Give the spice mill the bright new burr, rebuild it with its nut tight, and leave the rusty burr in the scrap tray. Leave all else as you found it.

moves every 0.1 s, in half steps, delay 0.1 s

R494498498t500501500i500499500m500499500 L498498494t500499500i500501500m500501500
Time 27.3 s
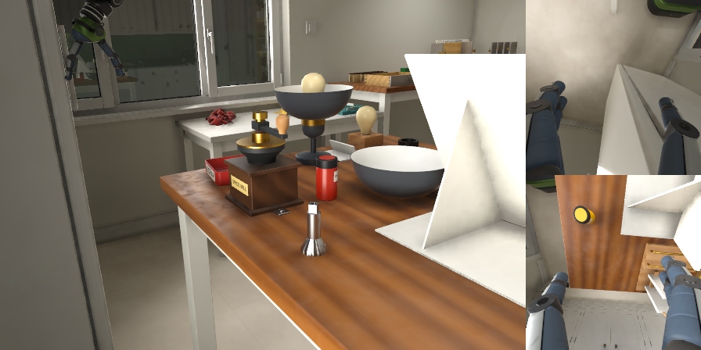C518 R590515296500600500578500563126t500425646i512574647m488574647e518445311 L376516561500600500422500437126t500575645i512426647m488426647e376429492

R498504486500498494500t500509500i500491500m500491500 L510508492502494498500t500491500i500509500m500509500
R505514464498496484500t500512500i500488500m500488500 L526526487504486496500t500488500i500512500m500512500
R508526444499496472500t500511500i500489500m500489500 L551550477504476492500t500489500i500511500m500511500
R506536432499500462500t500510499i500490499m500490499 L571570466506468488500t500489500i500511500m500511500
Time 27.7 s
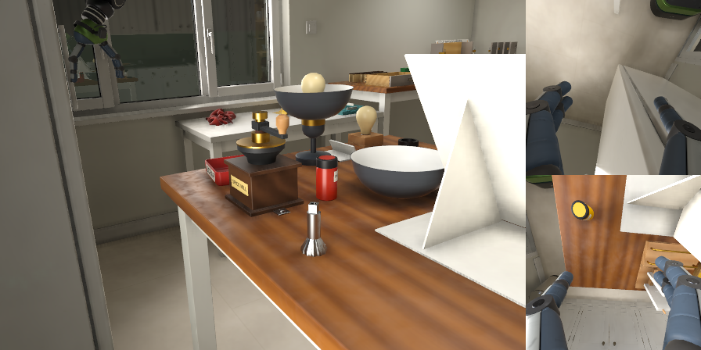C518 R591517293504600500577497564112t500435646i512564647m488564647e517448310 L378518561501600501425501434113t500566646i512436647m488436647e376431492

R500542436499506456500t500511500i500489500m500489500 L587582460508460486500t500489500i500511500m500511500e523590467
R489542452501514454500t500511500i500489500m500489500 L595586461510456484500t500489500i500511500m500511500e525592459
R479538471505522454500t500512500i500488500m500488500 L599584459512456484500t500489500i500511500m500511500e525604451
R470534489509530458500t500511500i500489500m500489500 L599580457512454484500t500489500i500511500m500511500e523602447
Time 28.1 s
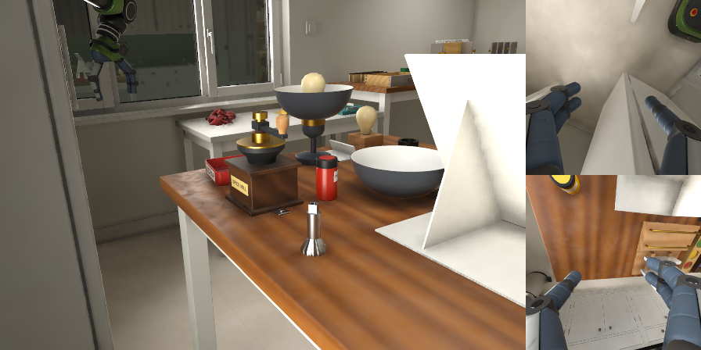C518 R592523284527596499576479561088t500447646i512552647m488552647e506467306 L392531556507600507441510420089t500553646i512448647m488448647e380444487

R466530505515534464500t500511500i500489500m500489500 L599570455510454484500t500489500i500511500m500511500e524594443
R468526517517538468500t500511500i500488500m500488500 L599560451508452486500t500489500i500512500m500512500e524582441
R467522525519540471500t500512500i500488500m500488500 L600548447506452488500t500489500i500512500m500512500e524574443
R469518531521540473500t500504500i500498500m500498500 L598536443504452490500i500507500m500507500e526566443
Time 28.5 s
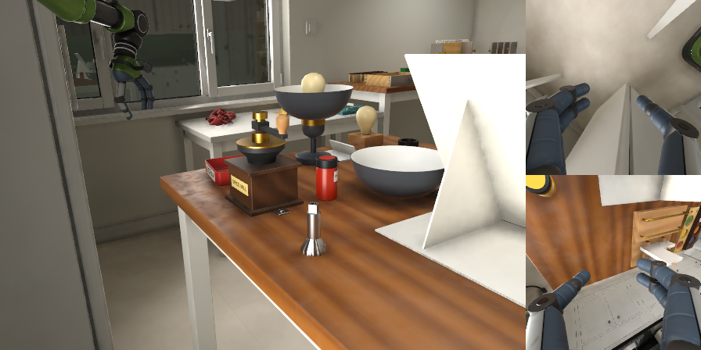C518 R588528285546589499580459544061t500460646i512539647m488539647e493481305 L409543549512598515465518408063t500541646i512461647m488461647e383460478

R469516537523540477500t500510498i500492499m500492499 L596526439502452492500t500490498i500507499m500507499e526558445
R471512541525542479500t500504500i500496500m500496500 L596516437500450494500t500496500i500504500m500504500
R471508545525542481500t500510498i500491499m500491499 L594506433498450496500t500491498i500507499m500507499
R471506549526542483500t500522494i500482496m500482496 L592496431496450500500t500481495i500516497m500516497
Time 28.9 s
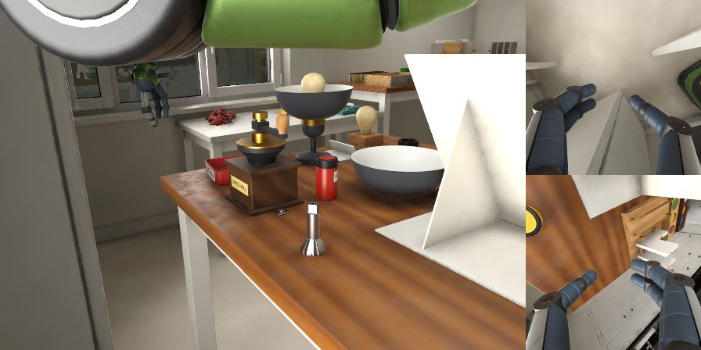C518 R584530290556583498581446522047t500468645i512532646m488532646e483489307 L423547542511597519488521403047t500532645i512468646m488468646e388471469

R471502553526542485500t500506499i500495499m500495499 L592488425496450502500t500495499i500504499m500504499
R470500557526544489500t500494502i500504501m500504501 L590480420494450504500t500506502i500497501m500497501
R468496563528544491500i500509502m500509502 L586474414492452506500
R466494567528544493500 L585466410492452508500
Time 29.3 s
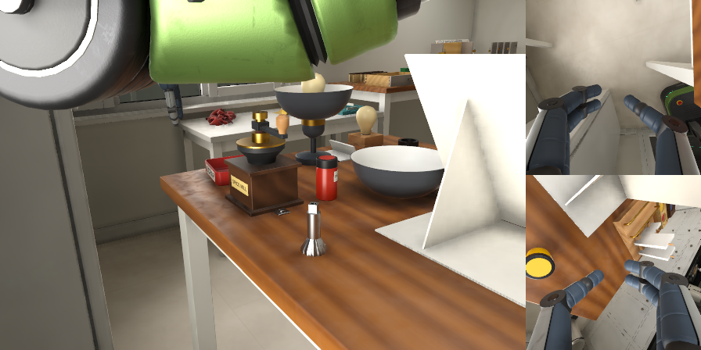C518 R579531299562578494577437491034t500475644i512526646m488526646e475494310 L440545529503598520518519403036t500526645i512474646m488474646e392477460

R464492573528544495500 L579462404492452510500
R464488577528544499500 L575458396492452512500
R462484585528544501500 L571454392492452512500
R459482591530544505500 L567454390494452510500
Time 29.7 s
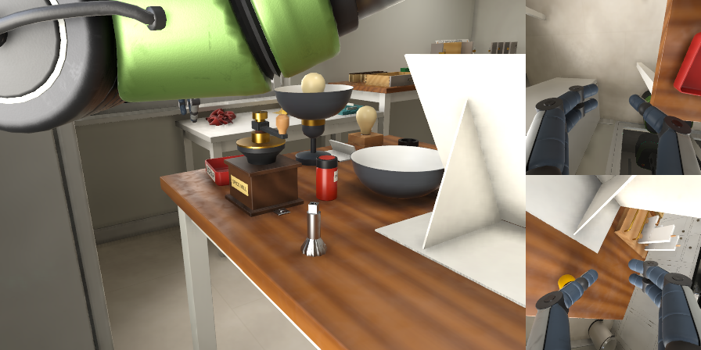C518 R574530311563577491570439464043t500469646i512529646m488529646e468497313 L452540514493599515541516411044t500531646i512470647m488470647e397481452

R455478601528544507500 L563454392496450506500
R451474609528544511500 L559454394498450502500
R445472619526542513500 L553454393498450496500
R440468626524542515500 L547454391498450492500
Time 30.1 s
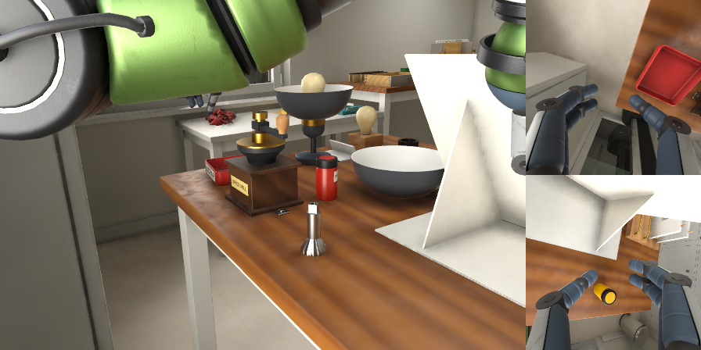C518 R568527325558581488562447442043t500469646i512529646m488529646e464499317 L462533499487598511561517422044t500531646i512470647m488470647e400486443

R436468630521540519500 L539454387498452490500
R430468630517538520500 L533452383496452486500
R426468630515536520500 L525452381494454484500
R422470628511536522500 L517450380493456482500
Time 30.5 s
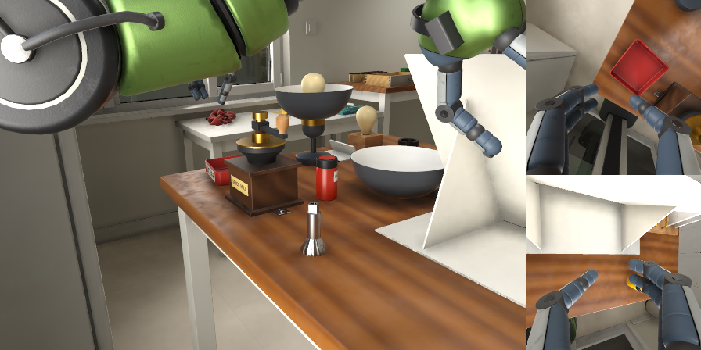C518 R557522348546588486549462422043t500469646i512529646m488529646e463500322 L470525479490599507582512444044t500531646i512470647m488470647e398492433

R418470626509536522500 L509454392493462482500
R415472624505534522500 L502462414492470486500
R418474626507534518500 L500474444492480490500
R426474630512536512500 L499486470
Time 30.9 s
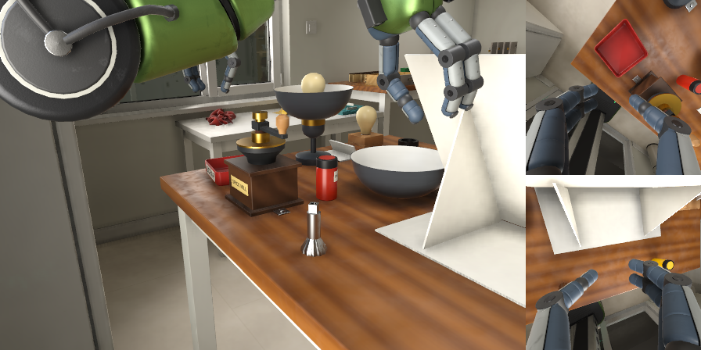C518 R544518368532593482537470412043t500469646i512529646m488529646e462499329 L472518462498600502592503462044t500531646i512470647m488470647e393497424

R432478634516538508500
R434478636520538507500
R432482634520538509500
R426486630520536509500
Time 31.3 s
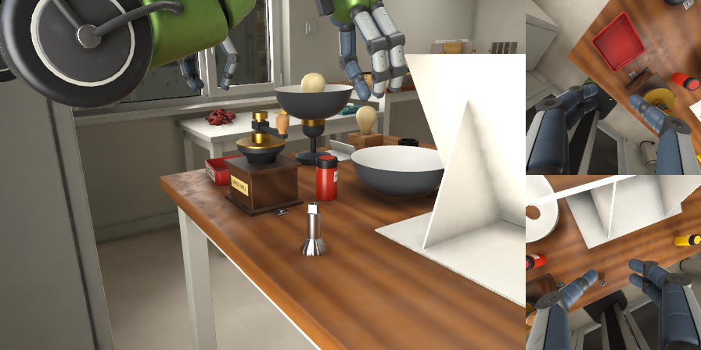C518 R533514389524596484519479404043t500469646i512529646m488529646e461498336 L472517460499600500593500464044t500531646i512470647m488470647e391498422

R418492628520536511500
R413496624518534512500
R407500619518534514500
R403504615518532514500
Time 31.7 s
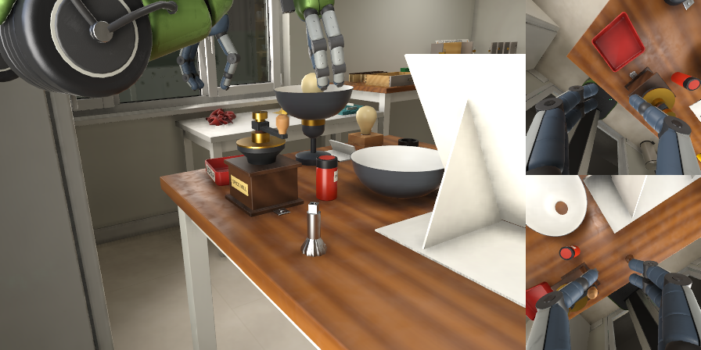C518 R520513410515598489501489401043t500469646i512529646m488529646e459497343 L472517460499600500593500464044t500531646i512470647m488470647e391498422

R399508609516532516500
R399510601516530516500
R410508586514526514500
R424506568512520512500
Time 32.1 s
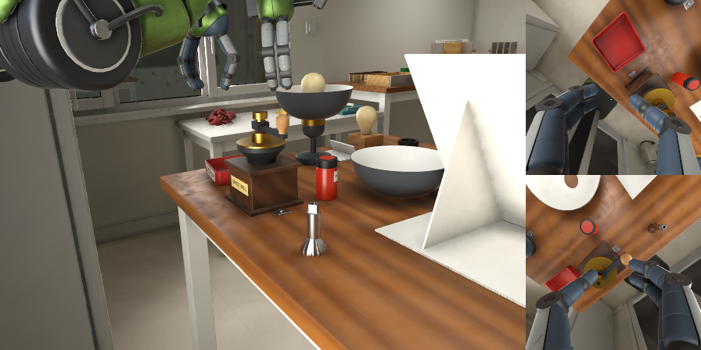C518 R504515427505600495484496401043t500469646i512529646m488529646e454496348 L472517460499600500593500464044t500531646i512470647m488470647e391498422

R447504545508512508500
R469502525
hold
R494500502502502502500
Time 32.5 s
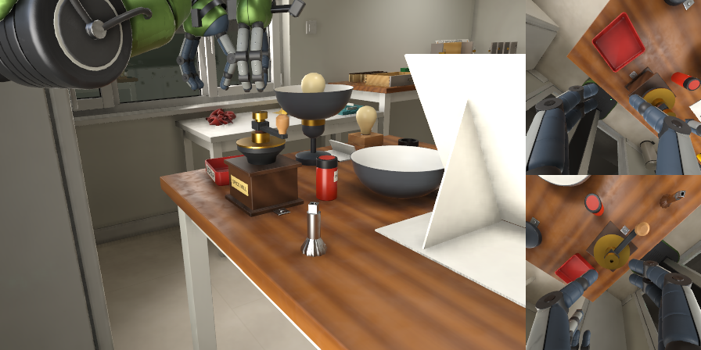C518 R496515434500600499477499403043t500469646i512529646m488529646e452496350 L472517460500600500593500464044t500531646i512470647m488470647e391498422

hold
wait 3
L498498498
R498496496 L498498496
hold
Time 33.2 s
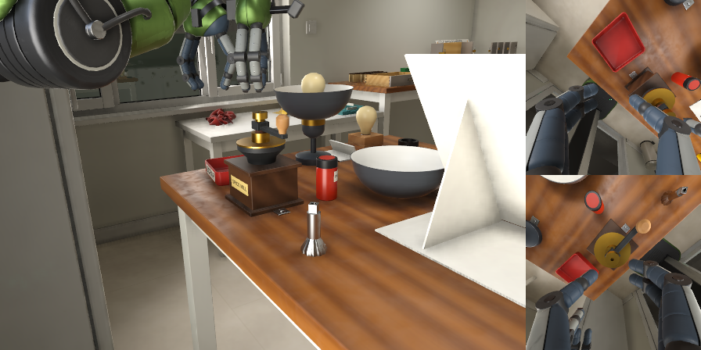C518 R496516435499600500476500403043t500469646i512529646m488529646e451496350 L472517460500600500593500464044t500531646i512470647m488470647e391498422

hold
hold
R500500494t500501500 L498498498
R513502476t500506500i500496500m500496500
R525508455500502500500
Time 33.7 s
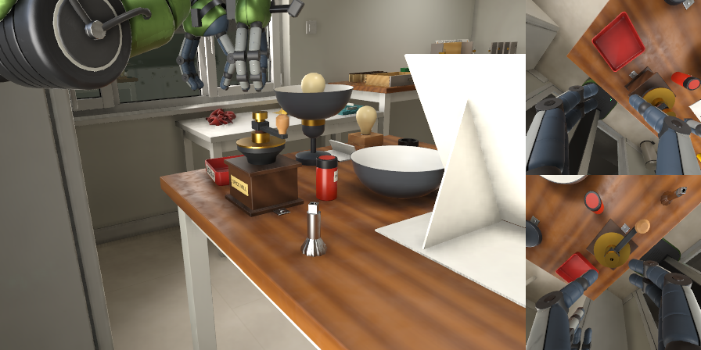C518 R496515435500600500476500403043t500469646i512529646m488529646e451496350 L472517460500600500593500464044t500531646i512470647m488470647e391498422

R544514429500506500500i500496500m500496500
R554524411t500503499
R548540421500506498500t500509497i500493499m500493499
R536556443t500500499i500498500m500498500
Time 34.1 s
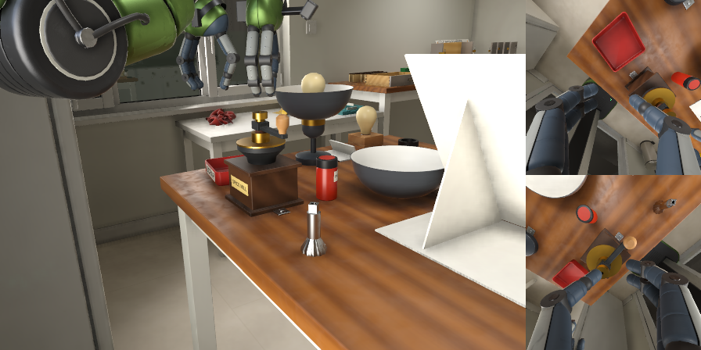C518 R501517426499600500474500403033t500475646i512526646m488526646e452498345 L472517460500600500593500464044t500531646i512470647m488470647e391498422

R527552479t500498500 L498498498
R528540507500502500500t500495502
R531522527
R537510537
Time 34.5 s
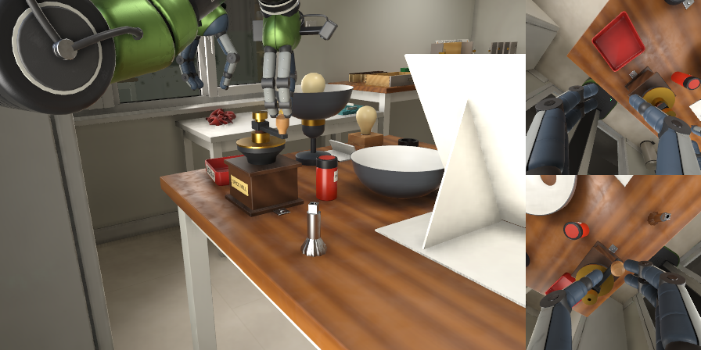C518 R507525420500600500473500404029t500476644i512523646m488523646e451500340 L472517460499600500593500464044t500531646i512470647m488470647e391498422

R537502543
R535502547
R529500551m500498500
R521500553
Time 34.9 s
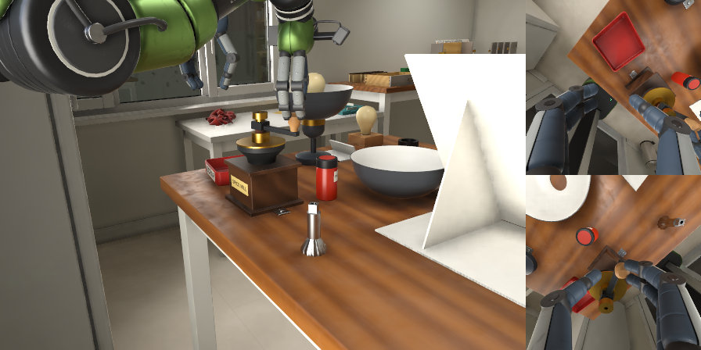C518 R513527426499600499472499404033t500474646i512523646m488526647e456496346 L472517460500600500593500464044t500531646i512470647m488470647e391498422

R511500542i500501501m500497500
R505500530m500496500
R500500518
hold
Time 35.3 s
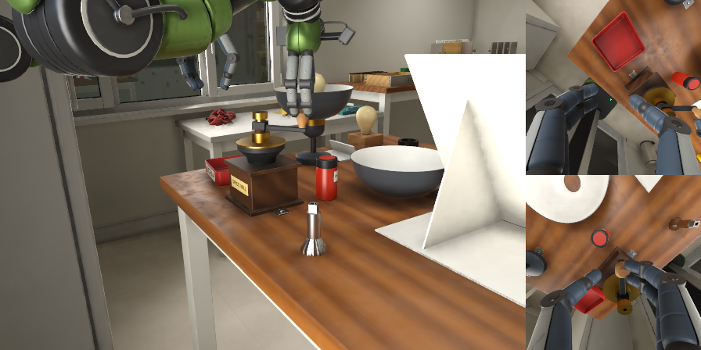C518 R516527433500600499472499404033t500474646i512524646m488526647e459493351 L472517460499600500593500464044t500531646i512470647m488470647e391498422

Rm500496499
hold
hold
R496474500
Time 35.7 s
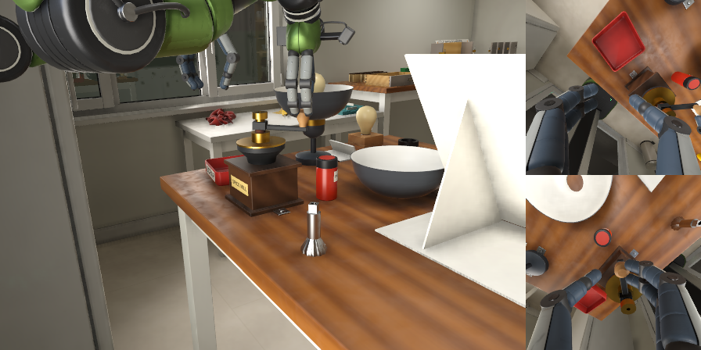C518 R516527435500600499472499404033t500474646i512524647m488524647e460493352 L472517460499600500593500464044t500531646i512470647m488470647e391498422

R488450498m500500501
R454446499m500502500
R414464498
R392490499
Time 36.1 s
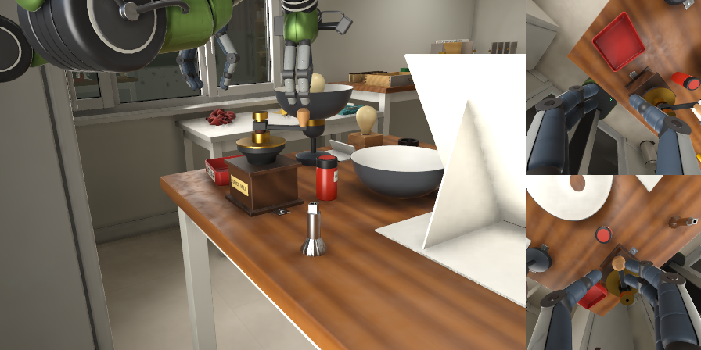C518 R514522435500600500472500404032t500474646i512524647m488522647e459493353 L472517460499600500593500464044t500531646i512470647m488470647e391498422

R394508499m500501500
R424530498
R456546499
R482546498
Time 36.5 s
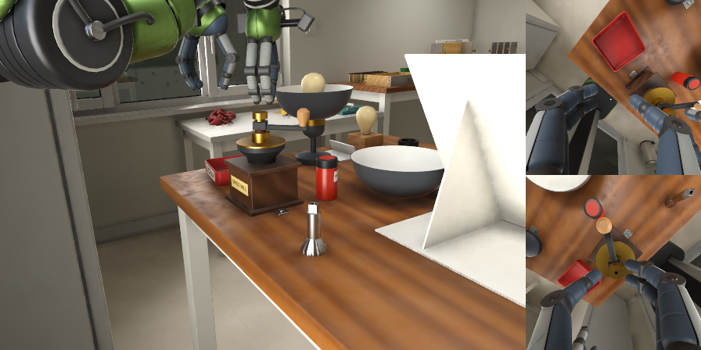C518 R500521435500600500472500404033t500474646i512524647m488524646e451497349 L472517460500600500593500464044t500531646i512470647m488470647e391498422

R494534498
R498518498
R498508498
hold
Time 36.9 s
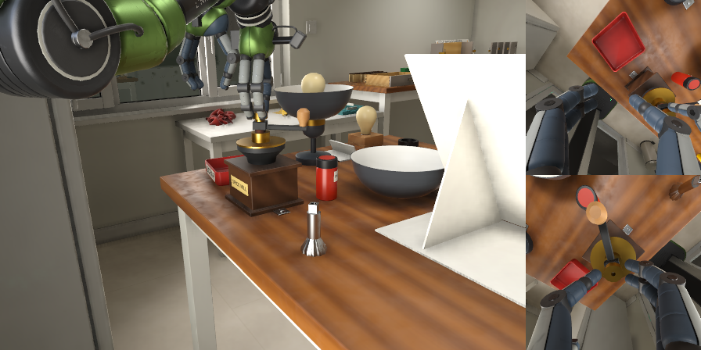C518 R497528435500600500472500404033t500474646i512524647m488524646e449498347 L472517460499600500593500464044t500531646i512470647m488470647e391498422

hold
hold
hold
R498498500t500506499i500494499m500495500
R496498502
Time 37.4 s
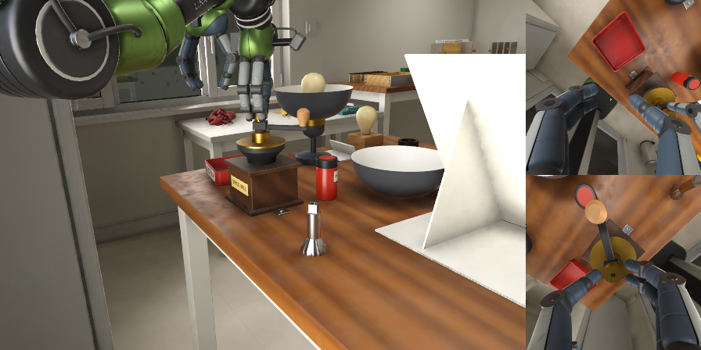C518 R496528435500600500472500404033t500474646i512524647m488524646e449498347 L472517460500600500593500464044t500531646i512470647m488470647e391498422

Rt500506500i500494500
R496500500500496500500t500499500i500495500m500495500
R496500500500476500500t500499500i500495500m500495500
R496498498500452500500t500501500i500499500m500499500
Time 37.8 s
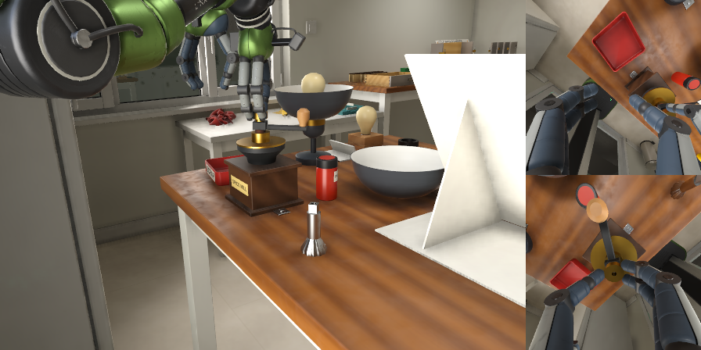C518 R496528436500600500473500404023t500479646i512519647m488519646e449498347 L472517460500600500593500464044t500531646i512470647m488470647e391498422

R498498498500420500500t500511497i500492497m500495498
R498498500500394500500t500521492i500485494m500488495
R498498500502378500500t500524489i500481492m500485493
R496498500502370502500i500480491
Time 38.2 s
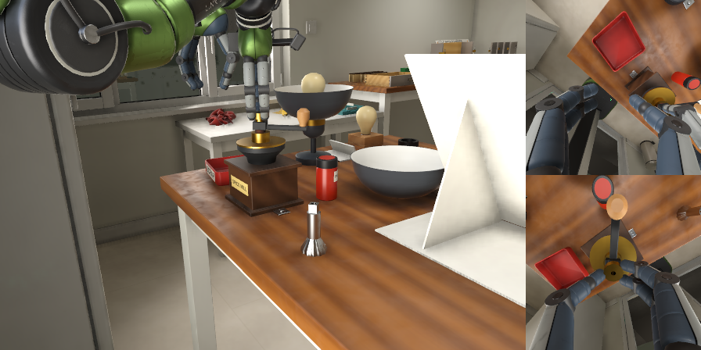C518 R496528435500600499508499400017t500481645i512518647m488514645e452497349 L472517460500600500593500464044t500531646i512470647m488470647e391498422

R496496498502366502500t500523489i500478491m500485494
R498496498502372502500t500526487i500476489m500483493
R498496500502406502500t500527485i500474488m500481491
R498496500502446502500
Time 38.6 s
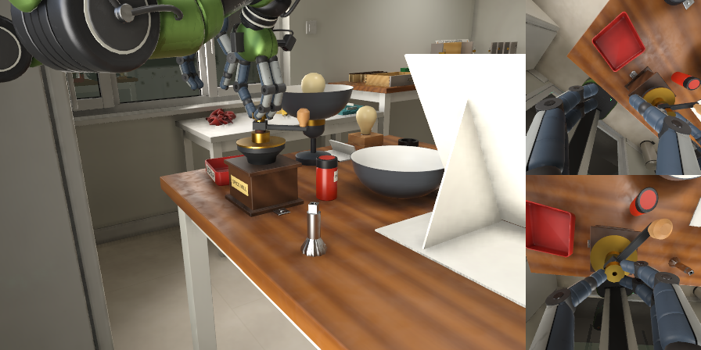C518 R496529435501600499571499430015t500483644i512518646m488514645e459492355 L472517460500600500593500464044t500531646i512470647m488470647e391498422

Rt500527486
hold
Rm500480491
hold
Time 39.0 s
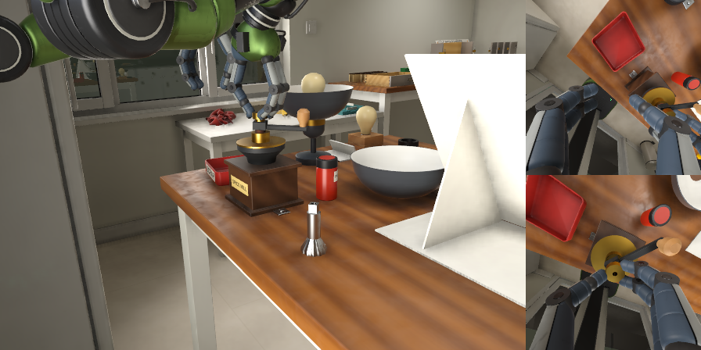C518 R496529435500600500586500448015t500484644i512518646m488514645e461490357 L472517460499600500593500464044t500531646i512470647m488470647e391498422

Rt500521490i500480491m500485493
Rt500507497i500493498m500495498
R502496500t500499500i500501500m500501500
R518498500502506500500t500498500i500502500m500502500
R532498499502512500500t500497500i500503500m500503500
R520498483500518498500
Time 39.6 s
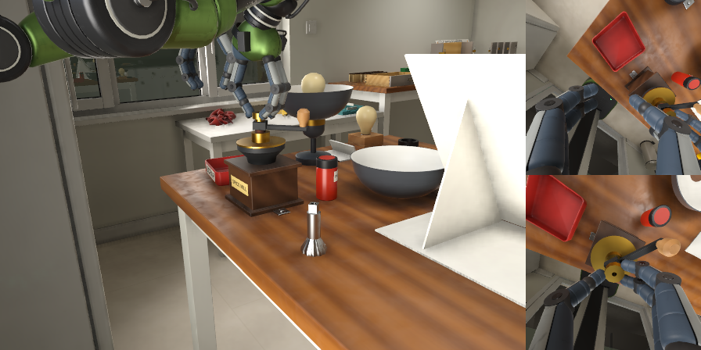C518 R496528435500600500586500448021t500480644i512519646m488516645e461489357 L472517460500600500593500464044t500531646i512470647m488470647e391498422

R497498466500520498500t500501499
R469500459500522498500
R453500467500522500500t500507498
R452498491500522500500t500507498
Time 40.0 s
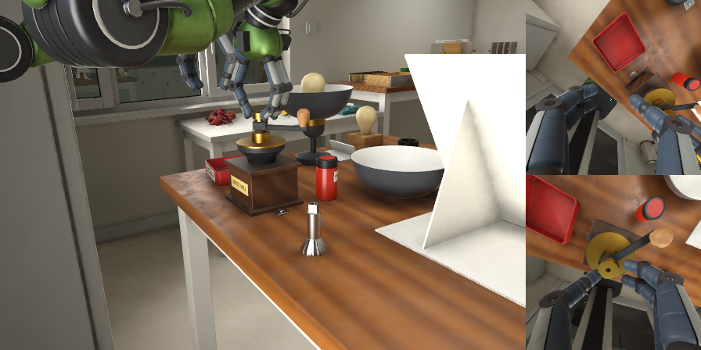C518 R496528432500600500580500440027t500476645i512522647m488518645e460492354 L472517460500600499593500464044t500531646i512470647m488470647e391498422

R461498519500520500500t500503500i500501500m500502501
R485498544500520500500t500498501m500503501
R508500558500520500500t500496502m500504501
R534498557500520500500
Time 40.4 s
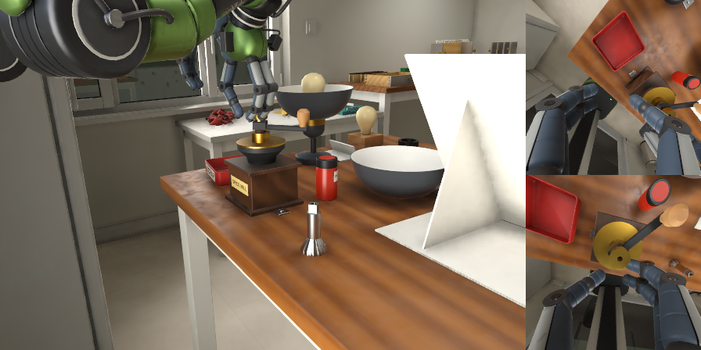C518 R491528434500600500573500431028t500479644i512529648m488520646e456494352 L472517459500600500593500464044t500531646i512470647m488470647e391498422

R551500547500518500500i500490498
R555498524502518500500i500486497
R554498501502518498500i500489498m500492499
R531498473502518498500i500497500m500489498
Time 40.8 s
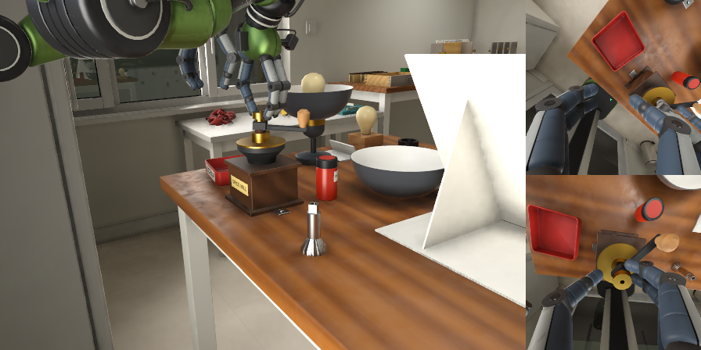C518 R498528440499600499565500424032t500477645i512522646m488529648e460490358 L472517459499600500593500464044t500531646i512470647m488470647e391498422

R505498452500518498500i500501500m500492498
R476498443500520498500i500503501m500498500
R453498449500520500500t500499500m500501500
R441498466500518500500m500502501
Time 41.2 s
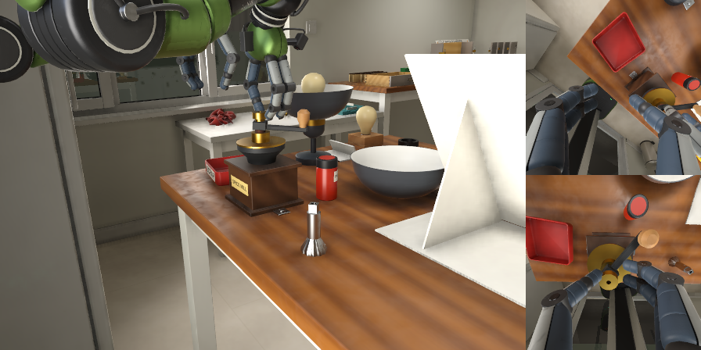C518 R499528434501600500557500418031t500474646i512522646m488521646e459492353 L472517460500600500593500464044t500531646i512470647m488470647e391498422

R438500486500518500500t500505499
R454498513500518500500t500505499
R473498535500520500500t500502500
R503500546500520500500
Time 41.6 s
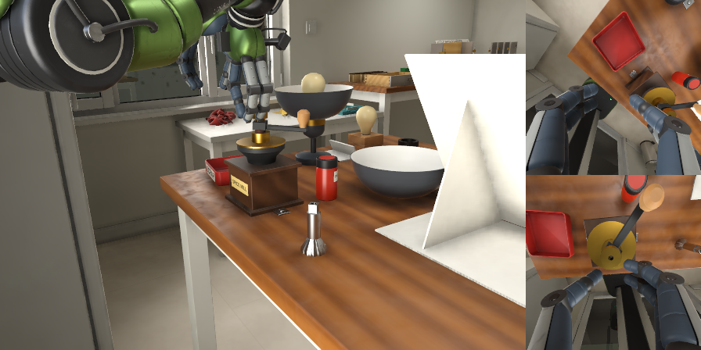C518 R491528432500600500549500413029t500476645i512523647m488522647e453497348 L472517460500600500593500464044t500531646i512470647m488470647e391498422

R529500549500518500500t500499500
R553498537500518500500
R565498524502518500500i500490498
R560498500502518500500i500486497
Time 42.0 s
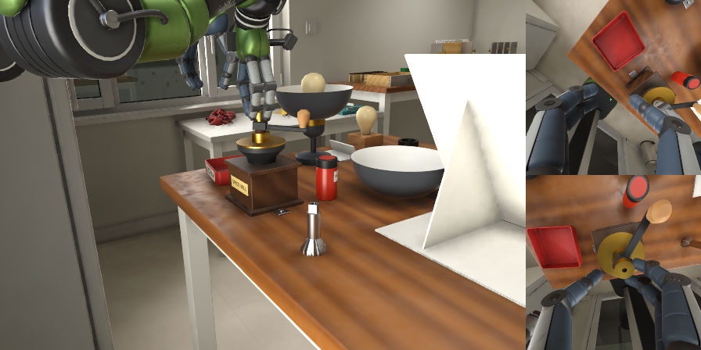C518 R495528438500600499538499408036t500476645i512532648m488526647e455494353 L472517459500600500593500464044t500531646i512470647m488470647e391498422

R551498481502518498500i500489497
R521500463502518498500i500497500m500490498
R489498452500518500500i500501500
R457496455500518500500i500503501m500498499
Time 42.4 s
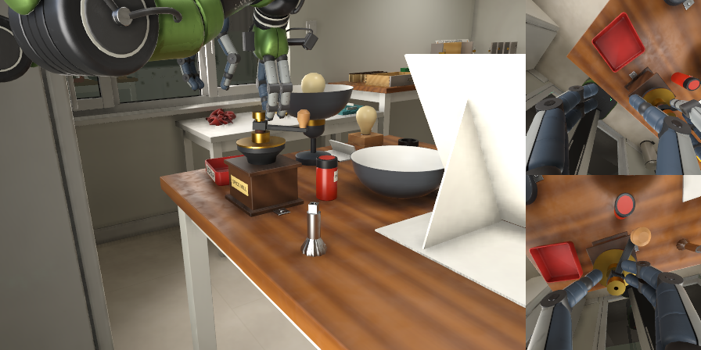C518 R502528437500600499530499405029t500476645i512520646m488524647e457493352 L472517460499600500593500464044t500531646i512470647m488470647e391498422

R439496468500518500500m500501500
R432498490500520500500t500501500
R438500510500518500500t500506499
R461500529500518500500t500506499
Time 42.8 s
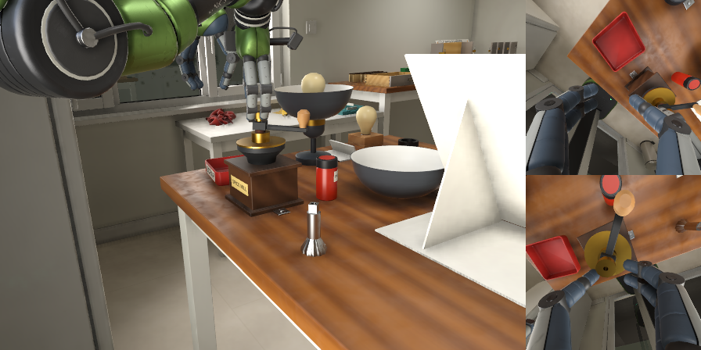C518 R493528432500600500518500402032t500473646i512522646m488522646e451498346 L472517460500600500593500464044t500531646i512470647m488470647e391498422

R489500542500518500500t500502500
R521500543500520500500
R545498533500520500500
R564498514500520498500
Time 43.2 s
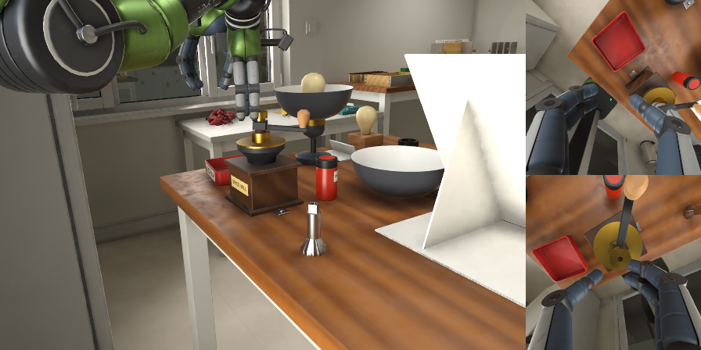C518 R491528437500600499509499400031t500476646i512526647m488523646e450497349 L472517460500600500593500464044t500531646i512470647m488470647e391498422

R570498496502518498500i500490498
R557498478502518500500i500487498
R541498463502518498500i500490498m500493499
R505500458502518500500i500498500m500491499
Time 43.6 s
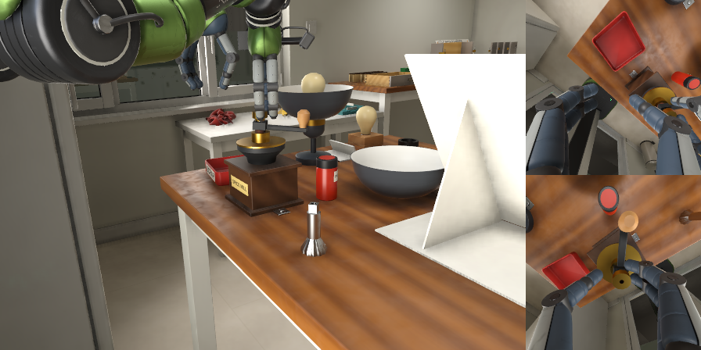C518 R501528437500600499497499400032t500476646i512523646m488529648e454495351 L472517460500600500593500464044t500531646i512470647m488470647e391498422

R473498459500518500500i500501500m500494499
R445496472500518500500m500498500
R432496492500518498500
R434500514500514500500m500501500
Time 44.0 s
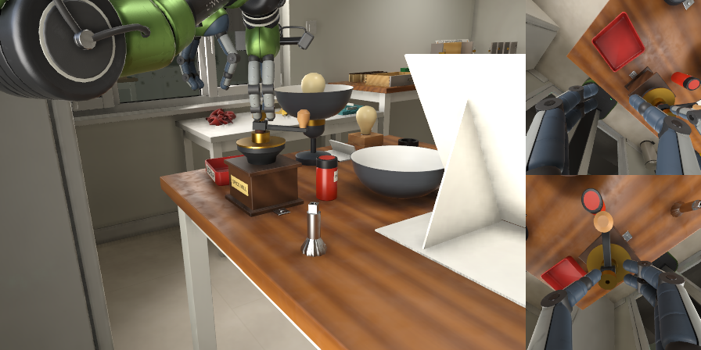C518 R498528432500600500487500401033t500472647i512522646m488522647e451498346 L472517460499600500593500464044t500531646i512470647m488470647e391498422

R443502528498510500500
R471500537t500506498
R501498540t500502499
R533498531
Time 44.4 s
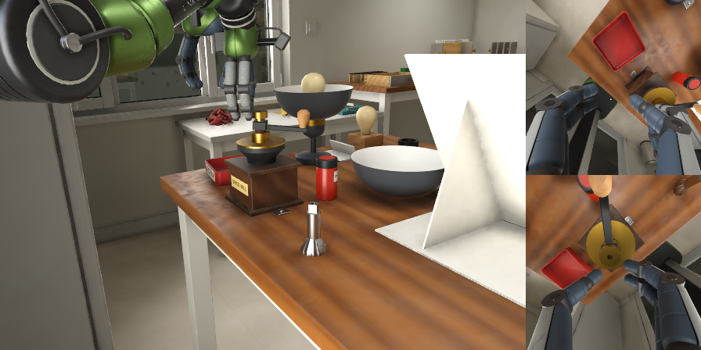C518 R490528437500600499481499402029t500476645i512522646m488523647e447498346 L472517460500600500593500464044t500531646i512470647m488470647e391498422

R554498517t500499500
R564498498i500498500
R569498482i500490499
R551500467i500487498
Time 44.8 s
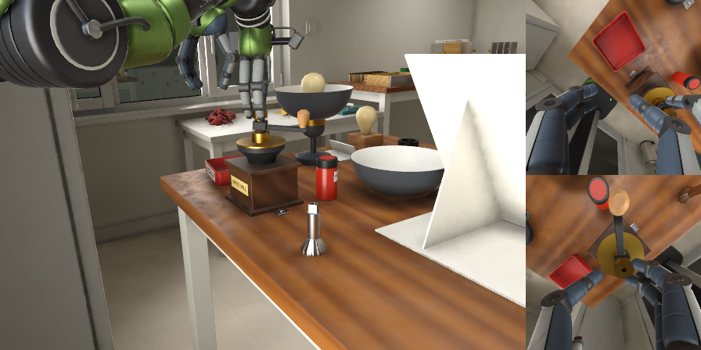C518 R497528439499600499481499402036t500476645i512532648m488526647e451496351 L472517460500600500593500464044t500531646i512470647m488470647e391498422

R533500461i500489498m500493499
R491500476i500497499m500491498
R458498493i500501500
R452496503m500499500
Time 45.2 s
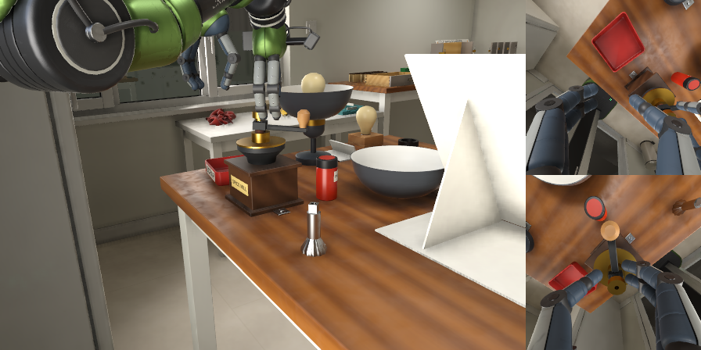C518 R502528435500600499481499402029t500476645i512520646m488524647e452497348 L472517460499600500593500464044t500531646i512470647m488470647e391498422

R468496503
hold
hold
hold
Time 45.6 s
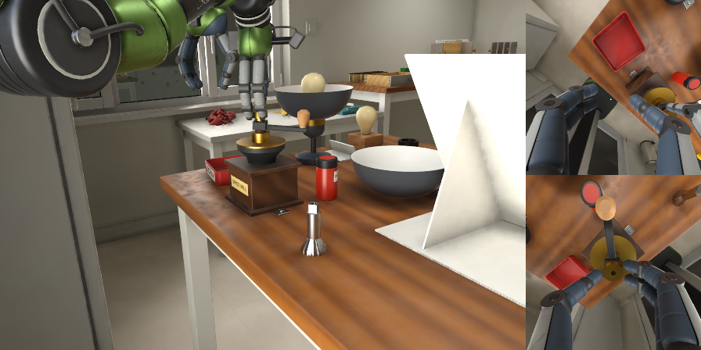C518 R496528435500600499481499402029t500476645i512522646m488523647e450498347 L472517460500600500593500464044t500531646i512470647m488470647e391498422

Ri500501500
R494498500
R472498509
R455498521
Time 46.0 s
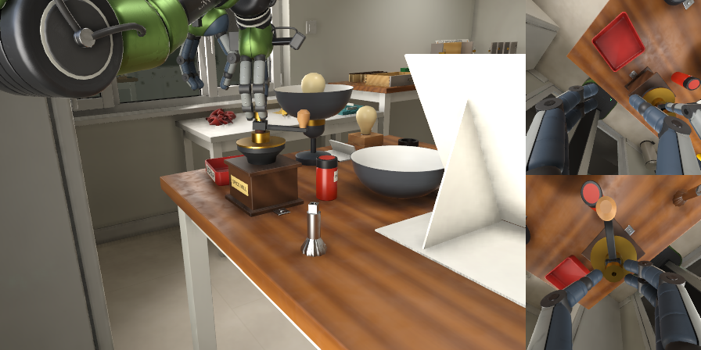C518 R496528436500600499481499402030t500476645i512523646m488523647e450497347 L472517460499600500593500464044t500531646i512470647m488470647e391498422

R475498527
R511498526
R550498511
R568498494i500493499
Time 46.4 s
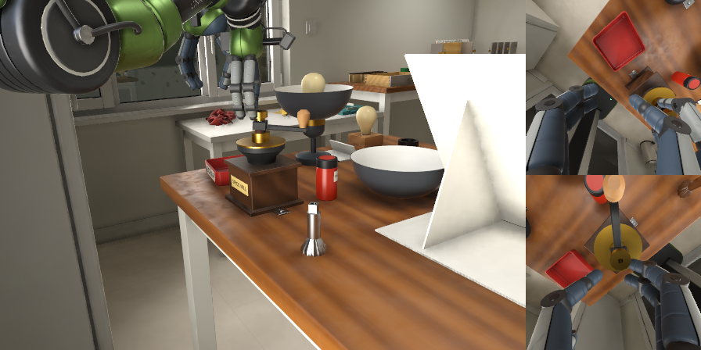C518 R492528439500600499481499402033t500476645i512529647m488523647e449497349 L472517460500600500593500464044t500531646i512470647m488470647e391498422

R563498472i500488498
R545498457i500486498
R513500454i500493499m500491498
R477498459i500499500m500492498
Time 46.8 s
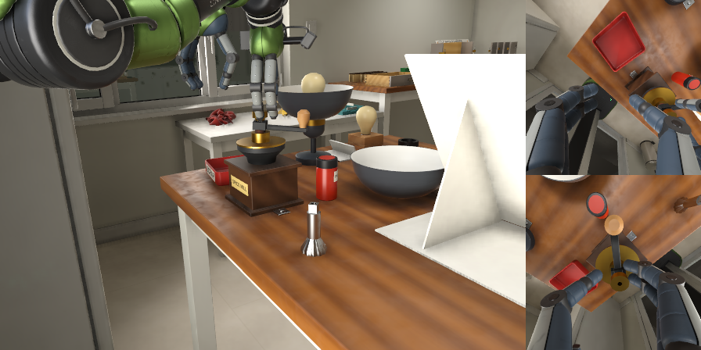C518 R502528436500600499481499402030t500476645i512521646m488526647e453496350 L472517460500600500593500464044t500531646i512470647m488470647e391498422

R443498476i500503500m500498499
R428496498
R431498522
R449500535t500507499
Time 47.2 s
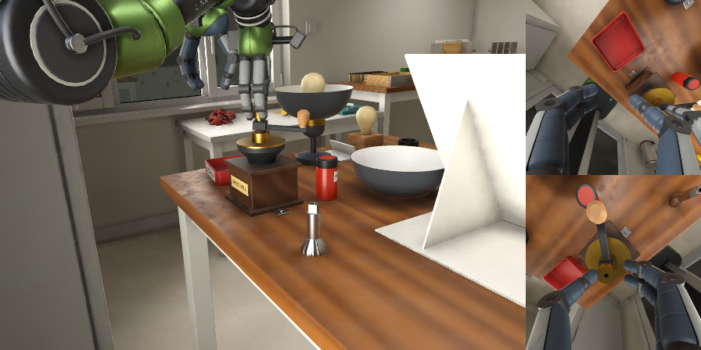C518 R496528433500600500481500402035t500470646i512522646m488522646e449499345 L472517460499600500593500464044t500531646i512470647m488470647e391498422

R485498542m500501501
R519500539t500502500
R549500523
R568500504t500499500
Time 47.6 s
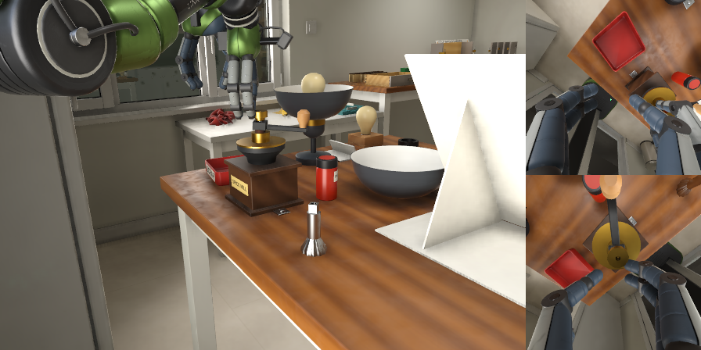C518 R491528438500600499481499402030t500477645i512523646m488523647e448497349 L472517460500600500593500464044t500531646i512470647m488470647e391498422

R571498480i500493500
R555498464i500488499
R527498455i500490499m500493499
R491498456i500497499m500491498
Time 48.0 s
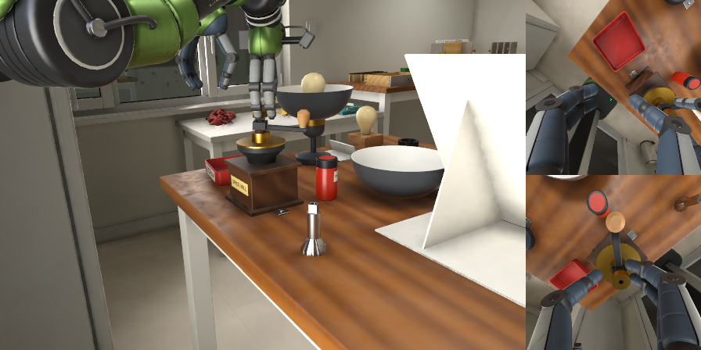C518 R501528436500600499481499402033t500476645i512523647m488528648e453496350 L472517460500600500593500464044t500531646i512470647m488470647e391498422

R455498469i500501500m500496499
R432498488i500502500m500499500
R430498512
R437500528t500505499m500501500
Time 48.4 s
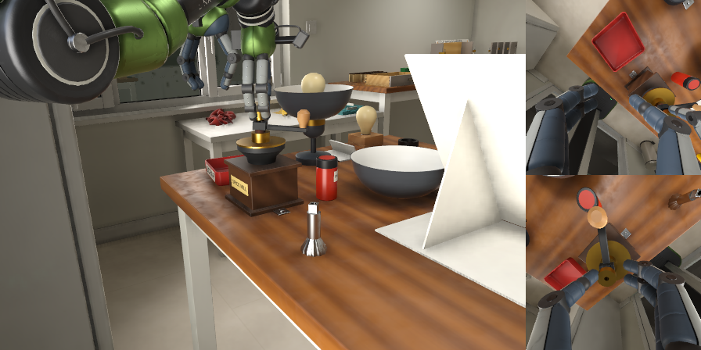C518 R496527433500600500481500402035t500470646i512522646m488522647e449498345 L472517460499600500593500464044t500531646i512470647m488470647e391498422

R469500539t500507499
R503498542t500503500
R539500531t500501500
R562498514
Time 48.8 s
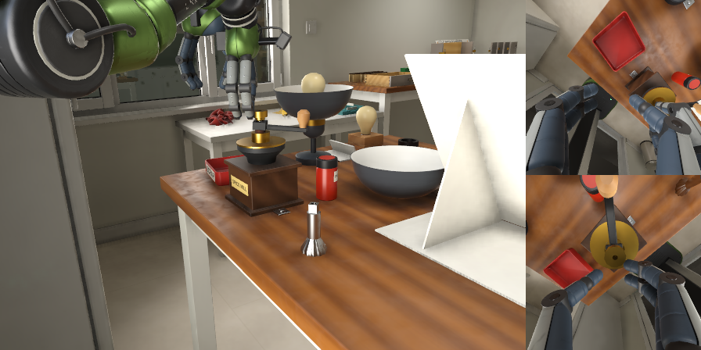C518 R491528438500600499481499402029t500477645i512523647m488523646e448498348 L472517460500600500593500464044t500531646i512470647m488470647e391498422

R570498490t500499500
R565498472i500489498
R541498459i500488498
R509500454i500495499m500492499
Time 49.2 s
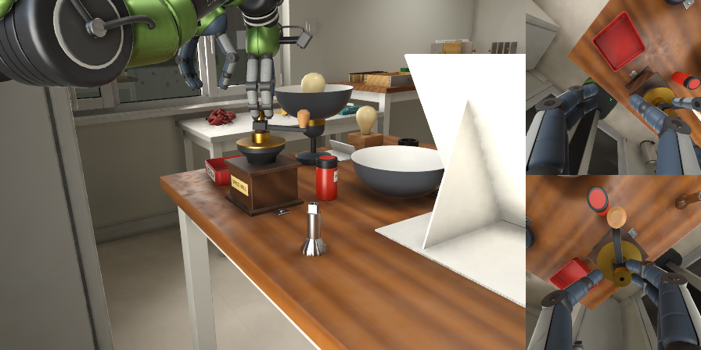C518 R500528437500600499481499402034t500476645i512524647m488530647e452496350 L472517460500600500593500464044t500531646i512470647m488470647e391498422

R471498463i500499500m500492499
R441498476i500502501m500498500
R428496502
R429498522
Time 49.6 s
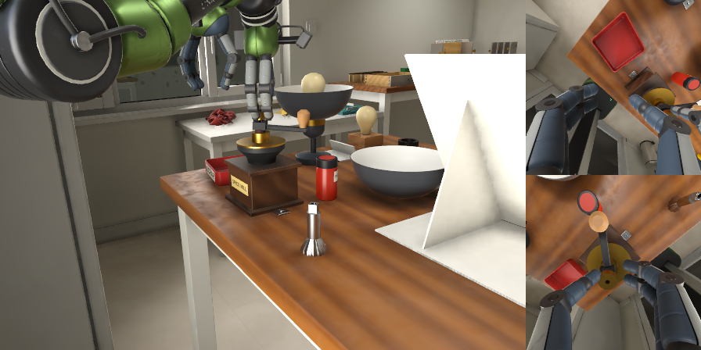C518 R497527432500600500481500402034t500471646i512522647m488522647e450498346 L472517460499600500593500464044t500531646i512470647m488470647e391498422

R453500535t500507499i500501500
R487498542
R525498537t500502500
R553500523
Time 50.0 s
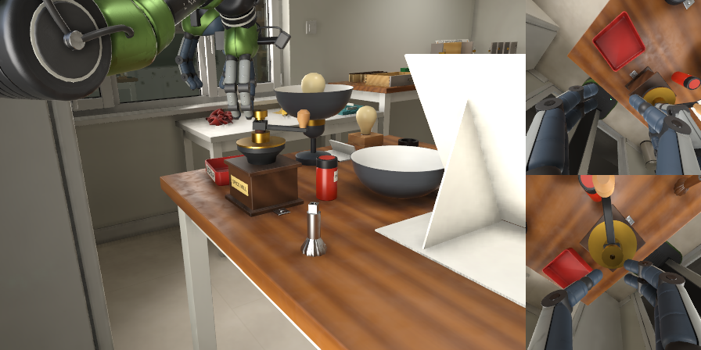C518 R490528438500600499481499402029t500476646i512523647m488522647e448498347 L472517460500600500593500464044t500531646i512470647m488470647e391498422

R568500500t500499500
R573498478i500492499
R549498463i500487498
R527498455i500490498
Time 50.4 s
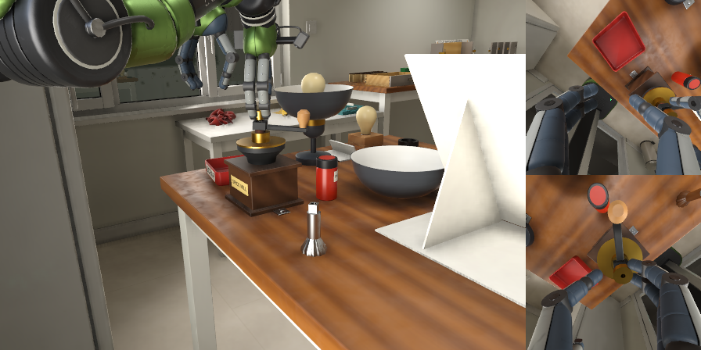C518 R499527438500600499481499402035t500476646i512526647m488530648e452496351 L472517460500600500593500464044t500531646i512470647m488470647e391498422

R487500460i500497499m500492498
R453498469i500501500m500496499
R432496490m500499500
R428498512
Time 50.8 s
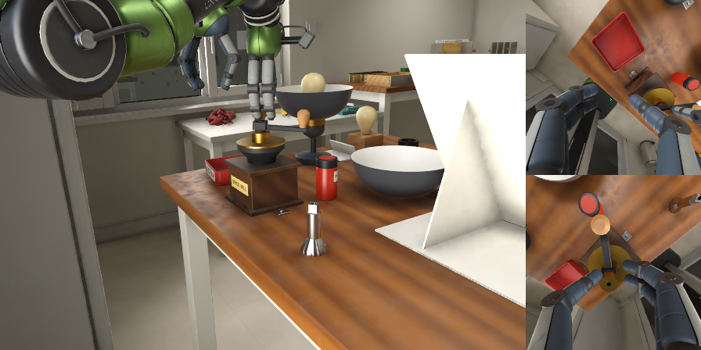C518 R499528432500600500481500402031t500474646i512521646m488522646e451498346 L472517460499600500593500464044t500531646i512470647m488470647e391498422

R441500530t500505499
R469500541t500507499
R509498540t500503499
R541500531t500501500
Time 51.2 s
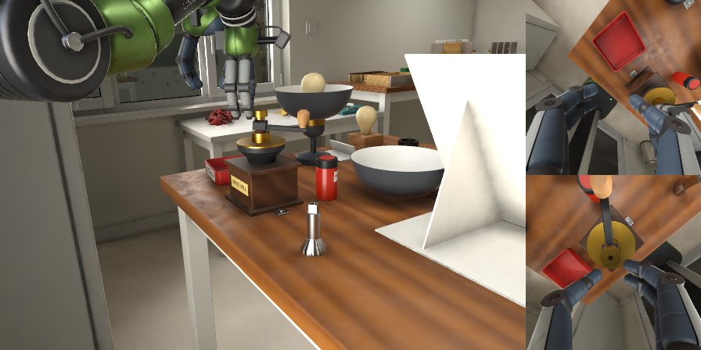C518 R490527437500600499481499402029t500476646i512522646m488523647e447498347 L472517460500600500593500464044t500531646i512470647m488470647e391498422

R564498510
R572498488t500499500
R561498470i500488498
R539498459i500489498
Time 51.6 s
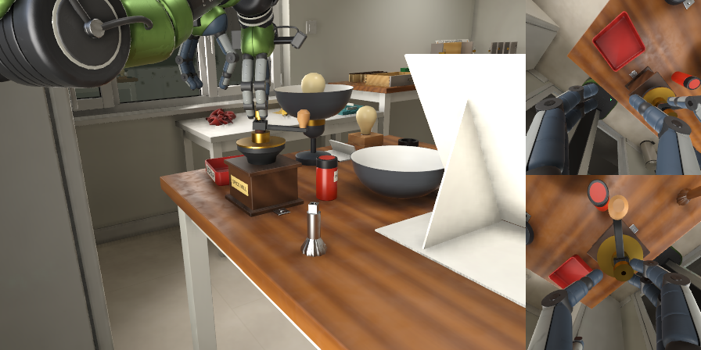C518 R498527438499600499481499402035t500476645i512528647m488529648e452496351 L472517460500600500593500464044t500531646i512470647m488470647e391498422

R499500474i500496499m500492498
R462498491i500499500m500494498
R454498501i500502500m500498499
Rm500500501
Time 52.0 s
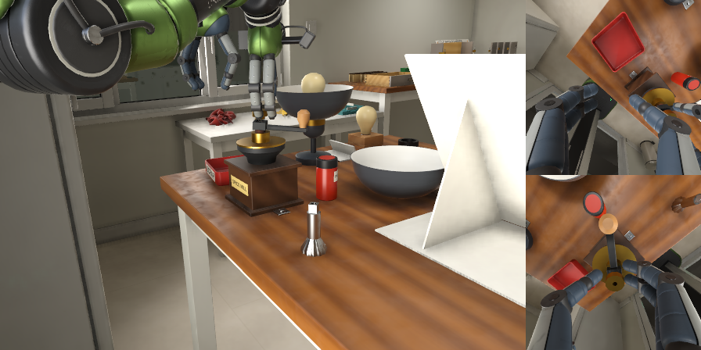C518 R500528435500600499481499402029t500476645i512521646m488523646e452497348 L472517460499600500593500464044t500531646i512470647m488470647e391498422

hold
Rm500501500
hold
hold
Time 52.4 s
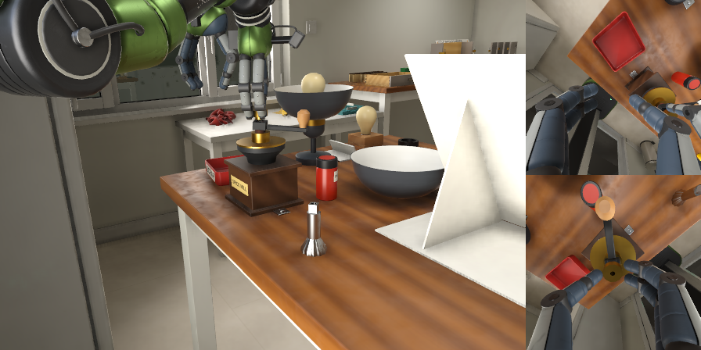C518 R496527435500600499481499402030t500476645i512523646m488523647e450498347 L472517460500600500593500464044t500531646i512470647m488470647e391498422

R498500500t500504500i500497500m500496500
R498500502i500496500
Rt500504500
R498498500502494500500t500504500i500496500m500496500
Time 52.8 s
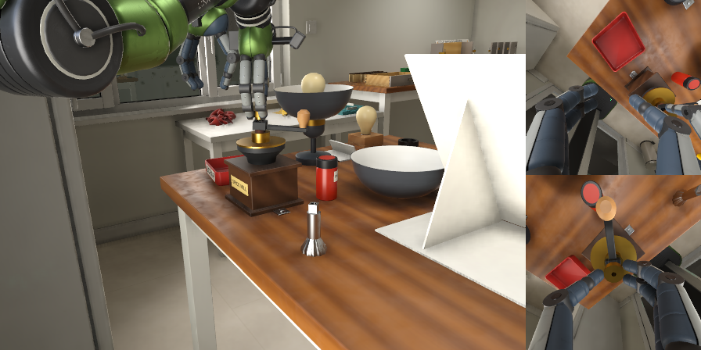C518 R496528436500600499481499402024t500479645i512521646m488520646e450497348 L472517460500600500593500464044t500531646i512470647m488470647e391498422

R498498498500466500500t500505498i500497499m500496499
R498498498500434500500t500514494i500489496m500489496
R498496498500408500500
R498494498502396500500
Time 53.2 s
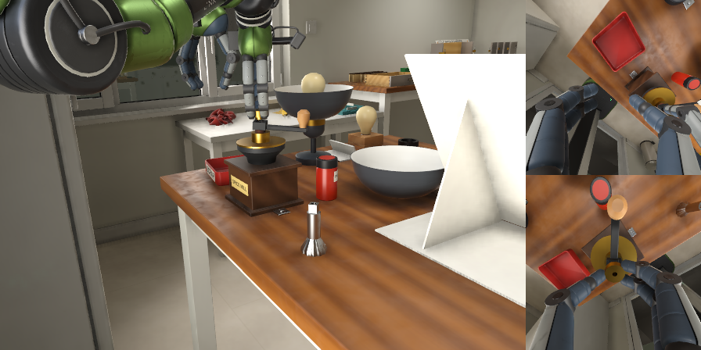C518 R496528436500600499502499400018t500483644i512519646m488516646e451497348 L472517460500600500593500464044t500531646i512470647m488470647e391498422

R498494498502392502500t500513495i500488496m500491497
R498494498502390502500t500516494i500486495m500489496
R498494498502388502500t500518492i500484494m500487495
R498492500502394500500t500520491i500482493m500485494
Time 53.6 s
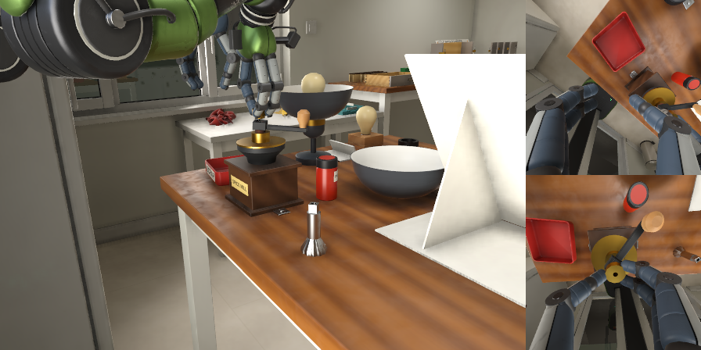C518 R496527435500600499557499418017t500484644i512519646m488516645e456494352 L472517460500600500593500464044t500531646i512470647m488470647e391498422

R498494500502422500500i500481493m500484494
hold
Rt500514495i500485495m500488496
Rt500512496i500487496m500490497
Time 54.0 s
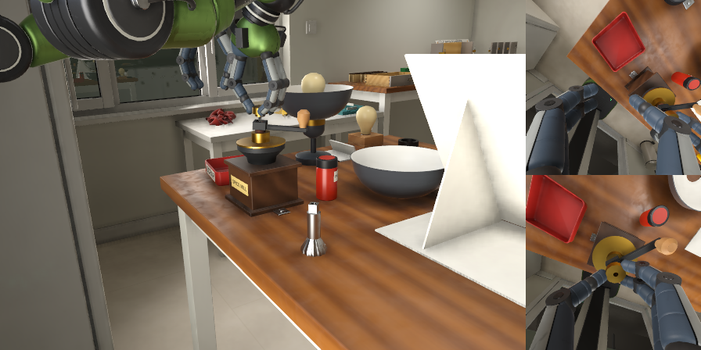C518 R496527436500600500585500447016t500484643i512519646m488516645e461490357 L472517460499600500593500464044t500531646i512470647m488470647e391498422

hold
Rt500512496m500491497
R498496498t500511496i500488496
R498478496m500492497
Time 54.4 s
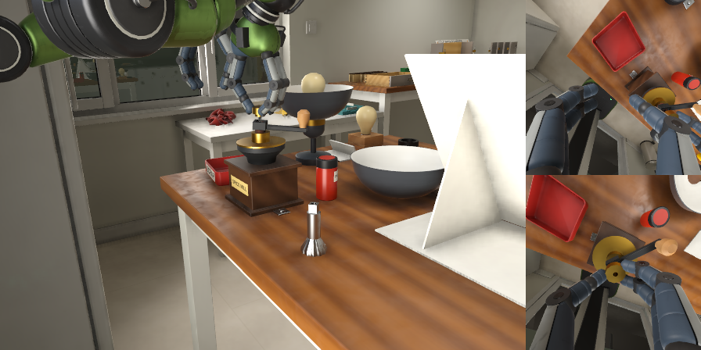C518 R496527435500600500586500448017t500483644i512519646m488516646e461490357 L472517460499600500593500464044t500531646i512470647m488470647e391498422

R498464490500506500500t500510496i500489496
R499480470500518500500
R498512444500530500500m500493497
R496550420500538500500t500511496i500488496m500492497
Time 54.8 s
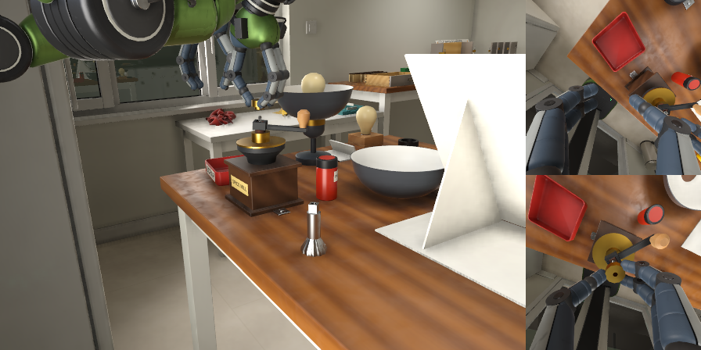C518 R496523433500600500583500444017t500483644i512519646m488516646e461490357 L472517460500600500593500464044t500531646i512470647m488470647e391498422

R497574404500540500500t500513495i500487495m500490496
R497586396500542500500t500515494i500485495m500488496
R497592394500544500500t500513495i500487495m500490496
R497596396500544500500t500509497i500490497m500493498
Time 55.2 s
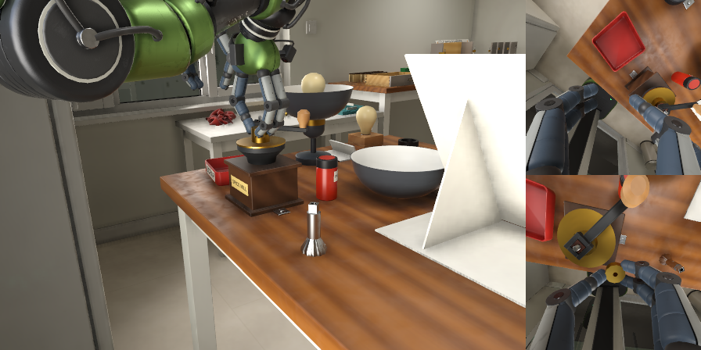C518 R496535419500600500569500427016t500483644i512518646m488515645e454498343 L472517460500600500593500464044t500531646i512470647m488470647e391498422

R497598400498542500500m500494498
R497600408500542500500
R496602422500540500500
R495598446500528498500
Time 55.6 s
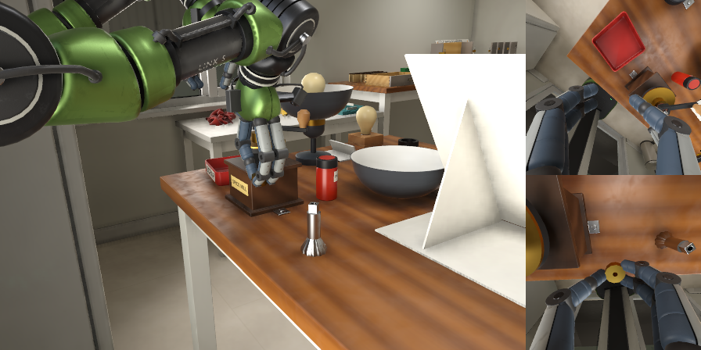C518 R496551403500600500550500413017t500483644i512518646m488516646e444503329 L472517460500600500593500464044t500531646i512470647m488470647e391498422

R497590468
R498572486t500510496i500489496m500493497
R498552494500502500500t500512495i500488495m500491497
R498530498t500514494i500486494m500490496
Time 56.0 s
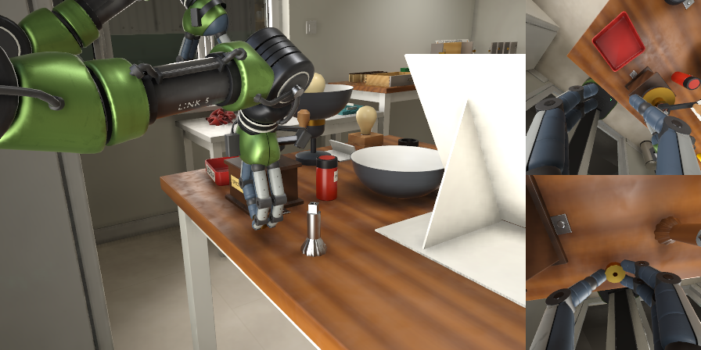C518 R495565398500600500541500409017t500483644i512518646m488516646e439505323 L472517460499600500593500464044t500531646i512470647m488470647e391498422

Rt500508497i500490496m500494498
Rt500509497
Rm500493498
Rt500510496i500489496m500493497
hold
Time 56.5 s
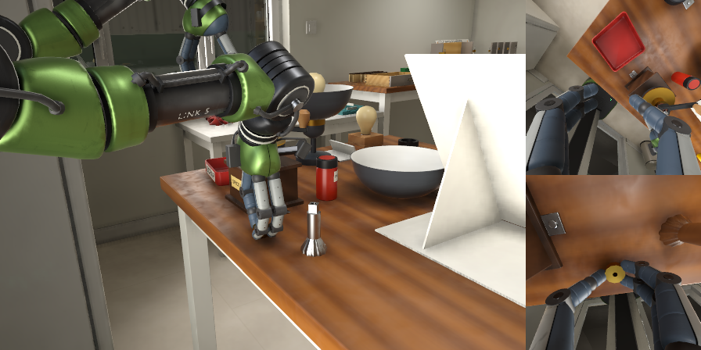C518 R495568398500600500541500409017t500483644i512518646m488516646e439505323 L472517460499600500593500464044t500531646i512470647m488470647e391498422

hold
hold
R498498500
Rt500512496i500488496m500492498
hold
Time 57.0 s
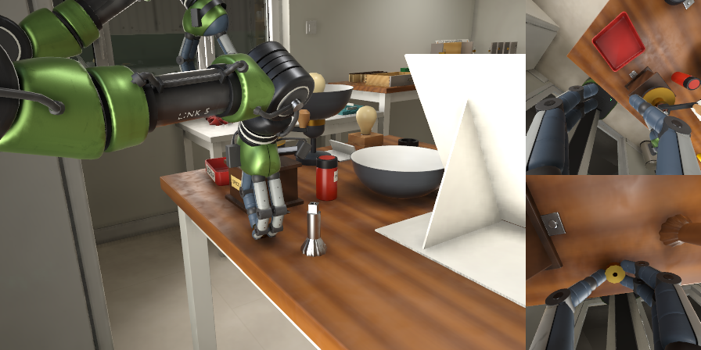C518 R495568398500600500541500409017t500483644i512518646m488515645e439505323 L472517460499600500593500464044t500531646i512470647m488470647e391498422

hold
Rt500506498i500494498m500496498
R498500500t500499500i500499500m500500499
Rt500498500i500501500m500502500
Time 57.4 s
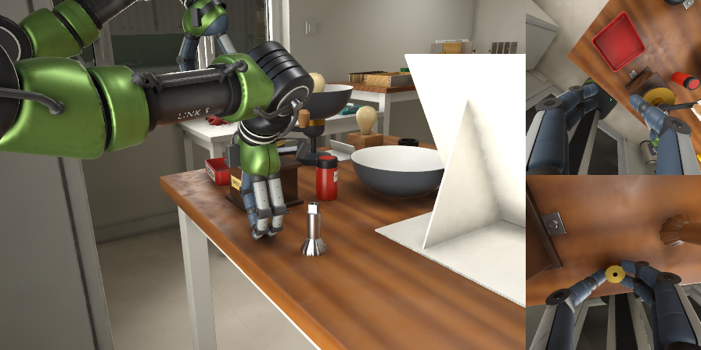C518 R495567398500600500541500409017t500483644i512518646m488516646e439505323 L472517460499600500593500464044t500531646i512470647m488470647e391498422

Rt500497500i500503500m500503500
Rt500497500i500504500m500504500
Rt500493500i500508500m500509500
Rt500492501m500509501
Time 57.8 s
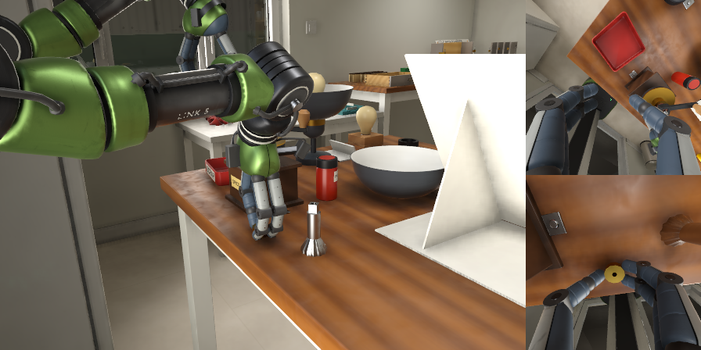C518 R495568398500600500541500409023t500480644i512521646m488518646e439505323 L472517460499600500593500464044t500531646i512470647m488470647e391498422

hold
Rm500504501
Rt500498500
Rt500499500
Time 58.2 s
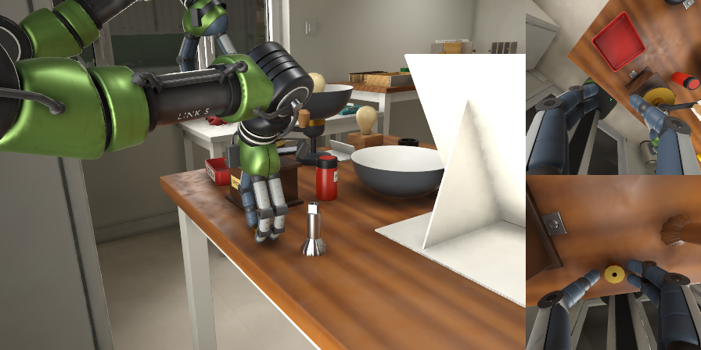C518 R495568398500600500541500409039t500471645i512528646m488527647e439505323 L472517460499600500593500464044t500531646i512470647m488470647e391498422

Rm500501500
hold
R500496498
R498484498
R498460498
R498432500
R498404500
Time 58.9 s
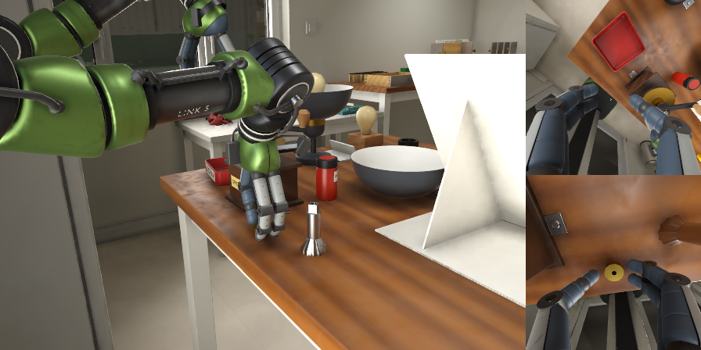C518 R495566398500600500541500409039t500471645i512528646m488528647e439505323 L472517460499600500593500464044t500531646i512470647m488470647e391498422

R500384512500506500500
R501374530500516500500
R500374556500526500500
R502380580498534500500
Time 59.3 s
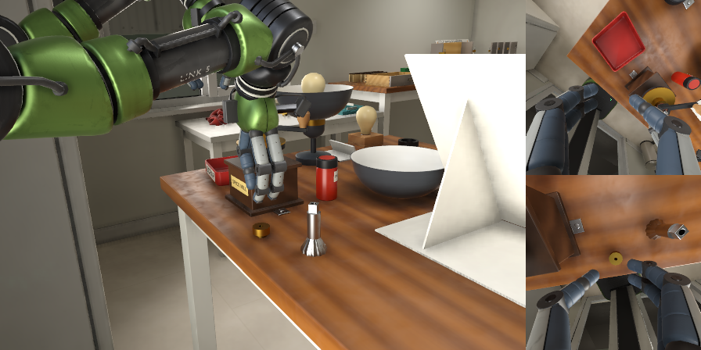C518 R495549400500600500538500408039t500471645i512528646m488528647e440505324 L472517460499600500593500464044t500531646i512470647m488470647e391498422

R501386598500538500500
R501392608500542500500
R501396612500544500500
R501402616500544500500
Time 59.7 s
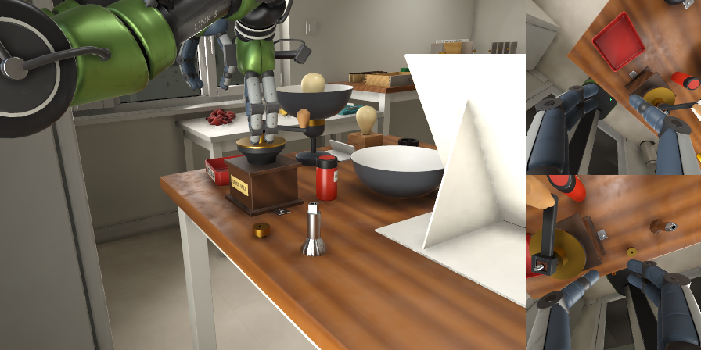C518 R496531414500600499519499402039t500471645i512528646m488528647e446502334 L472517460499600500593500464044t500531646i512470647m488470647e391498422

R501422604502542500500
R500456584502536500500
R500486556502526500500
R499508528
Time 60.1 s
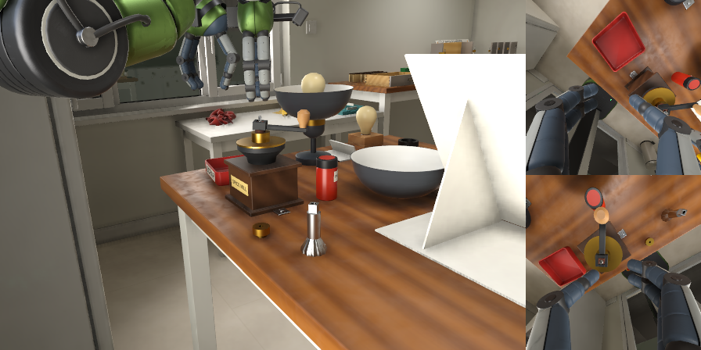C518 R496518431500600499496499400039t500471645i512528646m488528647e452497348 L472517460499600500593500464044t500531646i512470647m488470647e391498422

R500512510
hold
hold
hold
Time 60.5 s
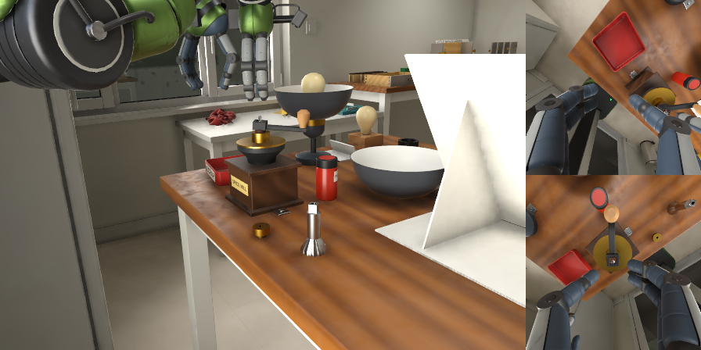C518 R497519435500600500490500401039t500471645i512528646m488528647e452496350 L472517460500600500593500464044t500531646i512470647m488470647e391498422

hold
hold
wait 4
R496508498500508500500t500502499i500499500m500498499
R496520500500514500500t500512497i500492499m500491498
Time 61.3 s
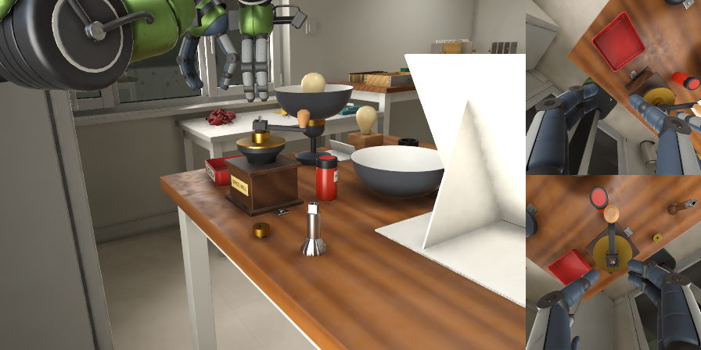C518 R497520435500600500490500401039t500471645i512528646m488528647e452496349 L472517460500600500593500464044t500531646i512470647m488470647e391498422

R496540500t500503500i500498500m500498500
R496554502t500512497i500490498m500490498
R496558500t500497502i500501501m500502501
R498554500t500496501
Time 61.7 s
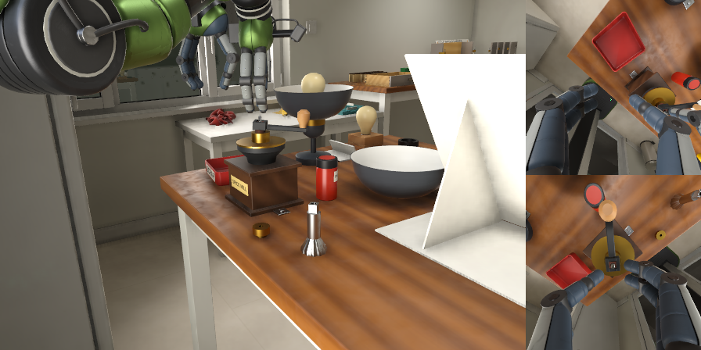C518 R496526435500600500484500401024t500480643i512521645m488521645e451497348 L472517460500600500593500464044t500531646i512470647m488470647e391498422

R498538498
Rm500502501
hold
hold
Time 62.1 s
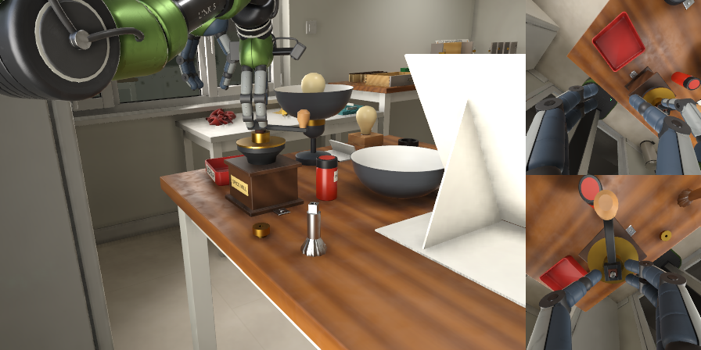C518 R496532435500600500484500401032t500475645i512524647m488524646e450498346 L472517460500600500593500464044t500531646i512470647m488470647e391498422

hold
Rt500503501i500496500m500496500
Rt500504501i500495500m500495500
Rt500504500i500495500m500495500
Rt500505500i500495500m500495500
Rt500504499i500498499m500497499
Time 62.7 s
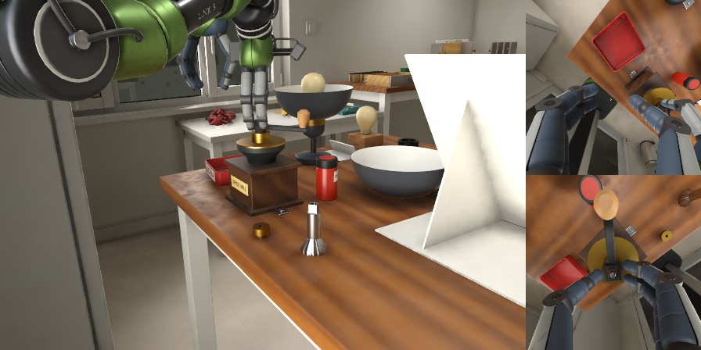C518 R496532435500600500484500401027t500477646i512521647m488521647e449498346 L472517460500600500593500464044t500531646i512470647m488470647e391498422

Rt500514495i500490497m500490497
Rt500523490i500483493m500483493
Rt500525488i500480492m500480492
R498498498i500480492m500480492
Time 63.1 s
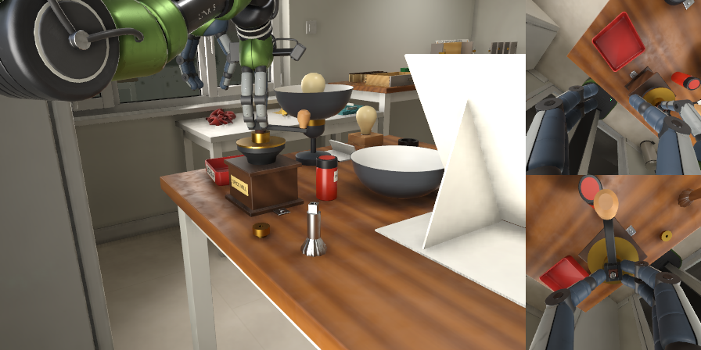C518 R496532435500600500484500401018t500483644i512518646m488518646e449498346 L472517460499600500593500464044t500531646i512470647m488470647e391498422

Rt500522489
Rt500521490
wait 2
R498478498
R498456498
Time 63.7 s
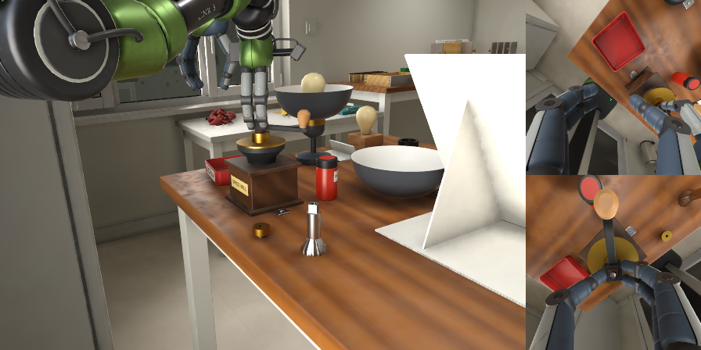C518 R496532435500600500484500401018t500483644i512518646m488518646e449498346 L472517460500600500593500464044t500531646i512470647m488470647e391498422

R500434498
R502428492 L502498494
R517434464 L517496478
R536446431 L537496459
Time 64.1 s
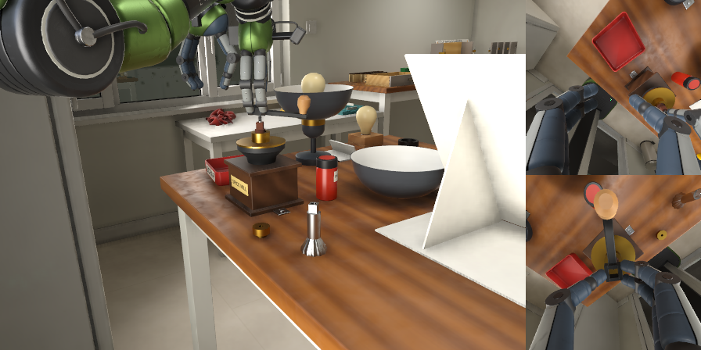C518 R496524435500600500484500401018t500483644i512518646m488518646e451497348 L472517460500600500593500464044t500531646i512470647m488470647e391498422

R553464397500498500500 L562494432
R563480378 L583494410
R568492370 L593496397
R570496368500498500500 L595502397
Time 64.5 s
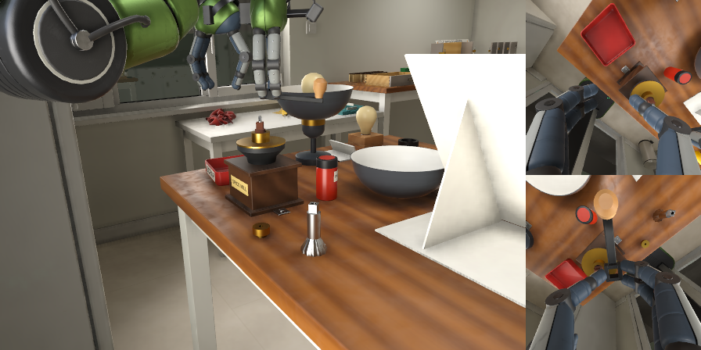C518 R503518422500600500485500401018t500483644i512518646m488518646e452499343 L480517452499600500593501464044t500531646i512470647m488470647e395497420

R570498370 L581516410
R568498370498496500500 L562530432
R566498370 L535532459500500498500
R566498370498496498500 L517526480
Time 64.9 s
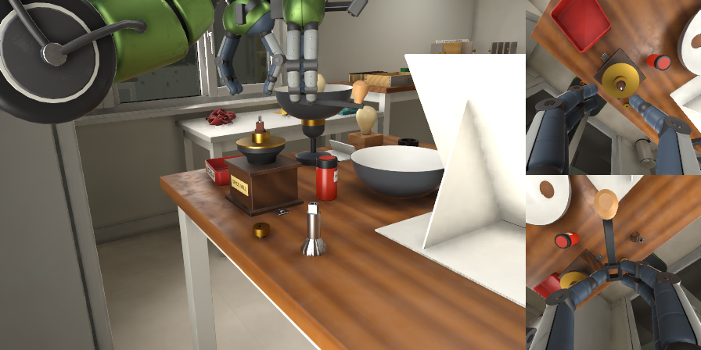C518 R514517404499600501485501401018t500483644i512518646m488518646e453501334 L493518438499600500593501464044t500531646i512470647m488470647e403494416

R568498370 L504516492
R568496372500496498500
R568496372
R565498376
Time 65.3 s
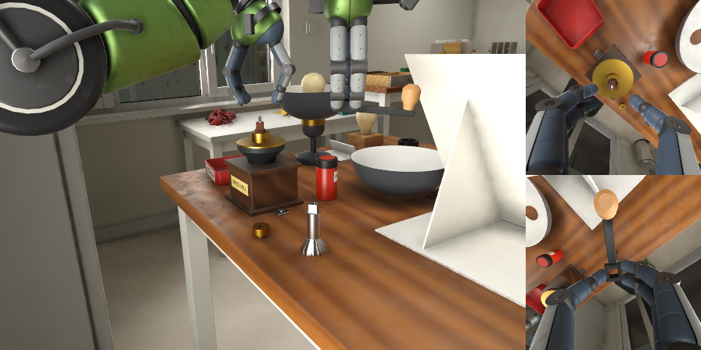C518 R526517381500600500488500401018t500483644i512518646m488518646e456501328 L497522434500600500593500464044t500531646i512470647m488470647e403494415

R555498393498498500500
R542498417
R523498449
hold
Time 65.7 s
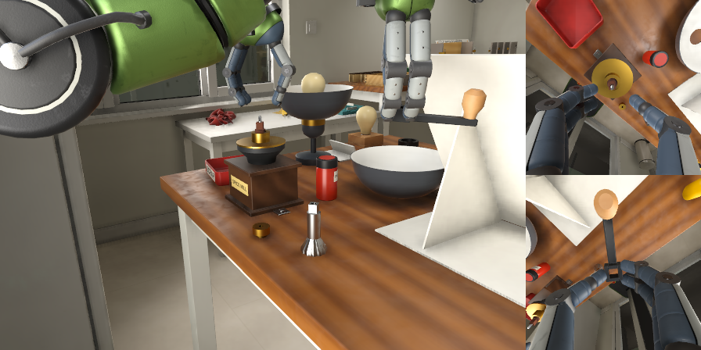C518 R536517363500600500489500401018t500483644i512518646m488518646e460500324 L497522434500600500593500464044t500531646i512470647m488470647e403495415

hold
hold
hold
hold
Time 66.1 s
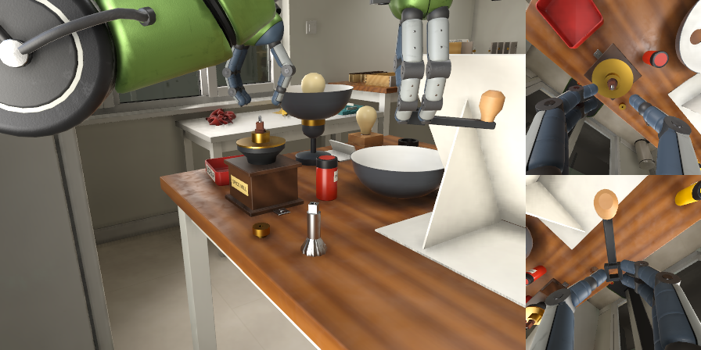C518 R538517360500600500489500401018t500483644i512518646m488518646e461500323 L497522434500600500593500464044t500531646i512470647m488470647e403495415

Rt500520491
hold
R496496502 L496498502
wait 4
L496518500t500497499i500502499m500502499
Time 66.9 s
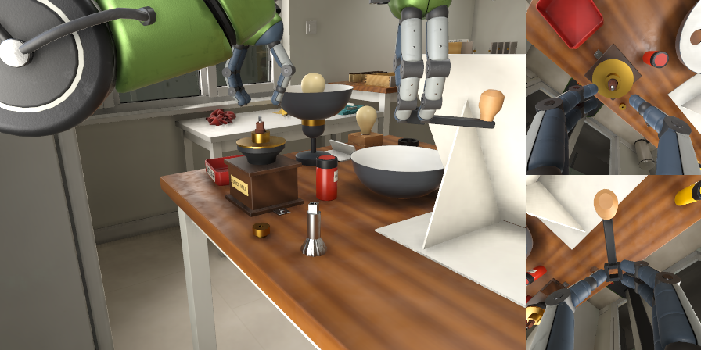C518 R538517360500600500489500401018t500483644i512518646m488518646e461500323 L497522435500600500593500464044t500531646i512470647m488470647e403495415

L496538500t500493498i500505499m500505499
L496558500t500497499i500502499m500502499
L496566502t500494499i500504500m500504500
L498564502t500502501i500499501m500499501
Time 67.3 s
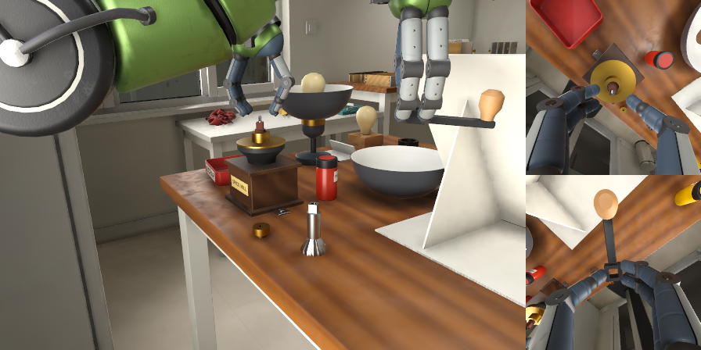C518 R538517360500600500489500401018t500483644i512518646m488518646e461500323 L497528435500600500593500464037t500527645i512473646m488473646e401495414

L498554502
L498536500
hold
Lt500501500
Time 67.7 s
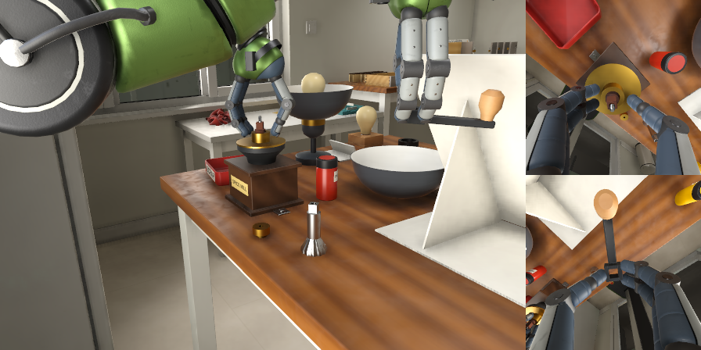C518 R538517360500600500489500401018t500483644i512518646m488518646e461500323 L497537435499600500593500464039t500528645i512473647m488473647e400496414

hold
hold
Lt500496500i500505500m500505500
Lt500495500i500506500m500506500
Lt500495500
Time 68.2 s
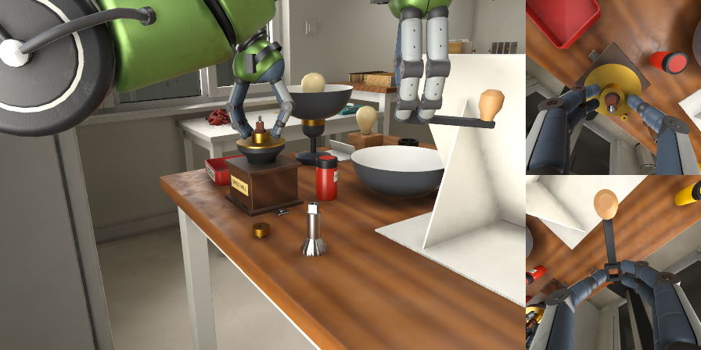C518 R538517360500600500489500401018t500483644i512518646m488518646e461500323 L497537435500600500593500464036t500527645i512474647m488474647e399496414

Lt500495500i500506500m500506500
Lt500495500i500506500m500506500
Lt500498500i500501500m500506500
Lt500497499i500503499m500503499
Lt500491497i500508497m500507497
Lt500485495i500513496m500510496
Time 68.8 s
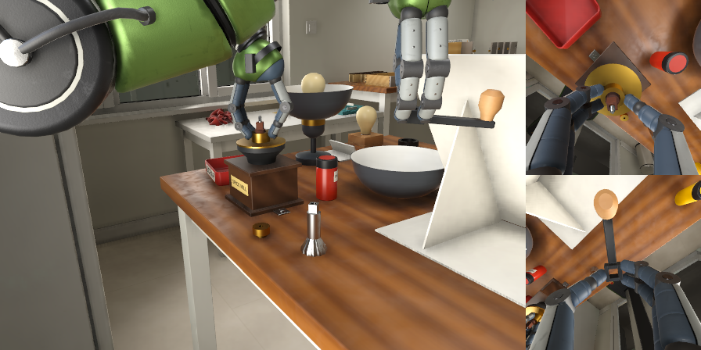C518 R538517360500600500489500401018t500483644i512518646m488518646e461500323 L497537435500600500593500464026t500523646i512479647m488481647e399496414

Lt500488496i500510497m500508497
L496494500i500510497m500508497
Rt500519492i500479491m500480491 L496472500
L496446500
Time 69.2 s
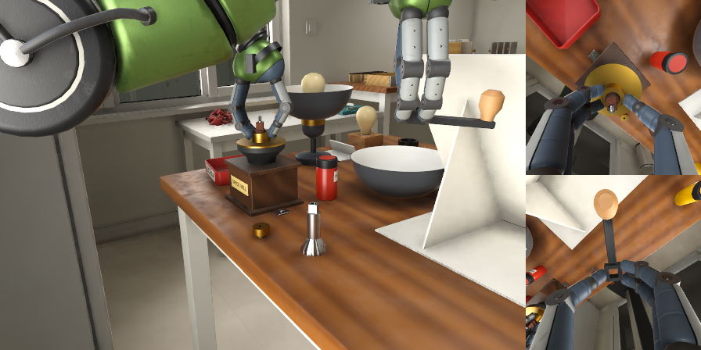C518 R538517360500600500489500401018t500483644i512518646m488518646e461500323 L497537435500600500593500464024t500522645i512480647m488481647e399496414

L498422500
L500408496
L513410480500498500500t500487496i500511497m500510497
L531420459500496500500t500486495i500513496m500511497
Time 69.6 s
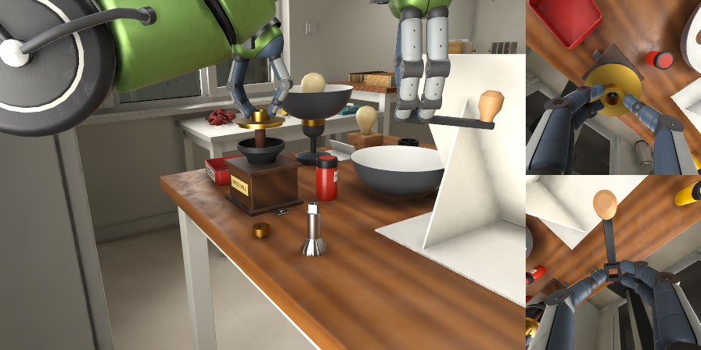C518 R538517360500600500489500401018t500482644i512517646m488517646e461500323 L497528435500600500593500464024t500522645i512480647m488481646e401495414

L554448429500494500500t500484494i500514495m500512496
L573476404500494500500
L585502390500492500500
L587520386500492500500
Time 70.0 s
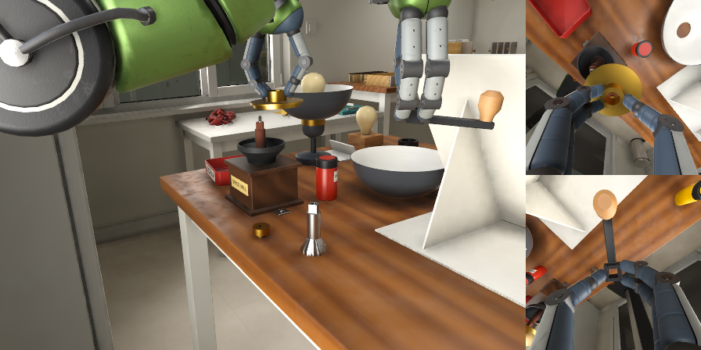C518 R538517360500600500489500401018t500482644i512517646m488517646e461500323 L506518424500600500594500467024t500521645i512480647m488481647e408492412

L581548394500492498500
L569578410500492498500
L548608433
L529628457
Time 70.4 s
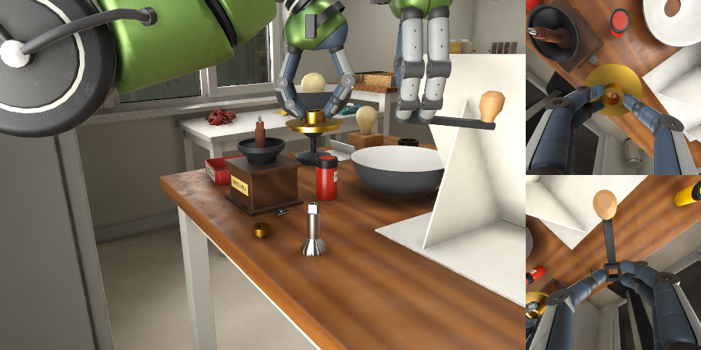C518 R538517360500600500489500401018t500482644i512517646m488517646e461500323 L519527407499600500596501472024t500521645i512480647m488481647e417487406

L513642478
L502646492
L496638500
L494620502
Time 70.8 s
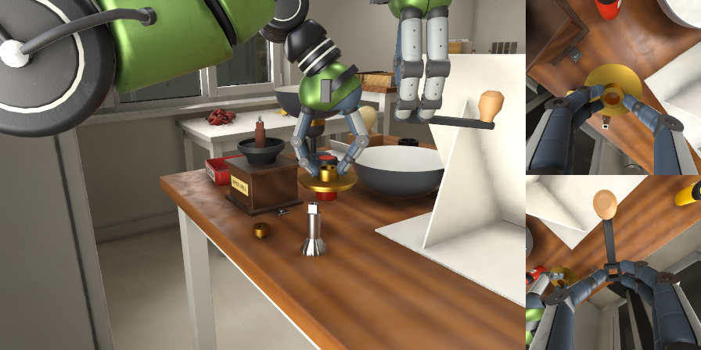C518 R538517360500600500489500401018t500482644i512517646m488517646e461500323 L523549403499600500596501472024t500521645i512480647m488481647e419485404

L494590502
L494560502
L496532502
hold
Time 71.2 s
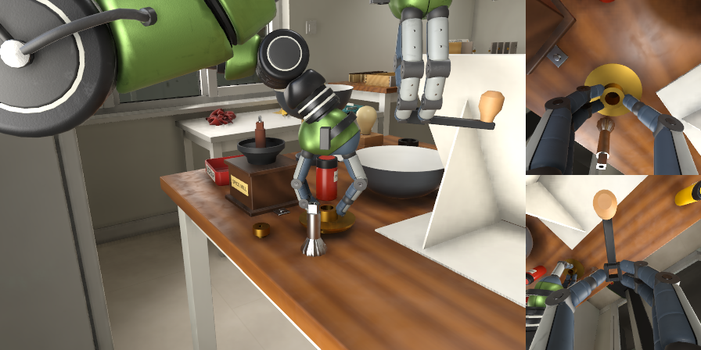C518 R538517360500600500489500401018t500482644i512517646m488517646e461500323 L522563403500600500596500472024t500521645i512480647m488481647e422483404

L496502502
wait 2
L496500500t500492498i500507498m500506498
L498502500t500499500i500500501m500500501
Lt500502500i500499500m500498500
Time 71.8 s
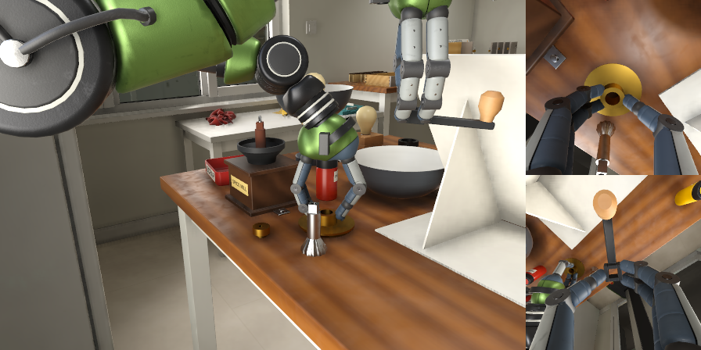C518 R538517360500600500489500401018t500482644i512517646m488517646e461500323 L522565403500600500596500472024t500521645i512480647m488481647e423482404

Lt500503500i500497500m500497500
Lt500504499i500497499m500496499
Lt500503500i500496500
Lm500495500
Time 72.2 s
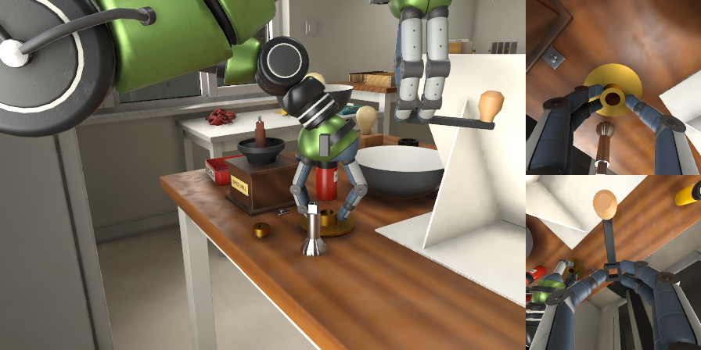C518 R538517360500600500489500401018t500482644i512517646m488517646e461500323 L522565403500600500596500472029t500524645i512477647m488479647e423482404

Li500498500m500497500
hold
L496496500
L496482500t500501500
L496460500
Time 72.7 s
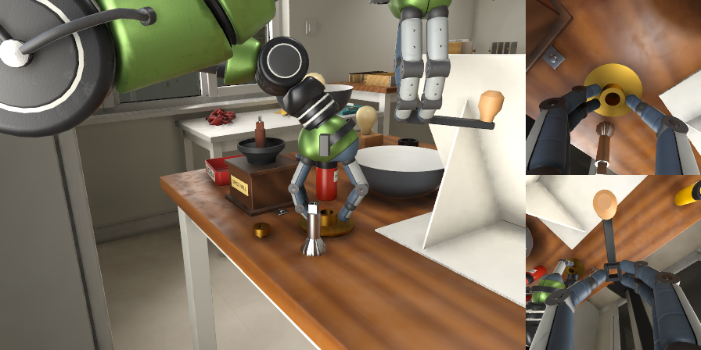C518 R538517360500600500489500401018t500482644i512517646m488517646e461500323 L522565403500600500596500472035t500526645i512474647m488474647e423482404

L494430502
Rt500520492m500481493 L488402504
L474384509
L456380517500502500500
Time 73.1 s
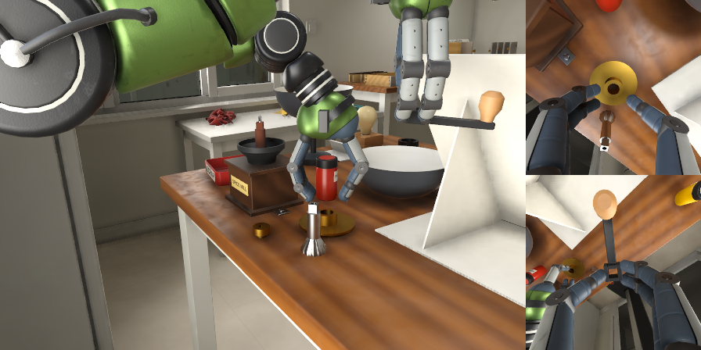C518 R538517360500600500489500401018t500482644i512517646m488517646e461500323 L522556404500600500596500472036t500527645i512474647m488474647e419485404

Rm500482493 L433390528500504500500
Rt500520492i500481491 L413406538500506502500
Rt500519492m500483493 L405418551500508502500
Ri500482492 L408426567500508502500
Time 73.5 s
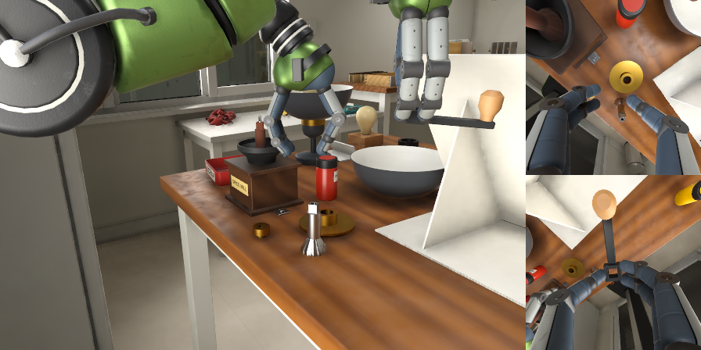C518 R538517360500600500489500401018t500482645i512517646m488517646e461500323 L512537408501600500595499470036t500527645i512474647m488474647e410491405

L422428584500508502500
L439432600500506502500
L457448609500506502500
L469476609500506500500
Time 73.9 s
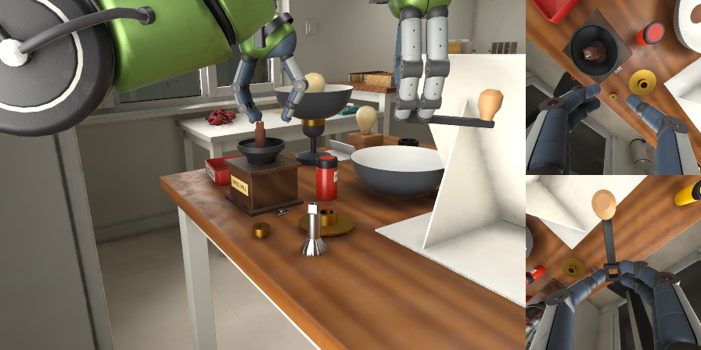C518 R538517360500600500489500401018t500482645i512517646m488517646e461500323 L500526421500600500594500467036t500527645i512474647m488474647e402495409

L480514589500506500500
L486558556
L491580526
L494578508
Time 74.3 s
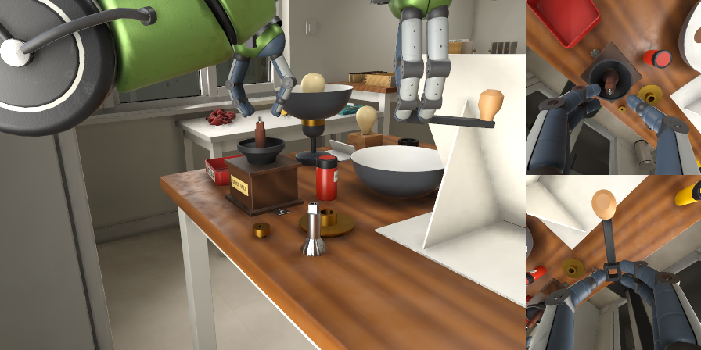C518 R538517360500600500489500401018t500482645i512517646m488517646e461500323 L497529434500600500593500464036t500527645i512474647m488474647e402495414

L496558502
hold
hold
hold
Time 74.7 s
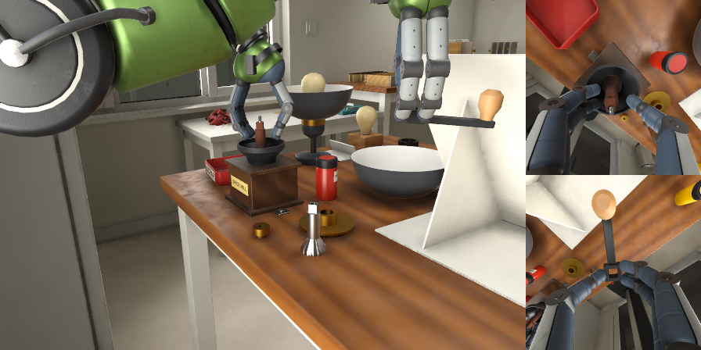C518 R538517360500600500489500401018t500482645i512517646m488517646e461500323 L497538435500600500593500464036t500527645i512474647m488474647e399496414

hold
hold
Lt500496500i500505500m500504500
Li500506500m500505500
Lt500496500
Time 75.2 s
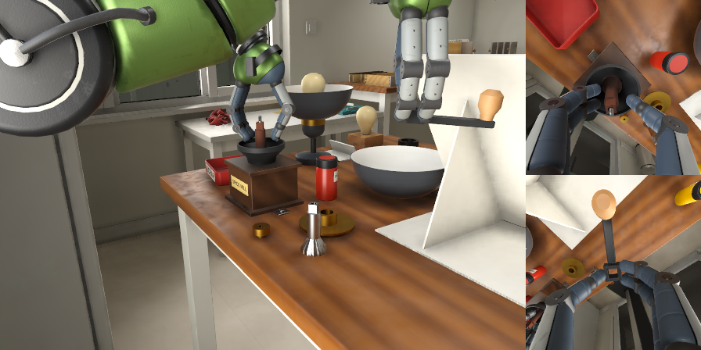C518 R538517360500600500489500401018t500482645i512517646m488517646e461500323 L497538435500600500593500464033t500526645i512476647m488476646e399496414

Lt500496500i500506500m500505500
Lt500496500i500506500m500505500
Lt500496500i500506500m500505500
Lt500496500i500506500m500505500
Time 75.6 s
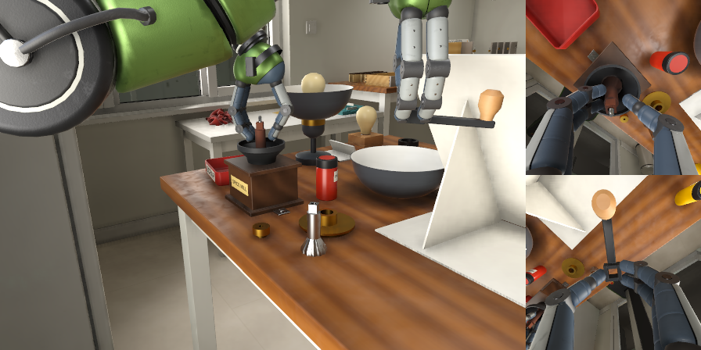C518 R538517360500600500489500401018t500482645i512517646m488517646e461500323 L497538435500600500593500464022t500521645i512483647m488481647e399496414

Lt500496500i500506499m500505500
Lt500496500i500506499m500505500
Lt500496500i500501499m500505500
Lt500496500m500505500
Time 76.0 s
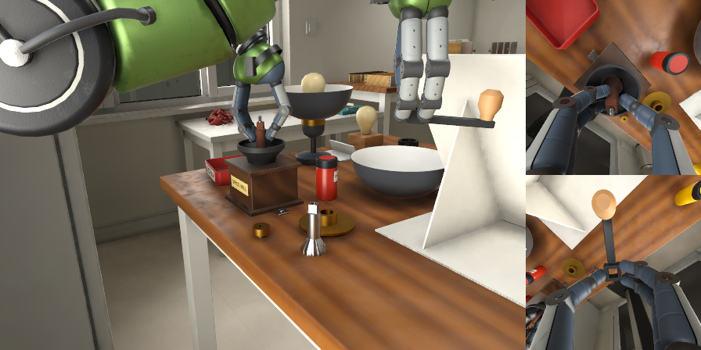C518 R538517360500600500489500401018t500482645i512517646m488517646e461500323 L497538435500600500593500464013t500517645i512487647m488486647e399496414

Lt500501500i500501500m500501500
Lt500496498i500506498m500504498
Lt500491496i500510497m500507497
L498496500t500490496i500509497m500508497
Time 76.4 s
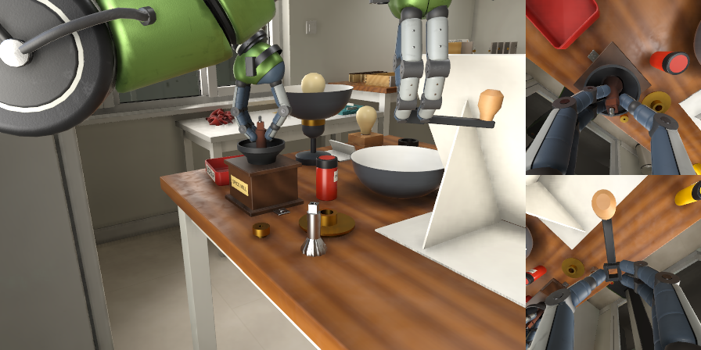C518 R538517360500600500489500401018t500482645i512517646m488517646e461500323 L497538435500600500593500464010t500515645i512488646m488488647e399496414

L498474500
L498448500m500507497
L498420500t500490497i500509497m500508497
L498402500t500489495i500510496m500509496
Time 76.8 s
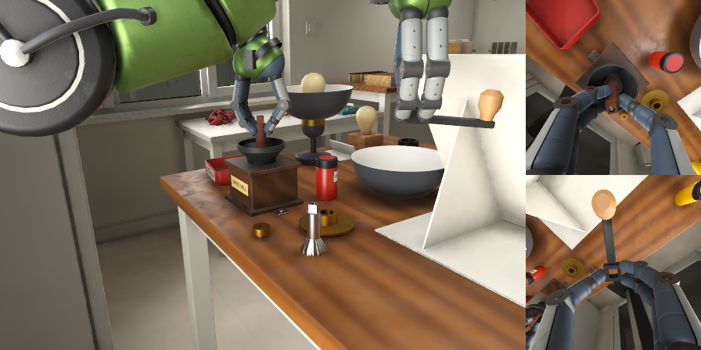C518 R538517360500600500489500401018t500482645i512517646m488517646e461500323 L497536435500600500593500464008t500514644i512489646m488489646e400496414

L498392500t500488495i500511496m500510496
L496390506i500511495
L485426532
L474470561
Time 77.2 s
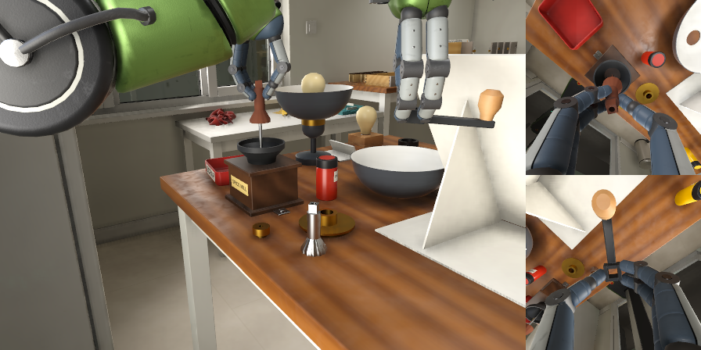C518 R538517360500600500489500401018t500482645i512517646m488517646e461500323 L497518435500600500593500464007t500513644i512489646m488489646e403494415

L464518587
L459548599
L457566605
L457572605
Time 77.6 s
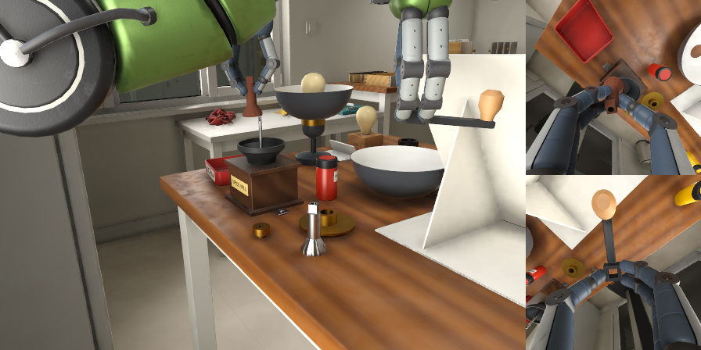C518 R538517360500600500489500401018t500482645i512517646m488517646e461500323 L492520448500600500593500464007t500513644i512489646m488489646e402494419

L459574605
L459576603
L459580599
L463582591
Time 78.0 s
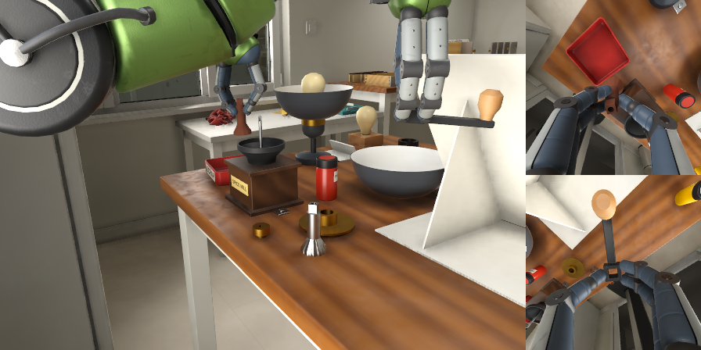C518 R538517360500600500489500401018t500482645i512517646m488517646e461500323 L486533465500600500593500464007t500513644i512489646m488489646e398494424

L470576569
L479562545
L487540524502500500500
hold
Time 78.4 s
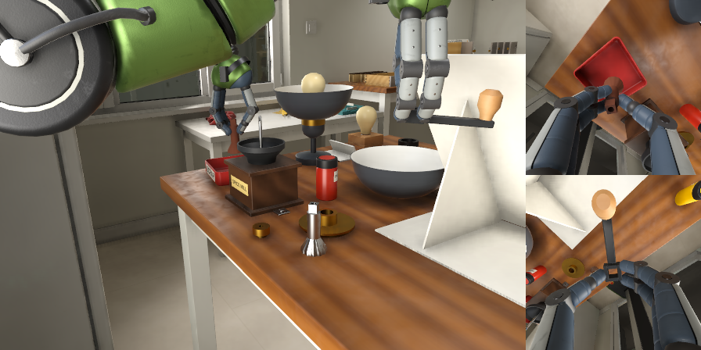C518 R538517361500600500489500401018t500482645i512517646m488517646e461500323 L482545476500600500593500464007t500513644i512489646m488489646e397494429

hold
hold
hold
L498518498
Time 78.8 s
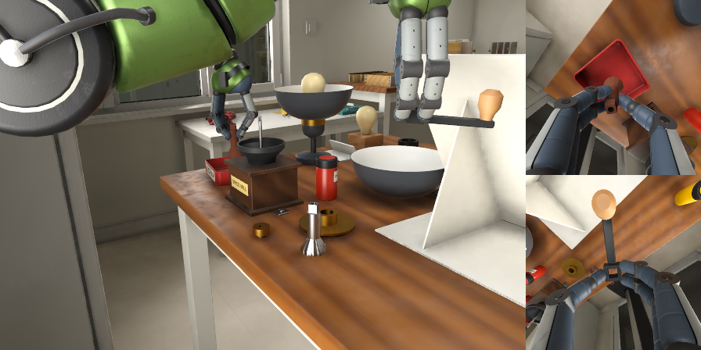C518 R538517360500600500489500401018t500482645i512517646m488517646e461500323 L481546477500600500593500464007t500513644i512489646m488489646e397494429

L498536498
R498498500 L498550498
L498550498
L498544500
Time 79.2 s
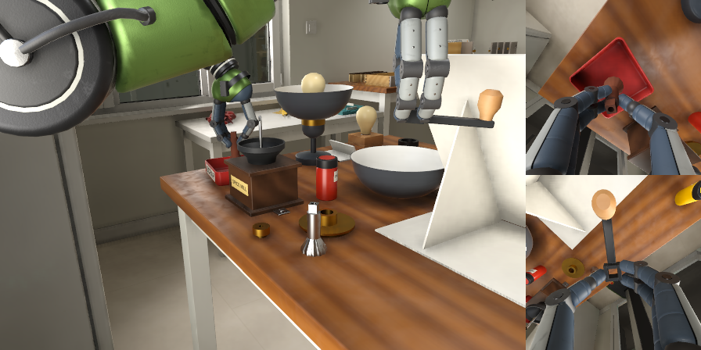C518 R538517360500600500489500401018t500482645i512517646m488517646e461500323 L481551476500600500593500464007t500513644i512489646m488489646e397494429

L498534500
L498520500
hold
hold
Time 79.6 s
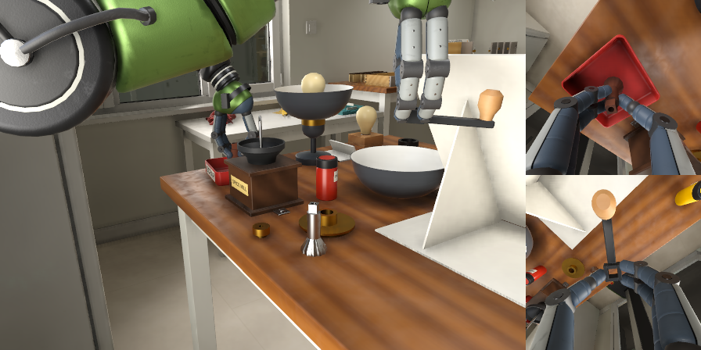C518 R538517360500600500489500401018t500482645i512517646m488517646e461500323 L482557476500600500593500464007t500513644i512489646m488489646e397493429

hold
L496502500t500491497i500509497m500508497
Lt500497499i500503499m500503499
L496504500t500501500i500499500m500499500
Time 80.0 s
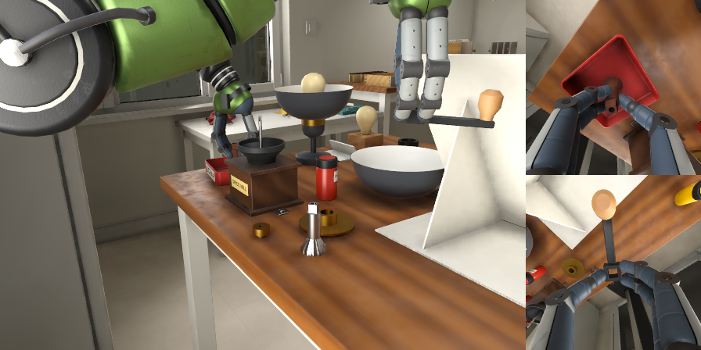C518 R538517360500600500489500401018t500482645i512517646m488517646e461500323 L482558476500600500593500464007t500514645i512489646m488490646e397493429

Lt500502500i500498500m500498500
Lt500503500i500496500m500496500
Lt500503500i500495500m500495500
Lt500511500i500487500m500487500
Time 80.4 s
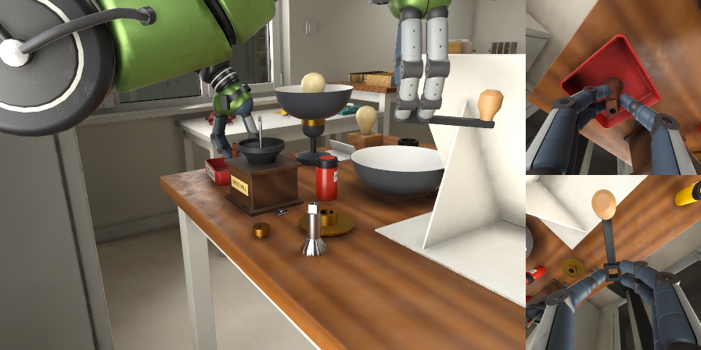C518 R538517360500600500489500401018t500482645i512517646m488517646e461500323 L481558476500600500593500464013t500517645i512487646m488487646e397493429

Lt500511500i500489500m500489500
Lt500507500
hold
hold
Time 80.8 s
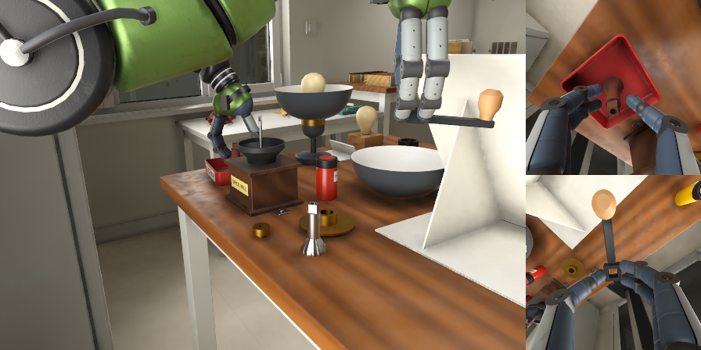C518 R538517360500600500489500401018t500482645i512517646m488517646e461500323 L481558476500600500593500464034t500527645i512476646m488476646e397493429

L498496500
L498492500
L498470500
L498444498
L498408494
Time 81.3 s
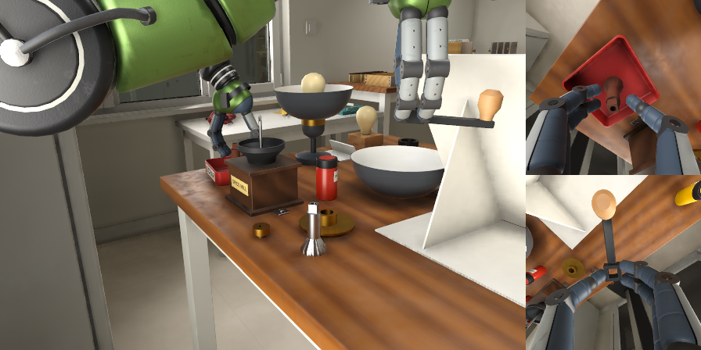C518 R538517360500600500489500401018t500482645i512517646m488517646e461500323 L481557477500600500593500464035t500527645i512475646m488475646e397493429

L496384486
L495380462
L492394432
L489428398500502500500
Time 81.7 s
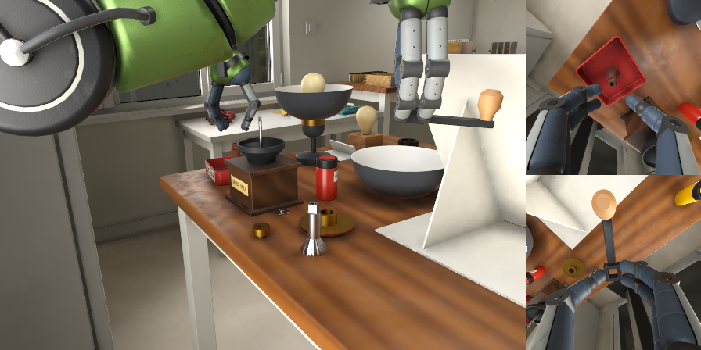C518 R538517360500600500489500401018t500482645i512517646m488517646e461500323 L481539473500600500593500464035t500527645i512475646m488475646e396494428

L485460376500504500500
L486486362
L488498358498504500500
L494506358
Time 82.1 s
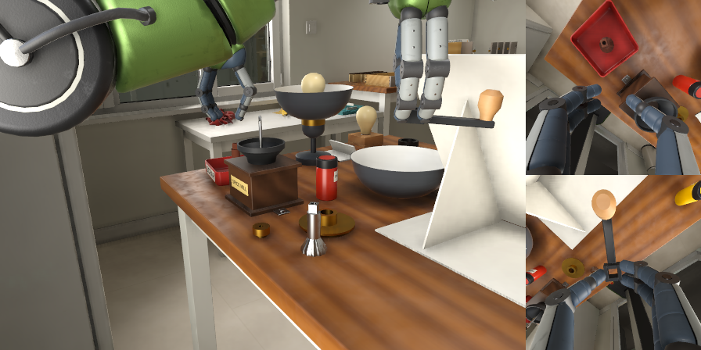C518 R538517360500600500489500401018t500482645i512517646m488517646e461500323 L480532454500600501593500462035t500527645i512475646m488475646e392498419

L502508358498504500500
L514510358
L526512361500504500500
L542510365500504500500
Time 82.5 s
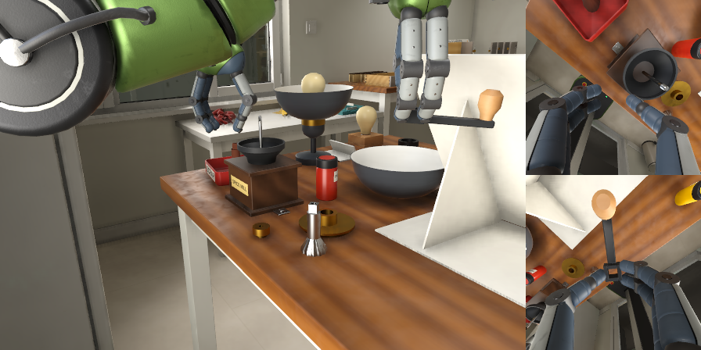C518 R538517360500600500489500401018t500482645i512517646m488517646e461500323 L481534431500600500592500461035t500527645i512475646m488475646e386501411

L554510369
L567510376498504500500
L577510382
L587508388498504498500
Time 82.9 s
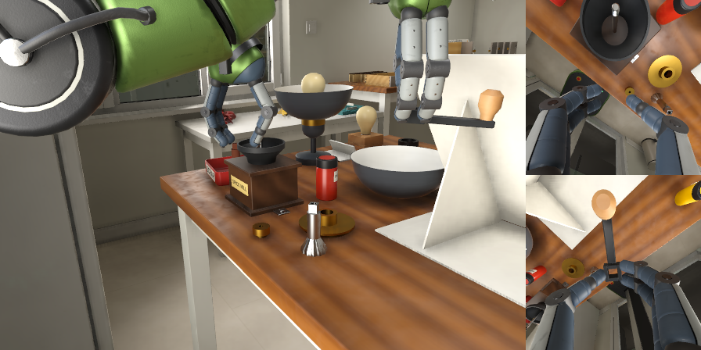C518 R538517360500600500489500401018t500482645i512517646m488517646e461500323 L489536413499600501591501459035t500527645i512475646m488475646e390501406

L593510393
L595514397500504498500
L591520400
L576530416
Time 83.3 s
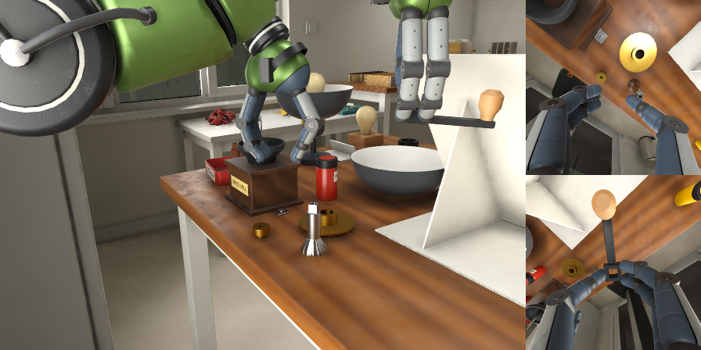C518 R538517360500600500489500401018t500482645i512517646m488517646e461500323 L504538396499600500590501457035t500527645i512475646m488475646e402496402

L556538438500502498500
L533538463
L514528484
L502516494
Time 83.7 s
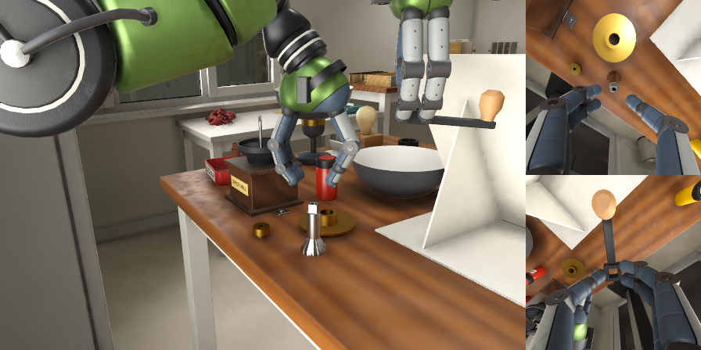C518 R538517360500600500489500401018t500482645i512517646m488517646e461500323 L515544384499600501590501456035t500527645i512475646m488475646e412490397

hold
hold
hold
hold
L498518502
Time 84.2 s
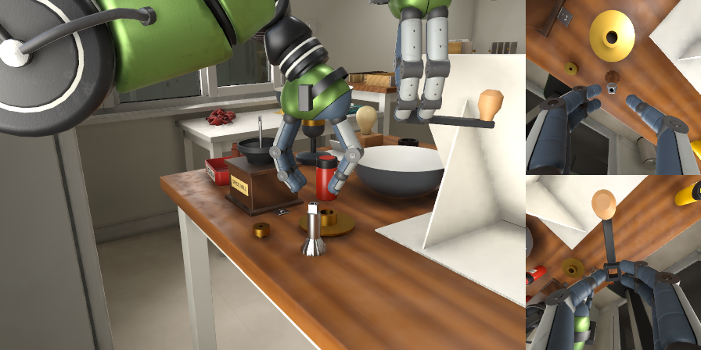C518 R538517360500600500489500401018t500482645i512517646m488517646e461500323 L515546384500600501590500456035t500527645i512475646m488475646e413490397

L500538502t500496499i500503499m500503499
L500556502t500498500i500503500m500503500
L498564500t500497500i500502500m500502500
L498562500t500493498i500506499m500506499
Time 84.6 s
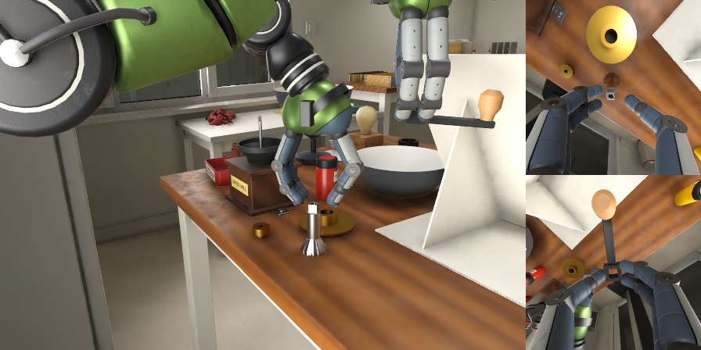C518 R538517360500600500489500401018t500482645i512517646m488517646e461500323 L516552384500600501590500456030t500524645i512477646m488477646e413489397

L496554500t500500501i500500501m500500501
L496536500t500495499i500505499m500505499
Lt500502502i500499501m500498501
Lt500501501
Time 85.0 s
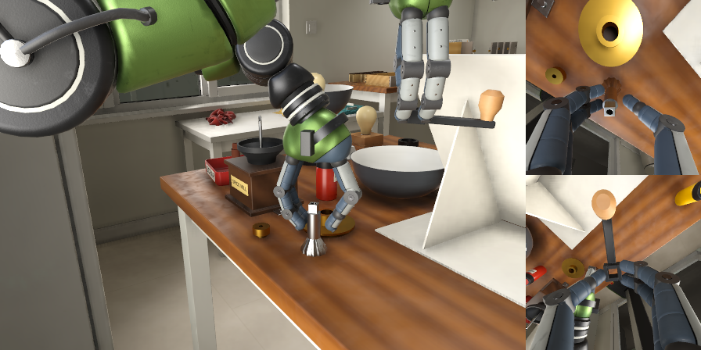C518 R538517360500600500489500401018t500482645i512517646m488517646e461500323 L516560384500600501590500456024t500521644i512480646m488480646e414489397

Lm500498501
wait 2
Lt500495500i500505500m500505500
hold
Lt500495500i500505500m500506500
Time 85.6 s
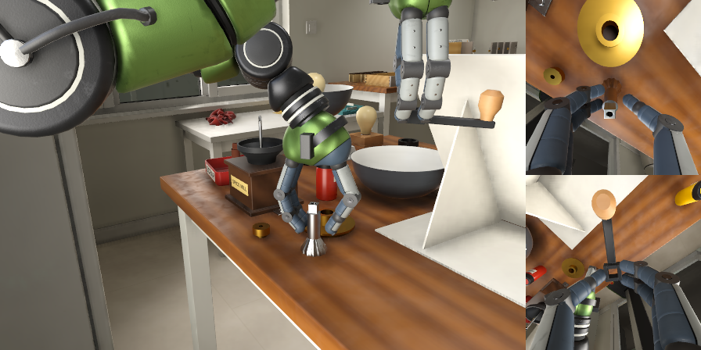C518 R538517360500600500489500401018t500482645i512517646m488517646e461500323 L516560384500600501590500456023t500521646i512481647m488480647e414489397

Lt500495500i500505500m500506500
Lt500495500i500505500m500506500
Lt500495500i500505500m500506500
Lt500499500i500506500m500501500
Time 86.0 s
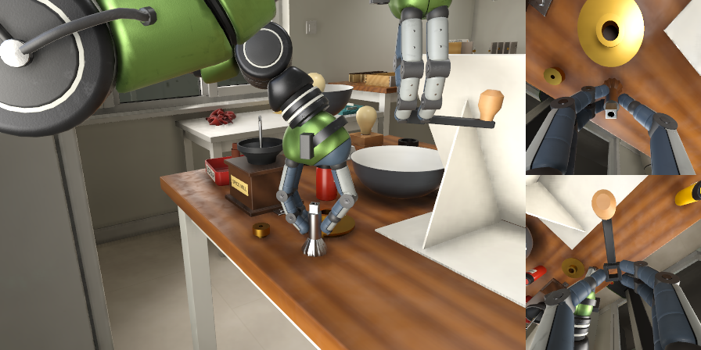C518 R538517360500600500489500401018t500482645i512517646m488517646e461500323 L516560384500600501590500456012t500515646i512486647m488486647e414489397

Lt500495498i500504498m500504498
Lt500489495i500507496m500509496
Lt500484493i500510495m500512495
L498482502
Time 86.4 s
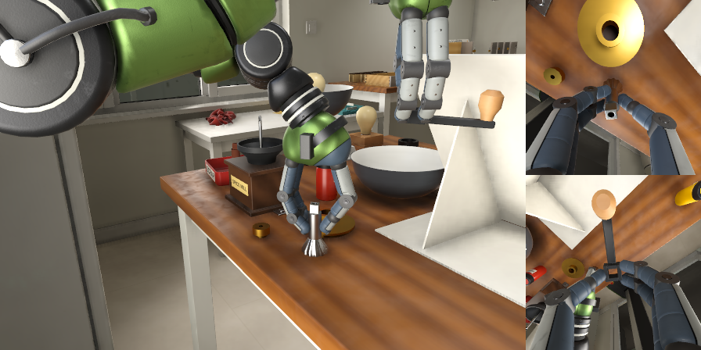C518 R538517360500600500489500401018t500482645i512517646m488517646e461500323 L516561384500600501590500456009t500514645i512488646m488488647e414489397

L496456504m500512495
L489426520498498500500
L481404547498494500500i500510496
L470396575500492500500
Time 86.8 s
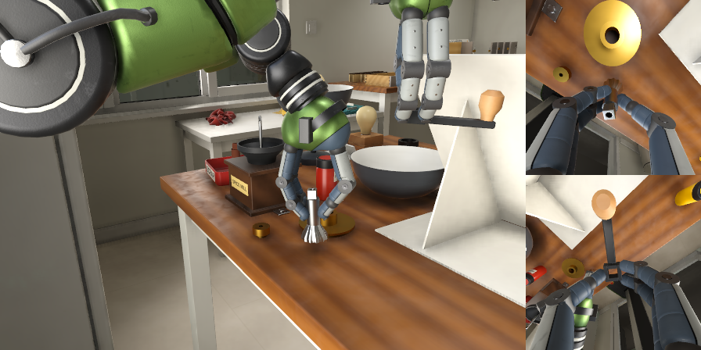C518 R538517360500600500489500401018t500482645i512517646m488517646e461500323 L515554385500600500590500457007t500512645i512488646m488488647e413490397

L463398597500490500500
L459404607500490500500
L457408613500490500500
L455408615500490502500
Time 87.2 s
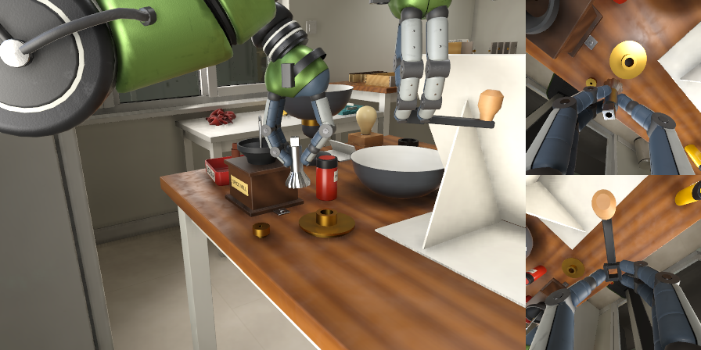C518 R538517360500600500489500401018t500482645i512517646m488517646e461500323 L510538400501600500592499461007t500512645i512489646m488488647e408493402

L455410617500490502500
L455410617500490502500
L455412617502490500500
L457426611502490500500
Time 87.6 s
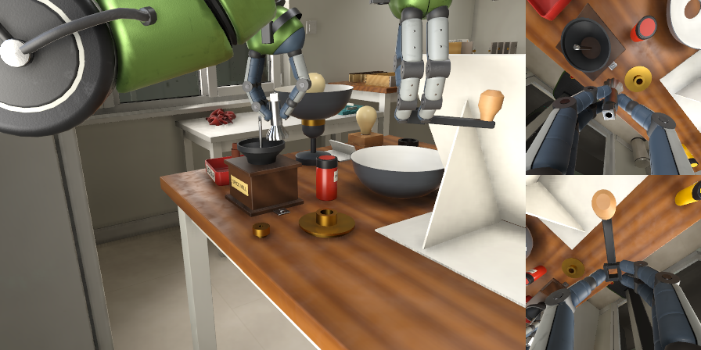C518 R538517360500600500489500401018t500482645i512517646m488517646e461500323 L503524418500600499594500467007t500512645i512489646m488488647e405494408

L461448601502490500500
L470474577500492502500
L481496547500494502500
L489506522
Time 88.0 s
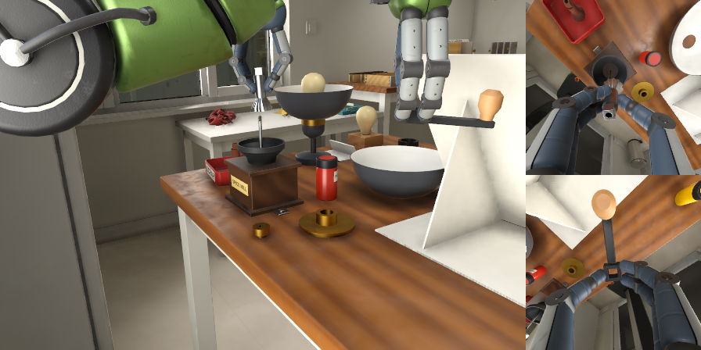C518 R538517360500600500489500401018t500482645i512517646m488517646e461500323 L498516433500600500596500471007t500512645i512489646m488488647e404494414

hold
hold
hold
L496498500
hold
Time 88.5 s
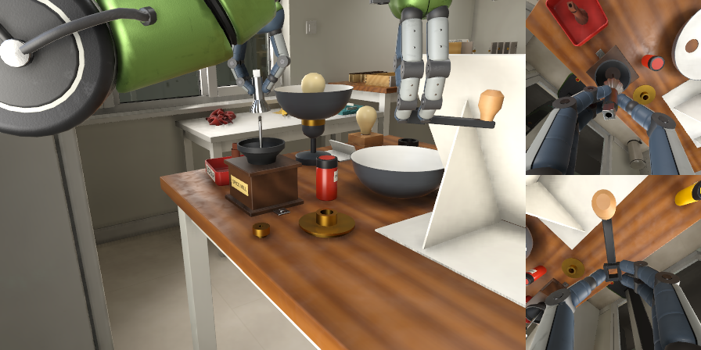C518 R538517360500600500489500401018t500482645i512517646m488517646e461500323 L497518435500600500596500472007t500512645i512489646m488488647e404494415

hold
L496498500
L494500500
L494504500
L494506500500500498500
L496510500
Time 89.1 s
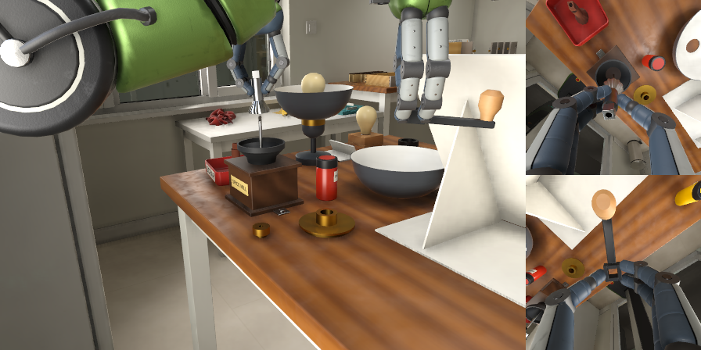C518 R538517360500600500489500401018t500482645i512517646m488517646e461500323 L497518435500600500596500472007t500512645i512489646m488488647e403494415

L496510500
L496512500
L498512500
L498510500m500513494
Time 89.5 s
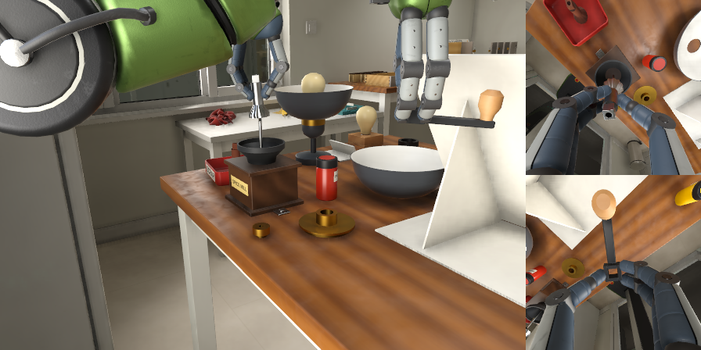C518 R538517360500600500489500401018t500482645i512517646m488517646e461500323 L496520435500600500596500472007t500512645i512489646m488488647e402495414

hold
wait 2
L496498500
hold
hold
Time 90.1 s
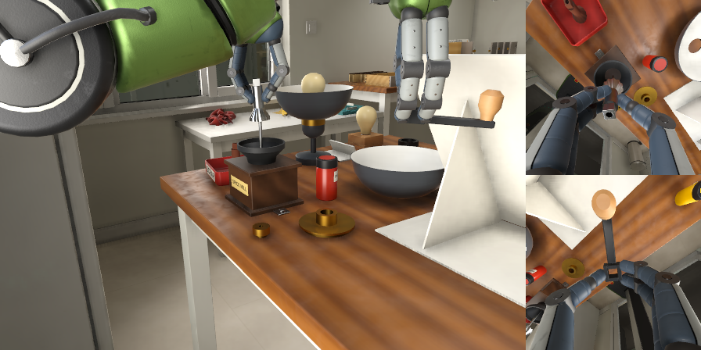C518 R538517360500600500489500401018t500482645i512517646m488517646e461500323 L497521435500600500596500472007t500512645i512489646m488488646e402495414

L498516500
L498538500
L498560500
L500570500
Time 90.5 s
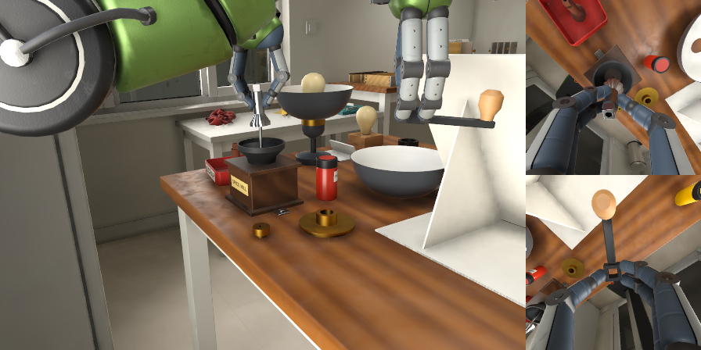C518 R538517360500600500489500401018t500482645i512517646m488517646e461500323 L497525435500600500596500472007t500512645i512489646m488488646e401495414

L498572500
L496566500
L496552500
L496538500
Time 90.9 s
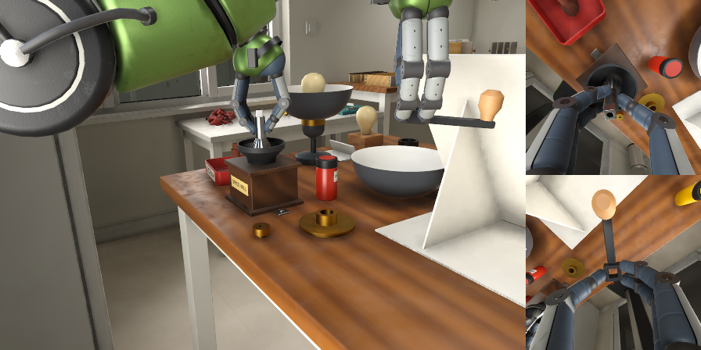C518 R538517360500600500489500401018t500482645i512517646m488517646e461500323 L497536435500600500596500472007t500512645i512489646m488488646e399496413

L496522500
hold
hold
hold
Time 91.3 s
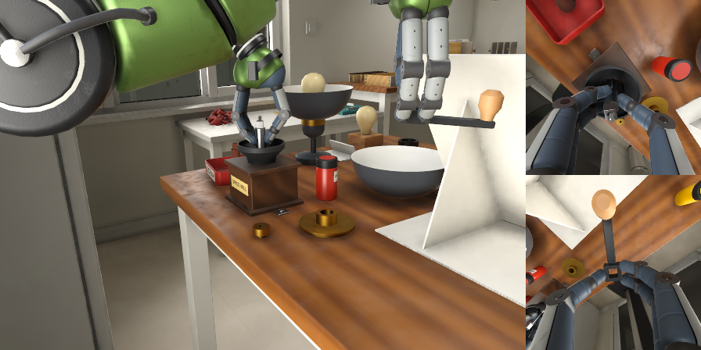C518 R538517360500600500489500401018t500482645i512517646m488517646e461500323 L497540435500600500596500472007t500512645i512489646m488488646e398497413

hold
Lt500493498i500505499m500506498
L496498500t500499500i500501500m500501500
Lt500501500i500498500m500499500
Lt500502500i500497500m500497500
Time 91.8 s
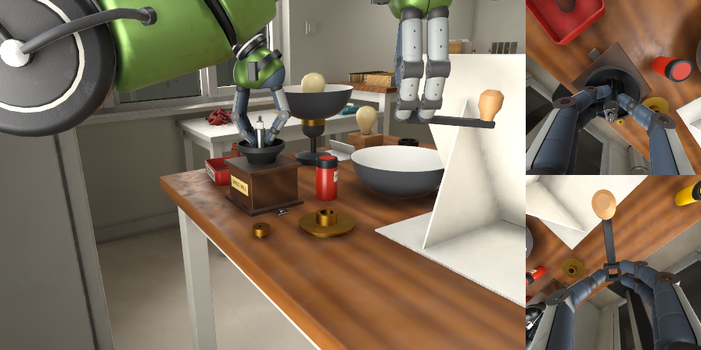C518 R538517360500600500489500401018t500482645i512517646m488517646e461500323 L497540435500600500596500472009t500514646i512488646m488487647e398497413

Lt500503499i500496499m500496499
Lt500507500i500492500m500492500
Lt500508500
Lt500506500
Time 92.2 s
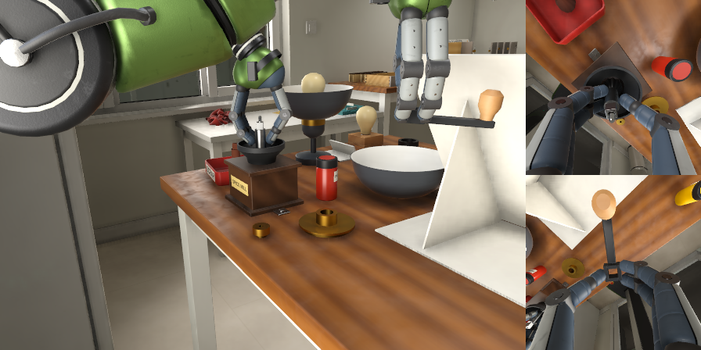C518 R538517360500600500489500401018t500482645i512517646m488517646e461500323 L497540435500600500596500472019t500519645i512483646m488482646e398497413

hold
hold
Li500499500
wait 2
L498472500t500508500i500491500m500491500
L498442500
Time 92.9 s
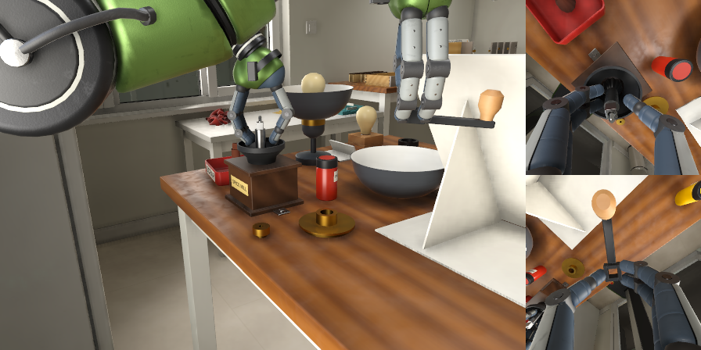C518 R538517360500600500489500401018t500482645i512517646m488517646e461500323 L497540435500600500596500472028t500523645i512478646m488478647e398497413

L500406494
L500392482m500497500
L505430448
L512486412
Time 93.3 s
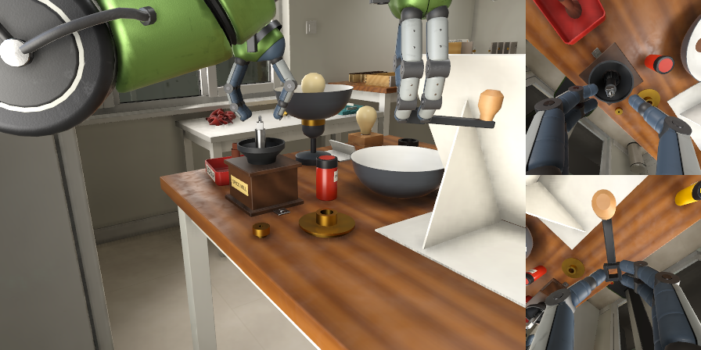C518 R538517360500600500489500401018t500482645i512517646m488517646e461500323 L497527433501600500596499472044t500531645i512470646m488470647e400496413

L523538393
L537566387
L555580399
L572586414
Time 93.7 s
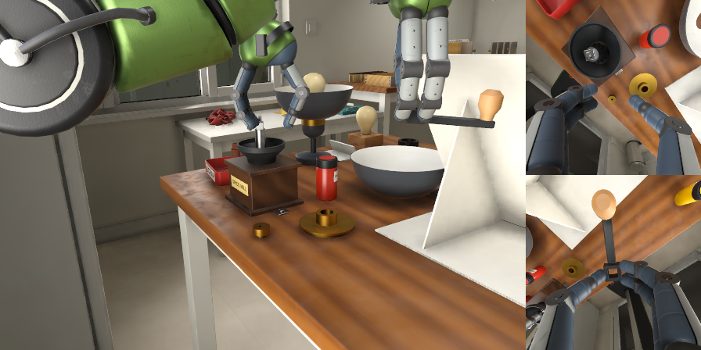C518 R538517360500600500489500401018t500482645i512517646m488517646e461500323 L501530420500600500596500472044t500531645i512470646m488470647e402496409

L588588430
L594588445
L581586460
L559578472
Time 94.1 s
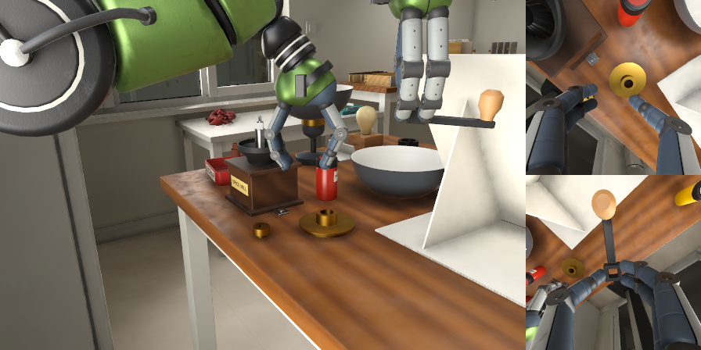C518 R538517360500600500489500401018t500482645i512517646m488517646e461500323 L514544407499600500596501472044t500531645i512470646m488470647e411491405

L532560485
L514540494
L502520500
hold
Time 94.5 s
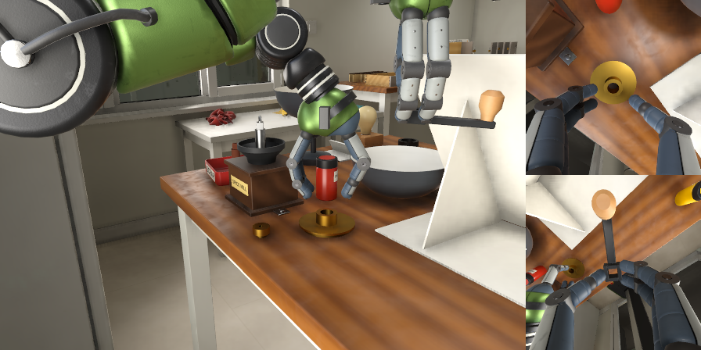C518 R538517360500600500489500401018t500482645i512517646m488517646e461500323 L522556404500600500596500472044t500531645i512470646m488470647e420485404

L498502500
L498500500
hold
hold
L498514500t500497500i500503500m500503500
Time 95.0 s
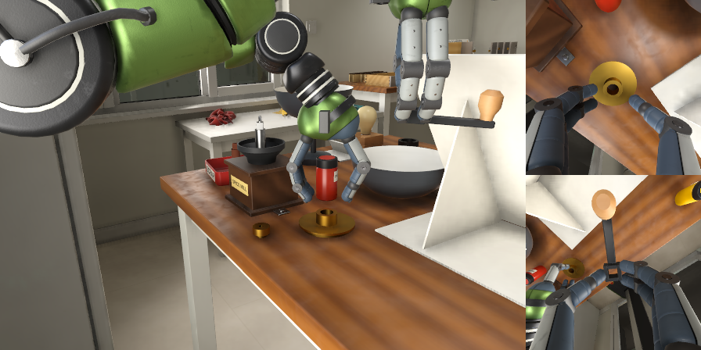C518 R538517360500600500489500401018t500482645i512517646m488517646e461500323 L522557404500600500596500472044t500531645i512470646m488470647e420485404

L500532500
L500544500
L500542500t500495499i500504499m500504499
L496530500t500500501i500501500m500501500
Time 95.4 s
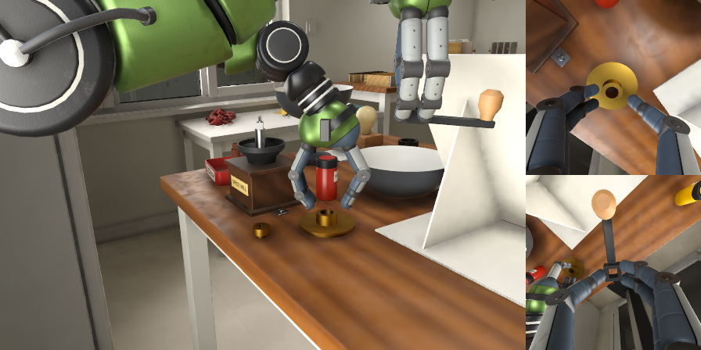C518 R538517360500600500489500401018t500482645i512517646m488517646e461500323 L523561404500600500596500472039t500528645i512472646m488473647e422483404

Lt500501500
L496504500
Lt500501500m500499500
hold
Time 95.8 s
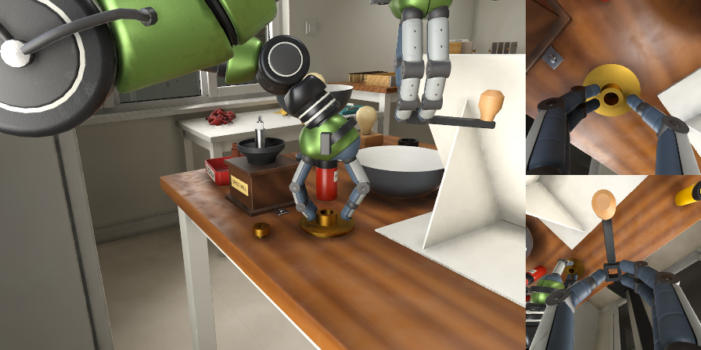C518 R538517360500600500489500401018t500482645i512517646m488517646e461500323 L523565404500600500596500472038t500528645i512473646m488474647e423482404

hold
Lt500496500i500504500m500504500
Lt500495500m500505500
Lt500495500i500504500
Lt500495500i500504500m500505500
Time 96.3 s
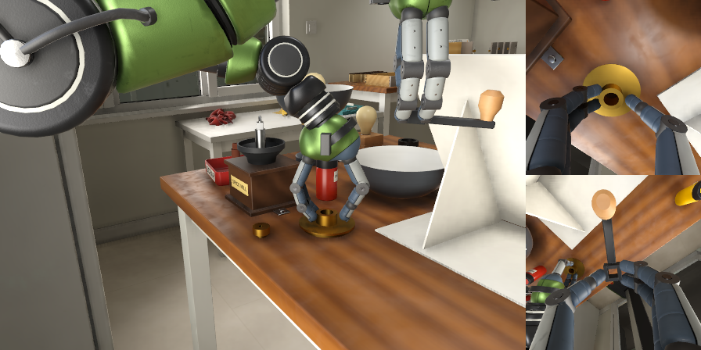C518 R538517360500600500489500401018t500482645i512517646m488517646e461500323 L523565404500600500596500472032t500525645i512476646m488476647e423482404

Lt500495500i500499500m500505500
Lt500495500i500499500m500505500
Lt500497499i500503499m500502499
Lt500492496i500508498m500507497
L496494502
L496470502t500491496i500508498m500508497
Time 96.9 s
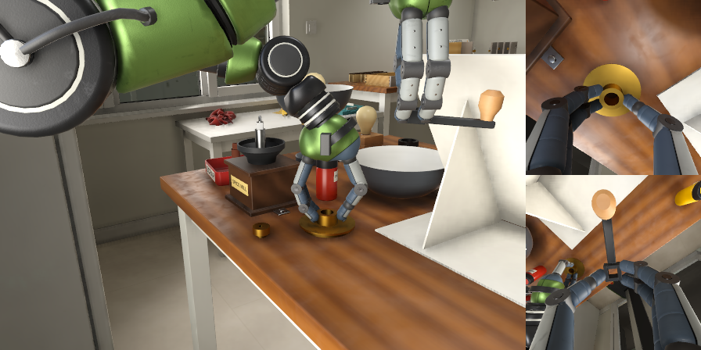C518 R538517360500600500489500401018t500482645i512517646m488517646e461500323 L523565403500600500596500472025t500521645i512478646m488479646e423482404

L496440502t500490497m500508498
L496402502i500508498
L494374504m500509497
L488358510t500489496i500510497m500510496
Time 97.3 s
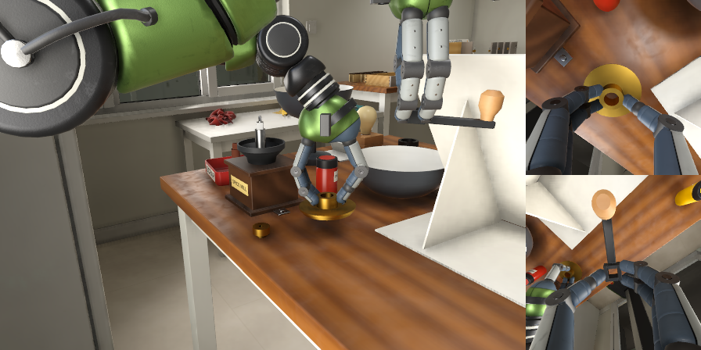C518 R538517360500600500489500401018t500482645i512517646m488517646e461500323 L523556404500600500596500472025t500520644i512478646m488480646e420484404

L482354517t500487496i500511497m500512496
L471358531t500486495i500512496
L463366545
L444388564500504502500
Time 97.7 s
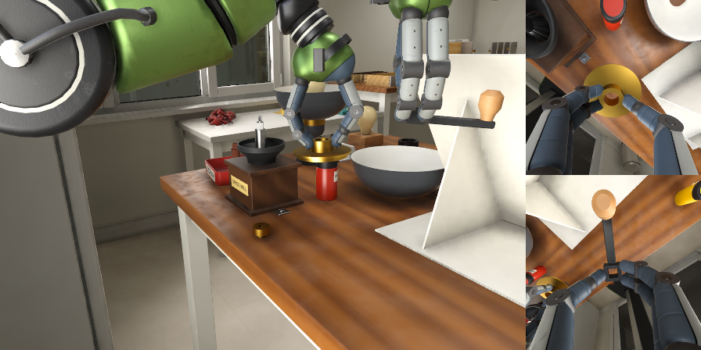C518 R538517360500600500489500401018t500482645i512517646m488517646e461500323 L521536406501600500596499472024t500520644i512478646m488480646e417487405

L430412584500508502500
L417440600500510502500
L409464608500510502500
L409486610500510500500
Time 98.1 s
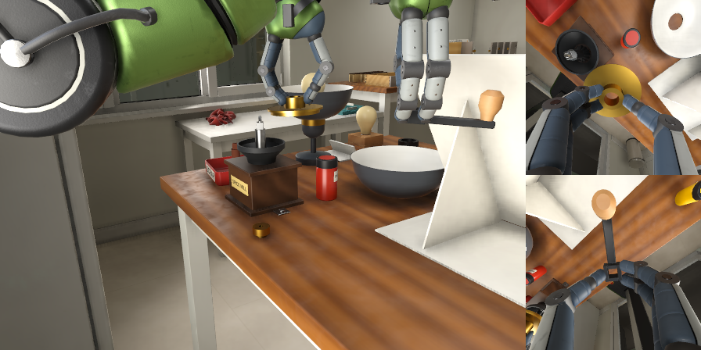C518 R538517360500600500489500401018t500482645i512517646m488517646e461500323 L511520418500600500595500470024t500520644i512478646m488480646e412490409

L415506600500510500500
L440528572
L465544539
L486546516
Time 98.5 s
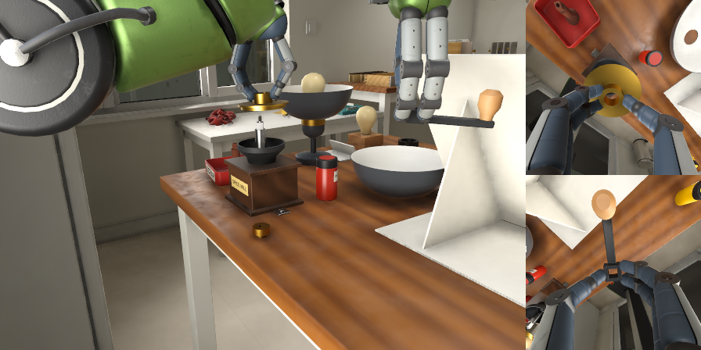C518 R538517360500600500489500401018t500482645i512517646m488517646e461500323 L499520433501600500594499465024t500520644i512478646m488480646e404494415

L494534504
L496520500
hold
hold
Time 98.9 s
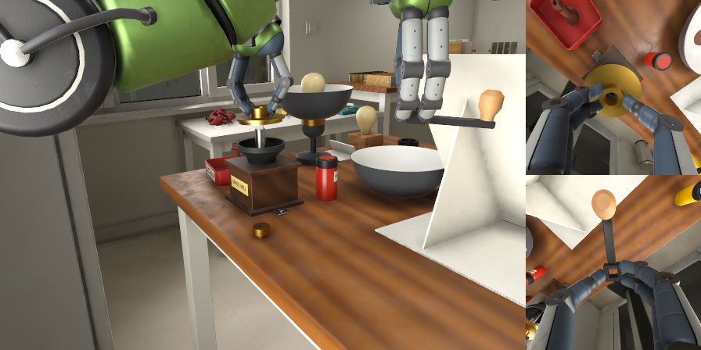C518 R538517360500600500489500401018t500482645i512517646m488517646e461500323 L497527435500600500593500464024t500520644i512478646m488480646e402495415

hold
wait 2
L498500500
L498502500
L498506500
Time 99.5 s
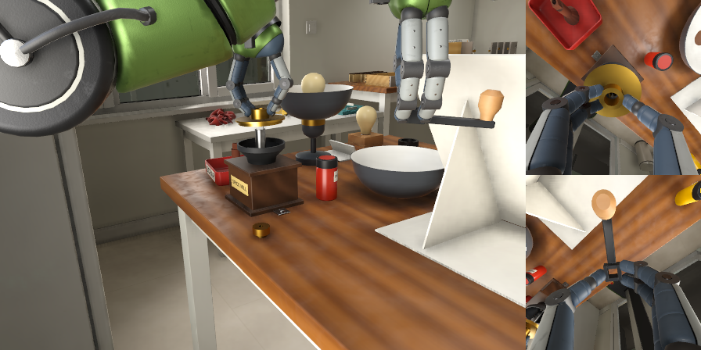C518 R538517360500600500489500401018t500482645i512517646m488517646e461500323 L497527435500600500593500464024t500520644i512478646m488480646e401495415

L496510500
L496512500
L496512500
L498512500
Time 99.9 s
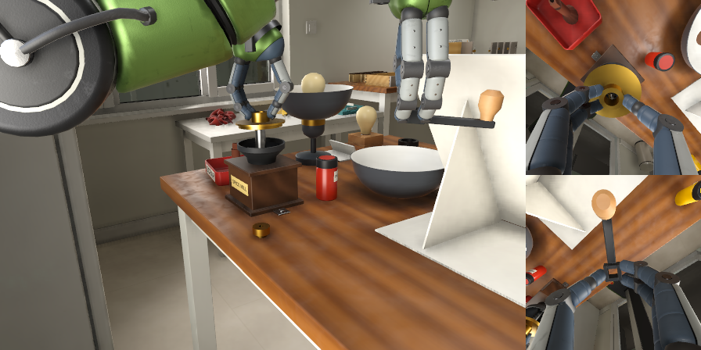C518 R538517360500600500489500401018t500482645i512517646m488517646e461500323 L497529435500600500593500464024t500520644i512478646m488480646e401495414

L498512500
L498512500
L496512500
L496514500
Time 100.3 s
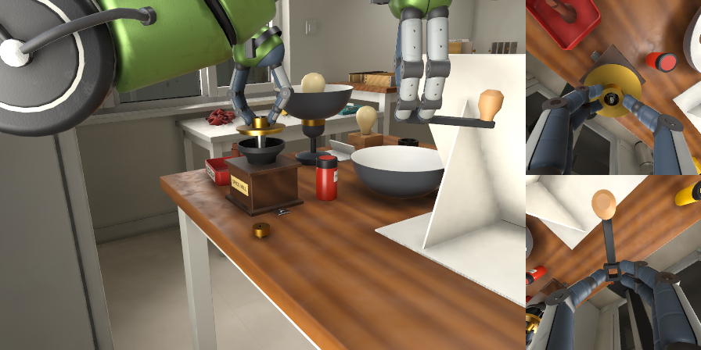C518 R538517360500600500489500401018t500482645i512517646m488517646e461500323 L497531435500600500593500464024t500520644i512478646m488480646e401496414

L496516500
L498516500
L498512500
L496512500
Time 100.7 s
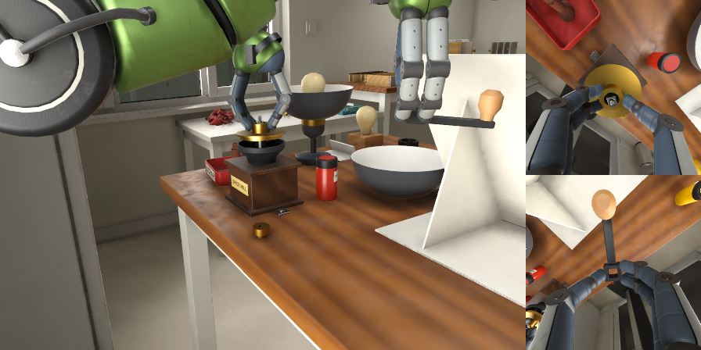C518 R538517360500600500489500401018t500482645i512517646m488517646e461500323 L497534435500600500593500464024t500520644i512478646m488480646e400496414

L496512500
L496512500
L498510500
L498506502
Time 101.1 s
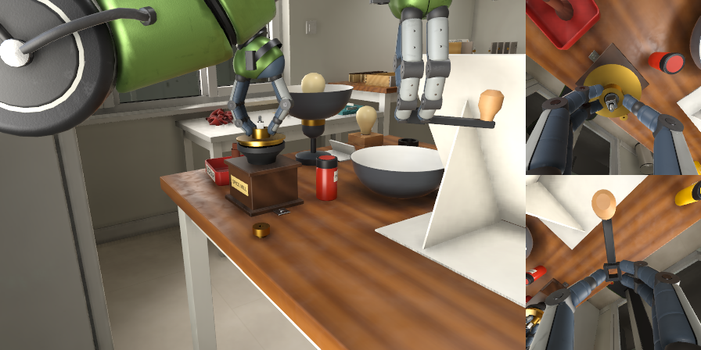C518 R538517360500600500489500401018t500482645i512517646m488517646e461500323 L497536435500600500593500464024t500520644i512478646m488480646e400496414

hold
hold
hold
L496500500t500493498i500506498m500506498
Lt500499500i500501500m500501500
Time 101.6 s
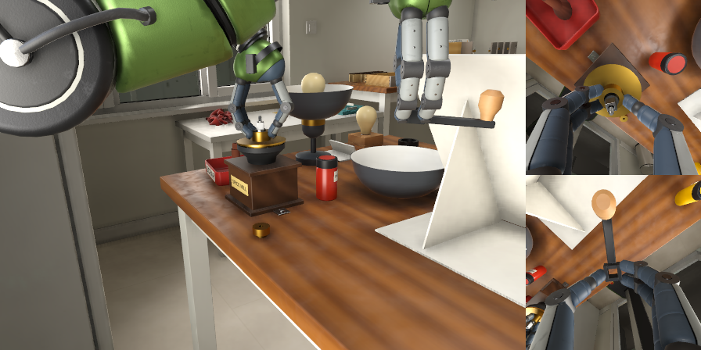C518 R538517360500600500489500401018t500482645i512517646m488517646e461500323 L497537435500600500593500464024t500520644i512478646m488480646e400496414

Lt500502500i500498500m500498500
Lt500503500i500497500m500497500
Lt500503500i500496500m500496500
hold
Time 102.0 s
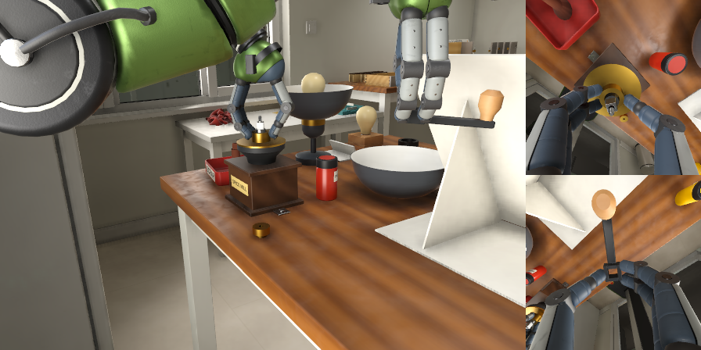C518 R538517360500600500489500401018t500482645i512517646m488517646e461500323 L497538435500600500593500464030t500523645i512475646m488477646e399496414

Lt500502500i500499500m500497500
Lt500503500i500499500
Lm500498500
Lt500502500
hold
Lt500501500
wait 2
R483498524 L498476502t500503500i500497500m500497500
R469498549500498498500 L496450502
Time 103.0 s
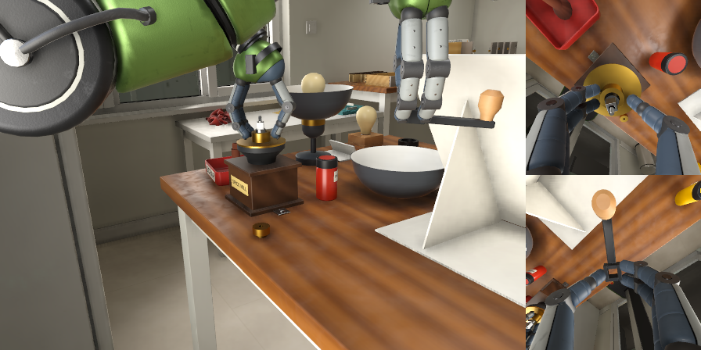C518 R538517360500600500489500401018t500482645i512517646m488517646e461500323 L497538435500600500593500464037t500528645i512474646m488474646e399496414

R452498583500498496500 L494418504i500498500
R439498604500498496500 L486402512
R431498618500498496500 L465410535
R427498624500496496500 L442430558
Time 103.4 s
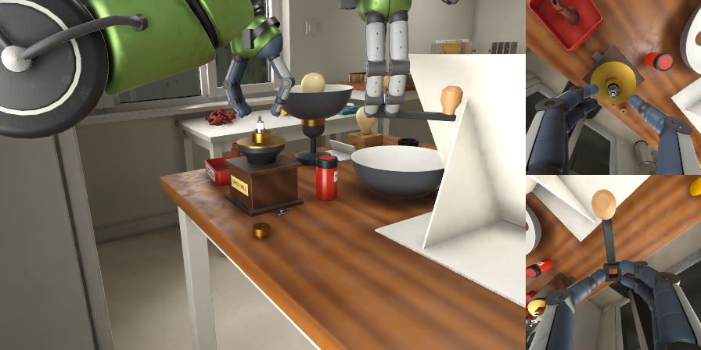C518 R532517371501600500490500401018t500482645i512517646m488517646e458501326 L497528436500600500593500464042t500530645i512471646m488471646e401495415

R426498626 L424456578500500502500
R424498628500496496500 L416474588
R424500628500498496500 L411484592
R426500628502498494500 L414490588
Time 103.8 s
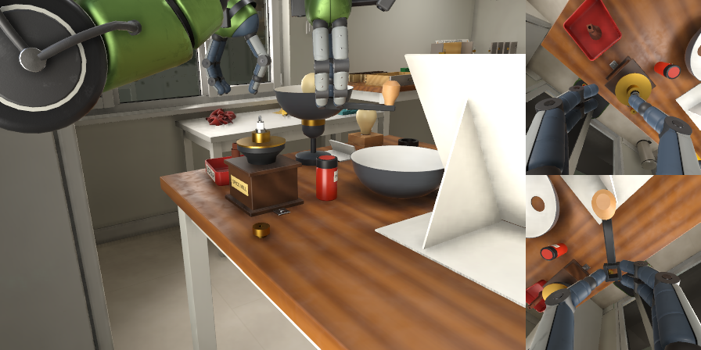C518 R519517393503600499492499400018t500482645i512517646m488517646e454501331 L485518448500600500593500464043t500530645i512471646m488471646e398496418

R426498626502498494500 L428494572
R426498626502496496500 L444494554
R427500624502496496500 L465496531
R429502624 L482498515
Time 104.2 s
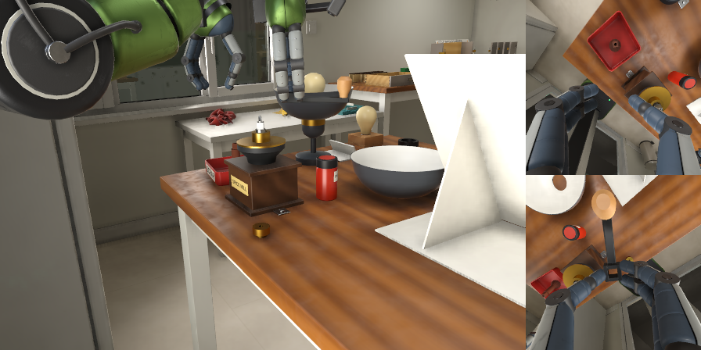C518 R508518413506600499493499400018t500482645i512517646m488517646e452500337 L474517459500600500593500464043t500530645i512471646m488471646e393498422

R431514618500498496500
R437526606500498496500
R454542573
R475550539
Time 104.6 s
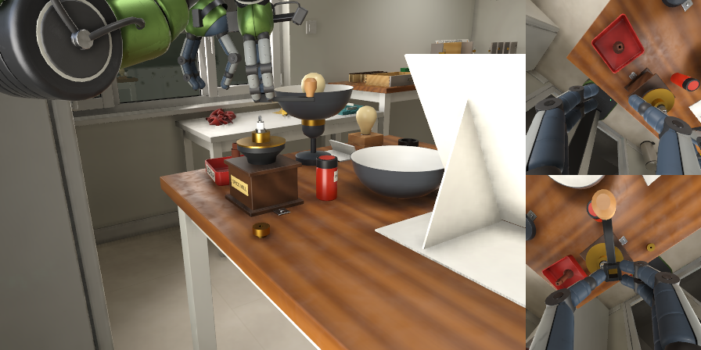C518 R497520432508600499495499400018t500482645i512517646m488517646e450498346 L473517461500600500593500464043t500530645i512471646m488471646e392498422

R490546514
R496534502
R498518498
hold
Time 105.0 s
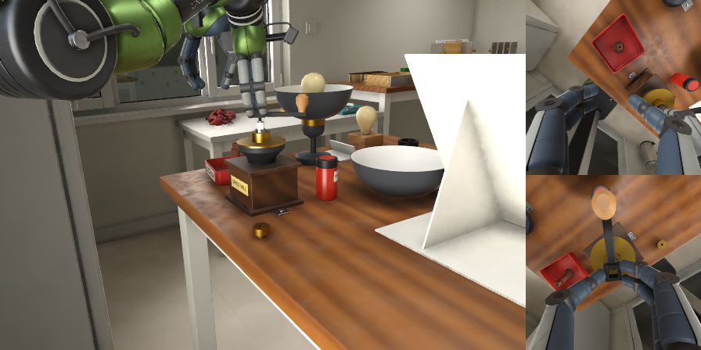C518 R495527435508600499495500400018t500482645i512517646m488517646e449498347 L473517461500600500593500464043t500530645i512471646m488471646e392498422

hold
hold
hold
hold
hold
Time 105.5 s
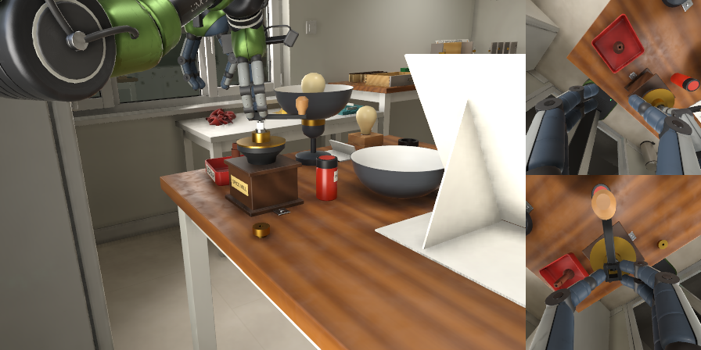C518 R495528435508600499495500400018t500482645i512517646m488517646e449498346 L473517461500600500593500464043t500530645i512471646m488471646e392498422

R500498496 L500498496
hold
R500498496
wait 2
R500498498500500498500
R500500498502502496500
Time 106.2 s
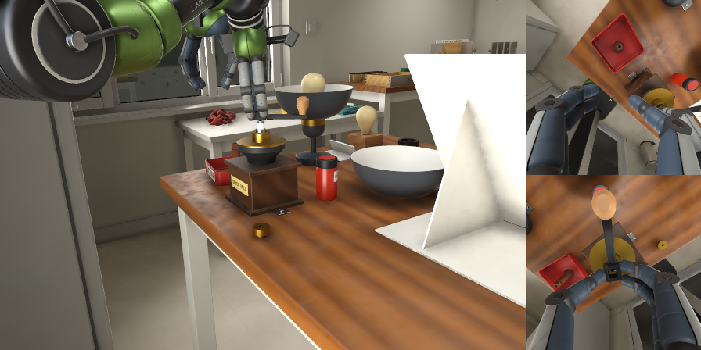C518 R496528435508600499495500400018t500482645i512517646m488517646e449498346 L473517461500600500593500464043t500530645i512471646m488471646e392498422

R500504498
R500508496
R498510496500500498500
R498510496
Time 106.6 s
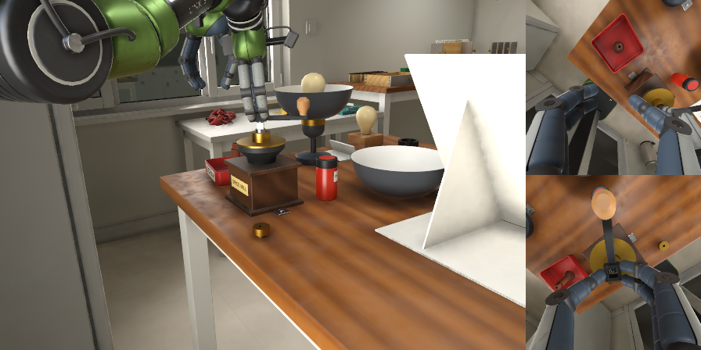C518 R496529435510600500494501400018t500482645i512517646m488517646e448499346 L473517461500600500593500464043t500530645i512471646m488471646e392498422

R498510498
R498510498
R498512498
R498510498
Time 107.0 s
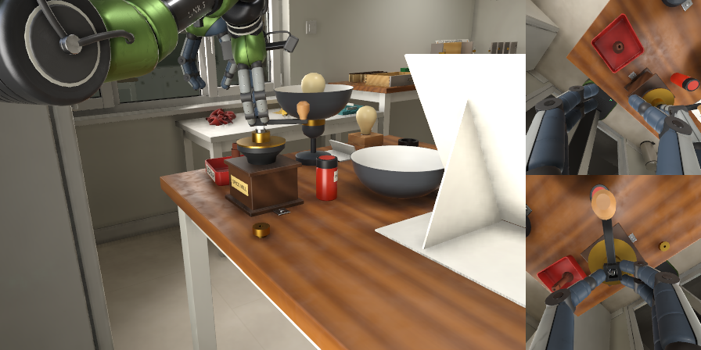C518 R496531435510600500494500400018t500482645i512517646m488517646e448499345 L473517461500600500593500464043t500530645i512471646m488471646e392498422

R498508498
hold
hold
Ri500483493m500484494
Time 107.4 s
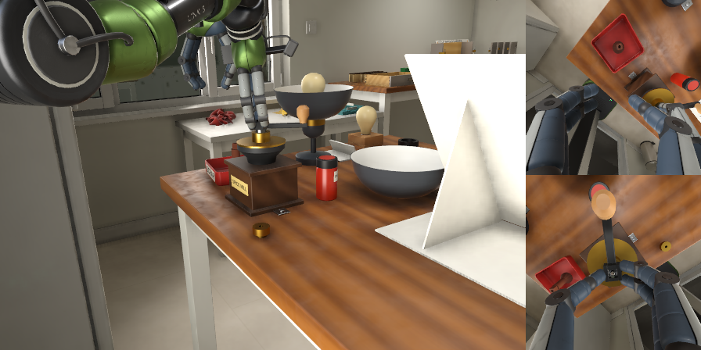C518 R496532435510600500494500400018t500482645i512517646m488517646e447499345 L473517461500600500593500464043t500530645i512471646m488471646e392498422

R500498498
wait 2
Rt500510496i500491497m500492497
R498500498t500499500i500499500m500499500
Rt500499500i500501500m500501500
Rt500498500i500503500m500503500
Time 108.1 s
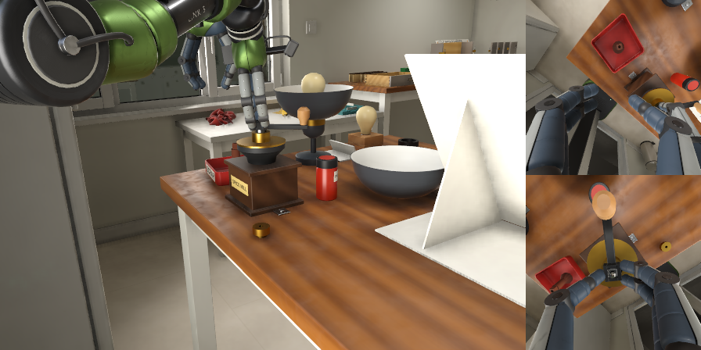C518 R496532435510600500494500400019t500481645i512517646m488517646e448499345 L473517461500600500593500464043t500530645i512471646m488471646e392498422

Rt500497500i500504500m500504500
Rt500493500i500508500m500508500
Rt500493500
Rt500495500
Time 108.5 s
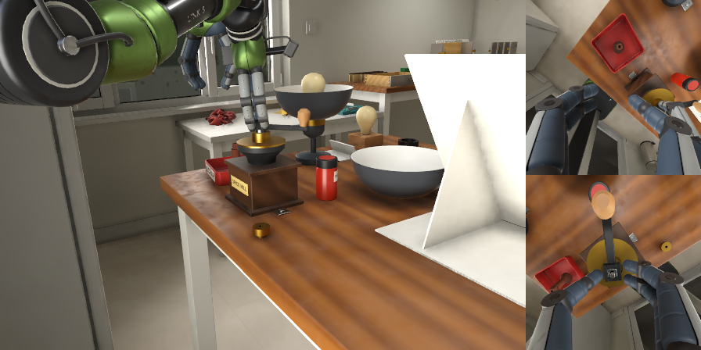C518 R496533435510599500494500400027t500477645i512521646m488521646e447499345 L473517461500600500593500464043t500530645i512471646m488471646e392498422

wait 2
Ri500501500
R500496498
R500482498
R500458498
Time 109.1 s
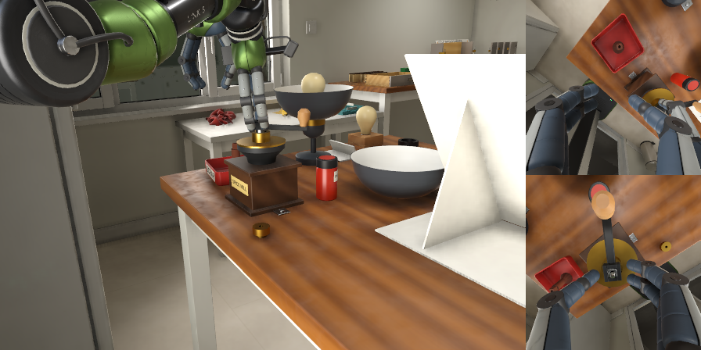C518 R496533435510599500494500400037t500472645i512527646m488526646e447499345 L473517461500600500593500464043t500530645i512471646m488471646e392498422

R498436490500496500500
R499428478500490502500
R497450452500480504500
R498492422498472506500
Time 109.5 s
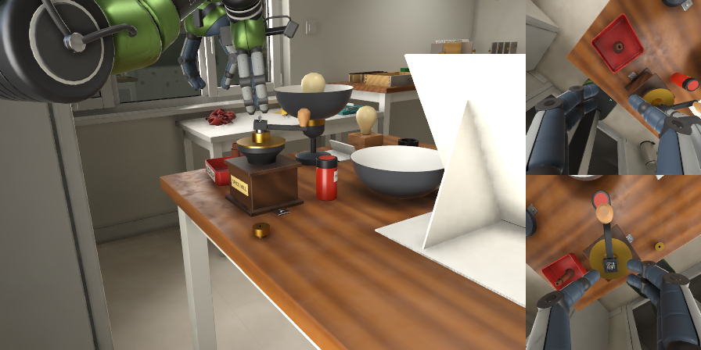C518 R496523433510600500497501400038t500472645i512527646m488526646e448498346 L473517461500600500593500464043t500530645i512471646m488471646e392498422

R497534396498464508500
R497562384498460508500
R497578382498458510500
R497588386498456510500
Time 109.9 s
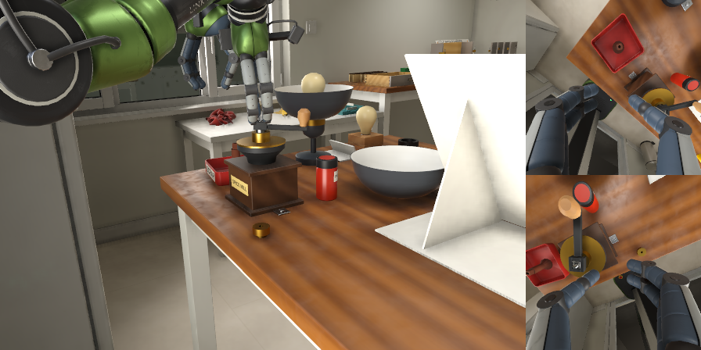C518 R496527420506600501514500401038t500472645i512527646m488526646e447501337 L473517461500600500593500464043t500530645i512471646m488471646e392498422

R497598398498460510500
R496612414498466508500
R498614436500476504500
R497606458
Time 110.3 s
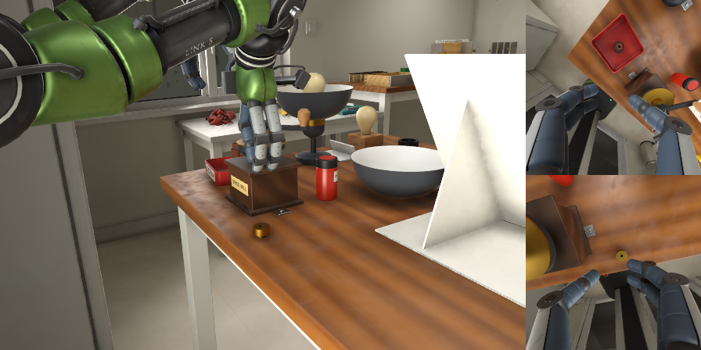C518 R496544402501600500537500407038t500472645i512527646m488526646e442504327 L473517460500600500593500464043t500530645i512471646m488471646e392498422

R497584476
R498558488
R498534494
hold
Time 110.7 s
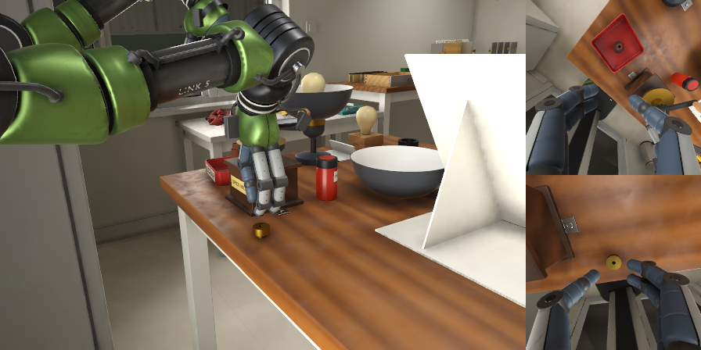C518 R496557398500600501541500409038t500472645i512527646m488526646e439505323 L473517460500600500593500464043t500530645i512471646m488471646e392498422

hold
hold
hold
R498516502t500503500i500497500m500497500
R496532504m500498500
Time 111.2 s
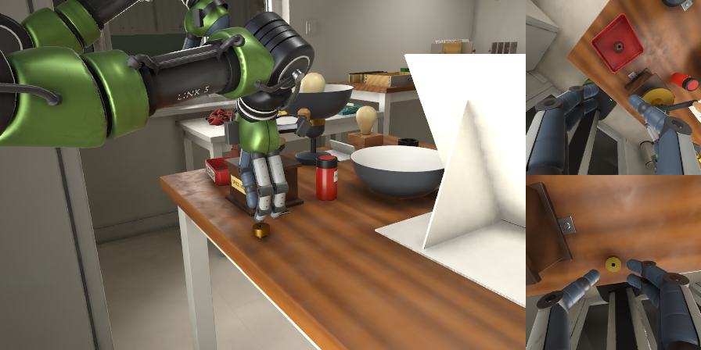C518 R496559398500600501541500409038t500472645i512527646m488526646e439505323 L473517460500600500593500464043t500530645i512471646m488471646e392498422

R496544504t500514496i500489498m500490498
R498544502t500503500i500498500m500498500
R498532500500500500500t500512497i500490498m500490498
Rt500495502i500503501m500503501
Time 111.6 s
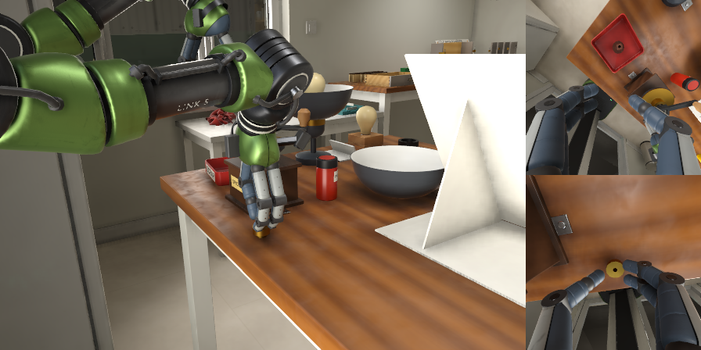C518 R495565399500600500541500409022t500481643i512520645m488520645e439505323 L473517460500600500593500464043t500530645i512471646m488471646e392498422

hold
Rt500492502i500506501m500506501
Rt500496501i500503501m500503501
hold
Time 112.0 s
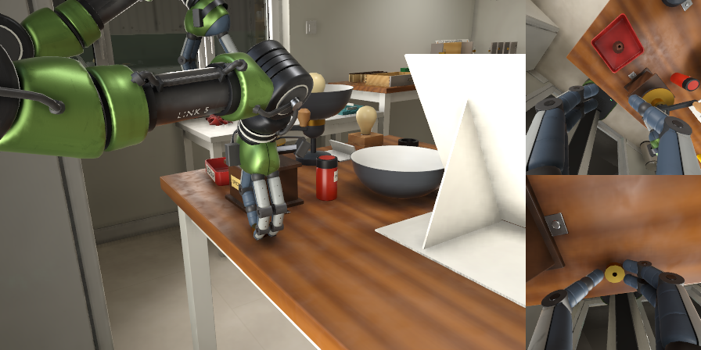C518 R495567399500600500541500409029t500476645i512522646m488522646e439505323 L473517460500600500593500464043t500530645i512471646m488471646e392498422

Rt500504500i500496500m500497500
Rt500505500i500495500m500495500
Rt500505500i500494500m500495500
Rt500505500i500495500m500495500
Rt500503499i500497499m500498499
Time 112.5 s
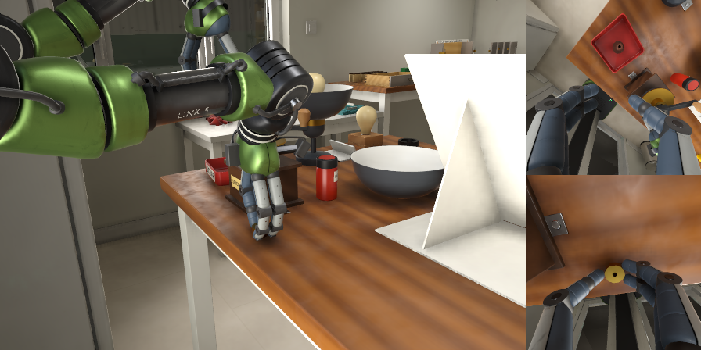C518 R495567399500600500541500409024t500479645i512520647m488520647e439505323 L473517460500600500593500464043t500530645i512471646m488471646e392498422

Rt500511496i500491497m500492497
R500494498t500514494i500489496m500490496
R500474498m500491497
R498446502t500512496i500489496m500491497
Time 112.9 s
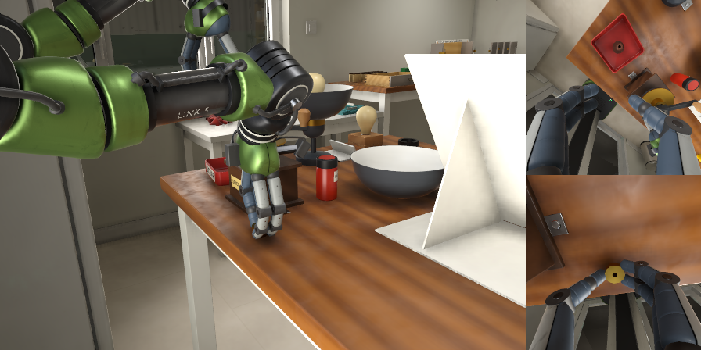C518 R495567399500600500541500409018t500483644i512518646m488517646e439505323 L473517460500600500593500464043t500530645i512471646m488471646e392498422

R488420518500490500500i500488496m500490497
R477400535500480500500
R464394557498472500500
R458396575498466500500t500514494i500487495m500489496
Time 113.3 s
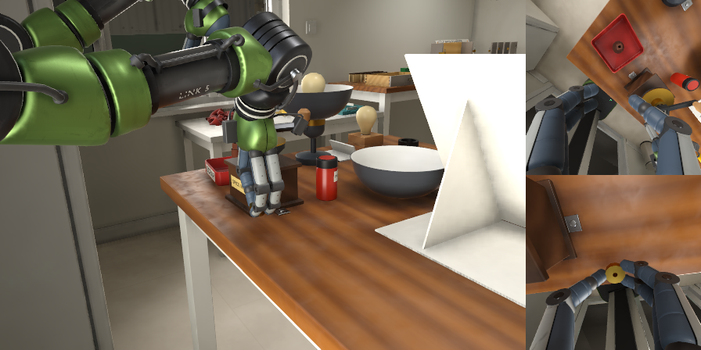C518 R494557401500600500545500410017t500483644i512517646m488517646e440505324 L473517460500600500593500464043t500530645i512471646m488471646e392498422

R462400585500462502500t500515494i500486495m500488496
R471402591500458502500
R491400594500456502500
R511402594500454500500
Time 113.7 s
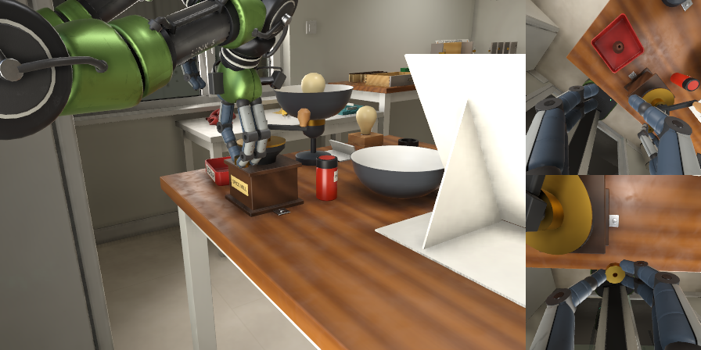C518 R488541414500600500561500421017t500483644i512517646m488517646e446502334 L473517461500600500593500464043t500530645i512471646m488471646e392498422

R531406593500456500500
R544418587500458500500t500513495i500487495m500489496
R540446571500466500500
R531476549500474502500t500508497i500491497m500493498
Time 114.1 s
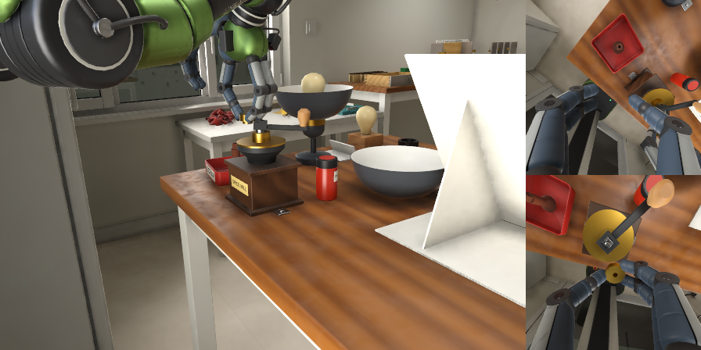C518 R492526429500600500579500438017t500483644i512517646m488517646e456494351 L473517461500600500593500464043t500530645i512471646m488471646e392498422

R517498526502484500500
R508508512
R502508502t500509497
hold
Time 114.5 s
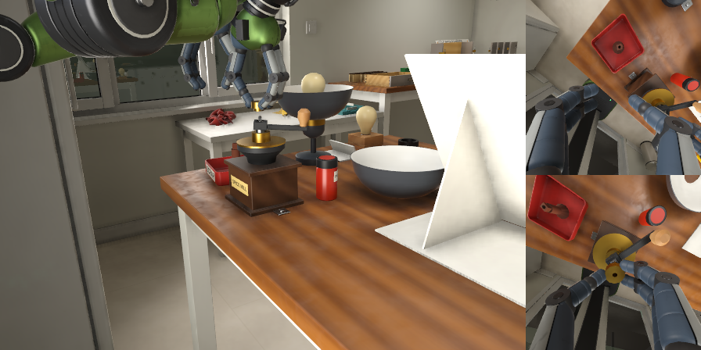C518 R496524435500600500585500448017t500483644i512517646m488517646e461489358 L473517461500600500593500464043t500530645i512471646m488471646e392498422

R500502498
hold
hold
hold
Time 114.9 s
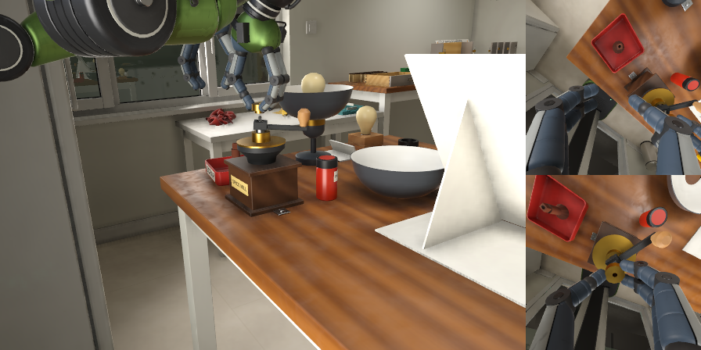C518 R496525435500600500585500448017t500483644i512517646m488517646e461489358 L473517460500600500593500464043t500530645i512471646m488471646e392498422

hold
R498500496
R496502496
R496504496
R498506498
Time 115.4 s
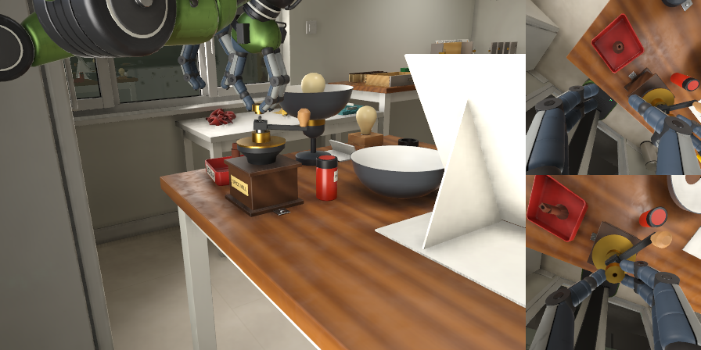C518 R496525435500600500585500448017t500483644i512517646m488517646e461489358 L473517461500600500593500464043t500530645i512471646m488471646e392498422

R498508498
R498510498
R498510498
R498508498
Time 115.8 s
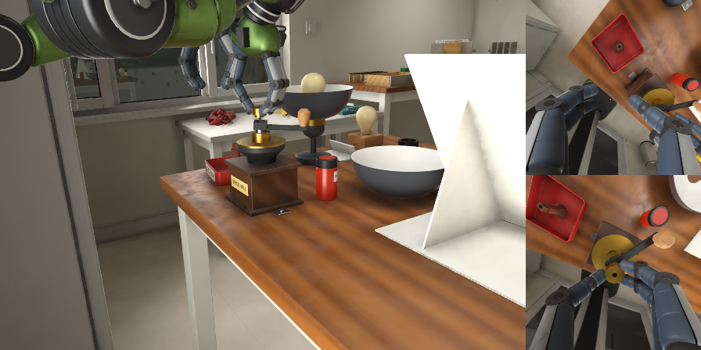C518 R496527435500600500585500448017t500483644i512517646m488517646e461490357 L473517461500600500593500464043t500530645i512471646m488471646e392498422

hold
R498502498
Rt500510496i500490496m500492497
Rt500510497
Rt500512496i500489496m500491497
Rt500514495i500487496m500489497
Rt500515494i500486495m500489496
R498500500498506500500
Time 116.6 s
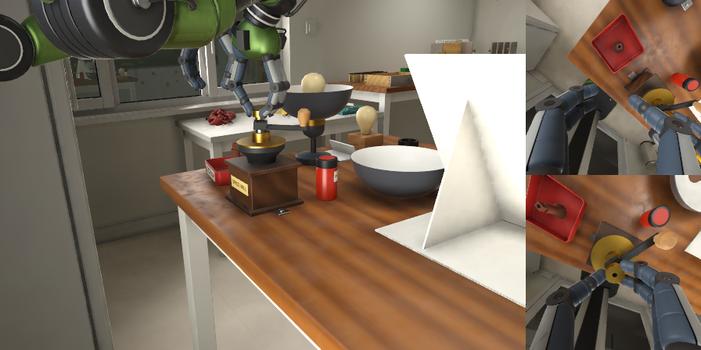C518 R496528435500600500585500448017t500483644i512517646m488516646e461490357 L473517461500600500593500464043t500530645i512471646m488471646e392498422

R498500500500520500500i500487495
R500500500500556500500t500514495
R500500500500592500500
R500502500500620500500
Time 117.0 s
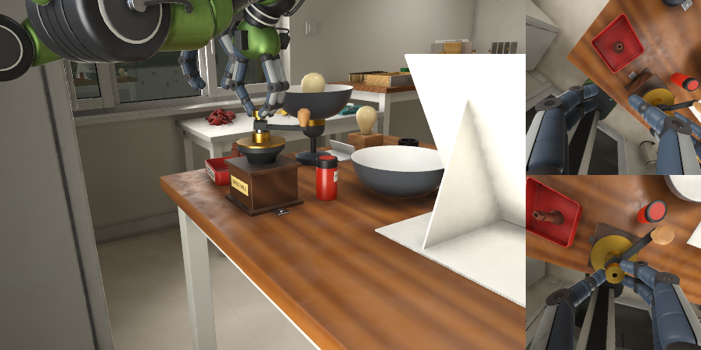C518 R496528435500600499576499435016t500483644i512517646m488516646e460491356 L473517460500600500593500464043t500530645i512471646m488471646e392498422

R500502500502634500500
R500502500502638500500t500513495i500488496m500490497
R500500500502632500500
R500496500504598500500
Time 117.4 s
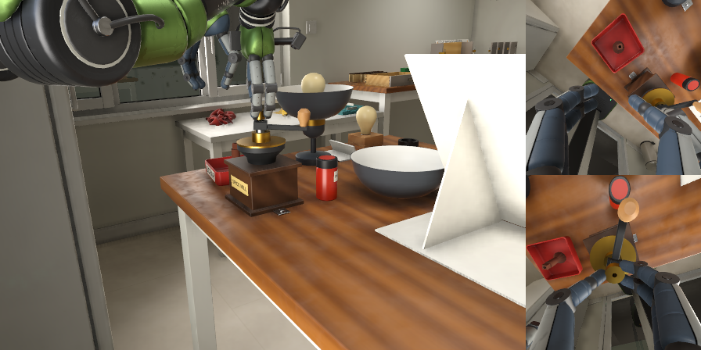C518 R496528436500600499515499401016t500483644i512517646m488516645e454495350 L473517461500600500593500464043t500530645i512471646m488471646e392498422

R500492500
R500490498502526498500
hold
hold
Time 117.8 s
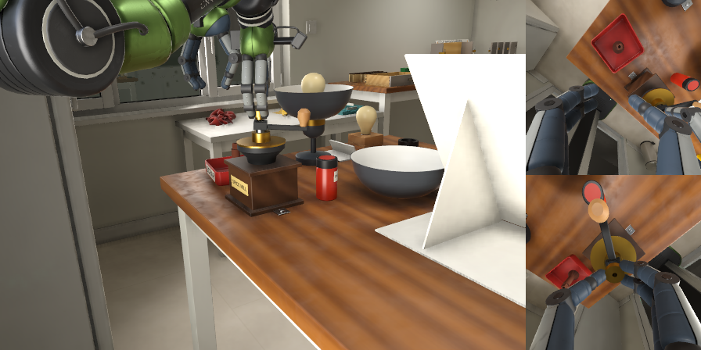C518 R496528436499600500482500402017t500483645i512517646m488516646e450497348 L473517461500600500593500464043t500530645i512471646m488471646e392498422

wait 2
R498496498t500509497i500491497m500493497
R496498494500498500500t500503499i500497499m500498499
R484498484500494500500t500499500i500501500m500501500
R477498473500488500500t500498500i500502500m500502500
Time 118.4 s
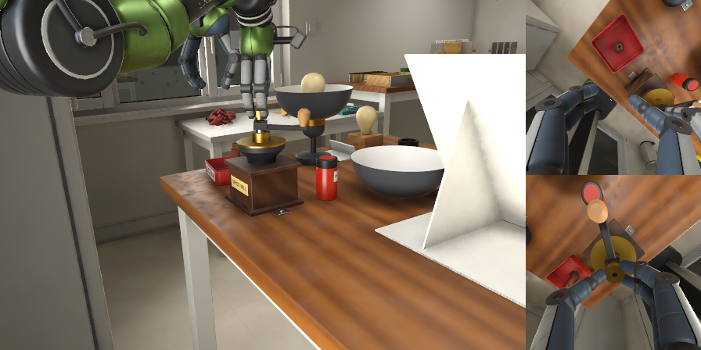C518 R496528436500600500481500402018t500482645i512517646m488517646e450497348 L473517461500600500593500464043t500530645i512471646m488471646e392498422

R497500470500484500500t500498499i500504500m500504500
R527500475500482500500i500504500m500504500
R548502493500480500500m500503500
R554502511500480500500t500507498
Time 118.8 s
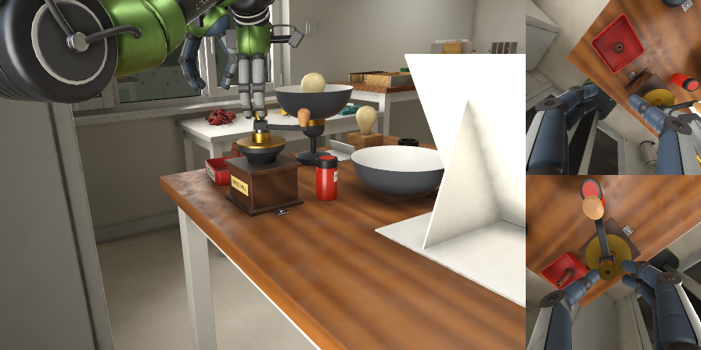C518 R495527433500600500487500401029t500473646i512519646m488519646e450498345 L473517461500600500593500464043t500530645i512471646m488471646e392498422

R535502529500480502500t500508498
R509500538500482500500t500504499i500501500m500501500
R475500537500482500500t500499500m500501500
R447498529500482500500t500497501i500501500m500502500
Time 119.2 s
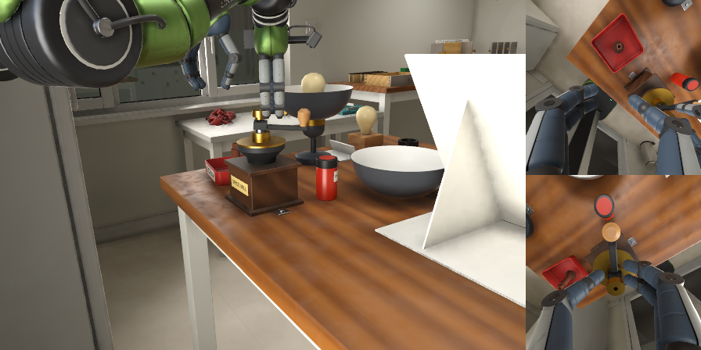C518 R502528435500600500497500400025t500479644i512522646m488521646e455495350 L473517460500600500593500464043t500530645i512471646m488471646e392498422

R430498510500480500500m500497500
R426498492500480500500m500491499
R441498472500482500500m500488498
R459500461500482502500i500492498m500492498
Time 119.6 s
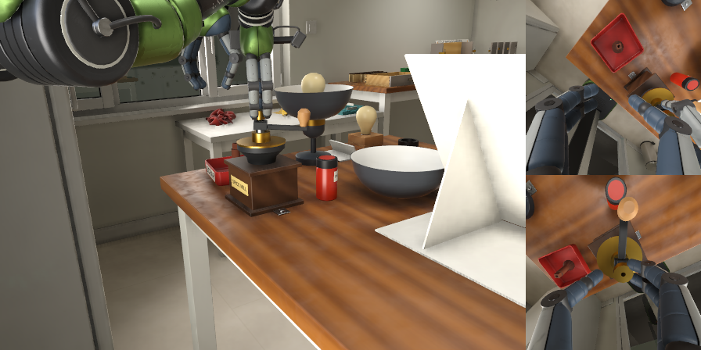C518 R495527438500600500509500400035t500477645i512530648m488527647e452496350 L473517460500600500593500464043t500530645i512471646m488471646e392498422

R493500458500482502500i500491498m500498499
R527500463500482500500i500495499m500501500
R553500477500482500500i500499501
R566500498500482500500i500501501m500502501
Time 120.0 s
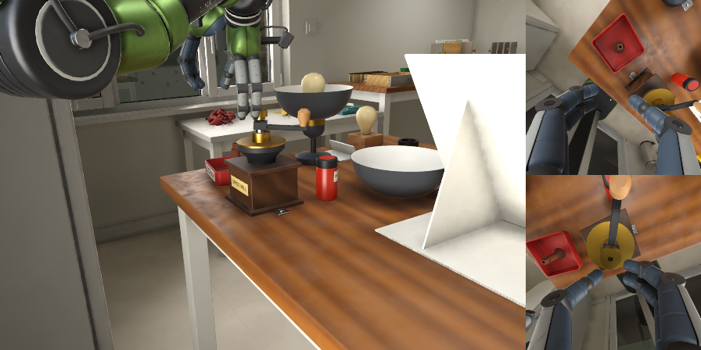C518 R491527433500600500519500402028t500477645i512522646m488521646e450498346 L472517461500600500593500464043t500530645i512471646m488471646e392498422

R561500520500480500500
R551500533500482500500
R521500541500482500500t500506500
R491498540500482500500t500502500
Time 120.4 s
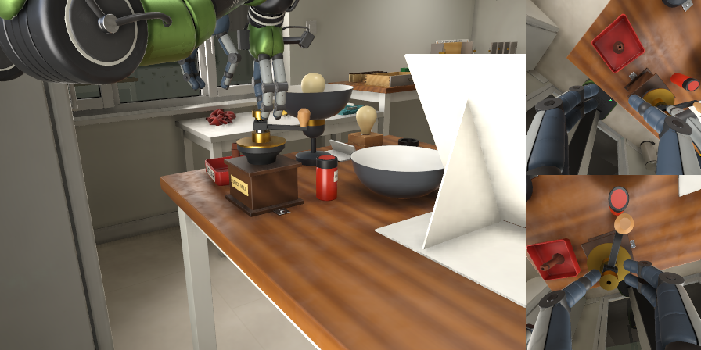C518 R501528435500600500530500405031t500475645i512522647m488523647e457494351 L473517461500600500593500464043t500530645i512471646m488471646e392498422

R459498527500480500500
R440496508500480500500t500499500
R432498484500480500500
R435500466502482500500m500491498
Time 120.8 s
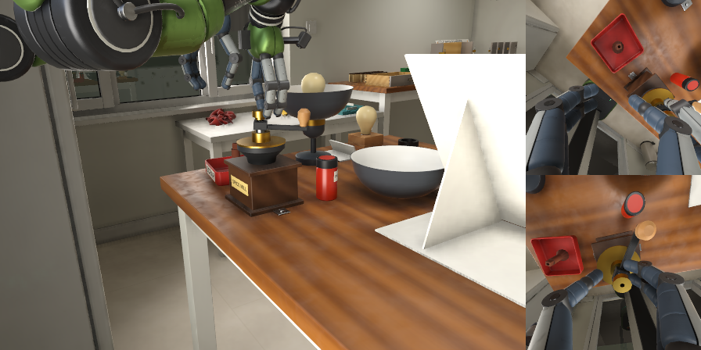C518 R499528440500600499540499408033t500477645i512522647m488531648e457492354 L473517460500600500593500464043t500530645i512471646m488471646e392498422

R455498455502482500500m500488497
R475500451500482502500i500492498m500493498
R509498460500482500500i500491498m500499500
R539500475500482500500i500496499
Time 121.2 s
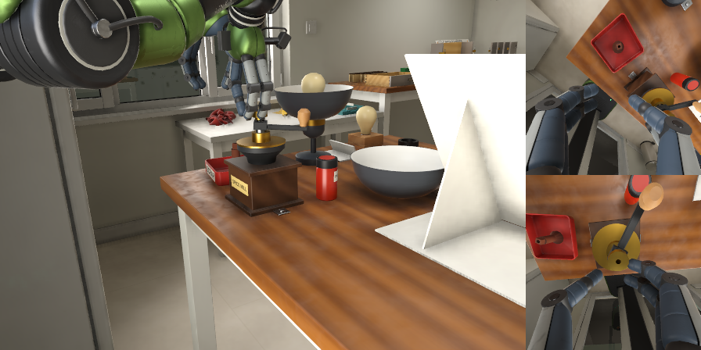C518 R491528434500600500549500413030t500476645i512526647m488521646e453496349 L473517460500600500593500464043t500530645i512471646m488471646e392498422

R556500500500482500500i500499500m500502501
R561500522500482502500i500501500
R549498541500482500500
R533498549500482500500t500505499
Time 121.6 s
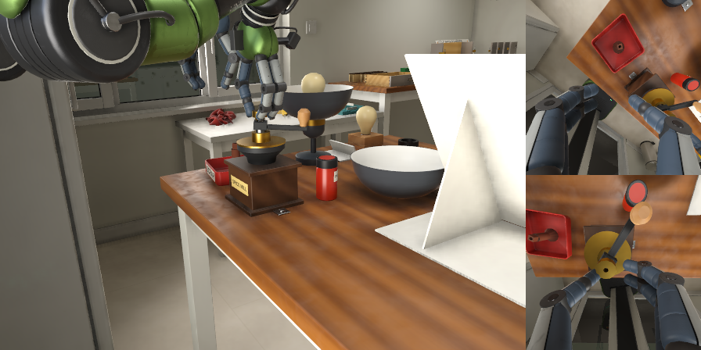C518 R497528433500600500558500418034t500471646i512522646m488522647e457494351 L473517461500600500593500464043t500530645i512471646m488471646e392498422

R503498546500482500500t500506499
R475498535500480500500t500502499
R452498511500480498500
R440498486500480498500
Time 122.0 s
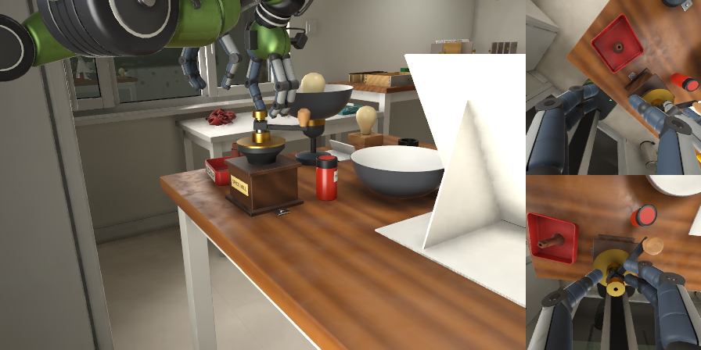C518 R500528440499600500566500425029t500476645i512523646m488523647e462489358 L473517461500600500593500464043t500530645i512471646m488471646e392498422

R441498460500482500500t500499500
R449500447500482502500m500491498
R474500441500482502500i500499500m500488498
R495500446500482502500i500492499m500492498
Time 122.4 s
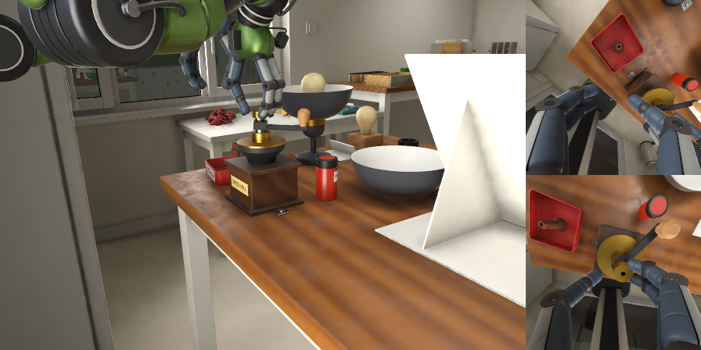C518 R493528436501600500573500432035t500476645i512530648m488527647e458492355 L473517460500600500593500464043t500530645i512471646m488471646e392498422

R525498467500482500500i500491499m500498500
R544500491500482500500m500501500
R553500519500482500500i500499500
R547500541500482500500
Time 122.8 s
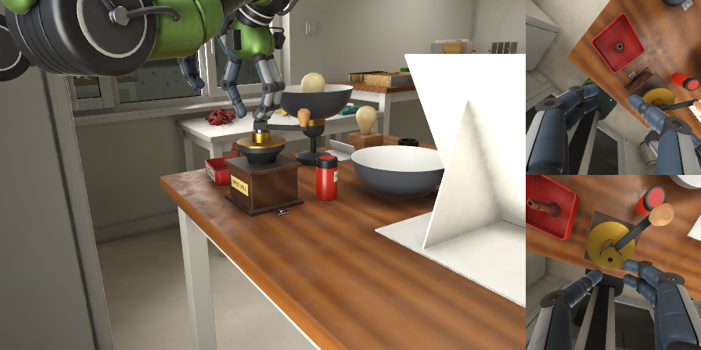C518 R493528430500600500579500439029t500476645i512523647m488521646e458493353 L472517460500600500593500464043t500530645i512471646m488471646e392498422

R530498555500484500500i500501500m500501500
R512498558t500506500
R487498544500494500500t500507499
R465498525t500503500
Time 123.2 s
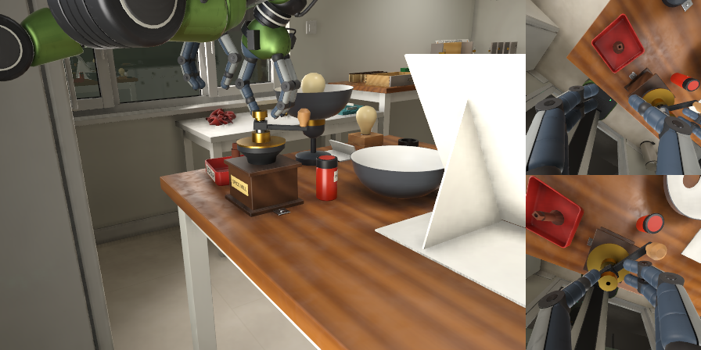C518 R500528438500600500585500447031t500474645i512522647m488522646e464486360 L473517461500600500593500464043t500530645i512471646m488471646e392498422

R452498495t500501500
R447498471t500499500
R453498449
R462500437m500490499
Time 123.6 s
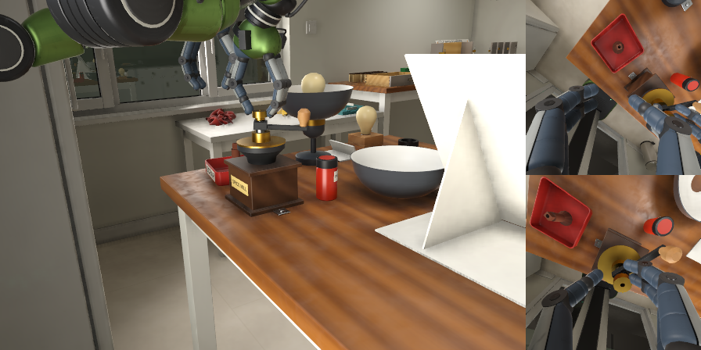C518 R496528440500600500586500449033t500477645i512523647m488531648e462488360 L473517461500600500593500464043t500530645i512471646m488471646e392498422

R484500440m500487498
R503502452i500491498
R520500491i500490498m500499500
R531500525i500495499
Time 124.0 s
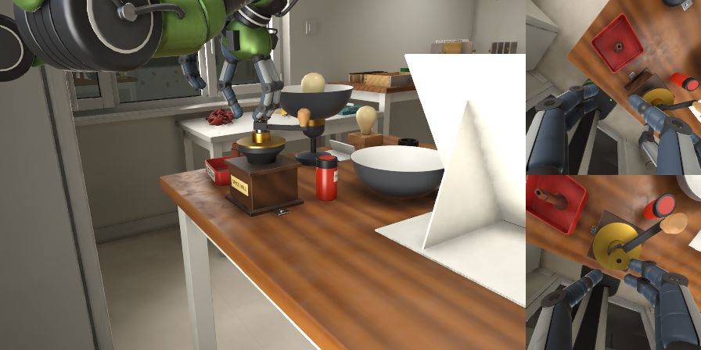C518 R492528431500600500586500449030t500476645i512526647m488521646e458493354 L473517460500600500593500464043t500530645i512471646m488471646e392498422

R527498535i500499500m500502500
Ri500501500
Rm500501500
hold
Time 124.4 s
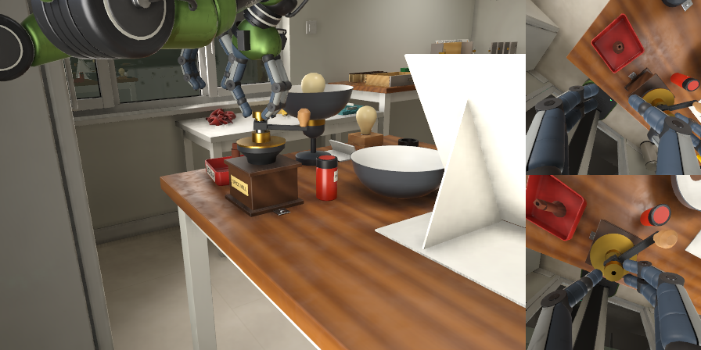C518 R496528435499600500586500449029t500476645i512522646m488522646e461489357 L473517461500600500593500464043t500530645i512471646m488471646e392498422

hold
hold
R507500524
R511500546
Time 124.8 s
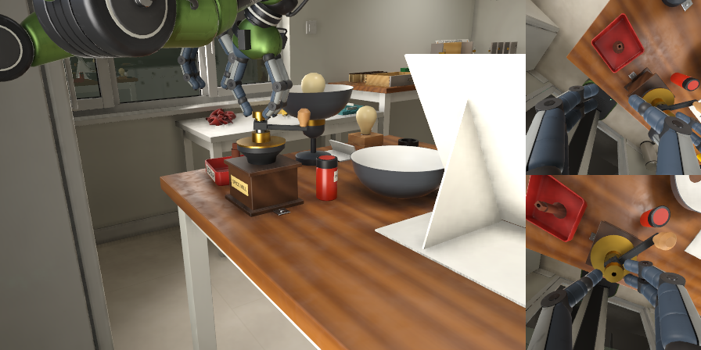C518 R496528435500600500586500449030t500476645i512523646m488523647e461489357 L473517460500600500593500464043t500530645i512471646m488471646e392498422

R495500538
R470498509
R455498471
R454498445m500493499
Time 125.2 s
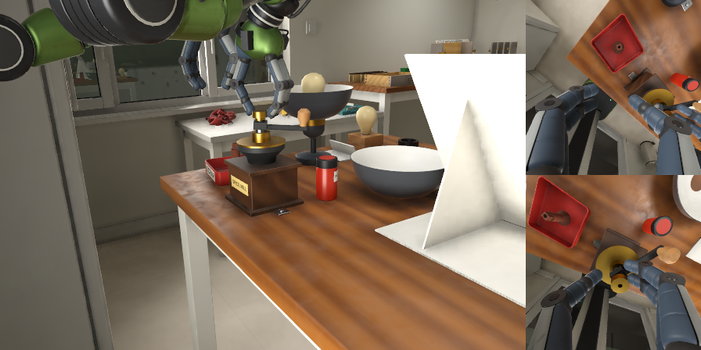C518 R497528440500600500586500448032t500476645i512523646m488527647e463487361 L473517461500600500593500464043t500530645i512471646m488471646e392498422

R472500435500500500500m500489498
R494500438m500488497
R521500461i500491499m500496499
R542500491i500492499m500501500
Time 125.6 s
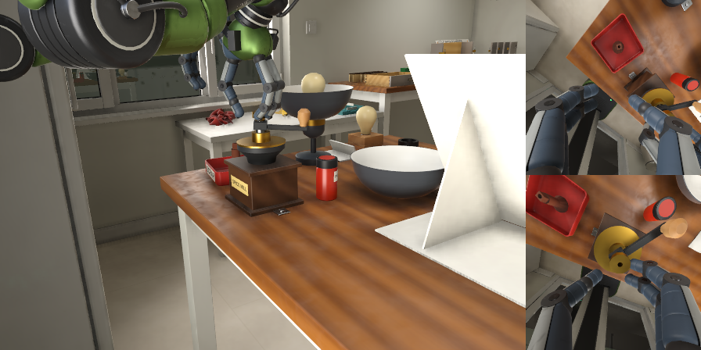C518 R492528433500600500586500449033t500476645i512530647m488523647e458492354 L473517460500600500593500464043t500530645i512471646m488471646e392498422

R551500525i500497500
R547500549i500500501
R526498561i500501500
R504498558t500506499i500501500
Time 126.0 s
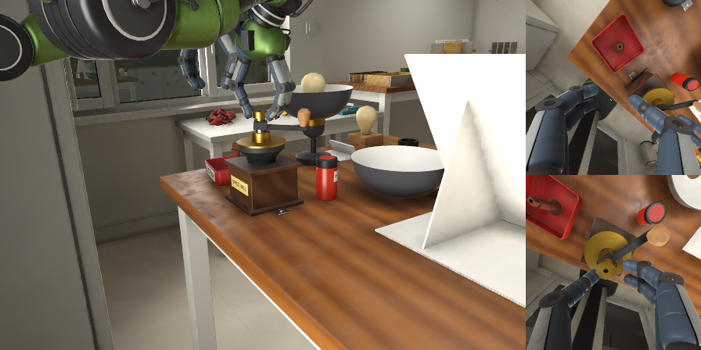C518 R498528434499600500586500449034t500471646i512522647m488522646e462489357 L473517460500600500593500464043t500530645i512471646m488471646e392498422

R475498537
R454498511t500502500
R445498476
R447498451t500499500
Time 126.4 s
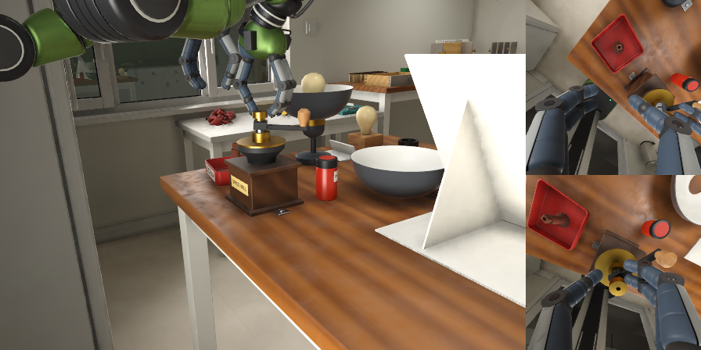C518 R498528441500600499586500448029t500477645i512523647m488524646e463486362 L473517461500600500593500464043t500530645i512471646m488471646e392498422

R462500435m500492499
R484500434m500488498
R509500450i500492498
R535500477i500491498m500498500
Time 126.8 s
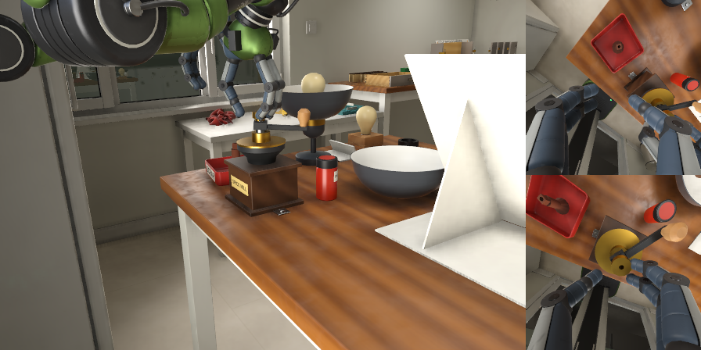C518 R492528433500600500586500449034t500476645i512530648m488524647e458492355 L473517460500600500593500464043t500530645i512471646m488471646e392498422

R550498511i500496499m500501500
R551500539i500499500
R534500557
R516498562i500501500
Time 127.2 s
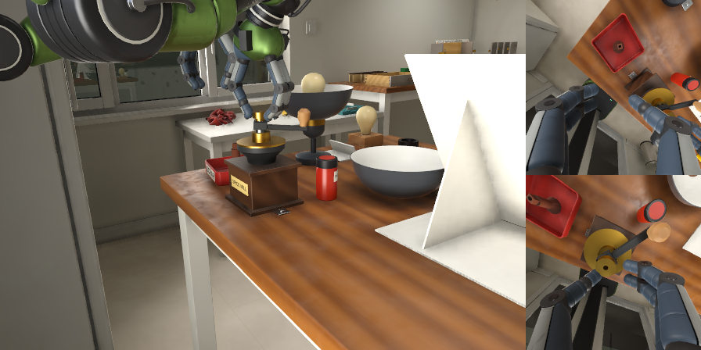C518 R497528431500600500586500449030t500475645i512522646m488522646e462490356 L473517460500600500593500464043t500530645i512471646m488471646e392498422

R489498548t500506499
R463498525
R448498491t500501500
R445498460
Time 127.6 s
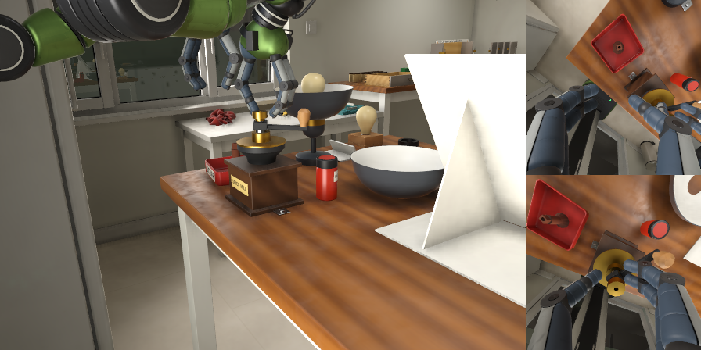C518 R499528441500600499586500449030t500476645i512523646m488523646e464486362 L473517461500600500593500464043t500530645i512471646m488471646e392498422

R454500439
R472500431m500489498
R498500442m500490498
R523500463i500491499m500496500
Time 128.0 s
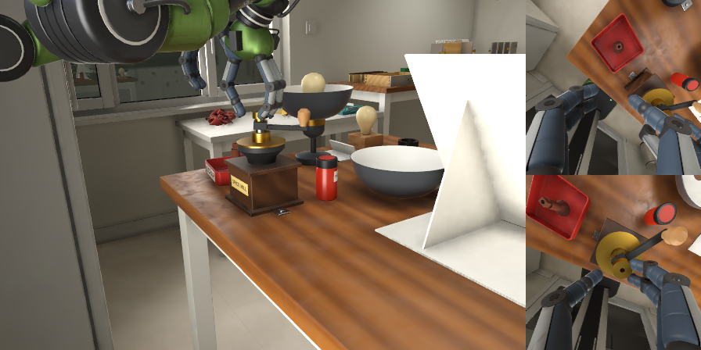C518 R493528434500600500586500449034t500476645i512530647m488525647e459491356 L473517460500600500593500464043t500530645i512471646m488471646e392498422

R544500497m500500501
R553500527i500498500
R543500551
R526498563i500501500m500501500
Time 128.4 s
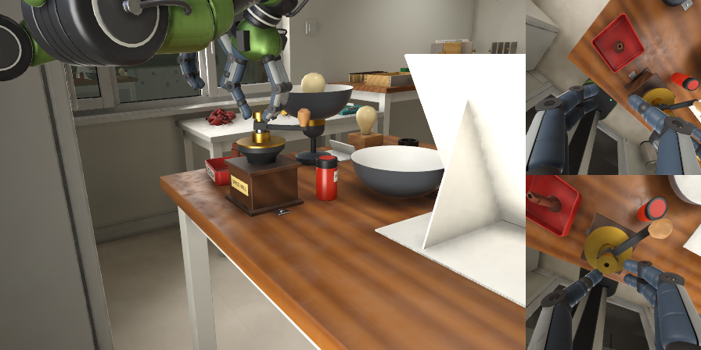C518 R497528432500600500586500449030t500475646i512522646m488522647e461491355 L473517460500600500593500464043t500530645i512471646m488471646e392498422

R502498556t500506499
R475498537
R452498505t500501500
R443498474
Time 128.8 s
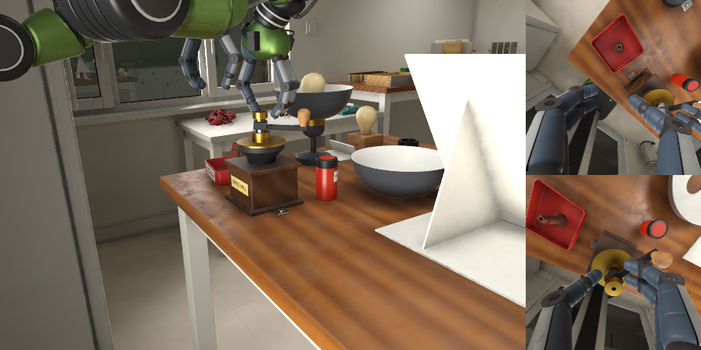C518 R499528441500600499586500449030t500476645i512523646m488523647e464485362 L473517461500600500593500464043t500530645i512471646m488471646e392498422

R449498449
R462500433m500491498
R490500438m500488498
R511500450i500491499
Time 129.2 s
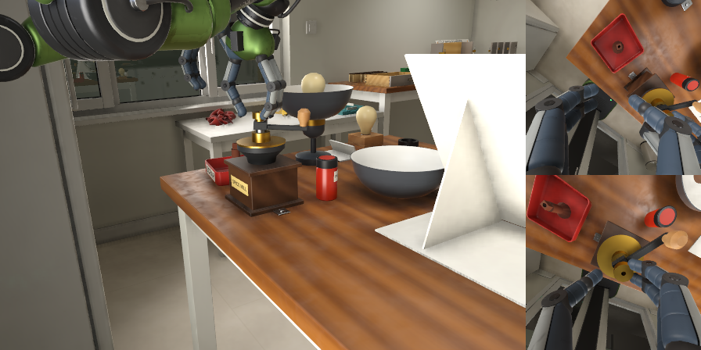C518 R493528436501600500586500449036t500476646i512531648m488527647e459491357 L473517460500600500593500464043t500530645i512471646m488471646e392498422

R537498481i500491499m500499500
R552500513i500496499
R549500543i500499500
R534500559i500501500m500501500
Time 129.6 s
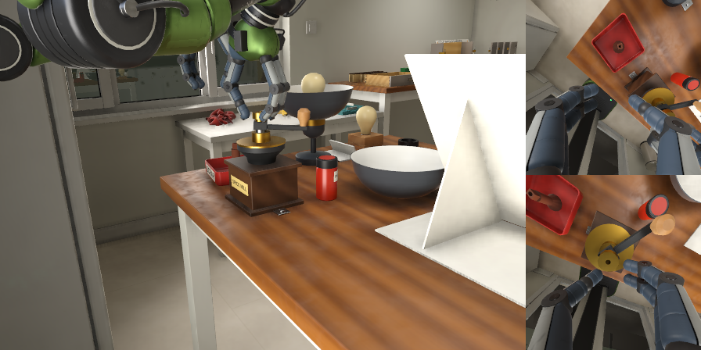C518 R496528431500600500586500449028t500476646i512522647m488522646e460491355 L472517460500600500593500464043t500530645i512471646m488471646e392498422

R512498560
R487498548t500506499
R459498519t500502499
R446498489t500501500
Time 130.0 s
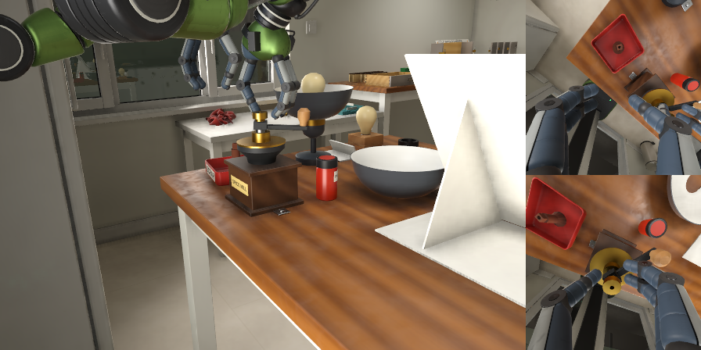C518 R500528440500600499586500449030t500475646i512522647m488523647e464486362 L473517461500600500593500464043t500530645i512471646m488471646e392498422

R447498457
R454500437
R476500433m500489498
R498502442m500489498
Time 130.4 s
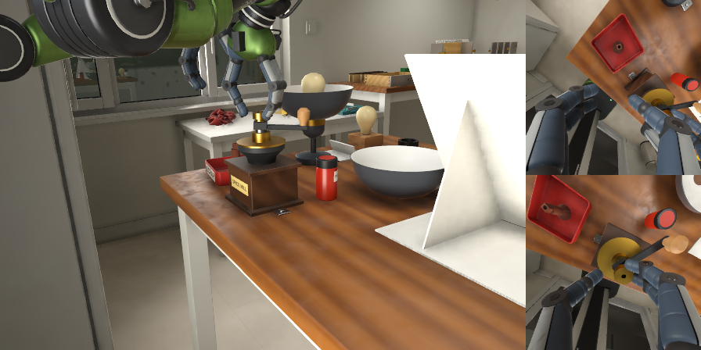C518 R494528438501600500586500449035t500476646i512524647m488532648e460490358 L473517461500600500593500464043t500530645i512471646m488471646e392498422

R517498480i500491498m500496499
R527498519i500493499m500499500
R525500533i500498500m500502501
R517500524
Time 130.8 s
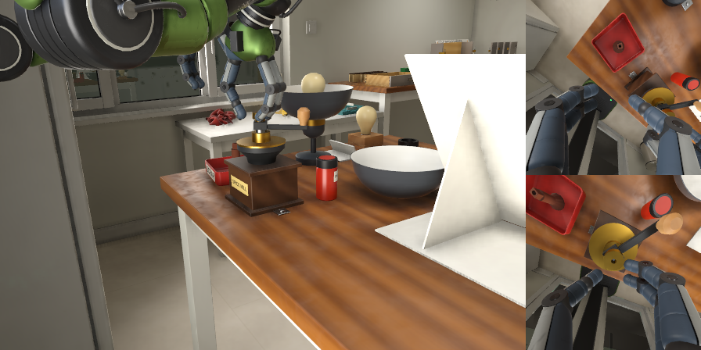C518 R494528432500600500586500449028t500476646i512523646m488521646e459491355 L472517460500600500593500464043t500530645i512471646m488471646e392498422

R506500510i500501500
Rm500501500
hold
hold
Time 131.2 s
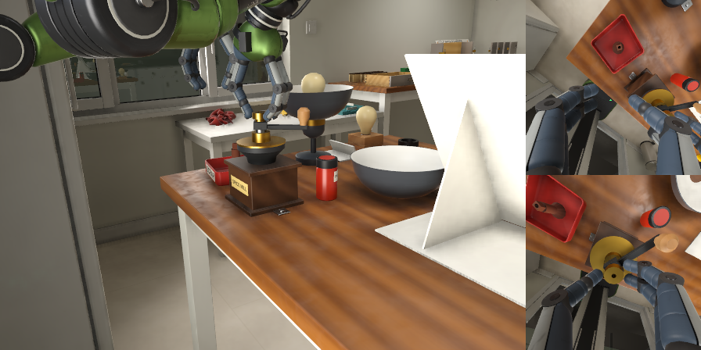C518 R496529435500600500586500449029t500476646i512522647m488523647e461489357 L473517461500600500593500464043t500530645i512471646m488471646e392498422

hold
hold
R502500500
hold
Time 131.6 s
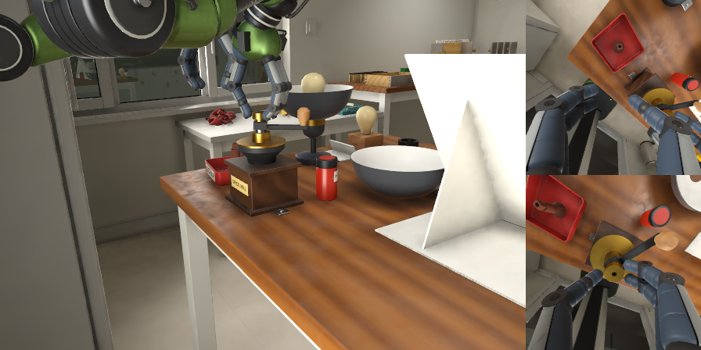C518 R496528435500600500586500449029t500476646i512523647m488523647e461489357 L473517460500600500593500464043t500530645i512471646m488471646e392498422

R500500500
hold
hold
R498498498
hold
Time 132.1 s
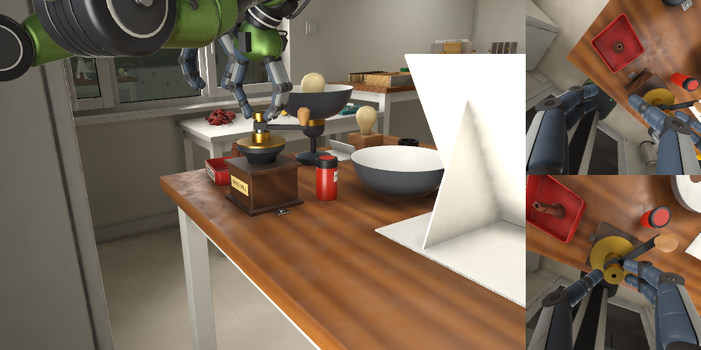C518 R496529436500600500586500449029t500476646i512523647m488523647e461489358 L473517461500600500593500464043t500530645i512471646m488471646e392498422

hold
R498498498t500505500i500495500m500494500
R496498500
Rt500505500
R496498500500504500500t500505500i500495500m500495500
R498500498500528500500t500505498i500496499m500495498
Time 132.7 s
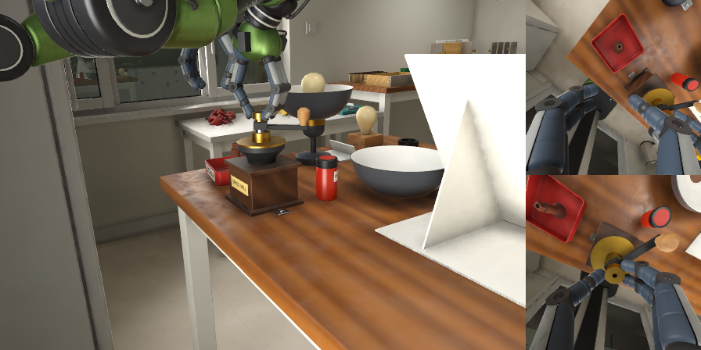C518 R496529436500600500586500448021t500481646i512519647m488519647e461489358 L473517461500600500593500464043t500530645i512471646m488471646e392498422

R498500498500556500500t500514494i500490496m500488495
R500500498500576500500t500519491i500486494m500483493
R500498498500586500500
R500498498500592500500t500521490i500485494m500482493
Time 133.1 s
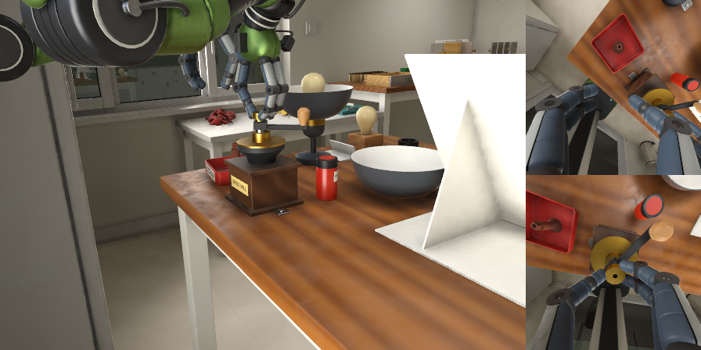C518 R496529436500600499572500431017t500482645i512516646m488518646e459491355 L473517461500600500593500464043t500530645i512471646m488471646e392498422

R498498498502594500500t500523488i500483493m500479491
R496498496502594500500t500525487i500483493m500477490
R492496496502588500500i500486494m500475490
R490496496502564500500m500474489
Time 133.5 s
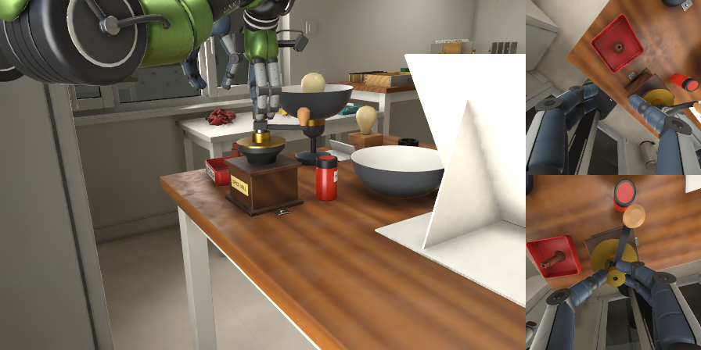C518 R497529436500600499530500405015t500484644i512512645m488520647e455495350 L473517461500600500593500464043t500530645i512471646m488471646e392498422

R490496496500538500500m500472488
hold
hold
hold
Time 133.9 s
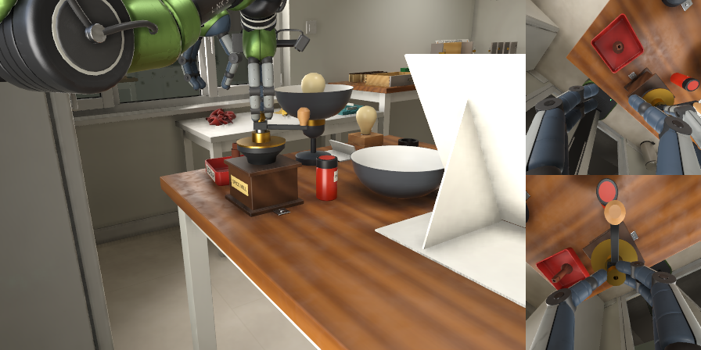C518 R497529436500600500503500400015t500484644i512512645m488520647e452497348 L473517461500600500593500464043t500530645i512471646m488471646e392498422

hold
R496498498500500500500
hold
hold
hold
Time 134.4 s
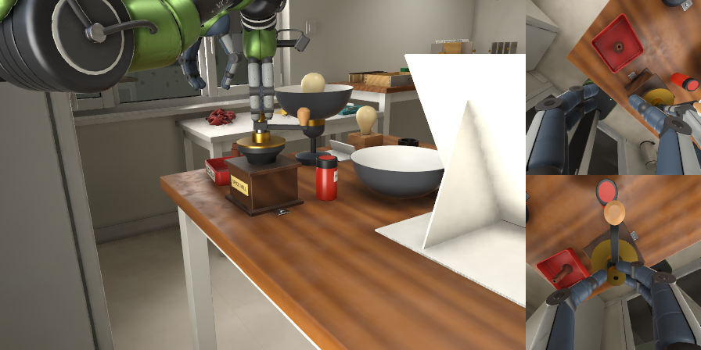C518 R498529436500600500503500400015t500484644i512512645m488520647e452497348 L473517461500600500593500464043t500530645i512471646m488471646e392498422

R498498498500500500500
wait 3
R498498498500500500500
Ri500489495m500472487
hold
hold
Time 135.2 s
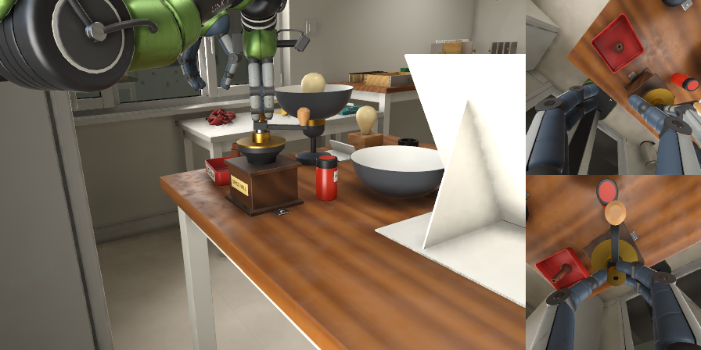C518 R498529436500600499504499400015t500484644i512512645m488520647e452496349 L473517461500600500593500464043t500530645i512471646m488471646e392498422

hold
R496498498t500513495i500494498m500483494
R494498498500504500500t500501500i500499500m500498500
R490498496t500499500i500501500m500501500
Rt500498500i500503500m500502500
Rt500497500i500504500m500503500
Rt500493500i500510500m500507499
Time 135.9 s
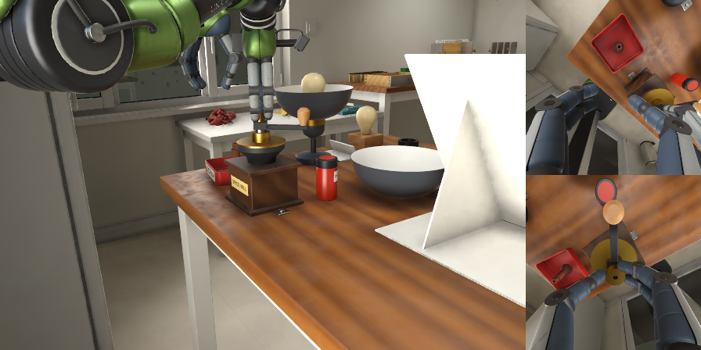C518 R497529436500600499502499400020t500481645i512515645m488522647e452497348 L473517461500600500593500464043t500530645i512471646m488471646e392498422

Rt500482500i500521500m500514499
Ri500525500
Rt500488501i500517501
Ri500506501m500503500
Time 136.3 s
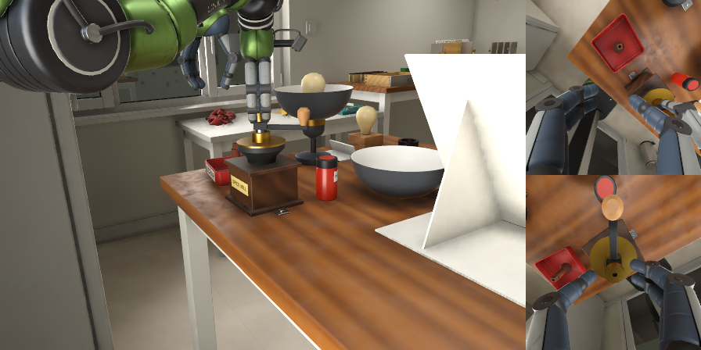C518 R496529436500600499502499400052t500465645i512535646m488534647e452497348 L473517460500600500593500464043t500530645i512471646m488471646e392498422

Ri500499501m500501500
hold
Ri500498500
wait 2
R500496498
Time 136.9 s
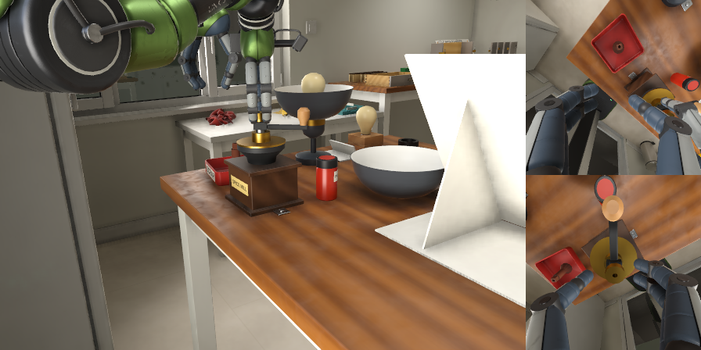C518 R496529436500600499502499400057t500462646i512537647m488536646e452497348 L473517461500600500593500464043t500530645i512471646m488471646e392498422

R500486498
R500466498
R492444494
R480420485
R465408473
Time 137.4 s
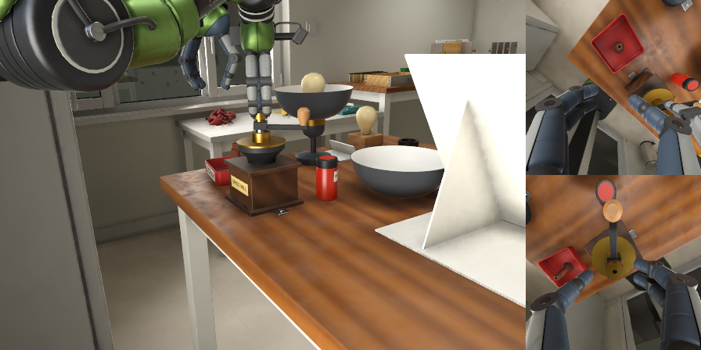C518 R497525436500600500502500400056t500462646i512536647m488536646e452496349 L473517461500600500593500464043t500530645i512471646m488471646e392498422

R449410459
R441424452
R445442454500500500500
R459460467
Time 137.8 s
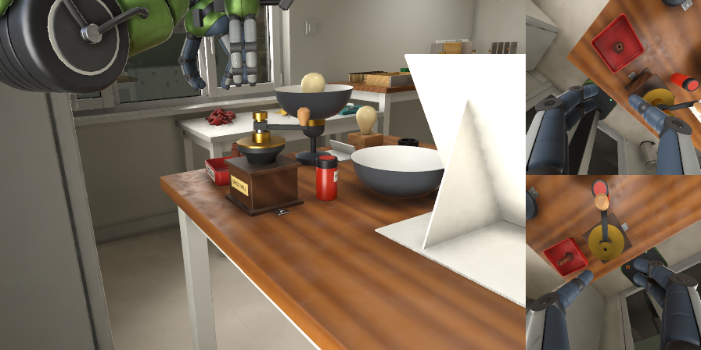C518 R490511431500600500502500400056t500462646i512536647m488536646e451497348 L473517461500600500593500464043t500530645i512471646m488471646e392498422

R475478479
hold
hold
hold
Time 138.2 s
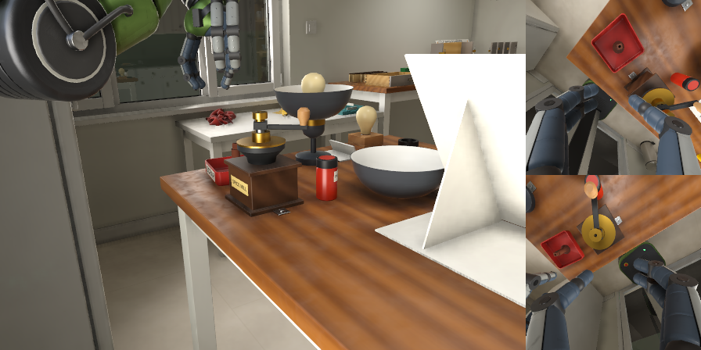C518 R485506427500600500502500400056t500462646i512536647m488536646e449498346 L473517460500600500593500464043t500530645i512471646m488471646e392498422

hold
hold
hold
hold
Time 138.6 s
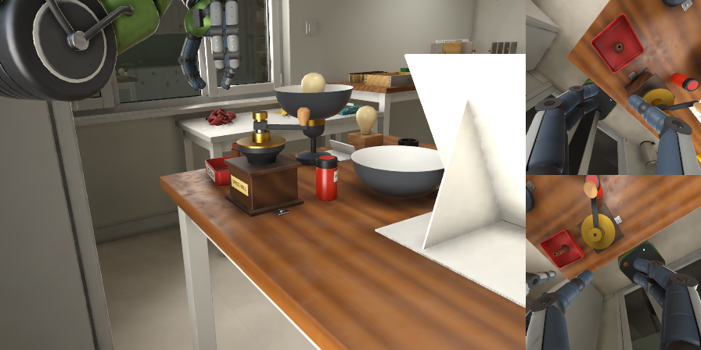C518 R485506426500600500502500400056t500462646i512536647m488536646e449498347 L473517461500600500593500464043t500530645i512471646m488471646e392498422

R498498496
hold
hold
R498498498
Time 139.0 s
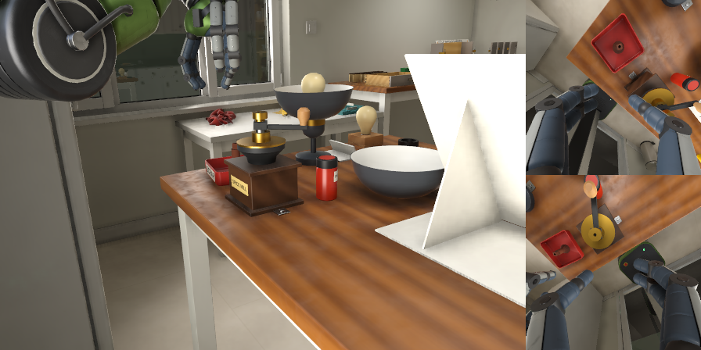C518 R485506426500600500502500400056t500462646i512536647m488536646e449498346 L473517461500600500593500464043t500530645i512471646m488471646e392498422

hold
hold
hold
hold
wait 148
done
